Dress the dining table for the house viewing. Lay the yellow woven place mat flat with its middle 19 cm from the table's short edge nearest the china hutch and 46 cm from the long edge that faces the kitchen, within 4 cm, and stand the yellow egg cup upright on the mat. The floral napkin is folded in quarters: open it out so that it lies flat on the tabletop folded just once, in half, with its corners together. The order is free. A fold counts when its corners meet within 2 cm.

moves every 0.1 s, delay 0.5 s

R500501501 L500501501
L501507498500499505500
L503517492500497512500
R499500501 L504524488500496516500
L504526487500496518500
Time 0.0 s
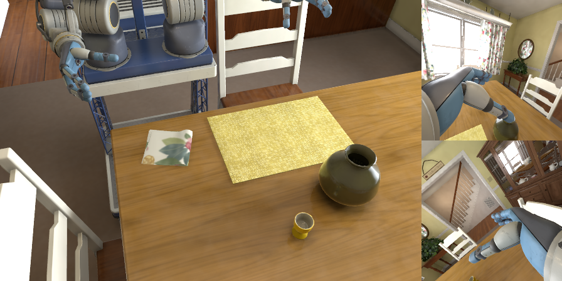C547 R444601389592506462461510408081t513490603i518589604m503590605r489590602e410535480 L555595437530543415406528481081t513510603i518411604m503411605r489410602e477534521

L504526487500495518500
L503526487500494518500
L503527487500494517500
L503527487500493517500
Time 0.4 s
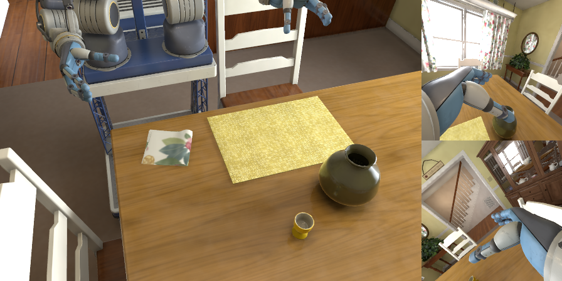C547 R444601389592506462461510408081t513490603i518589604m503590605r489590602e410535480 L556602432526549416403510476081t513510603i518411604m503411605r489410602e479534515

L503528487501493517500
L503528488501492516500
L502526489501493514500
L501522491500494512500
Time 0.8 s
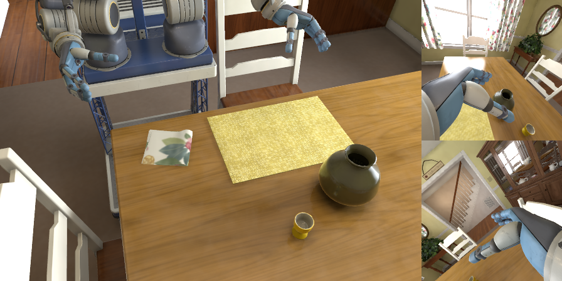C547 R444601389592506462461510408081t513490603i518589604m503590605r489590602e410535480 L557612427520554418406487469081t513510603i518411604m503411605r489410602e483534505

L501519492500494510500
L501518492500494509500
L500522491501493510500
L500525490501492512500
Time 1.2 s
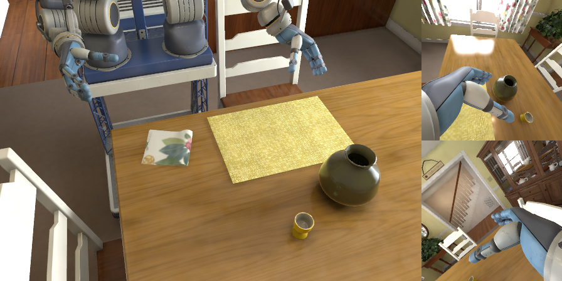C547 R444601389592506462461510408081t513490603i518589604m503590605r489590602e410535480 L558625420514560421417464458081t513510603i518411604m503411605r489410602e486537492

L499527488501491514500
L498530486502490514500
L497532484503490515500
L497532484503489515500
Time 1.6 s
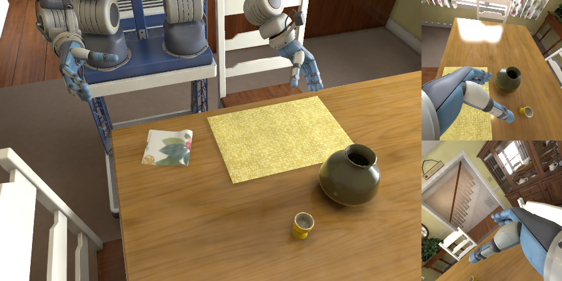C547 R444601389592506462461510408081t513490603i518589604m503590605r489590602e410535480 L559632416513562422426454451081t513510603i518411604m503411605r489410602e489540484

L497533484504489514500e532521484
L496534482504489514500e535524484
L495534482505488513500e535528484
L494535482506489513500e534532483
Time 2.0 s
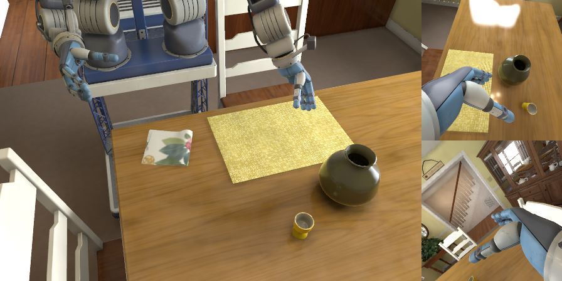C547 R444601389592506462461510408081t513490603i518589604m503590605r489590602e410535480 L558645410510567426445442440081t513510603i518411604m503411605r489410602e502545477

L494536482508489512500e533537482
L493536482509489512500e531541481
L492537483509490511500e526544479
L492539484509491509500e521547478
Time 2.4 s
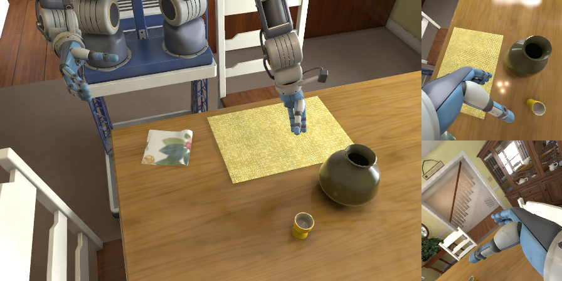C547 R444601389592506462461510408081t513490603i518589604m503590605r489590602e410535480 L556660402508573432470437428081t513510603i518411604m503411605r489410602e517556470

L493540488507494506500
L496540494504497504500
L498536499
L500531501
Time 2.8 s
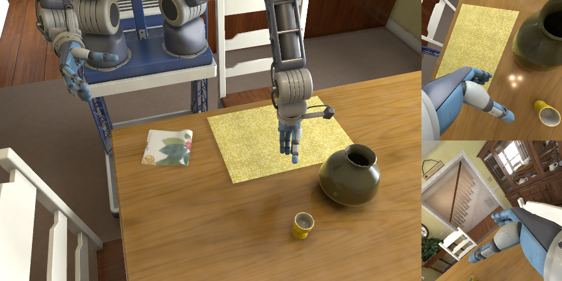C547 R444601389592506462461510408081t513490603i518589604m503590605r489590602e410535480 L554676394504583444493444417081t513510603i518411604m503411605r489410602e530574461

L500524501
L499518501
L499511500
R500501501
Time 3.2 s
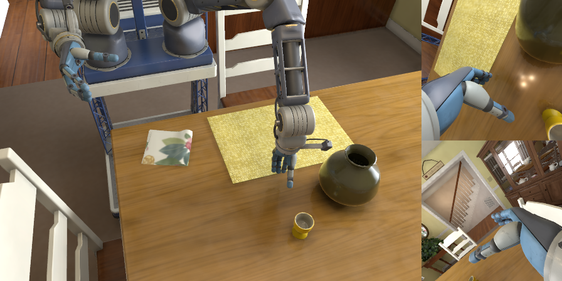C547 R444601389592506462461510408081t513490603i518589604m503590605r489590602e410535480 L552693391501587450502450413081t513510603i518411604m503411605r489410602e535591453

hold
Lm500497501
Lm500496501
L497504506
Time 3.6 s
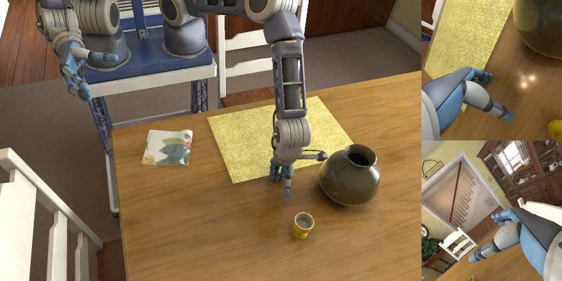C547 R444601389592506462461510408081t513490603i518589604m503590605r489590602e410535480 L552700391501587451502451413081t513510603i518411604m503412604r489410602e536595452

L495501515
L493500524m499493501
L491500530m499491500
L491501533m499491499
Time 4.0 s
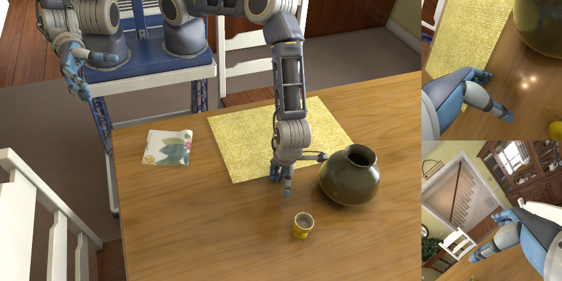C547 R444601389592506462461510408081t513490603i518589604m503590605r489590602e410535480 L552700391501588452502452412081t513510603i518411604m504413605r489410602e535596451

L491501533m499490498
L490501533
L490502534m499490498
L491502534
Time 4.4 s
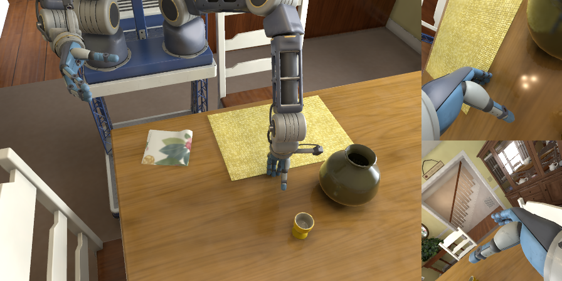C547 R444601389592506462461510408081t513490603i518589604m503590605r489590602e410535480 L549700399501587450502450413081t513510603i518411604m504414607r489410602e536589455

L491502533m500491498
L493502524
L496502512m500490497
hold
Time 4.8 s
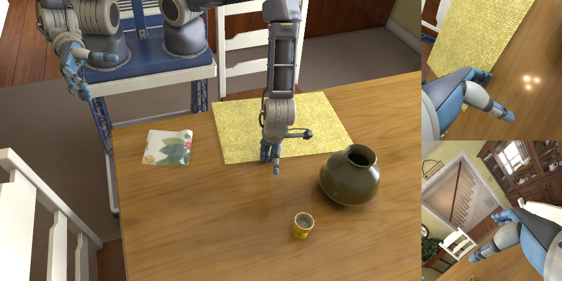C547 R444601389592506462461510408081t513490603i518589604m503590605r489590602e410535480 L545699413501587450502450413081t513510603i518411604m503412606r489410602e536581461

hold
hold
Lm499492498
hold
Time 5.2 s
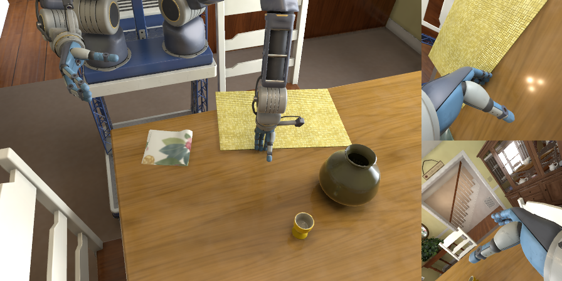C547 R444601389592506462461510408081t513490603i518589604m503590605r489590602e410535480 L542699422501587450502450413081t513510603i518411604m504411606r489410602e535577464

hold
L500485505499500500500t500498501i500502501m499497500r500502500e494484508
L500469509498499500500t500489501i500512501m500511500r500512500e490471519
L502469523493498498500t500488501m500517501e491465530
L504480539488497497500t500489501i500511500r500511500e492466535
L506489548484496497500t500494500i500510499m500512500r500512500e490469533
L506494551483495497500t500496499i500511500m500512500r500512500e488475525
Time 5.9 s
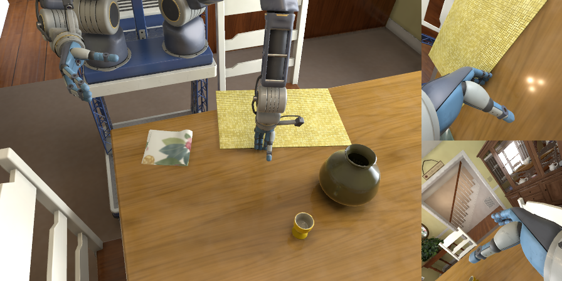C547 R444601389592506462461510408081t513490603i518589604m503590605r489590602e410535480 L542699422501587450502450413081t513510603i518411604m503407604r489410602e535575465

L505495552484495498500t500497498i500505500m500512500r500510500e486481515
L505496550484496498500t500492499i500505500m500505500r500505500e490488510
L510497547484495497500t500498500i500501500m501500500e505496517
L518498544484495496500t500491499i500508499m500503499e519502529
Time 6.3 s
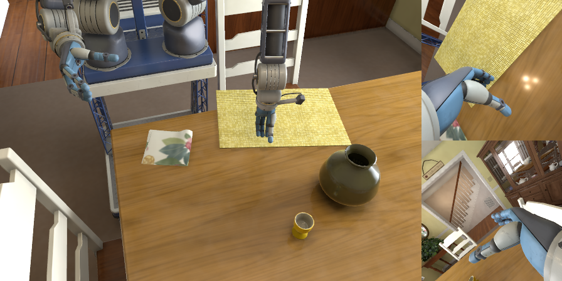C547 R444601389592506462461510408081t513490603i518589604m503590605r489590602e410535480 L545687436507577437504436423059t513496606i518427605m503423605r490426602e530561478

L518500538487496498500t500496500i500502500m500503500e521505531
L514501530491498498500t500495500e517505528
L511501527492498498500t501488499i500505500m500503500e515505526
L510502527492498499500t500499500i500499500m500500501
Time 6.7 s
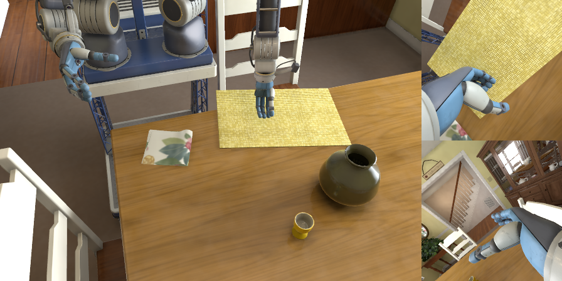C547 R444601389592506462461510408081t513490603i518589604m503590605r489590602e410535480 L548684458515559421506420441045t513491604i518434605m503433605r490435602e528556483

L507503528493498499500m500499500
L503503529493498498500m500499500
L500503529493498498500
L499504531492498499500
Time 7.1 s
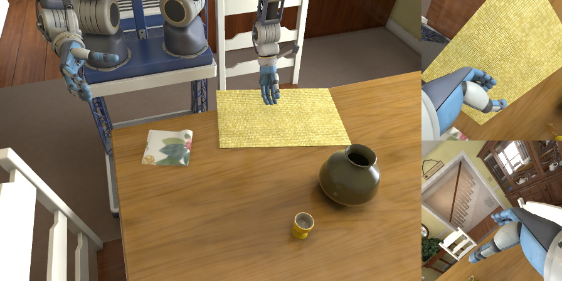C547 R444601389592506462461510408081t513490603i518589604m503590605r489590602e410535480 L554683470520547414505412453037t513486604i518437605m503436605r490435602e537559496

L493506538490497499500
L488507546488496498500
L490508548487496497500
L495510547486496497500
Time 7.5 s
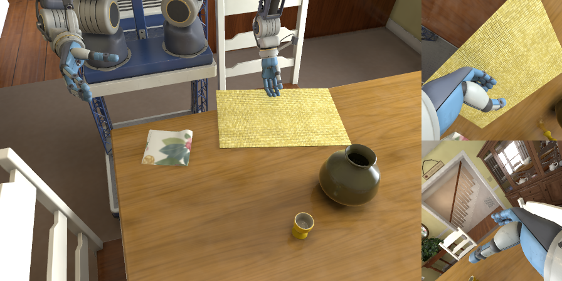C547 R444601389592506462461510408081t513490603i518589604m503590605r489590602e410535480 L557684482523536410505407464036t513485604i518436605m503436605r490435602e543564507

L499514545487496498500e504531555
L502519542489497498500
L503527529492498498500
L501536515496499499500
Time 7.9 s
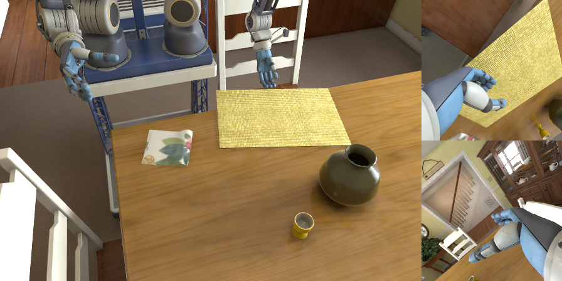C547 R444601389592506462461510408081t513490603i518589604m503590605r489590602e410535480 L554685500529521407504402479037t513485604i518436605m503436605r490435602e550574527

L500540506
L500538503
L500524500500500500500
hold
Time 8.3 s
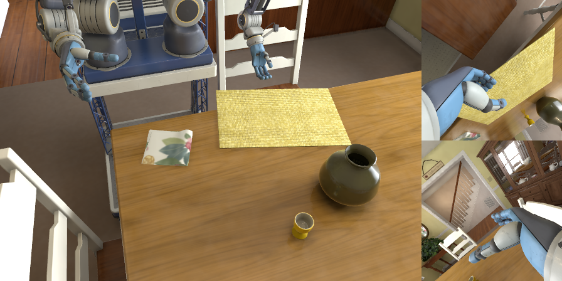C547 R444601389592506462461510408081t513490603i518589604m503590605r489590602e410535480 L555693519534502406500400498037t513485604i518436605m503436605r490435602e552590548

hold
hold
L503500492t500495500i500505500m500505500r500505500
L507500482
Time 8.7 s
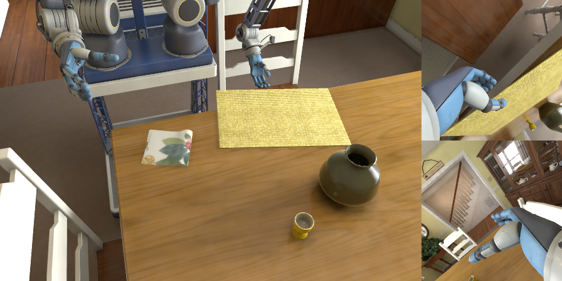C547 R444601389592506462461510408081t513490603i518589604m503590605r489590602e410535480 L555707521534500406500400500037t513485604i518436605m503436605r490435602e556605552

L509501478t500495500m500505500r500505500
L509501478t500496500i500504500m500505500r500505500
L509501478t500496500i500504500m500505500r500506500
L508500479i500504500m500505500r500506500
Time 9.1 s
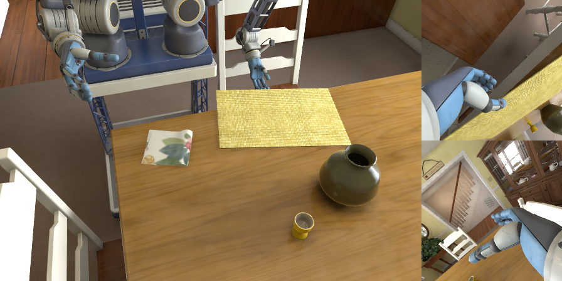C547 R444601389592506462461510408081t513490603i518589604m503590605r489590602e410535480 L555708520535500406500400500036t513485604i518436605m503436605r490435602e556605551

L505500487t500496500i500505500m500505500r500506500
Lt500496500i500504500m500505500r500506500
Lt500496500i500505500m500505500r500506500
Lt500496500i500505500m500505500r500506500
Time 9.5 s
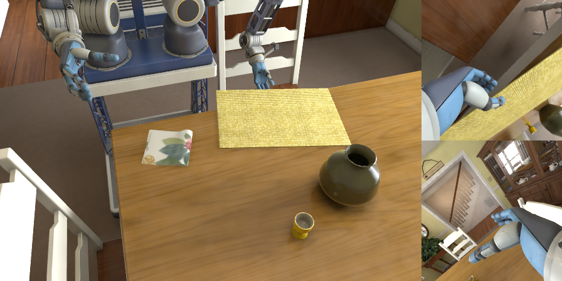C547 R444601389592506462461510408081t513490603i518589604m503590605r489590602e410535480 L559708510534500406500400500024t513479604i518442605m503443605r490442602e558604545

Lt500496500i500505500m500505500r500506500
Lt500496500i500505500m500505500r500504500
L499501501t500496500i500505500m500505500r500500499
L499502502t499496500i500505500
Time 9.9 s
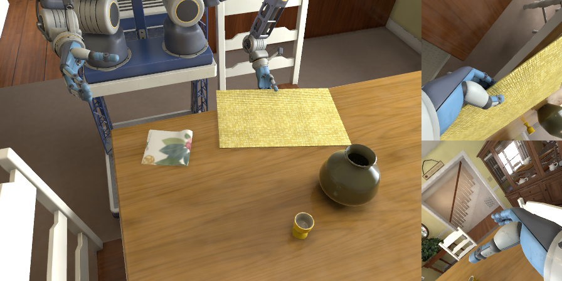C547 R444601389592506462461510408081t513490603i518589604m503590605r489590602e410535480 L561708506534500406500400500014t513475604i518448605m503449605r490450603e559604543

Lt500494498i500503498m500502498r500502499
Lt502480492i499510495m501506496
Lt504469483i499516491m501510494r501504498
Lt505467480i498519490m501511494r501505498
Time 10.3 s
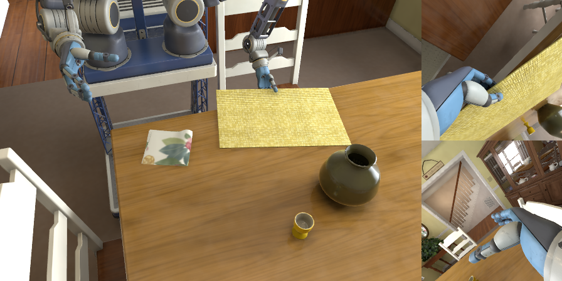C547 R444601389592506462461510408081t513490603i518589604m503590605r489590602e410535480 L561708506534500406500400500004t513471604i518454606m503455606r489455603e559604543

L500494500499500500500m501512494
L500484500498500499500m500513493
L499477501497500499500t504469481i498520489
L499475501496500499500m503511494
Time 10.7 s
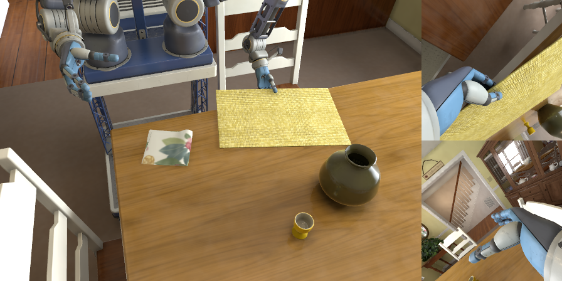C547 R444601389592506462461510408081t513490603i518589604m503590605r489590602e410535480 L561708506534500406500400500000t513467604i517456605m504456605r489456602e559604543

L500475501
L499475500497500499500
L499481500497500499500
L500491501
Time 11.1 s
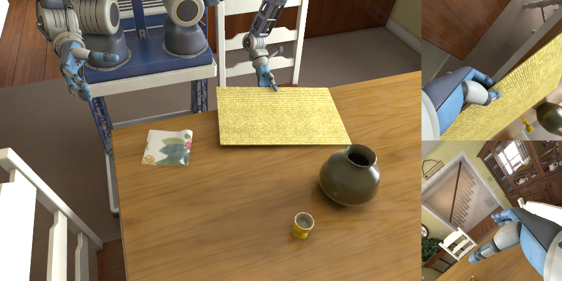C547 R444601389592506462461510408081t513490603i518589604m503590605r489590602e410535480 L561704506534499406499400501000t513467604i518456605m501457605r490457601e558599543

L500498501499500500500
hold
hold
L509498506499506500500
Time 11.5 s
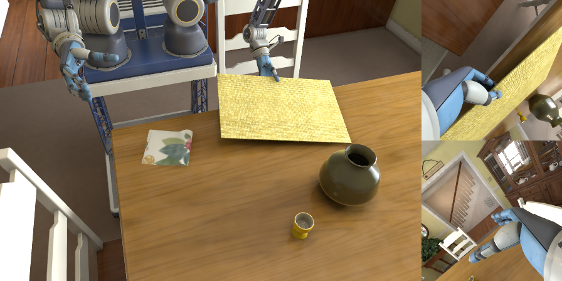C547 R444601389592506462461510408081t513490603i518589604m503590605r489590602e410535480 L561692506535494406498400505000t514467604i518457605m506457605r490458601e555590543

L519495512498513500500
L523493513498516500500t504467480i498518490m499512493
L523492512499516499500
L522491509499516499500
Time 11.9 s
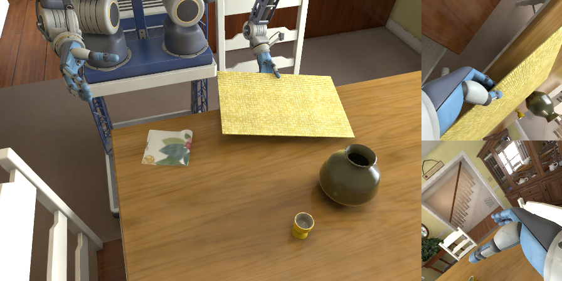C547 R444601389592506462461510408081t513490603i518589604m503590605r489590602e410535480 L561691506535494406498400506000t514468604i518457605m506457605r490458601e554590543

L521491506498515500500i498519490m502510495
L520490500498515501500
L519489496498515500500
L516488490498516500500
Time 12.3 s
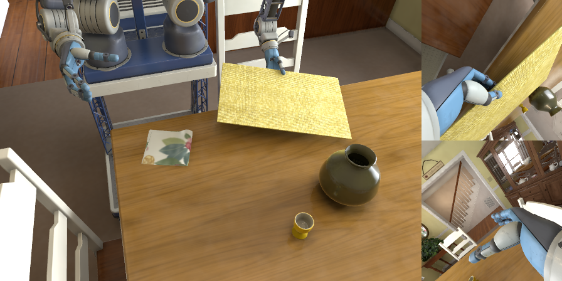C547 R444601389592506462461510408081t513490603i518589604m503590605r489590602e410535480 L568688510516492402499400508000t514467604i518457605m503457605r490458601e555588540

L513488483498516500500
L507491471498515500500
L500494462498514500500
L490497456499512500500
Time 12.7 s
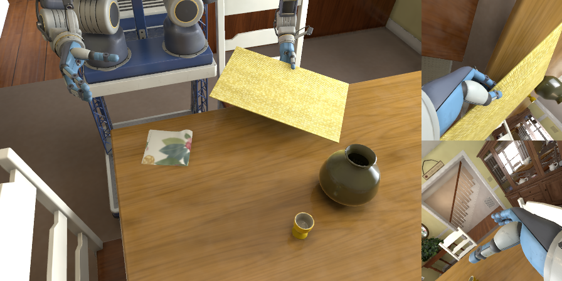C547 R444601389592506462461510408081t513490603i518589604m503590605r489590602e410535480 L577684511493490401501400510000t514467604i518456605m501458605r490459601e557589535

L482499454499510500500t503467480m503510494
L476500455500507500500
L472500457500505500500
L468501459500505501500
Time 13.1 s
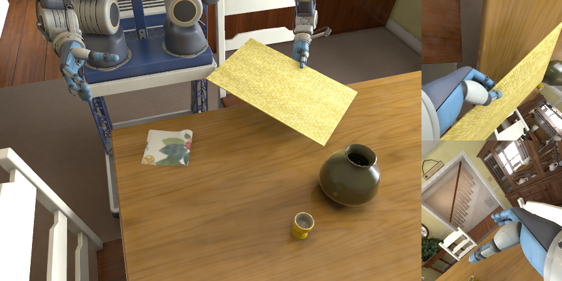C547 R444601389592506462461510408081t513490603i518589604m503590605r489590602e410535480 L580679499467488406504401511000t514467604i518456605m501458605r490459601e559590526

L466501461499504500500
L465500462499504500500
L464500463500504500500
L462500465500503500500
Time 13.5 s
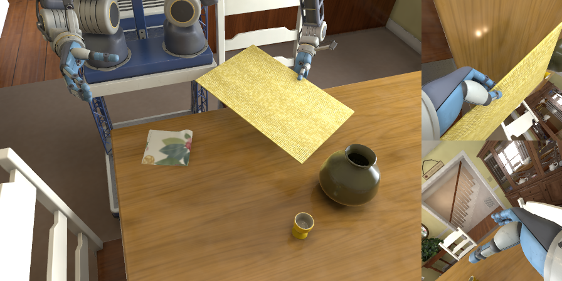C547 R444601389592506462461510408081t513490603i518589604m503590605r489590602e410535480 L572679482457488410505401511000t514468604i517456605m501458605r490459601e558586514

L462500466500503500500
L462500466500504501500
L461501465500505501500
L462501465500505500500
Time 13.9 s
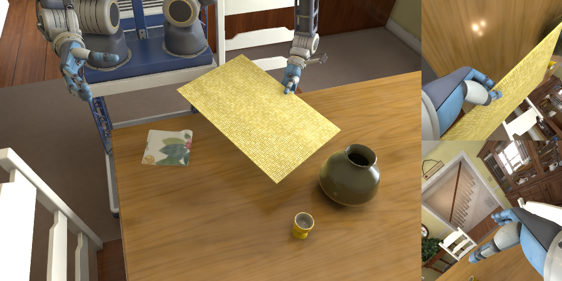C547 R444601389592506462461510408081t513490603i518589604m503590605r489590602e410535480 L557679464451488413506401511000t514468604i517456605m501458605r490459601e555582505

L463500465499505500500t502467480r500501500
L464502464500505500500
L465505463500505500500
L467507461501506499500m503511493
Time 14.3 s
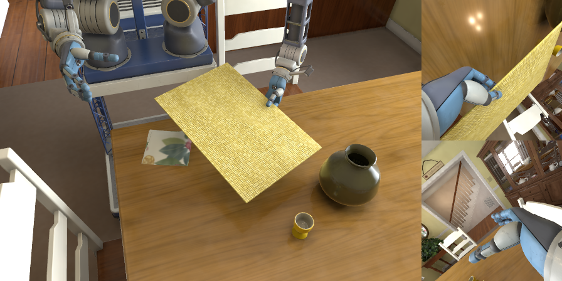C547 R444601389592506462461510408081t513490603i518589604m503590605r489590602e410535480 L540679448447488416507401510000t514468604i517456605m501458605r490459601e553579495

L470509459501507499500
L476511456501507499500
L481512454501507499500
L487512452501507499500
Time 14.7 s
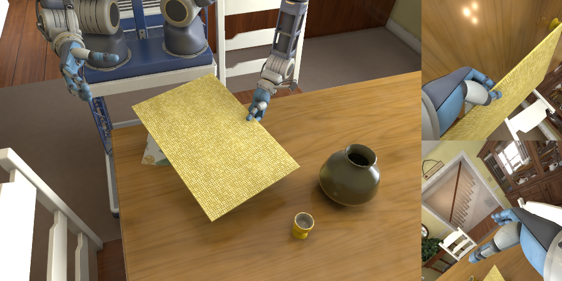C547 R444601389592506462461510408081t513490603i518589604m503590605r489590602e410535480 L524679432440488421507401509000t513468604i517456605m501458605r490459601e550580484

L493511451501506499500
L501510451501506498500
L507510450501506498500
L513510450501505499500
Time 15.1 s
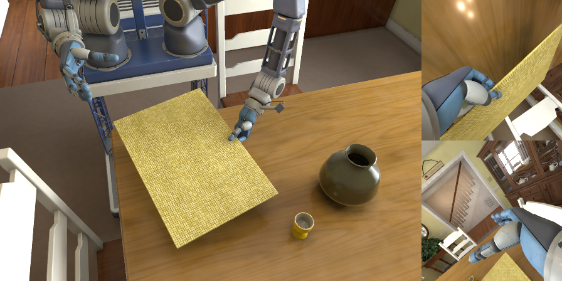C547 R444601389592506462461510408081t513490603i518589604m503590605r489590602e410535480 L512684414432491427506400507000t513468604i517457605m503458605r490458601e545585469

L518509451501504499500m501511494r500502499
L522508453501503499500
L522508456502503498500
L516510470505502494500m499510495r501503499
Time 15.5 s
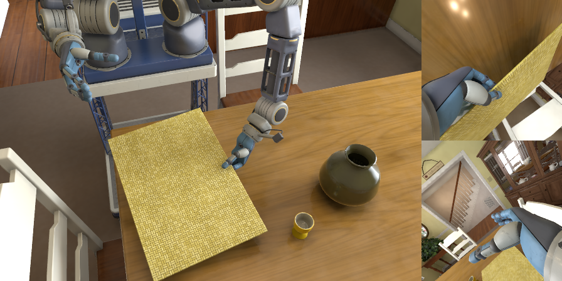C547 R444601389592506462461510408081t513490603i518589604m503590605r489590602e410535480 L511689389424494435504400504000t513468604i517457605m503458605r490458601e538593455

L509511484507501490500
L504511494508500488500
L501510498508499488500m501512493r501504498
L500506500505499492500
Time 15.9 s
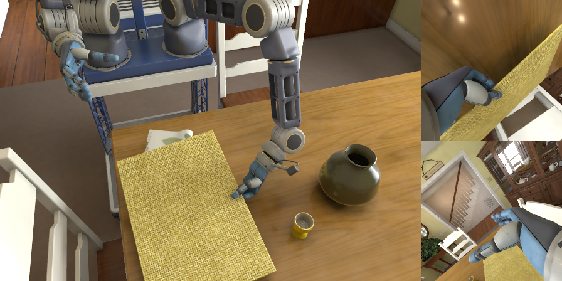C547 R444601389592506462461510408081t513490603i518589604m503590605r489590602e410535480 L518693371420496440503400502000t513468604i518457605m505457605r489458602e532606444

hold
hold
L500500501501500500500t503469481m500511493r501506497
hold
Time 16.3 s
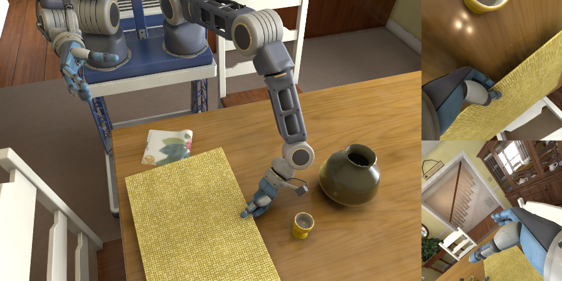C547 R444601389592506462461510408081t513490603i518589604m503590605r489590602e410535480 L522698364420518442486402490000t513467604i518456605m503457605r490457602e525607439

hold
L499501500505500494500t501476488i499515493m500509495r500504498
L498502500509500488500t500491497i500505498m500503499r500501499
L496502499510500485500t500501500i501499500m501499500r500499500
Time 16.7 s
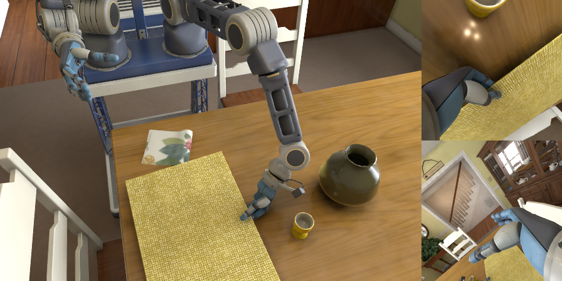C547 R444601389592506462461510408081t513490603i518589604m503590605r489590602e410535480 L522699364421521442483402488000t513467603i518456605m504457606r490457602e523606438

L497503499511500485500t500503500i501497500m502497500r500497500
L497502498511500485500t500505500i500495500m501496499r500496500
L497501498511500485500t500517500i500485500m501480500r501485499
L497501499511500485500t500528500i500479500m500473499r500474499
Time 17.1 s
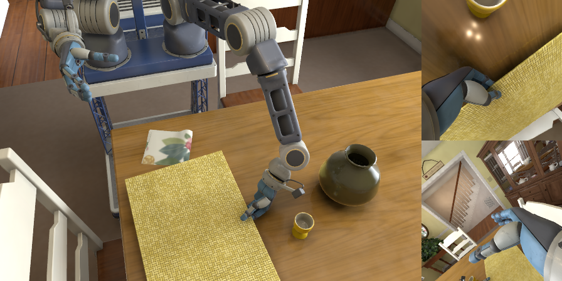C547 R444601389592506462461510408081t513490603i518589604m503590605r489590602e410535480 L522700364423528443477404483000t513467603i517456605m502456605r490456602e518604436

L497501500511500485500t500520500i500479499m500479499r501479499
L499503501511500485500t500510500i500483499m499483500r500488499
L501504502511500485500i500490499m499485500
L503504504510500487500i500491500m499486500r499496500
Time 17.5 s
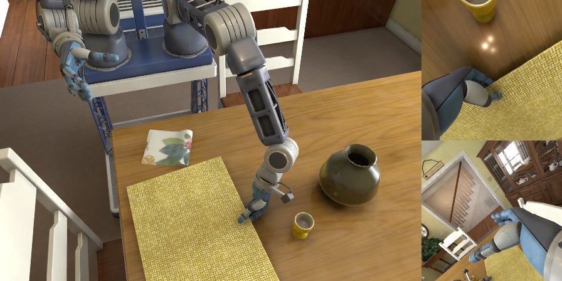C547 R444601389592506462461510408081t513490603i518589604m503590605r489590602e410535480 L521702363432554450457416468007t512471604i518451605m504452606r489451603e504601430

L504504506509500489500i500491500m500489500r499498500
L507503508506500492500i500491500m500490501r500500501
L509503509504500495500r500501500
L511502510i500493500m500494501r500502500
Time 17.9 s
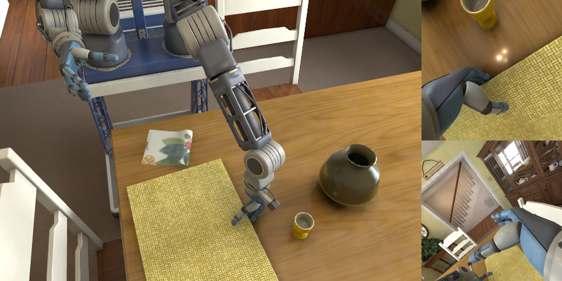C547 R444601389592506462461510408081t513490603i518589604m503590605r489590602e410535480 L521701363449577462438436455049t512494604i518432605m503432604r490428602e490603426

L510499510m500496501
L508488508i500496500m500497501
L505476506i500501500m500501500
L504469504i500505500m500505500
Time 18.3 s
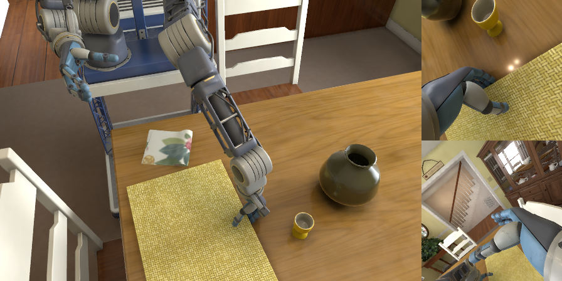C547 R444601389592506462461510408081t513490603i518589604m503590605r489590602e410535480 L523702364459586469430449450055t512494604i518427605m503425604r489426602e484606425

L503472504i500505500m500506499
L502483503i500504500m500505500
hold
hold
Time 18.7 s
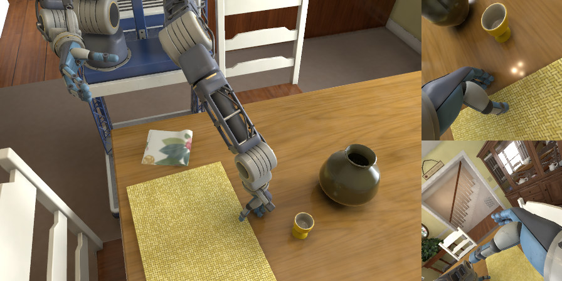C547 R444601389592506462461510408081t513490603i518589604m503590605r489590602e410535480 L527698367460587471430450449059t512494604i518422605m503421606r489428602e485601426

hold
L508498502496502494500t500512500i500488500m500488500r500489500
L516495503491505488500i500490501
L518494503490506487500i500491500r500490500
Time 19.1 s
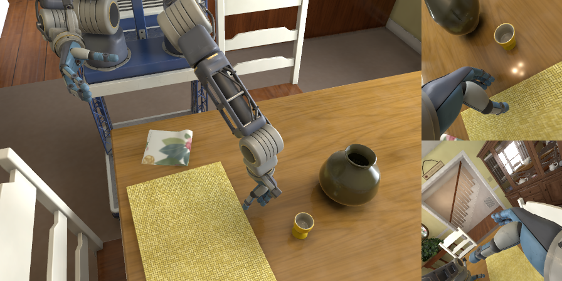C547 R444601389592506462461510408081t513490603i518589604m503590605r489590602e410535480 L528688369460587471430450449054t512494604i518427605m503427605r489428602e485595428

L519494504490506487500
L518495504490506486500
L519494504490506486500i500499500m500499500
L519495504491506486500
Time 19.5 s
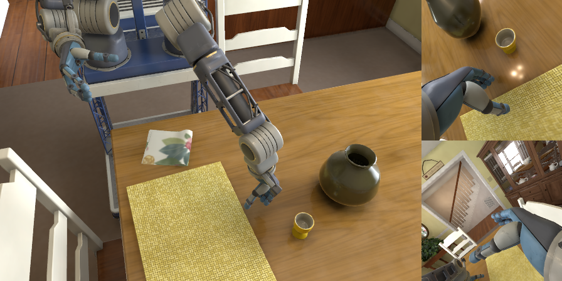C547 R444601389592506462461510408081t513490603i518589604m503590605r489590602e410535480 L533687369468588465423454456074t512504604i518418606m503418606r489418602e482592429

L519495504490506486500
L518495504490506487500
L519495504490506487500
L519495504490506486500
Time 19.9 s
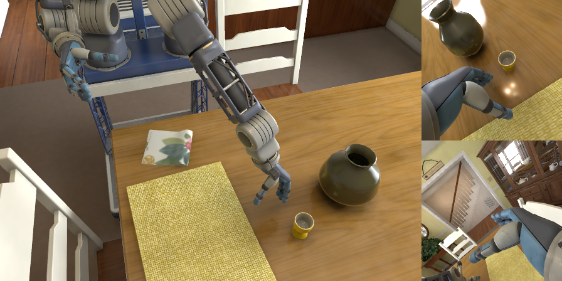C547 R444601389592506462461510408081t513490603i518589604m503590605r489590602e410535480 L541684370480588456412464468077t512506604i518416605m503416605r489415602e480587431

L519495504490506486500
L519495504490506486500
L518496504491506487500
L510498503494503492500
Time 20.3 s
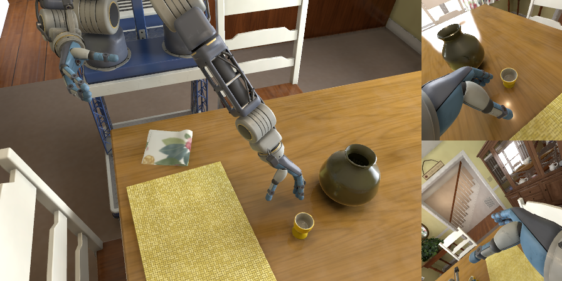C547 R444601389592506462461510408081t513490603i518589604m503590605r489590602e410535480 L549682371493583444404480481078t512506604i518415606m503416605r489415602e482584432

hold
L499500500
hold
hold
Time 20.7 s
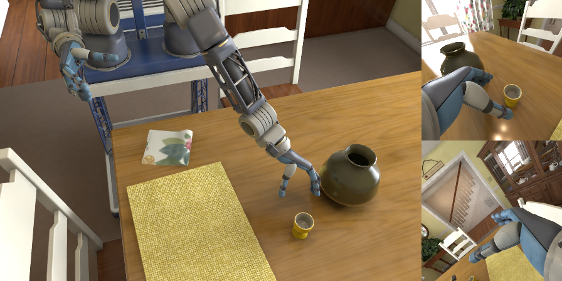C547 R444601389592506462461510408081t513490603i518589604m503590605r489590602e410535480 L558679372504575433400498492078t512506604i518415606m503416605r489415602e488584433

L500500501
L500505497
L501514491
L501520487
L501521487
L500521486
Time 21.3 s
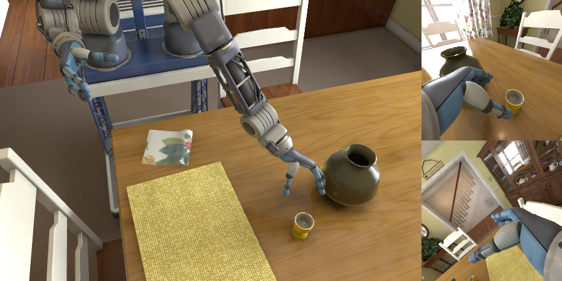C547 R444601389592506462461510408081t513490603i518589604m503590605r489590602e410535480 L559679372506573432400500492078t512506604i518415606m503416605r489415602e489585433

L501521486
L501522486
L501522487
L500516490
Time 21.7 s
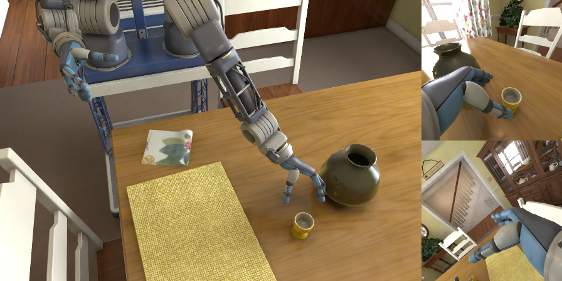C547 R444601389592506462461510408081t513490603i518589604m503590605r489590602e410535480 L559686367506573432400500492078t512506604i518415606m503416605r489415602e489593429

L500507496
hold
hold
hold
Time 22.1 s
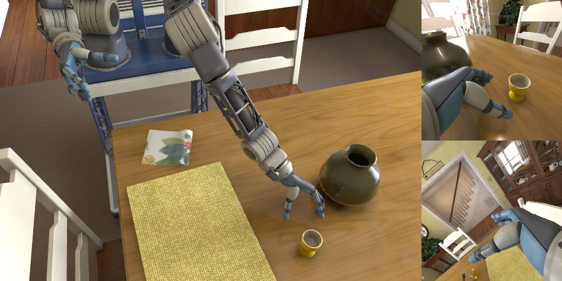C547 R444601389592506462461510408081t513490603i518589604m503590605r489590602e410535480 L560695361506573432400500492078t512506604i518415606m503416605r489415602e488605426

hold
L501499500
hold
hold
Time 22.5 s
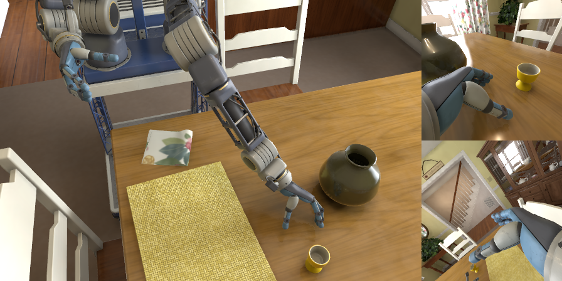C547 R444601389592506462461510408081t513490603i518589604m503590605r489590602e410535480 L560698359506573432400500492078t512506604i518415606m503416605r489415602e488607425

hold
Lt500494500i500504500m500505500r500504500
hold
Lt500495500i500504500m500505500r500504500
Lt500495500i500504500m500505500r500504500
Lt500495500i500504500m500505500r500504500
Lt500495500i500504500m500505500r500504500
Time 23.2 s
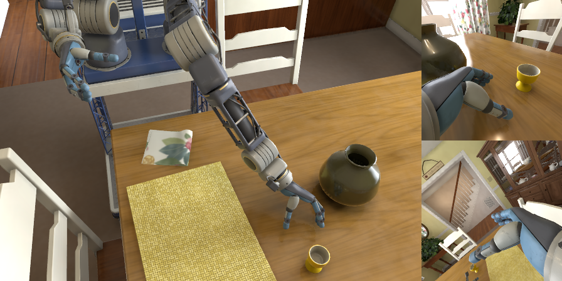C547 R444601389592506462461510408081t513490603i518589604m503590605r489590602e410535480 L560697359506573432400500492072t513502605i518418606m503418605r489417602e488607425

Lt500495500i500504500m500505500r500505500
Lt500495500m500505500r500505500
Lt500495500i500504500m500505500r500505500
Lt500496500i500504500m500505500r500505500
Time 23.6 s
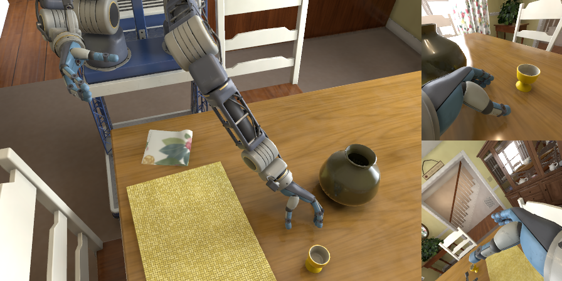C547 R444601389592506462461510408081t513490603i518589604m503590605r489590602e410535480 L560697359506573432400500492061t513497604i518423606m503424605r489422602e488607425

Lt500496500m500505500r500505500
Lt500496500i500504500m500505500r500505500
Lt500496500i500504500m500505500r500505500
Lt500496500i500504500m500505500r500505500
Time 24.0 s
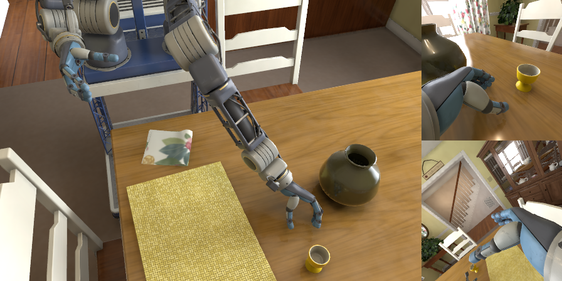C547 R444601389592506462461510408081t513490603i518589604m503590605r489590602e410535480 L560697359506573432400500492049t513491604i518428606m503430605r489428602e488607425

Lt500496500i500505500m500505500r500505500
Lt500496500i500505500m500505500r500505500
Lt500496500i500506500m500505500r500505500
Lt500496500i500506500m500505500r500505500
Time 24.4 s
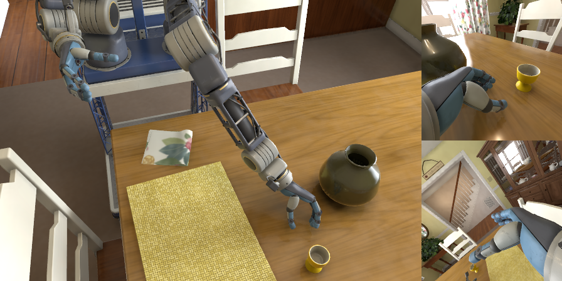C547 R444601389592506462461510408081t513490603i518589604m503590605r489590602e410535480 L560697359506573432400500492039t513486604i517432606m503437605r489435602e488607425

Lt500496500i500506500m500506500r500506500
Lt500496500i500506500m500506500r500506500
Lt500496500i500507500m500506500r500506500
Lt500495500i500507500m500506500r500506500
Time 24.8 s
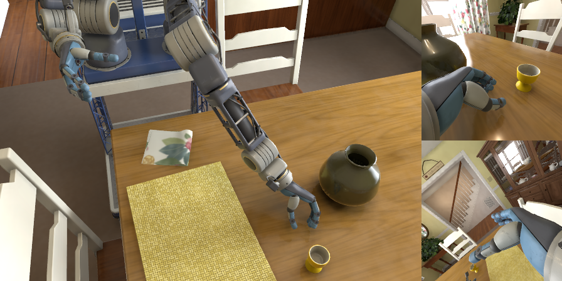C547 R444601389592506462461510408081t513490603i518589604m503590605r489590602e410535480 L560697359506573432400500492030t513482604i517438606m504442605r489440602e488607425

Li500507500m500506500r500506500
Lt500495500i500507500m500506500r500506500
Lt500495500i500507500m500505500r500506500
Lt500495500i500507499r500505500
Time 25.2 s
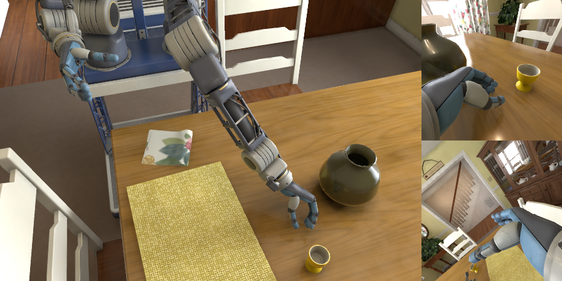C547 R444601389592506462461510408081t513490603i518589604m503590605r489590602e410535480 L560697359506573432400500492018t513478605i517446606m504449606r489447602e488607425

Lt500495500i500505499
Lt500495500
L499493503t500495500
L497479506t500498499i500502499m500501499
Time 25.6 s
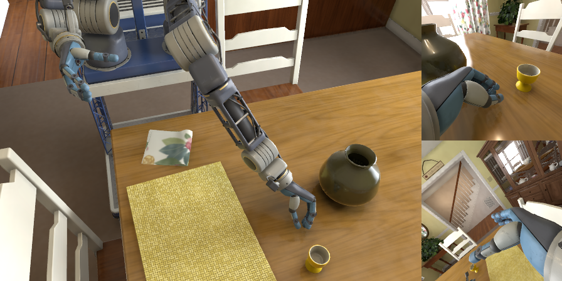C547 R444601389592506462461510408081t513490603i518589604m503590605r489590602e410535480 L560697359506573432400500492005t513472605i518454606m504456606r489454603e488607425

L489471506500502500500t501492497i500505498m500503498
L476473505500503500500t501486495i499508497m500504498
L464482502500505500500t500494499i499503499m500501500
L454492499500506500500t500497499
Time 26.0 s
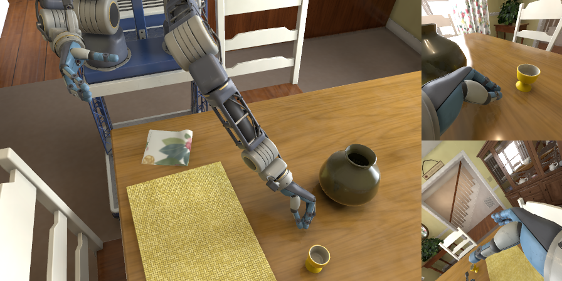C547 R444601389592506462461510408081t513490603i518589604m503590605r489590602e410535480 L560696359506573432400500492000t513467605i518458606m504458606r489458603e488606426

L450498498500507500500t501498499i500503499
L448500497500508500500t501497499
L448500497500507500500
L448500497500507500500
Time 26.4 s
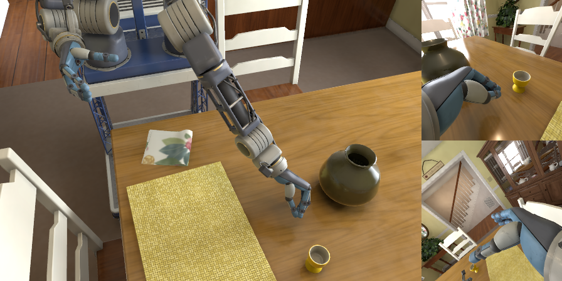C547 R444601389592506462461510408081t513490603i518589604m503590605r489590602e410535480 L550685361503573432400500497000t512464604i518458605m503459605r489458603e482593429

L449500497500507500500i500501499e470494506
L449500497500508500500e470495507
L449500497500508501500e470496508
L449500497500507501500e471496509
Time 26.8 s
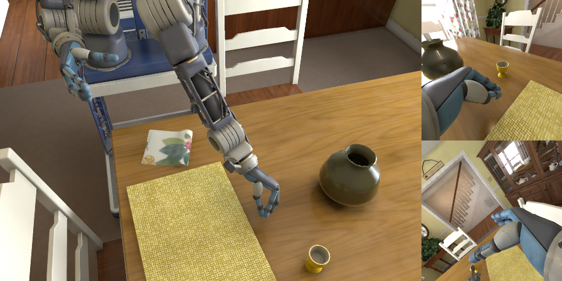C547 R444601389592506462461510408081t513490603i518589604m503590605r489590602e410535480 L528685359495573432400500507000t512466605i518459605m503459605r489458603e470589430

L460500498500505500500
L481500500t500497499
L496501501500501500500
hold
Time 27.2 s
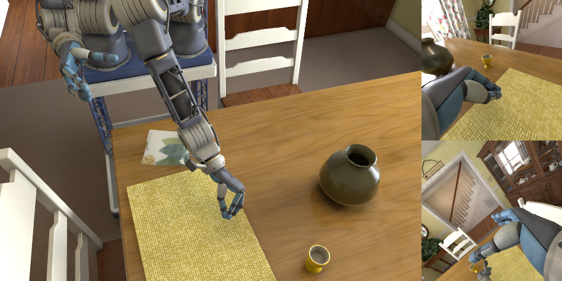C547 R444601389592506462461510408081t513490603i518589604m503590605r489590602e410535480 L505684358487573433402500519000t512467605i518460605m503459605r489458603e457587433

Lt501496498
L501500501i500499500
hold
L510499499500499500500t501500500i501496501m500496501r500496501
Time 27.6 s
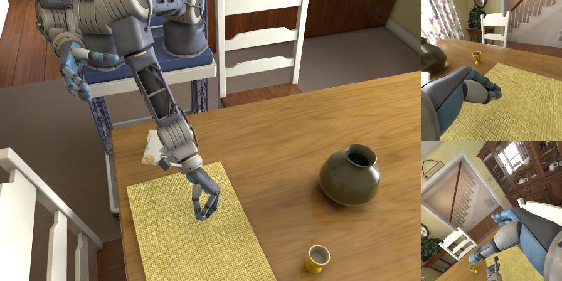C547 R444601389592506462461510408081t513490603i518589604m503590605r489590602e410535480 L494684357484573434403500524000t512467605i518460605m503459605r489458603e451587435

L527497497499498500500t500516503i502479504m499484503r499483503
L540496495499497500500t500533502i502462503m500462502r499467502
L543495495499497500500t500537499i501462500m500462499r500466499
L542495495499497500500i498475498r501477498
L542495495499497500500i498485497m500488498r501488498
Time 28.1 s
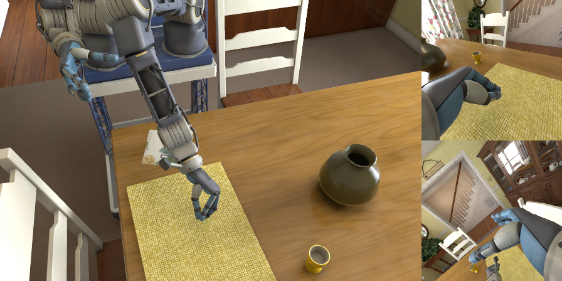C547 R444601389592506462461510408081t513490603i518589604m503590605r489590602e410535480 L496684357484573434403500523000t512467604i518460605m503459605r489457603e452587434

L542496494499497500500i499492498m500495499r501493498
L542496495499497500500t500501500
L542496495499497500500r500498499
L543495495499496500500
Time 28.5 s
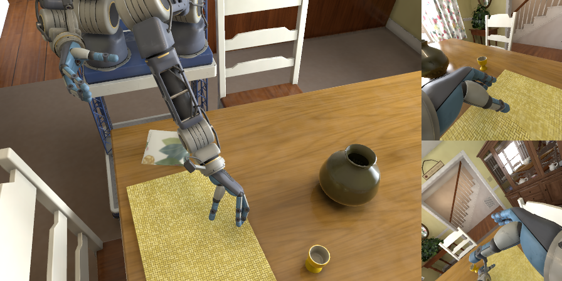C547 R444601389592506462461510408081t513490603i518589604m503590605r489590602e410535480 L514682354487572432402500519069t512503605i519422607m503419606r489421604e465586432

L542496495499496500500
L540497496499497500500
L538499498499497500500
L537500500499496500500
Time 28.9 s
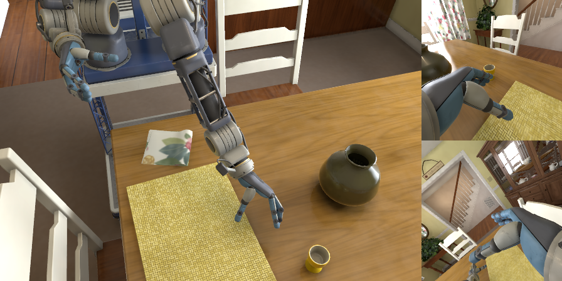C547 R444601389592506462461510408081t513490603i518589604m503590605r489590602e410535480 L535680351491571430401500513080t512507604i518415606m503415605r490414602e479588430

L535502502499496500500
L534504504499496500500
L526503503499497500500
L512502502
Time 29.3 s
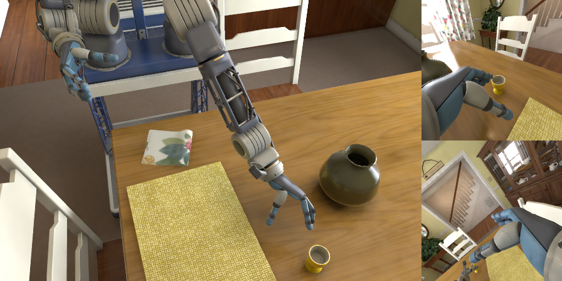C547 R444601389592506462461510408081t513490603i518589604m503590605r489590602e410535480 L551679349494571429400500509080t512507604i518415605m503414605r489414602e490591430

hold
hold
hold
hold
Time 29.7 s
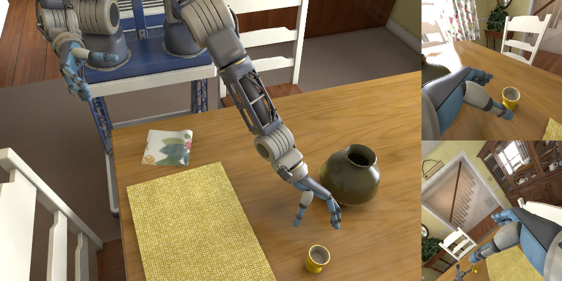C547 R444601389592506462461510408081t513490603i518589604m503590605r489590602e410535480 L565680350498570428400500503080t512507604i518415605m503414605r489414602e499596430

hold
L499500500
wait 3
L499511493
L499523484
L499528480
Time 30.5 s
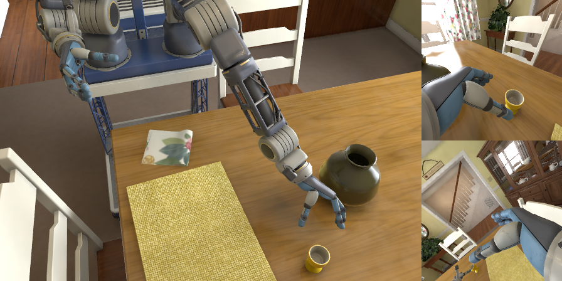C547 R444601389592506462461510408081t513490603i518589604m503590605r489590602e410535480 L565680350498570428400500503080t512507604i518415605m503414605r489414602e499596430

L499526480
L499526481
L499524482
L499515489
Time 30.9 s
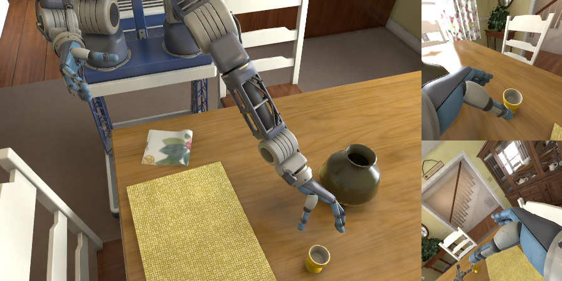C547 R444601389592506462461510408081t513490603i518589604m503590605r489590602e410535480 L565685346498570428400500503080t512507604i518415605m503414605r489414602e499603428

L499505497
hold
hold
Lt501495500i500503500m500505500r500505500
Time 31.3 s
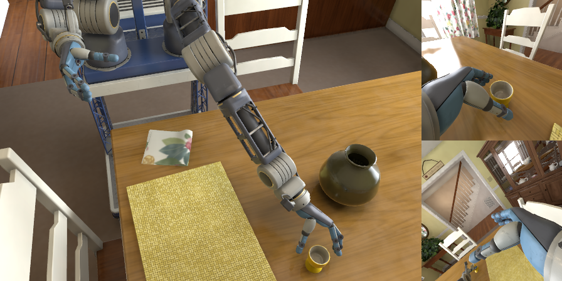C547 R444601389592506462461510408081t513490603i518589604m503590605r489590602e410535480 L565697337498570428400500503080t512507604i518415605m503414605r489414602e497621425

hold
Lt500496500i500503500m500505500r500505500
Lt500496500i500503500m500505500r500505500
Lt500496500i500504500m500505500r500505500
Lt500496500m500505500r500505500
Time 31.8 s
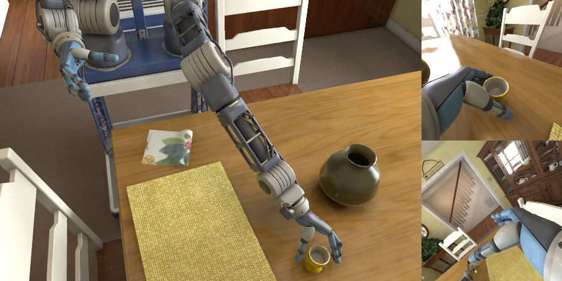C547 R444601389592506462461510408081t513490603i518589604m503590605r489590602e410535480 L565698337498570428400500503077t512505605i518416606m503416605r489416602e496623425

Lt500496500i500503500m500505500r500505500
Lt500496500i500503500m500505500r500505500
Lt500496500i500503500m500505500r500505500
Lt500496500i500503500m500505500r500505500
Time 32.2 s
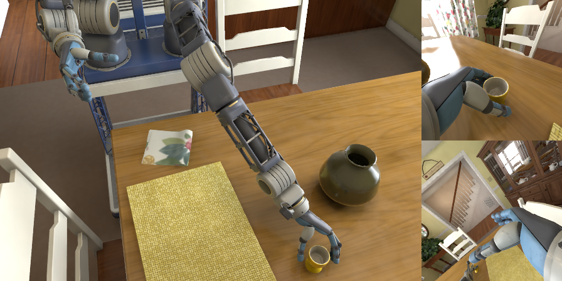C547 R444601389592506462461510408081t513490603i518589604m503590605r489590602e410535480 L565697337498570428400500503064t513499605i518421606m503423605r490423602e496623425

Lt500496500i500503500m500505500r500505500
Lt500496500i500503500m500505500r500505500
Lt500496500i500503500m500505500r500505500
Lt500496500i500503500m500505500r500505500
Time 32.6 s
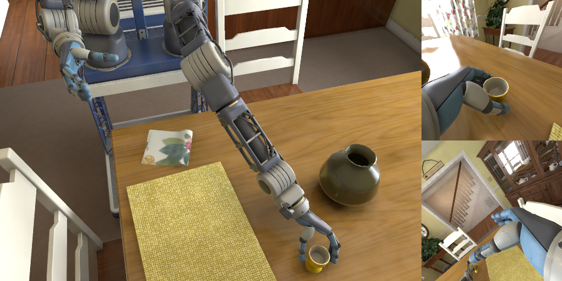C547 R444601389592506462461510408081t513490603i518589604m503590605r489590602e410535480 L565697337498570428400500503056t513495605i518424606m503429605r490429602e496623425

Lt500496500i500504500m500505500r500505500
Lt500501500m500501500r500505500
Li500504500r500505500
Li500505500r500505500
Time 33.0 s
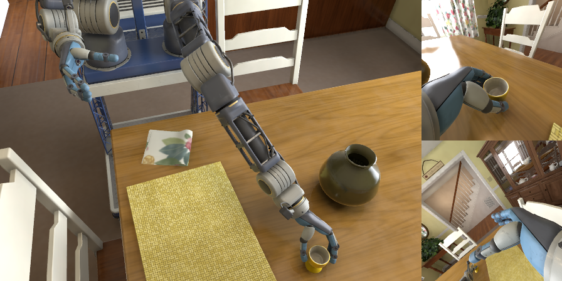C547 R444601389592506462461510408081t513490603i518589604m503590605r489590602e410535480 L565697337498570428400500503046t513490605i518428606m503435605r490435602e496623425

Li500505500r500505500
Li500506500r500505500
Lt500498500i500502500m500501500r500498500
Lt500491499i500504499m500503499
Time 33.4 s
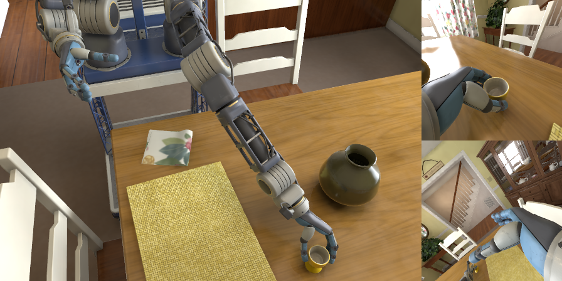C547 R444601389592506462461510408081t513490603i518589604m503590605r489590602e410535480 L565697337498570428400500503043t513490605i518433606m503436606r490442602e496623425

Lt501483498i500507498m500504499
Lt501481497i500510498m500505499
hold
Lt502482497i499512498m500507499r500502500
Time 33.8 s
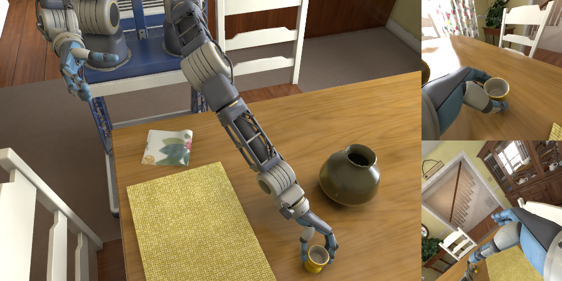C547 R444601389592506462461510408081t513490603i518589604m503590605r489590602e410535480 L565697337498570428400500503042t513491605i518436606m503437605r490446602e496623425

hold
hold
L498487504
L495474507
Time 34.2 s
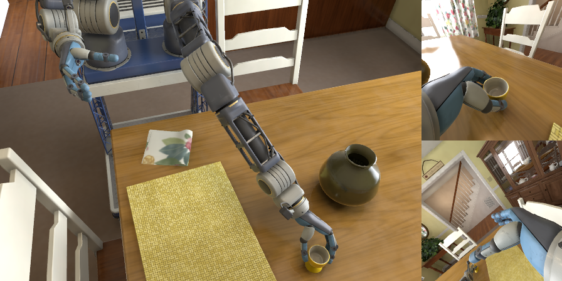C547 R444601389592506462461510408081t513490603i518589604m503590605r489590602e410535480 L565698337498570428400500503038t512488604i518436605m503438605r490442602e496623425

L487470509
L478476511500502500500
L466485512500503500500e480465503
L458494513500504501500e473473502
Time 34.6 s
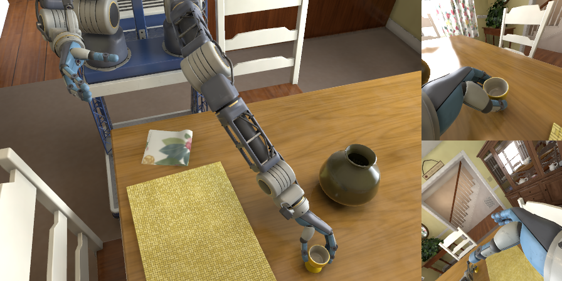C547 R444601389592506462461510408081t513490603i518589604m503590605r489590602e410535480 L565696337498570428400500503038t513488604i517436605m503439606r490444602e496621425

L453499513500504501500e472477503
L454500513500504500500
L454500512500504500500
L454500513500504500500
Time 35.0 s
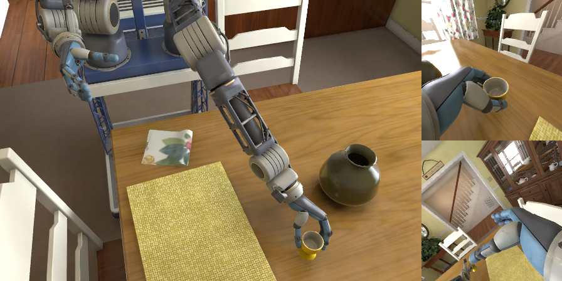C547 R444601389592506462461510408081t513490603i518589604m503590605r489590602e410535480 L555685342496569428400501505038t513488604i517436605m503439606r490444602e490604426

L453500513500505500500
L454500512500505500500
L455500512500504500500
L454500513500504500500e467490508
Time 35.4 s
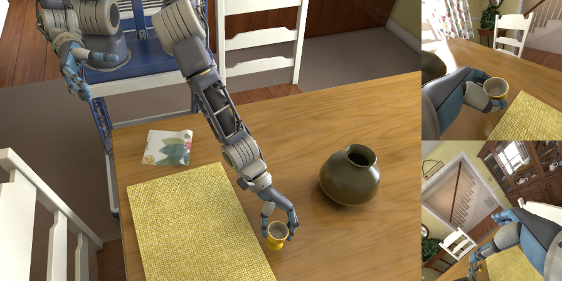C547 R444601389592506462461510408081t513490603i518589604m503590605r489590602e411535480 L532685347491569428401500512038t513488604i517436605m503439606r490444602e478595428

L453500513500504500500
L457500512500504500500
L474500507
L492500503
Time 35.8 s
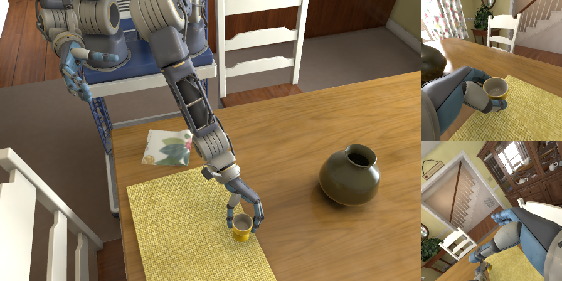C547 R444601389592506462461510408081t513490603i518589604m503590605r489590602e410535480 L514685352487569429402500518038t513488604i517436605m503439606r490444602e466590430

L500500501
hold
L500503500t500482497i500512498m501506498
L500517501
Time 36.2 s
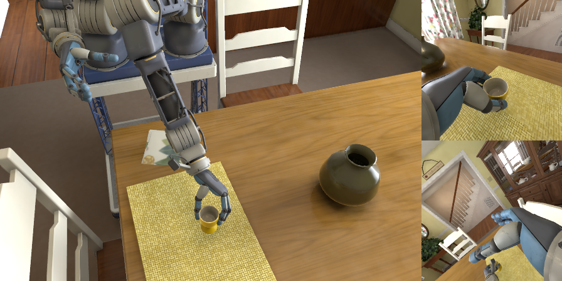C547 R444601389592506462461510408081t513490603i518589604m503590605r489590602e410535480 L497684356483569430403500524038t513488604i517436605m503439606r490444602e455587433

L500530501
L500529501
L500520501
L500509501
L500503501
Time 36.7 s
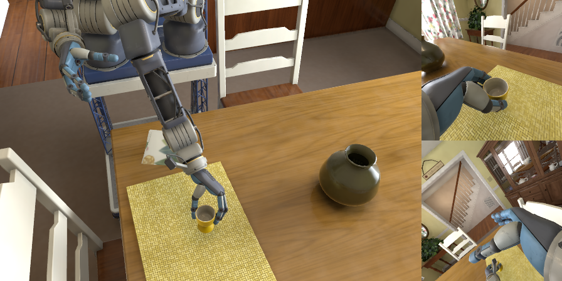C547 R444601389592506462461510408081t513490603i518589604m503590605r489590602e410535480 L497686356483569430403500524038t512488604i517436605m503439605r490444602e455590432

hold
Lt503482497
Lt502486498i500509498m500505498
Lt500495500i500503500m500502500
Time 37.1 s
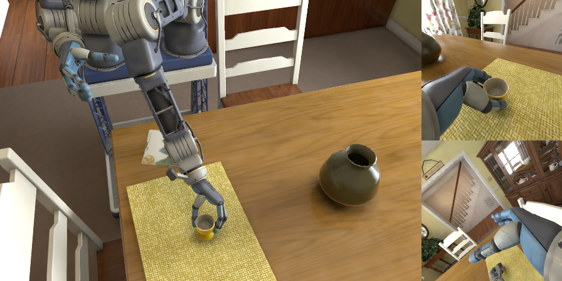C547 R444601389592506462461510408081t513490603i518589604m503590605r489590602e410535480 L497697356483569430403500524038t511488604i518436605m503439605r490444602e455597429

Lt499501500i500499500m500499500r500499500
Lt499503500i500497500m500497500r500496500
Lt499505500i500495500m500495500r500494500
Lt500515499i500483499m500481499r500482501
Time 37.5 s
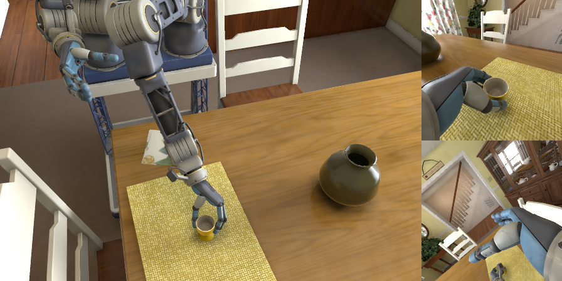C547 R444601389592506462461510408081t513490603i518589604m503590605r489590602e410535480 L497697356483569430403500524038t512488604i518436605m503439605r490444602e456597429

Li500483500m500481500r500477500
Lt501510500i500489500r500481499
Lt501503500
hold
L501498502
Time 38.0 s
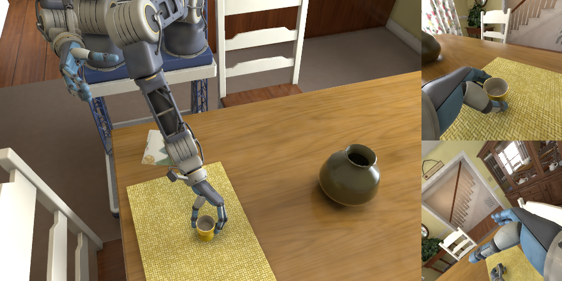C547 R444601389592506462461510408081t513490603i518589604m503590605r489590602e410535480 L497697356483569430403500524047t512493605i518432606m503434605r490439602e455597429

L502489508r500499500
L504479516
L504474519
L504474519
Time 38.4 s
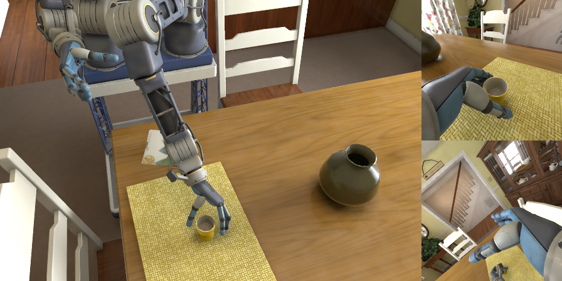C547 R444601389592506462461510408081t513490603i518589604m503590605r489590602e410535480 L497697356483569430403500524075t512505604i518417606m503417605r490418602e455597429

L504475519
L505477518e502474514
L503486512
hold
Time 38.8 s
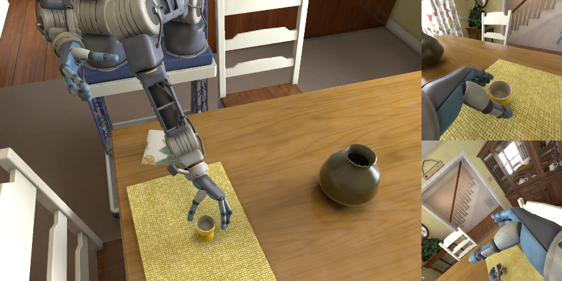C547 R444601389592506462461510408081t513490603i518589604m503590605r489590602e410535480 L498689362483569430403500524075t513504604i518417606m503417605r489417602e457588432

L500500501
hold
hold
hold
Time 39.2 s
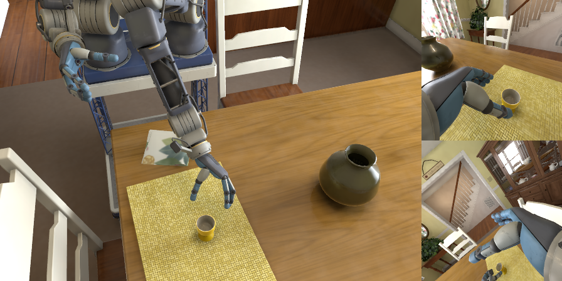C547 R444601389592506462461510408081t513490603i518589604m503590605r489590602e410535480 L500680368483569430403500524075t513504604i518417606m503417605r489417602e458579437

R500499501 L500499501
R500494501e500493501 L500494501e500492501
R500488501e500486500 L500487501e500485501
R500482502e500481501 L499482500e500480501
R500478502e501479505 L500478501e500476502
R500474501e501478508 L500474501e500473504
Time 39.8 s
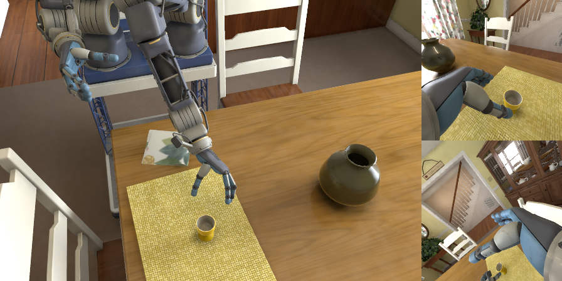C547 R444601389592506462461510408081t513490603i518589604m503590605r489590602e411535480 L500679369483569430403500524075t513504604i518417606m503417605r489417602e458578437

R500477501e501479505 L500477501e500475503
R499480501e500480502 L500480501e500478501
R501481502e500480501 L500481501e500478501
R500481501e500479501 L500480501e500478501
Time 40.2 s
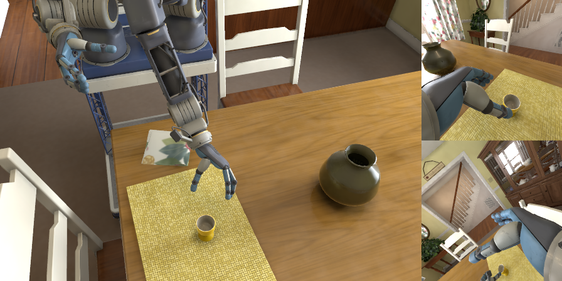C547 R444593389592506462461510408081t513490603i518589604m503590605r489590602e411527481 L500671369483569430403500524075t513504604i518417606m503417605r489417602e458570438

R500481501e500479501 L500480501e500478501
R500481501e500479501 L500481501e500478501
R500480502e501479502 L500480501e500478501
R500480502e501479502 L500480501e500478501
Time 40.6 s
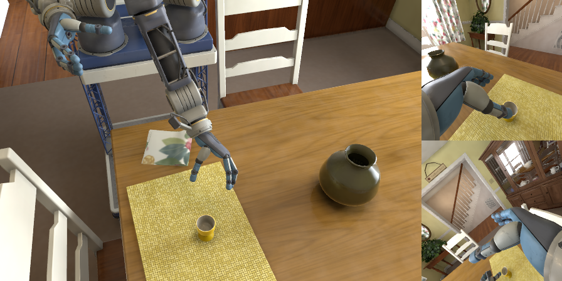C547 R444583389592506462461510408081t513490603i518589604m503590605r489590602e411518482 L500661369483569430403500524075t513504604i518417606m503417605r489417602e458561438

R500480501e500479502 L500480501e500478501
R499481501e500480501 L500481501e500478501
R500482501e500480500 L500482501e500480500
R501487502e499481495 L500487501e500483498
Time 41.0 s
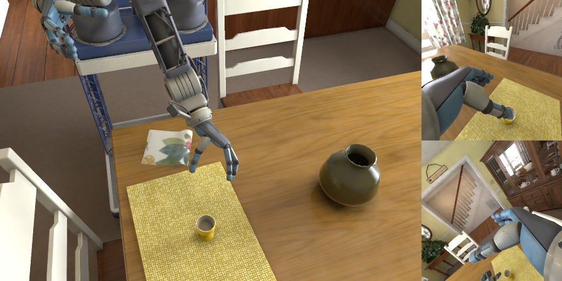C547 R444574389592506462461510408081t513490603i518589604m503590605r489590602e411509482 L500652369483569430403500524075t513504604i518417606m503417605r489417602e458552438

R500494501e499488496 L500493501e500490498
R499499501
hold
hold
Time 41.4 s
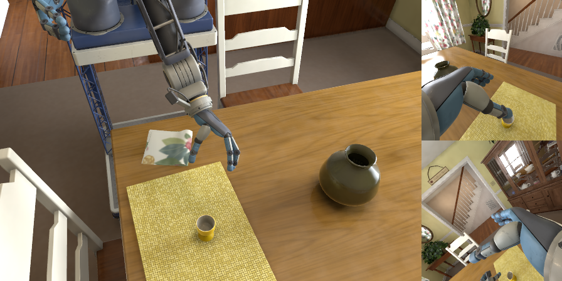C547 R444564389592506462461510408081t513490603i518589604m503590605r489590602e411500482 L500643368483569430403500524075t513504604i518417606m503417605r489417602e458543438

hold
hold
Lm500502500
Lt500502500i498498499m500514497r500508500
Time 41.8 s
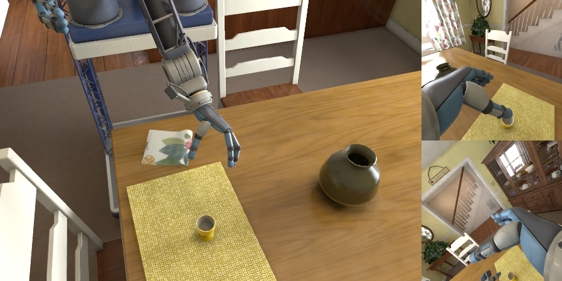C547 R444564389592506462461510408081t513490603i518589604m503590605r489590602e410497480 L500642368483569430403500524075t513504604i518417606m503417605r489417602e458541437

Lt500504500i496496499m501537483r500532492
Lt500505499i495494498m501541468r501546473
Lt500504499m501528466r502538460
Lr502517463
Lm501503491
Lm501502494
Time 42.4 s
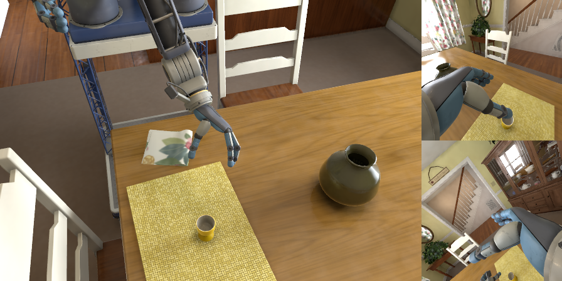C547 R444564389592506462461510408081t513490603i518589604m503590605r489590602e410497480 L500642369483569430403500524069t513507604i516415605m504435601r489429601e458541437

Lm500501495r500500498
hold
hold
hold
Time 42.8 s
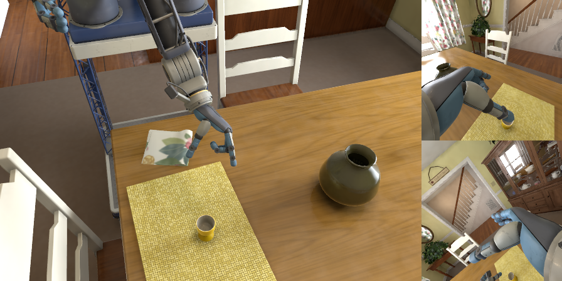C547 R444564389592506462461510408081t513490603i518589604m503590605r489590602e410497480 L500642368483569430403500524061t513510603i513411604m505463568r491466560e458541437

hold
hold
hold
hold
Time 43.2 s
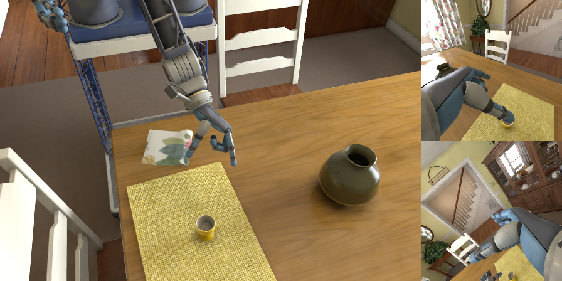C547 R444564389592506462461510408081t513490603i518589604m503590605r489590602e410497480 L500642368483569430403500524061t513511603i513411604m505464563r492466556e458541437

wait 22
L502509515501495506500t500491501i500509502
L504517528502489511500t500484501i500518502
L505520533502487512500t500485501
L504520533502487513500t500488500i500512500
L505520533502487513500t500498500i500500499
L505520533502487513500t500493500i500505500m501500499r500500499
L504521533503487513500t500495500i500505500m501500500
L504520533503487513500t500496500
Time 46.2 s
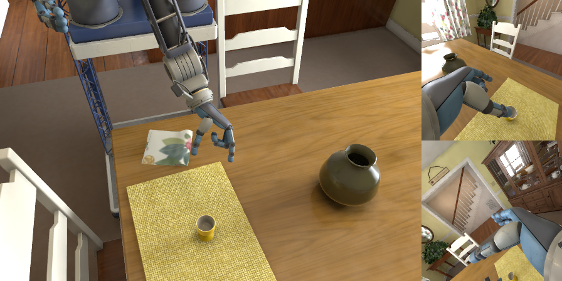C547 R444564389592506462461510408081t513490603i518589604m503590605r489590602e410497480 L501648378483569429401487511039t513497605i513426606m505464563r492466556e461540437

L504520533502487513500i500502500
L504520532502487513500t500492499i500508499m500500499e524504498
L503520533502487513500t500498500i499500500m499500500r500500501
L500520533503488513500i500498500
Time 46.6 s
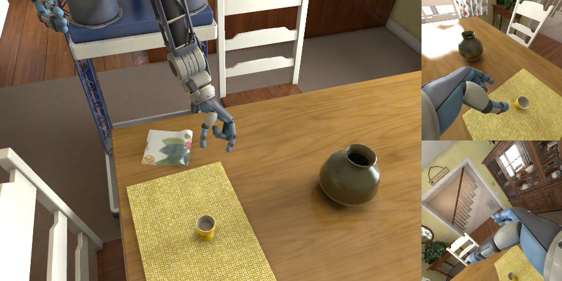C547 R444564389592506462461510408081t513490603i518589604m503590605r489590602e410497480 L503656392484568428406468491029t513490605i513432605m505464562r492466555e470541436

L498520534503488513500
L495519534502487513500
L492519534502487512500
L489520535502487512500
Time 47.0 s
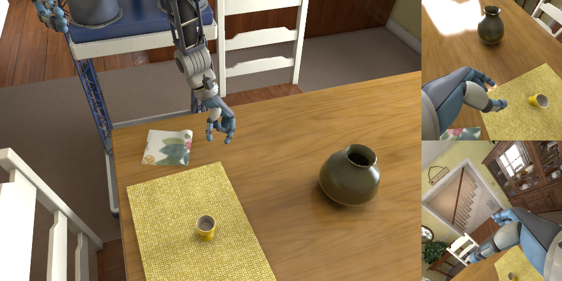C547 R444564389592506462461510408081t513490603i518589604m503590605r489590602e410497480 L505665406485567427418451471021t513485604i513438605m505464562r492466555e481543434

L485520536502488513500
L481519536502488513500e526521499
L477519537503487513500e522524498
L475519536503487513500e523530499
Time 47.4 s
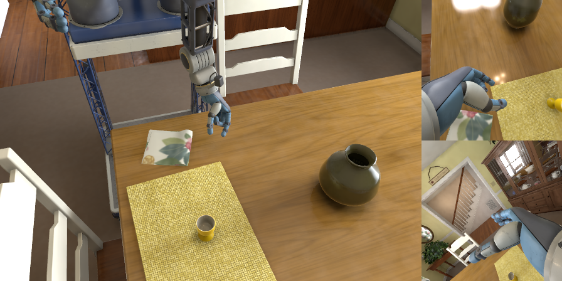C547 R444564389592506462461510408081t513490603i518589604m503590605r489590602e410497480 L503673420487567427436438455025t513486605i513434605m505464562r492466556e494548434

L474519531502487513500e524532500
L475520526502488513500e522534502
L476523526502489511500
L478525526501491509500
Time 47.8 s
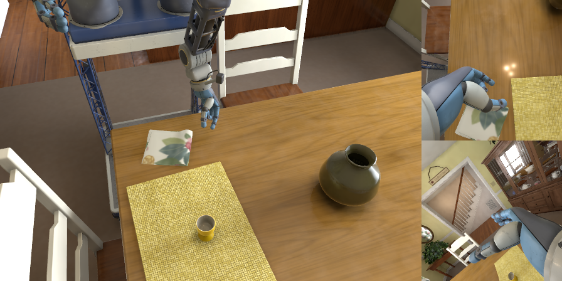C547 R444564389592506462461510408081t513490603i518589604m503590605r489590602e410497480 L495682436488567427459429442025t513486605i513434605m505464562r492466556e506559433

L483525519
L490524509500499502500
L496515504
L499506502
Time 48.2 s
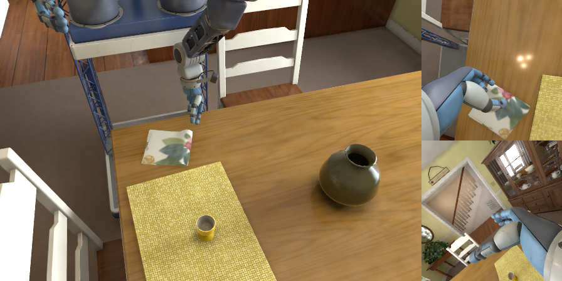C547 R444564389592506462461510408081t513490603i518589604m503590605r489590602e410497480 L483692450490567427486426434025t513486605i513434605m505464562r492466556e516576433

hold
hold
hold
hold
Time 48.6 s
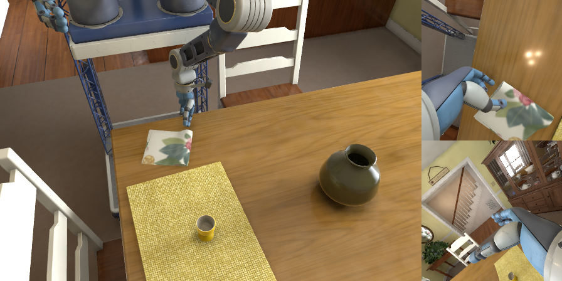C547 R444564389592506462461510408081t513490603i518589604m503590605r489590602e410497480 L479700453489567426491425434025t513486605i513434605m505464562r492466556e518591433

L501501500
hold
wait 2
L498501494500501500500
L497502488500502500500
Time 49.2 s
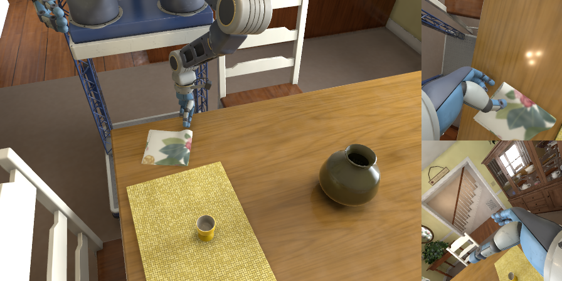C547 R444564389592506462461510408081t513490603i518589604m503590605r489590602e410497480 L479700453489567426491426434025t513486605i513434605m505464562r492466556e518591433

L498502487
L498501488500501500500
L497500488500502500500
L497499489500503500500
L498499493
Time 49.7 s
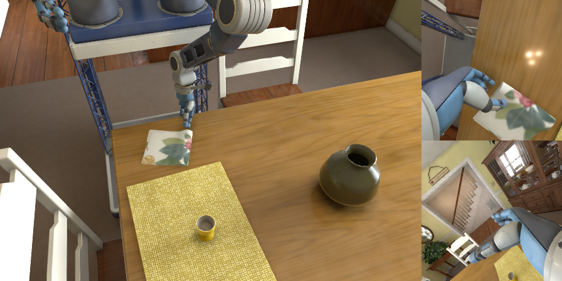C547 R444564389592506462461510408081t513490603i518589604m503590605r489590602e410497480 L478700451488567427490426434025t513486605i513434605m505464562r492466556e516589432

L500500498500501500500
hold
hold
L499501501495504501500
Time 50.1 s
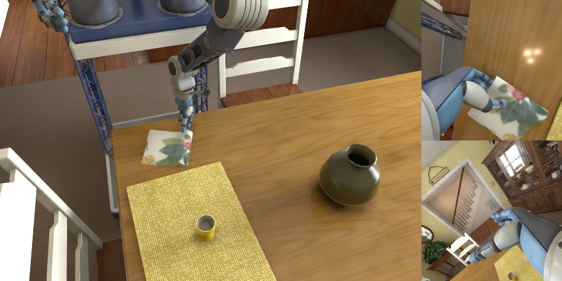C547 R444564389592506462461510408081t513490603i518589604m503590605r489590602e410497480 L477700446486567427488426434025t513486605i513434605m505464562r492466556e514585431

L499501501489509503500e514512507
L499501501487511504500
L498500500488511504500
L495500501491512503500
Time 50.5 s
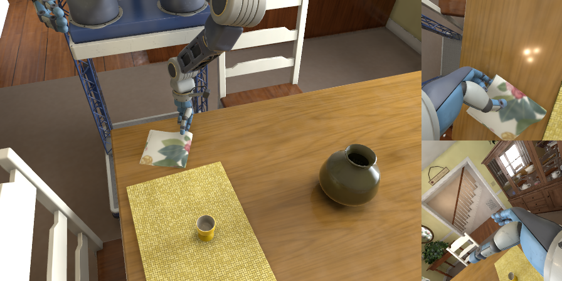C547 R444564389592506462461510408081t513490603i518589604m503590605r489590602e410497480 L477700444485567427487426434025t513486605i513434605m505464562r492466556e514585431

L492501502495515502500
L490501502497516501500e495495496
L491500501498515501500e491493495
L494500501498510501500e496494497
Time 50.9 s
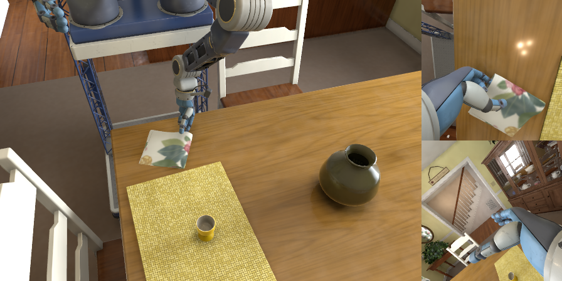C547 R444564389592506462461510408081t513490603i518589604m503590605r489590602e410498481 L477700444473555421483416448025t513486605i513434605m505464562r492466556e520591434

L498501501
hold
hold
L500498501498500501500
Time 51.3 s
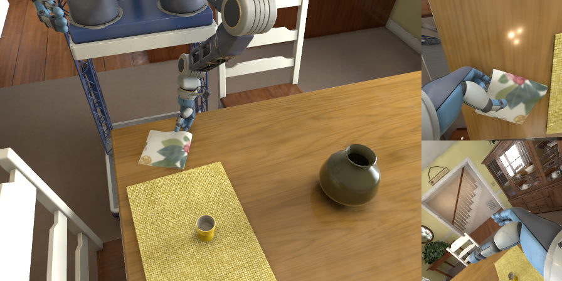C547 R444564389592506462461510408081t513490603i518589604m503590605r489590602e410497480 L473699444454548425475412459025t513486605i513434605m505464562r492466556e519591434

L500495501496500503500
L501494502496500503500
L501494502496500503500
L500497501497500502500
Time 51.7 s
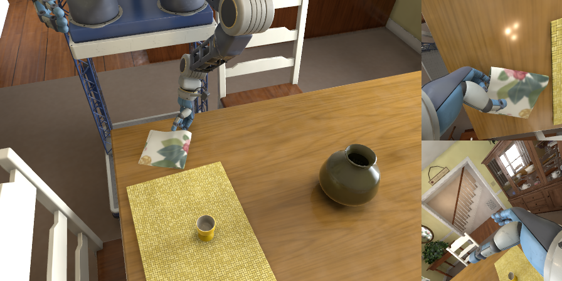C547 R444564389592506462461510408081t513490603i518589604m503590605r489590602e410497480 L471699444449547428473412462025t513486605i513434605m505464562r492466556e519591434

hold
hold
hold
L501504502494501504500t500495500i500505500
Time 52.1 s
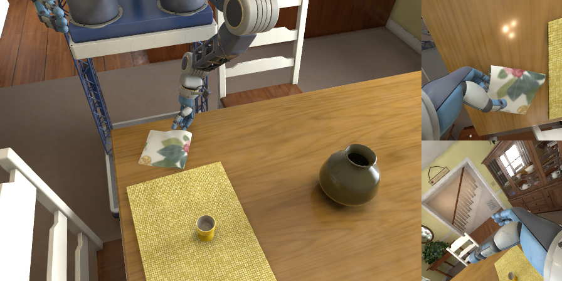C547 R444564389592506462461510408081t513490603i518589604m503590605r489590602e410497480 L472696445447540425477409467025t513486605i513434605m505464562r492466556e523592436

L502506504489503508500
L500506504490504508500t500495500i500505500
R500500501 L496504503494504505500t500499500i500501500
L493503503497504502500t500493499i500507499m500499499r500500499
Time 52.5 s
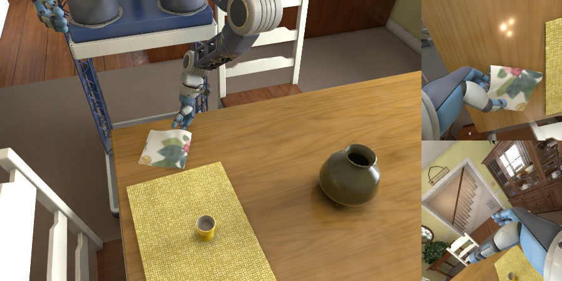C547 R444564389592506462461510408081t513490603i518589604m503590605r489590602e410497480 L472696445447539425478408468025t513486605i513434605m505464562r492466556e524592437

L492502502499504501500t500497500i500503500m500499500
L495501501t501491498i501509498m501500499r500500498
R499501502 Lt500502500i500499500m500500501r500500501
Lm500500501r500500501
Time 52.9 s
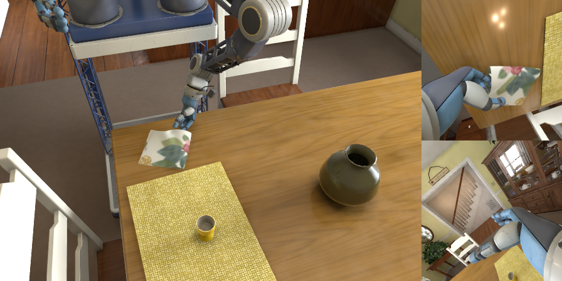C547 R444563389592506462461510408081t513490603i518589604m503590605r489590602e410497480 L471698446440523424486403482017t513481605i513439605m505464562r492466556e532601444

Li499496501
hold
hold
hold
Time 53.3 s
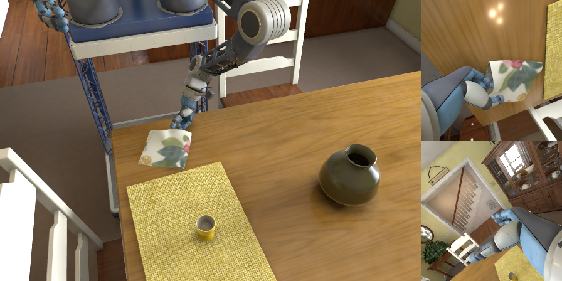C547 R444564389592506462461510408081t513490603i518589604m503590605r489590602e410497480 L469698446437522425486403482008t513475604i513445604m505464561r492466555e531602443

L499499503506499495500t500507500i500494500e486487487
L499498506512497490500
L500498507513494489500i500495500
L503499506512492491500
L506500506511489493500
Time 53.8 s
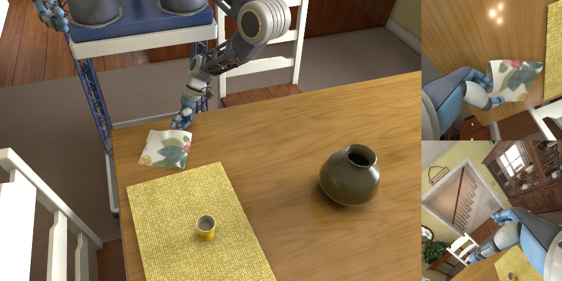C547 R444564389592506462461510408081t513490603i518589604m503590605r489590602e410497480 L469698446437523425486403482015t513480604i513441605m505463562r492466556e531602443

L508502505508486494500
L510504502504484497500
L510506500500485500500e508507505
L507505500499490500500e506506504
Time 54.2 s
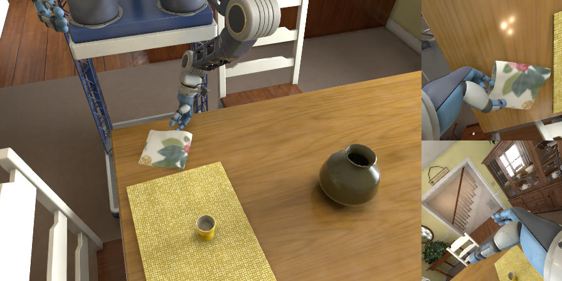C547 R444564389592506462461510408081t513490603i518589604m503590605r489590602e410497480 L470698449450546427475411461024t513486604i513435605m505463562r492466556e521594435

hold
hold
hold
L500502498499498501500
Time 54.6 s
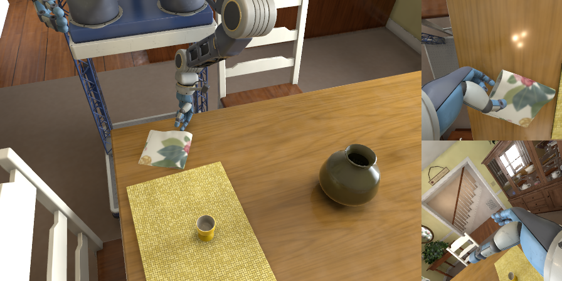C547 R444564389592506462461510408081t513490603i518589604m503590605r489590602e410497480 L475700449468552420481414452025t513486604i513435605m505463562r492466556e521595436

L500504494497497501500
L500503492496498501500
L498501492496499501500
L498501491496500501500
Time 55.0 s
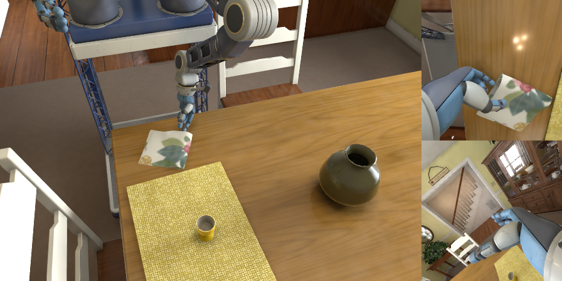C547 R444564389592506462461510408081t513490603i518589604m503590605r489590602e410497480 L475700449470552420482414452025t513486604i513435605m505463562r492466556e522596436

L498501492496500501500
L499501496498500501500
L500501499
hold
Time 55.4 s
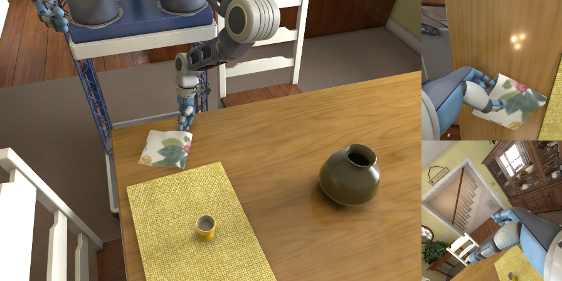C547 R444564389592506462461510408081t513490603i518589604m503590605r489590602e410497480 L475700445472547416485411456025t513486604i513435605m505463562r492466556e523598437

Li500499500
L499500500
L497500498499504500500
L494500497498509501500
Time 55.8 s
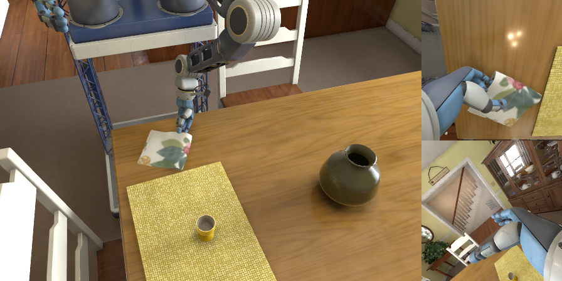C547 R444564389592506462461510408081t513490603i518589604m503590605r489590602e410497480 L475700443471544415486410458025t513486604i513435605m505463562r492466556e524598438

L492500499498511501500
L491500501499512500500e490492493
L490500502500513500500
L490500502500512500500
L494501501500507500500
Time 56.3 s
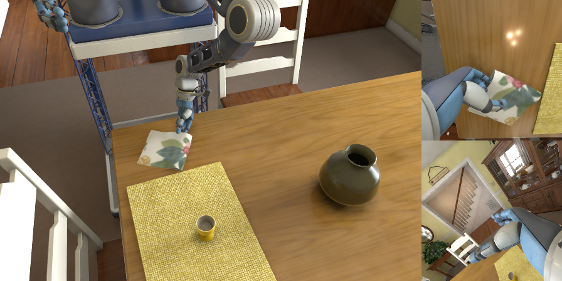C547 R444564389592506462461510408081t513490603i518589604m503590605r489590602e410497480 L473700442463542417483409461025t513487604i513434605m505463562r492466556e524597437

L497501501
hold
hold
L498497502497500502500
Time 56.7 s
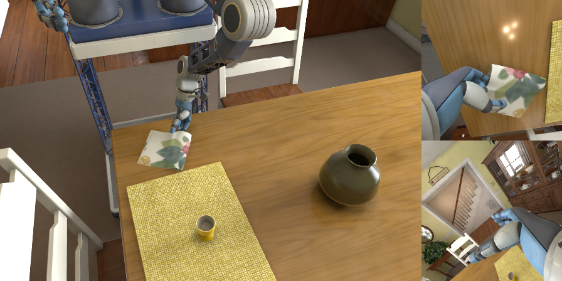C547 R444564389592506462461510408081t513490603i518589604m503590605r489590602e410497480 L469700443451542424477409465025t513487604i513434605m505463562r492466556e520595435

L495494502495500504500
L494493503494500504500
L494493503493500504500
L497496502
L499499501
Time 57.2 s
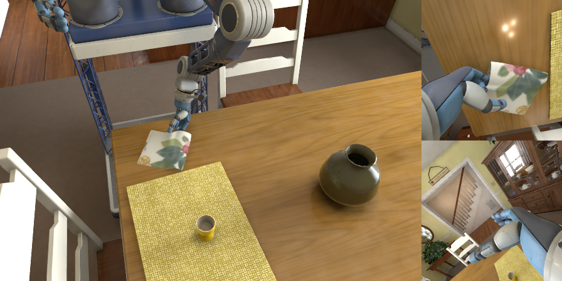C547 R444564389592506462461510408081t513490603i518589604m503590605r489590602e410497480 L468700443449542425477409466025t513487604i513434605m505463562r492466556e520596435

hold
hold
hold
hold
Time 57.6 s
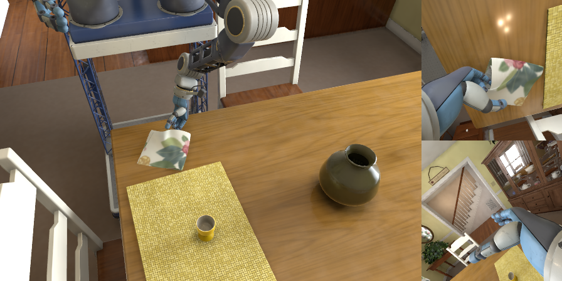C547 R444564389592506462461510408081t513490603i518589604m503590605r489590602e410497480 L466696444447532422482405474025t513487604i513434605m505463562r492466556e523599437

L499505500503500498500
L498509498506500496500
L496509497507500495500
L494506497506501496500
L491503499503502498500
L489501502501502499500e484497492
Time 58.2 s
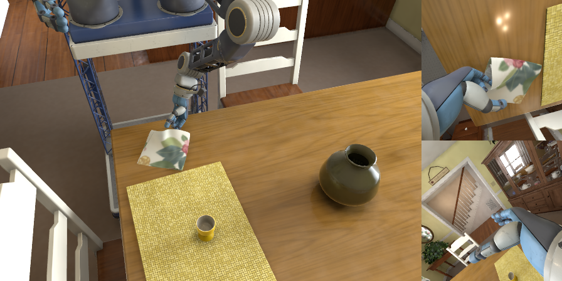C547 R444564389592506462461510408081t513490603i518589604m503590605r489590602e410497480 L466697443447533422481406472025t513487604i513434605m505463562r492466556e522598437

L488501503501503499500e483497492
L488500503501503499500e487497494
L493500502
L498501501500501500500
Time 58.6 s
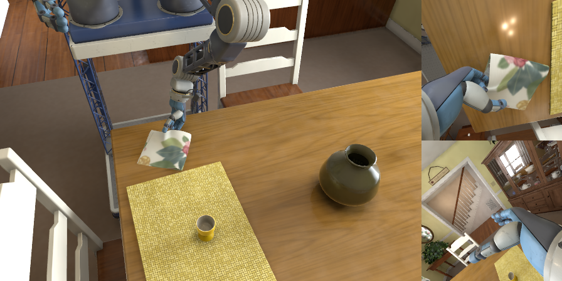C547 R444564389592506462461510408081t513490603i518589604m503590605r489590602e410497480 L463700442448542426476409465025t513487604i513434605m505463562r492466556e516596433

R500500501 L499501501
hold
hold
hold
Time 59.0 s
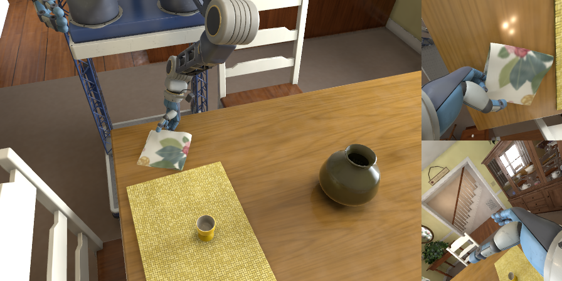C547 R444564389592506462461510408081t513490603i518589604m503590605r489590602e410497480 L459700443446544428474410465025t513487604i513434605m505463562r492466556e510596430

hold
L495500501501500500500
L491500502501499499500
L489500503501499499500
L488501504501499499500
L488501503501499499500
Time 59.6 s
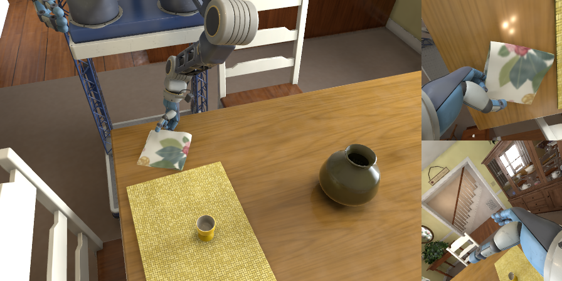C547 R444564389592506462461510408081t513490603i518589604m503590605r489590602e410497480 L458700443445544429473410465025t513487604i513434605m505463562r492466556e510596430

L490501503501499499500
L493500502
hold
hold
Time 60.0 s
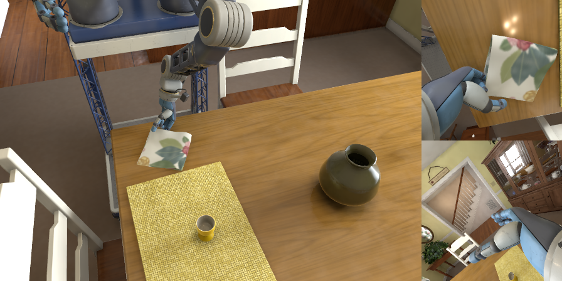C547 R444564389592506462461510408081t513490603i518589604m503590605r489590602e410497480 L454700444447546429473411463025t513487604i513434605m505463562r492466556e506597428

hold
L500501501501500499500t500495500i500505500
L500502501502499498500
L499502501502499498500i500505500
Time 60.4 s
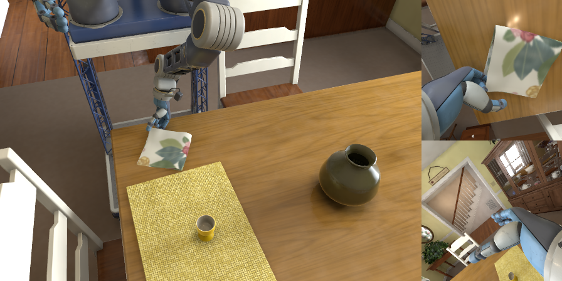C547 R444564389592506462461510408081t513490603i518589604m503590605r489590602e410497480 L451699444448547429472412462025t513487604i513434605m505463562r492466556e503598428

L499501501502499499500t500496500i500505500
L500501500502499499500
L500501501503499498500t500497500i500505500
L500501501503499498500t500497500i500505500
L501501501502499498500t500496500i500505500
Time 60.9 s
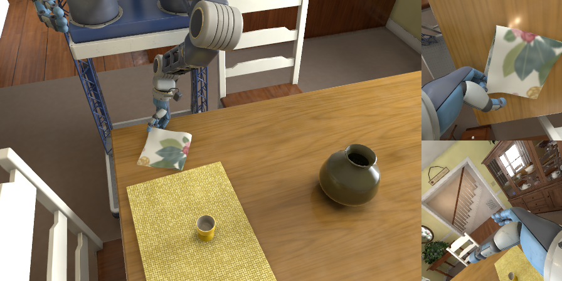C547 R444564389592506462461510408081t513490603i518589604m503590605r489590602e410497480 L451700445450550429471413459018t513482604i513439605m505463562r492466556e501597427

L500501501502499498500i500505500
L500501501502499499500t500496500i500505500
L500502501502498499500t500496500i501505500
L501502501502498498500t500496500i501505500
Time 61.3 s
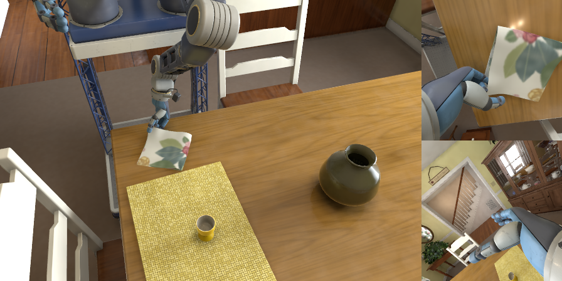C547 R444564389592506462461510408081t513490603i518589604m503590605r489590602e410497480 L451700445452554431470416456013t513479604i513444605m505463562r492466556e499595426

L500501501503499498500t500496500i501505500
L500501501503499498500t499496500i500505500
L500501501502499498500t499496500i500505499
L500501501502499499500t500496500i501506499e492492498
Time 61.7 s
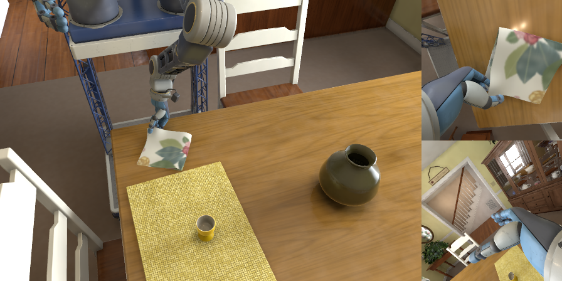C547 R444564389592506462461510408081t513490603i518589604m503590605r489590602e410497480 L451701445455557431469418452004t513474604i514451606m505463562r492466556e498594426

Lt500496500i501505499e496494499
Lt500495500
Lt500494500i500505499
Lt500495499i500502499
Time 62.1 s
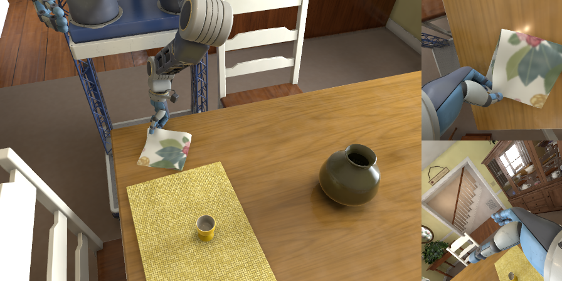C547 R444564389592506462461510408081t513490603i518589604m503590605r489590602e410497480 L452701445457561433467421449000t512470604i514456606m505463562r492466556e495592425

Lt501489497i501509497m500500499r500500499
Lt502484493i503516493m500500497r500500497
Lt503480492i504521491
Lm500500497
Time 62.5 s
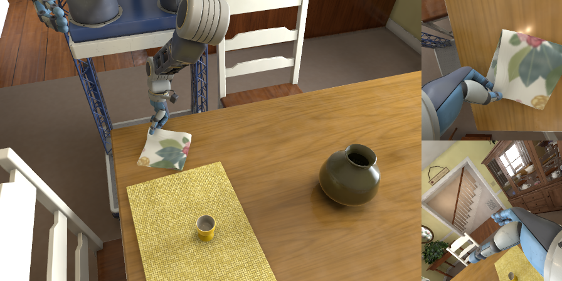C547 R444564389592506462461510408081t513490603i518589604m503590605r489590602e410497479 L452701445458562433467421448000t512469606i514457606m505463562r492466556e494591425

Lm500500497r500500498
Lr500500498
Lm500500497r500500498
L501500501500499501500r500500498
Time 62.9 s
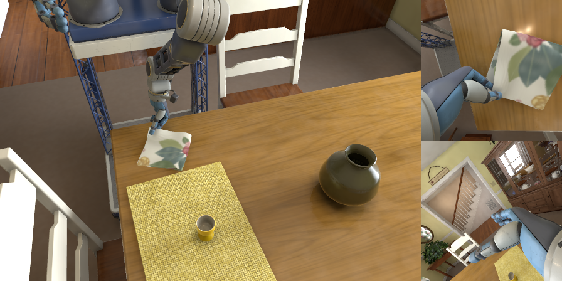C547 R444564389592506462461510408081t513490603i518589604m503590605r489590602e410497480 L452701445458562433467421448000t512468605i514458605m505463560r492466553e494591425

L504494500502496506500m500500498r500500498
L508488499504493512500m500500498r500500498
L510485499505491515500m500500498r500499498
L510485499505491515500m500499498
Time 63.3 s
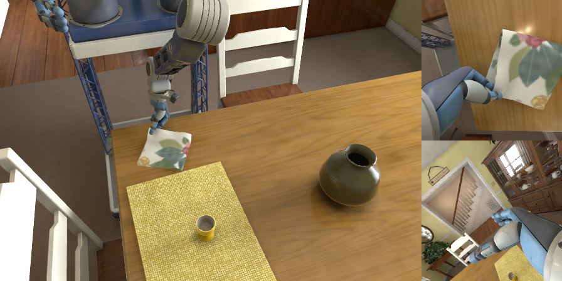C547 R444564389592506462461510408081t513490603i518589604m503590605r489590602e410497480 L452701445458562433467421448000t512469605i514458605m505463557r492466551e494591425

L510485499505491515500r500499499
L510485498504491515500r500499499
L510485498504491515500
L510485499505491515500r500499499
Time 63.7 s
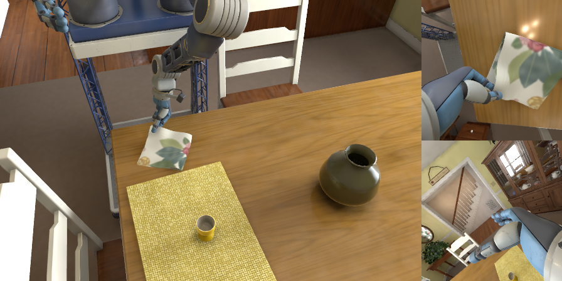C547 R444564389592506462461510408081t513490603i518589604m503590605r489590602e410497480 L455695444455558432488421440000t513469605i514458605m505463554r492466548e511588430

L511484499505491516500
L512483499505491516500
L513482499505491515500
L514480498504491515500
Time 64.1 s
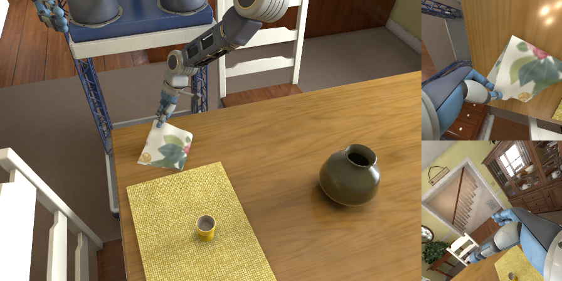C547 R444564389592506462461510408081t513490603i518589604m503590605r489590602e410497480 L459689443452553430511424436000t513469605i514458605m505462553r492464547e533585443

L515479498504491515500
L516478499505491515500
L516478499505491515500
L516478499505490515500
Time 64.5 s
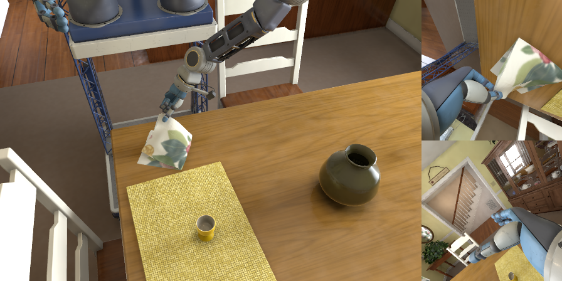C547 R444564389592506462461510408081t513490603i518589604m503590605r489590602e410497480 L464681443451547427537435433000t514469605i514458605m505462553r492464547e551584462

L516478499504490515500
L516478499504491515500
L516479498505491515500e506503542
L516478498505491516500e504504541
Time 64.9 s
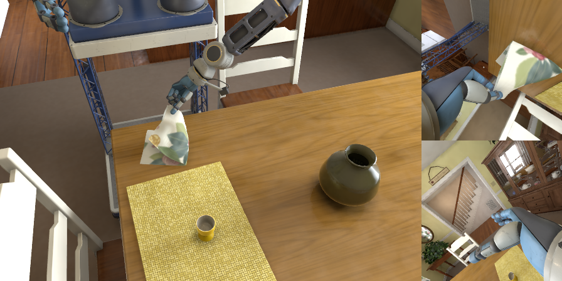C547 R444564389592506462461510408081t513490603i518589604m503590605r489590602e410497479 L471671441451542423559451436000t514468605i514458605m505462553r492464547e562583485

L517476499504491515500
L519474499504490514500
L524472499504490513500
L530469499503490512500
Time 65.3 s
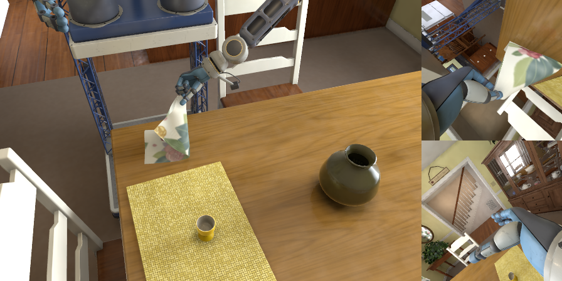C547 R444564389592506462461510408081t513490603i518589604m503590605r489590602e410497480 L479661440454537419577471443000t514468605i514458605m505462553r492464547e566583504

L534469500502491507500
L535469500500492503500e492474530
L535470500500493501500
L536471501500494501500e489464516
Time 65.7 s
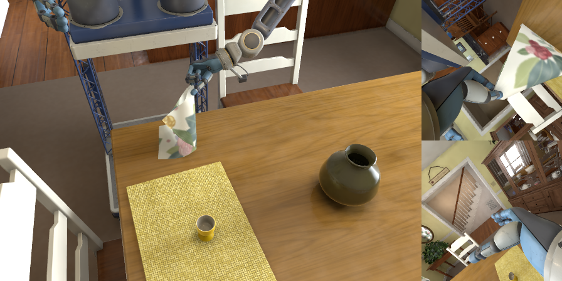C547 R444563389592506462461510408081t513490603i518589604m503590605r489590602e410497480 L488649440458533415588493454000t515468605i514458605m505462553r492464547e566582520

L536470500500494500500
L533472500499494500500
L520483501499496500500
L506495501
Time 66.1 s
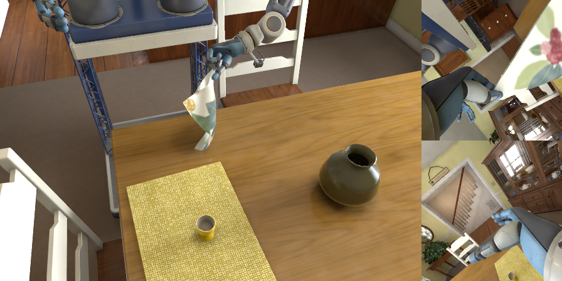C547 R444563389592506462461510408081t513490603i518589604m503590605r489590602e410497480 L504635439467532411594500465000t515468605i514458605m505462553r492464547e563571533

hold
hold
hold
hold
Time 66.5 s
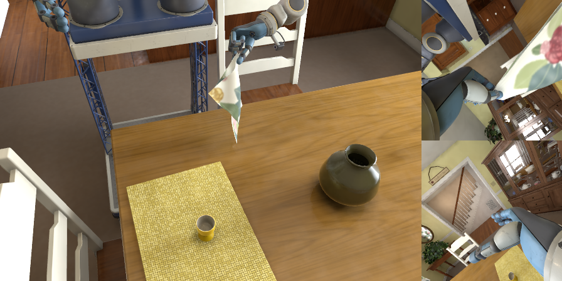C547 R444563389592506462461510408081t513490603i518589604m503590605r489590602e410497480 L517624439474531409596500472000t515468605i514458605m505462553r492464547e558558538

hold
hold
hold
hold
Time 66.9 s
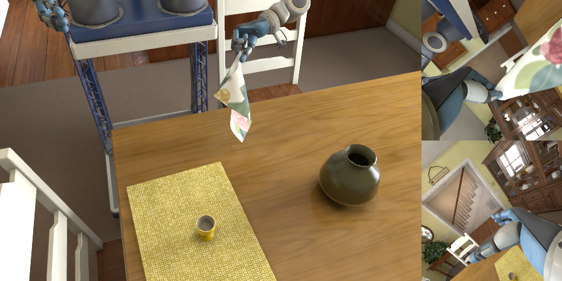C547 R444563389592506462461510408081t513490603i518589604m503590605r489590602e410497480 L517624439474531409596500473000t515468605i514458605m505462553r492464547e558558538

hold
hold
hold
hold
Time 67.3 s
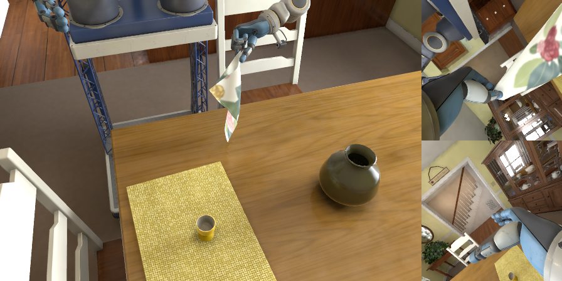C547 R444563389592506462461510408081t513490603i518589604m503590605r489590602e410497480 L517624439474531409596500473000t515468605i514458605m505462553r492464547e558558538

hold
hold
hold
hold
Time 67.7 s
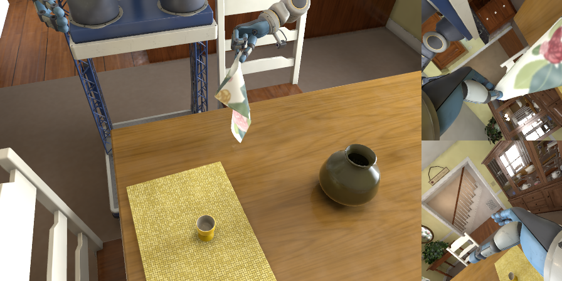C547 R444563389592506462461510408081t513490603i518589604m503590605r489590602e410497480 L517624439474531409596500473000t515468605i514458605m505462553r492464547e558558538

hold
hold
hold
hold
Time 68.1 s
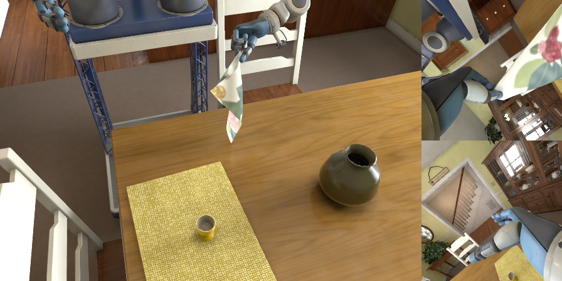C547 R444564389592506462461510408081t513490603i518589604m503590605r489590602e410497480 L517624439474531409596500473000t515468605i514458605m505462553r492464547e558558538

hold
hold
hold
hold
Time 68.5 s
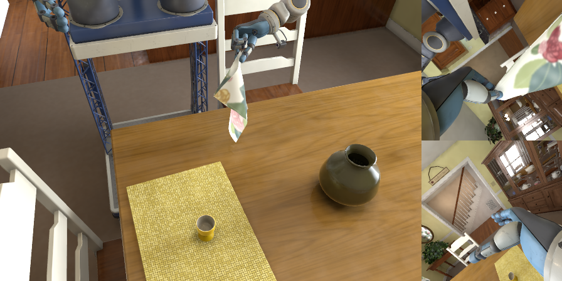C547 R444564389592506462461510408081t513490603i518589604m503590605r489590602e410497480 L517624439474531409596500473000t515468605i514458605m505462553r492464547e558558538

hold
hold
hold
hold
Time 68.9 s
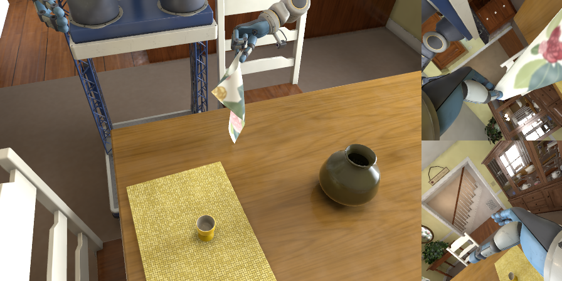C547 R444564389592506462461510408081t513490603i518589604m503590605r489590602e410497480 L517624439474531409596500473000t515468605i514458605m505462553r492464547e558558538

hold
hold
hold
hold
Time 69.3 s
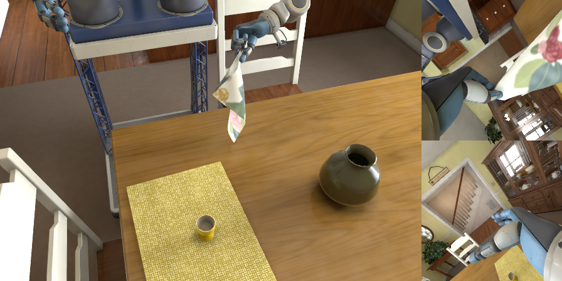C547 R444564389592506462461510408081t513490603i518589604m503590605r489590602e410497480 L517624439474531409596500473000t515468605i514458605m505462553r492464547e558558538

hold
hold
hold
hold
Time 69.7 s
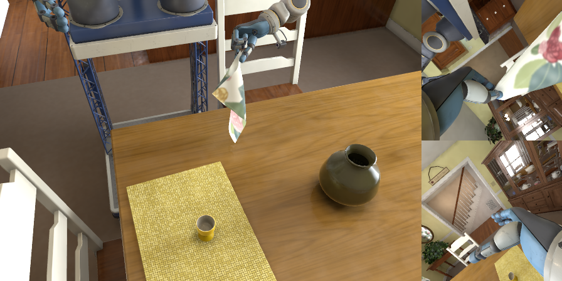C547 R444564389592506462461510408081t513490603i518589604m503590605r489590602e410497480 L517624439474531409596500473000t515468605i514458605m505462553r492464547e558558538

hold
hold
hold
L519501508500497500500
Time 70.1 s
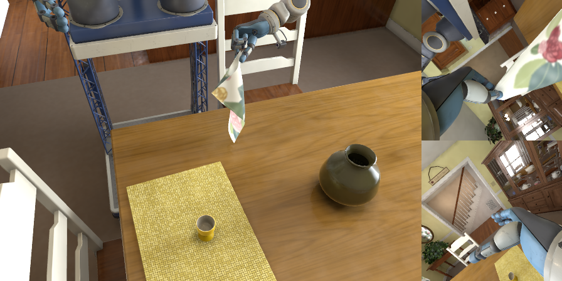C547 R444564389592506462461510408081t513490603i518589604m503590605r489590602e410497480 L517624439474531409596500473000t515468605i514458605m505462553r492464547e558558538

L540501515500494500500e492487512
L548500518500492500500e491486512
L547500517500492500500e493494511
L547501516500493500500e494498514
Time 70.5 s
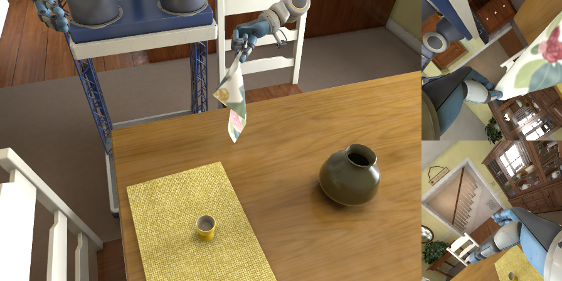C547 R444563389592506462461510408081t513490603i518589604m503590605r489590602e410497480 L517624439474531409596500473000t515468605i514458605m505462553r492464547e558558538

L547501517500493500500e496500510
L547501517500493500500e497494501
L547500516500492500500e498495499
L546500516500492500500
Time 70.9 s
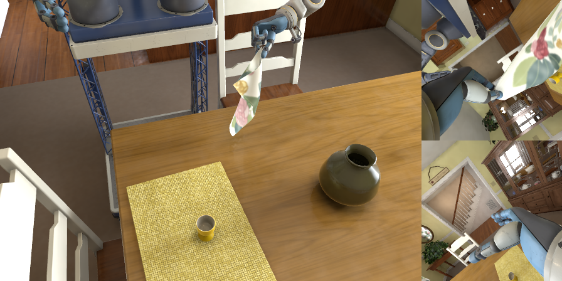C547 R444564389592506462461510408081t513490603i518589604m503590605r489590602e410497480 L537624445484531406599500483000t515468605i514458605m505462553r492464547e555555543

L547500517500492500500
L547501517500493500500e503509503
L547501516499493500500e504512502
L547501516500492500500e504512501
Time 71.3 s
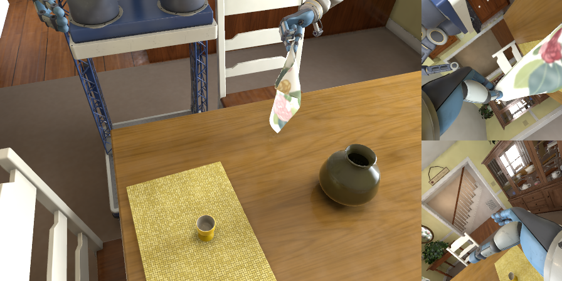C547 R444564389592506462461510408081t513490603i518589604m503590605r489590602e410497480 L558624452494531405600500494000t515468605i514458605m505462553r492464547e554554545

L546501516500492500500e505514499
L546500517500492499500e506514497
L547500516500492499500e507516494
L547500516500493500500e507519492
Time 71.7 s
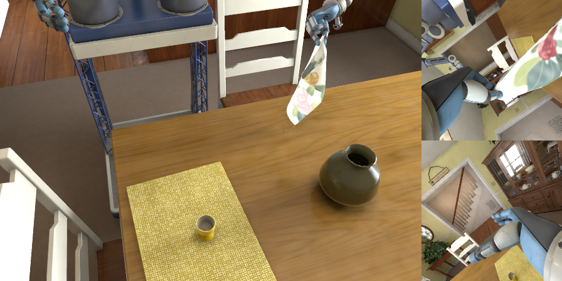C547 R444563389592506462461510408081t513490603i518589604m503590605r489590602e410497480 L580624460504531405600501504000t515468605i514458605m505462553r492464547e556558546

L546501516500493500500
L547501516500492500500
L544500515500492500500
L527500510
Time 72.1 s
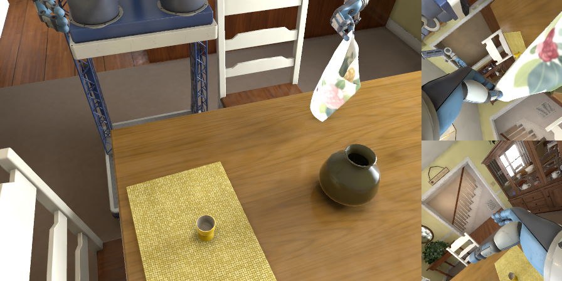C547 R444564389592506462461510408081t513490603i518589604m503590605r489590602e410497480 L604624467516531406599500517000t515468605i514458605m505462553r492464547e558565544

hold
hold
hold
hold
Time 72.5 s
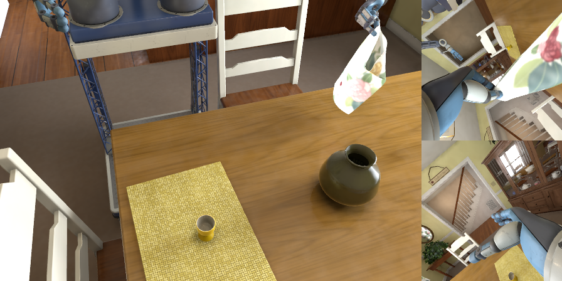C547 R444564389592506462461510408081t513490603i518589604m503590605r489590602e410497480 L622624473525532408596501526000t515467605i514458605m505462553r492464547e563577538

hold
L500499501
hold
L499500500
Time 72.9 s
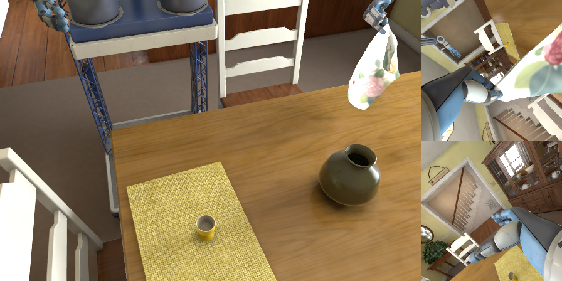C547 R444563389592506462461510408081t513490603i518589604m503590605r489590602e410497480 L624624474526531409596501527000t515467605i514458605m505462553r492464547e563579536

hold
hold
hold
hold
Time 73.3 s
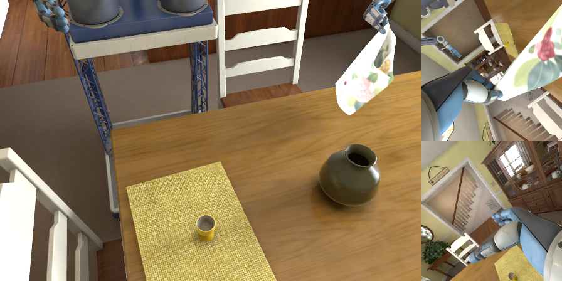C547 R444563389592506462461510408081t513490603i518589604m503590605r489590602e410497480 L624624474526531409596500528000t515467605i514457605m505462553r492464547e563579536

hold
hold
hold
hold
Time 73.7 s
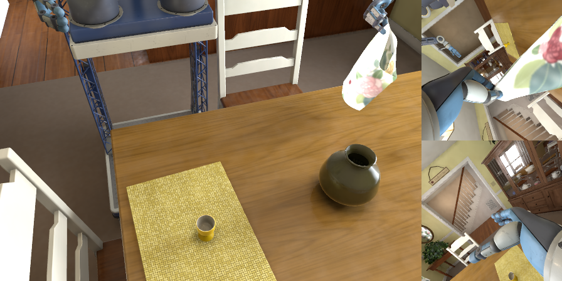C547 R444563389592506462461510408081t513490603i518589604m503590605r489590602e410497480 L624624474526531409596500528000t515467605i514457605m505462553r492464547e563579536

hold
hold
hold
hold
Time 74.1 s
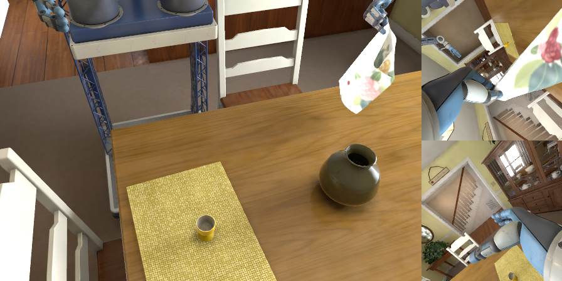C547 R444563389592506462461510408081t513490603i518589604m503590605r489590602e410497480 L624624474526531409596500528000t515467605i514457605m505462553r492464547e563579536

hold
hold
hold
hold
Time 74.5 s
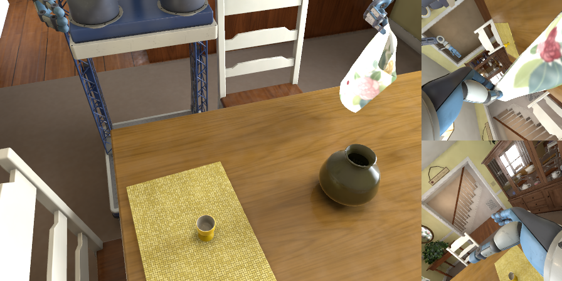C547 R444563389592506462461510408081t513490603i518589604m503590605r489590602e410497480 L624624474526531409596500528000t515467605i514457605m505462553r492464547e563579536

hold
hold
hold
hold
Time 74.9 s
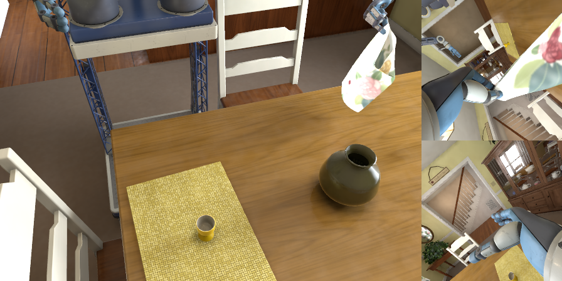C547 R444563389592506462461510408081t513490603i518589604m503590605r489590602e410497480 L624624474526531409596500528000t515467605i514457605m505462553r492464547e563579536

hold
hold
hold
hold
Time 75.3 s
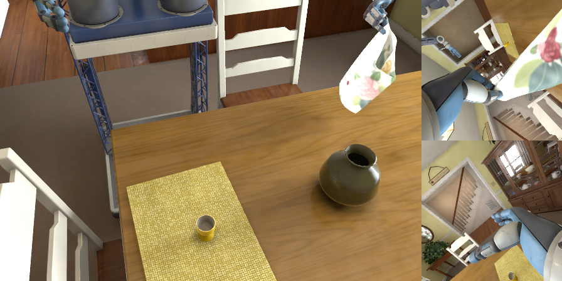C547 R444563389592506462461510408081t513490603i518589604m503590605r489590602e410497480 L624624474526531409596500528000t515467605i514457605m505462553r492464547e563579536

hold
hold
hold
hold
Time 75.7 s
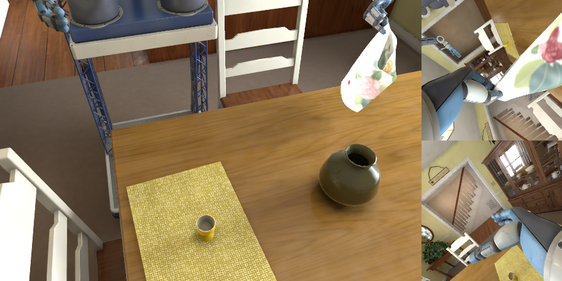C547 R444563389592506462461510408081t513490603i518589604m503590605r489590602e410497480 L624624474526531409596500528000t515467605i514457605m505462553r492464547e563579536

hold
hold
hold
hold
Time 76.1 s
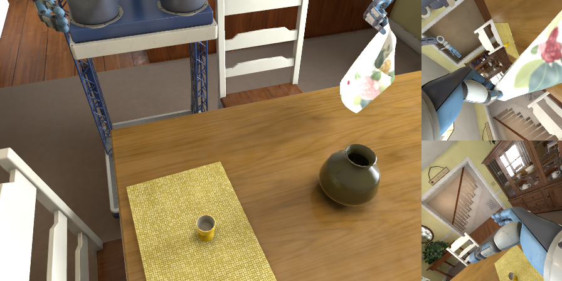C547 R444563389592506462461510408081t513490603i518589604m503590605r489590602e410497480 L624624474526531409596500528000t515467605i514457605m505462553r492464547e563579536

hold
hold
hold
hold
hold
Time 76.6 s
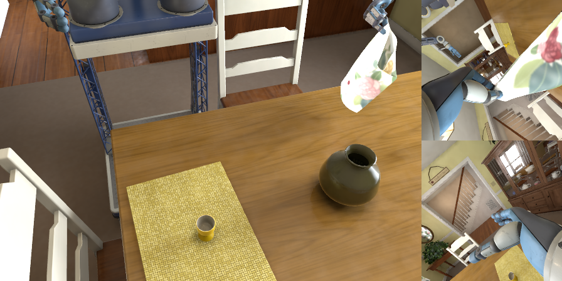C547 R444563389592506462461510408081t513490603i518589604m503590605r489590602e410497480 L624624474526531409596500528000t515467605i514457605m505462553r492464547e563579536

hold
L484509498500503500500
L468518495500507500500
L462522494499508499500e496494514
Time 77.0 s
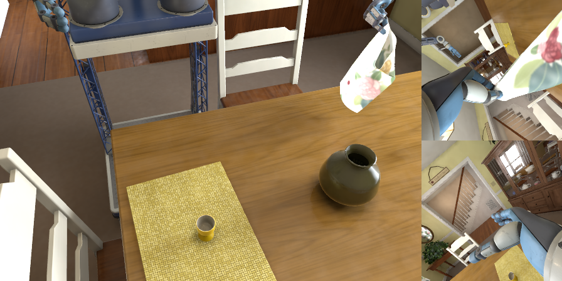C547 R444563389592506462461510408081t513490603i518589604m503590605r489590602e410497480 L624624474526531409596500528000t515467605i514457605m505462553r492464547e563579536

L462522493499508499500e496496512
L462521493500508500500e498497508
L462521492501507500500
R499501501 L462520491501506500500
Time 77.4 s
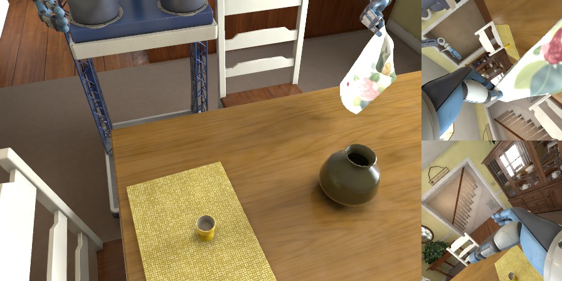C547 R444563389592506462461510408081t513490603i518589604m503590605r489590602e410497480 L617628473521532408597500523000t515467605i514458605m505462553r492464547e562577538

L462518490501504500500
L462517488501503499500e497494506
L462517487501503499500e497496506
L461517486501502499500e499498503
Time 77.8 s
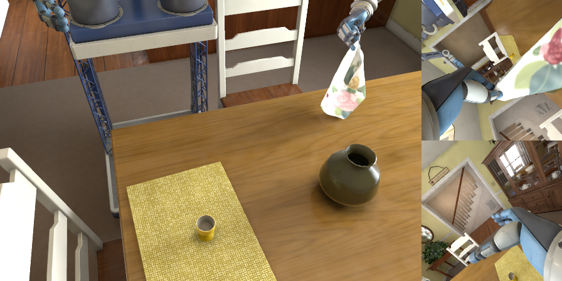C547 R444563389592506462461510408081t513490603i518589604m503590605r489590602e410497480 L599639468510531406599500511000t515468605i514458605m505462553r492464547e561576543

L461517486502502499500e499496501
L463517486e500500500
L465518484502501499500e502503496
L467520482503500499500e503505494
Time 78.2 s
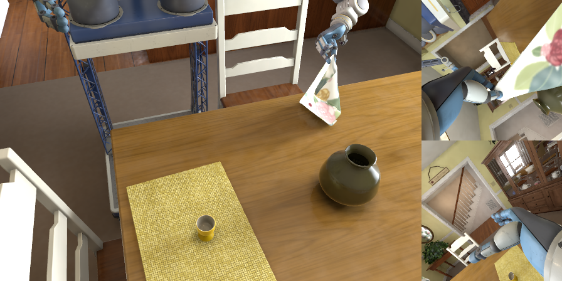C547 R444564389592506462461510408081t513490603i518589604m503590605r489590602e410497480 L584645463506532406600499506000t515468605i514458605m505462553r492464547e560574545

L469521480503499498500e504506491
L471522479503499498500e504509491
L472522478504499498500e505512488
L473522479504499498500e505513487
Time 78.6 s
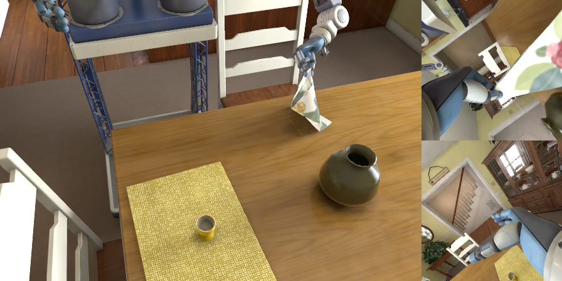C547 R444564389592506462461510408081t513490603i518589604m503590605r489590602e410497480 L568653456505535406600497504000t515468605i514458605m505462553r492464547e560575545

L474524481505500497500e505514486
L476527484506501497500e505515483
L480528486506501496500e506512479
L481530488506502496500
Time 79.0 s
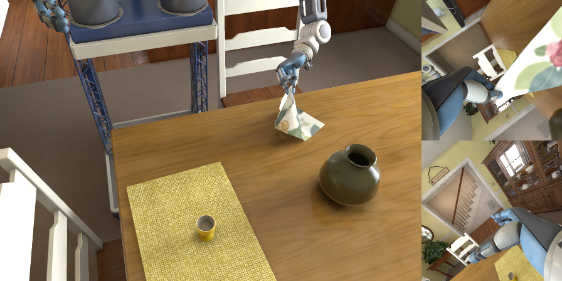C547 R444564389592506462461510408081t513490603i518589604m503590605r489590602e410497480 L555663447507539408600494506000t515468605i514458605m505462553r492464547e562580541

L483528490506502496500
L489518494
hold
L500501501501500500500
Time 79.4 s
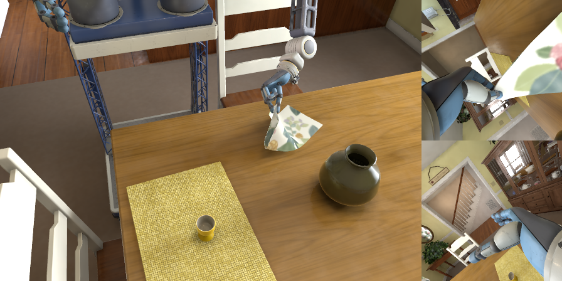C547 R444564389592506462461510408081t513490603i518589604m503590605r489590602e410497480 L545674439509546412599489504000t514468605i514458605m505462553r492464547e564587533

hold
hold
hold
hold
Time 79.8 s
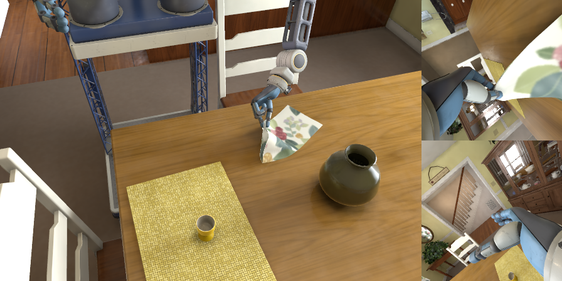C547 R444564389592506462461510408081t513490603i518589604m503590605r489590602e410497480 L540682436509551414599486502000t514468605i514458605m505462553r492464547e565591527

L492507502502502498500
L484515504504503496500
L480519505505503495500
L481519506506503495500
L481518505506503495500
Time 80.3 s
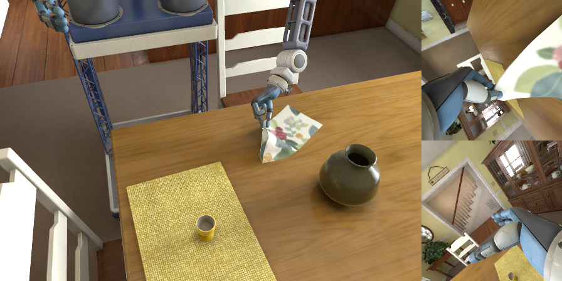C547 R444564389592506462461510408081t513490603i518589604m503590605r489590602e410497480 L540682436509551415599486502000t514468605i514458605m505462553r492464547e565590526

L482517504505503495500
L482517504505503495500
L483516503505503495500
L485515503504502496500
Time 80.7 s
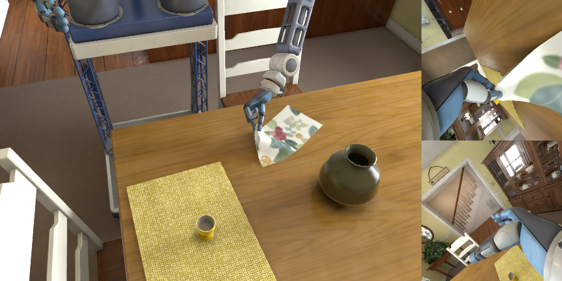C547 R444564389592506462461510408081t513490603i518589604m503590605r489590602e410497480 L532691438509558419598479495000t514468605i514458605m505462553r492464547e566592522

L486514502504502496500
L486513501504503496500
L487512501504503496500
L492508502
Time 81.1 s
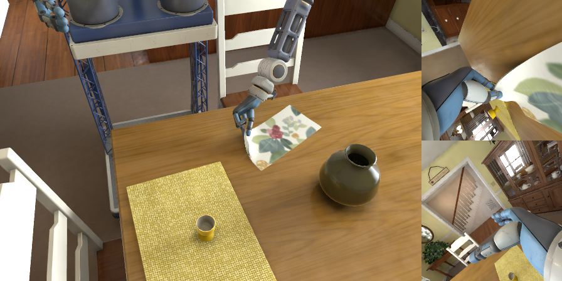C547 R444564389592506462461510408081t513490603i518589604m503590605r489590602e410497480 L526697439510563423596473490000t514468605i514458605m505462553r492464547e566595516

L497503501
hold
hold
hold
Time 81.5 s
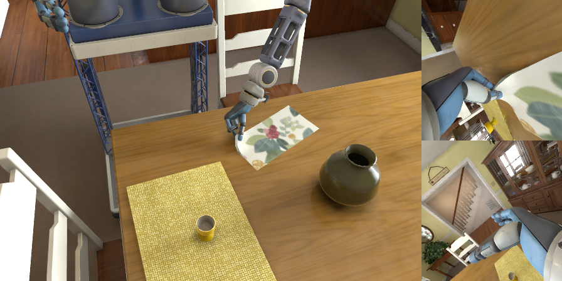C547 R444564389592506462461510408081t513490603i518589604m503590605r489590602e410497480 L520703440510566426593468484000t514468605i514458605m505462553r492464547e566599510

L499499501t500489495i502510496m500500502r500501502
Lt499505499i499493500m500500505r500501504
L500499500t499515499i498481500m500501508r500502507
L500499500t499517499i498479499r500501507
Lt500513500i499484500m500501504
L499499501t500506500i500494500m500500502r500500502
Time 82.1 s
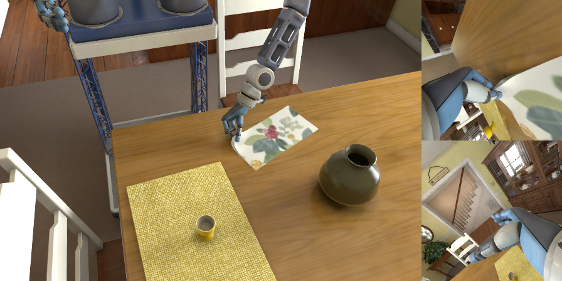C547 R444564389592506462461510408081t513490603i518589604m503590605r489590602e410497480 L519703440511567426593468484000t514468605i514458605m505462553r492464547e566599509

Lt500501500
L499499500
L497499500
L489499502
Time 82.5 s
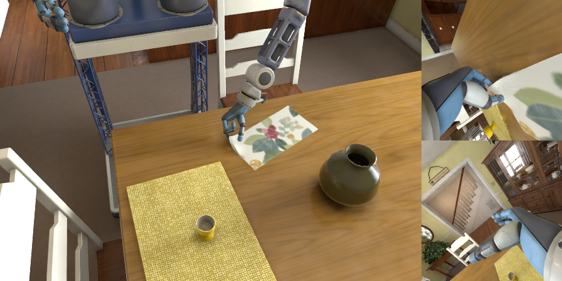C547 R444564389592506462461510408081t513490603i518589604m503590605r489590602e410497480 L519703440511567426593468484018t512482604i513440605m505463561r492466554e566598509

L481497503
L479487503
L482475503
L489465503
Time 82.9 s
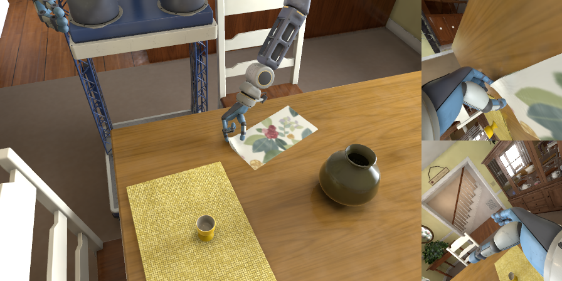C547 R444564389592506462461510408081t513490603i518589604m503590605r489590602e410497480 L519702440511567426593468484022t513485604i513437605m505463562r492466555e566598509

L493459504
L495456506
L497454507
L499453509
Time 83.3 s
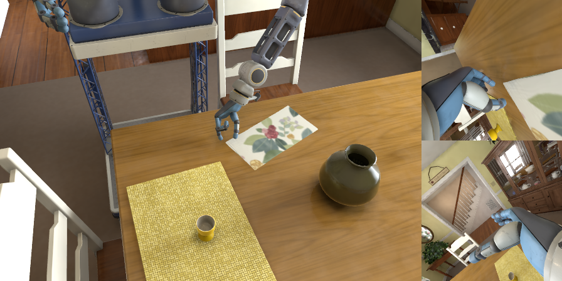C547 R444564389592506462461510408081t513490603i518589604m503590605r489590602e410497480 L511698440511567426593468484022t513485604i513437605m505463562r492466555e566597511

L499457510
L499474507
L499492503
hold
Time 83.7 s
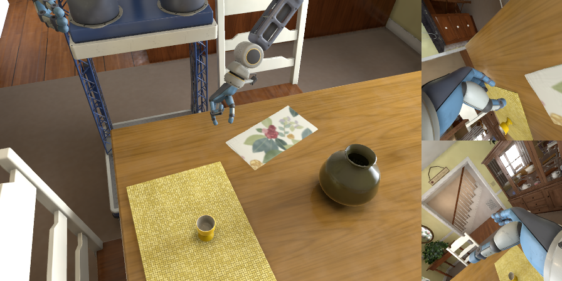C547 R444564389592506462461510408081t513490603i518589604m503590605r489590602e410497480 L508677443511567426593467484022t513485604i513437605m505463562r492466555e566580514

hold
hold
hold
L500501500
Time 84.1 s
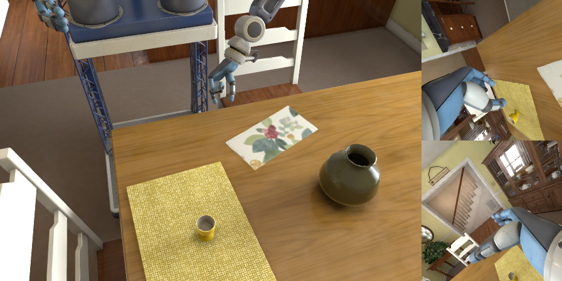C547 R444564389592506462461510408081t513490603i518589604m503590605r489590602e410497480 L508665445511567426593467484022t513485604i513437605m505463562r492466555e564567517

L501501500
L500501501
hold
hold
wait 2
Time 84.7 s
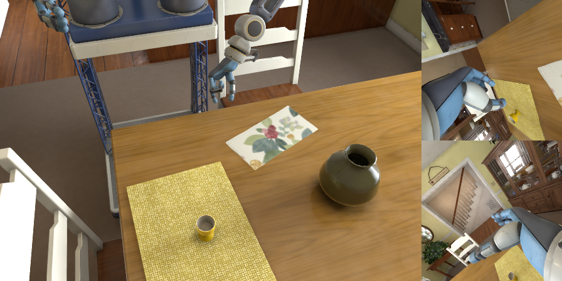C547 R444564389592506462461510408081t513490603i518589604m503590605r489590602e410497480 L508665445511567426593468484022t513485604i513437605m505463562r492466555e564567517

hold
hold
hold
hold
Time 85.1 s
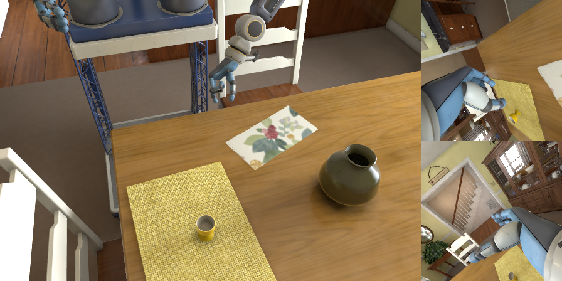C547 R444564389592506462461510408081t513490603i518589604m503590605r489590602e410497480 L508665445511567426593468484022t513485604i513437605m505463562r492466555e564567517

hold
hold
hold
hold
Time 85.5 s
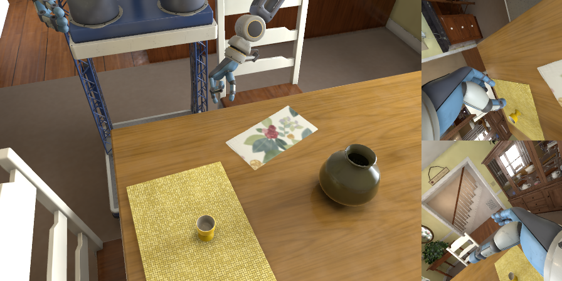C547 R444564389592506462461510408081t513490603i518589604m503590605r489590602e410497480 L508665445511567426593468484022t513485604i513437605m505463562r492466555e564567517

done
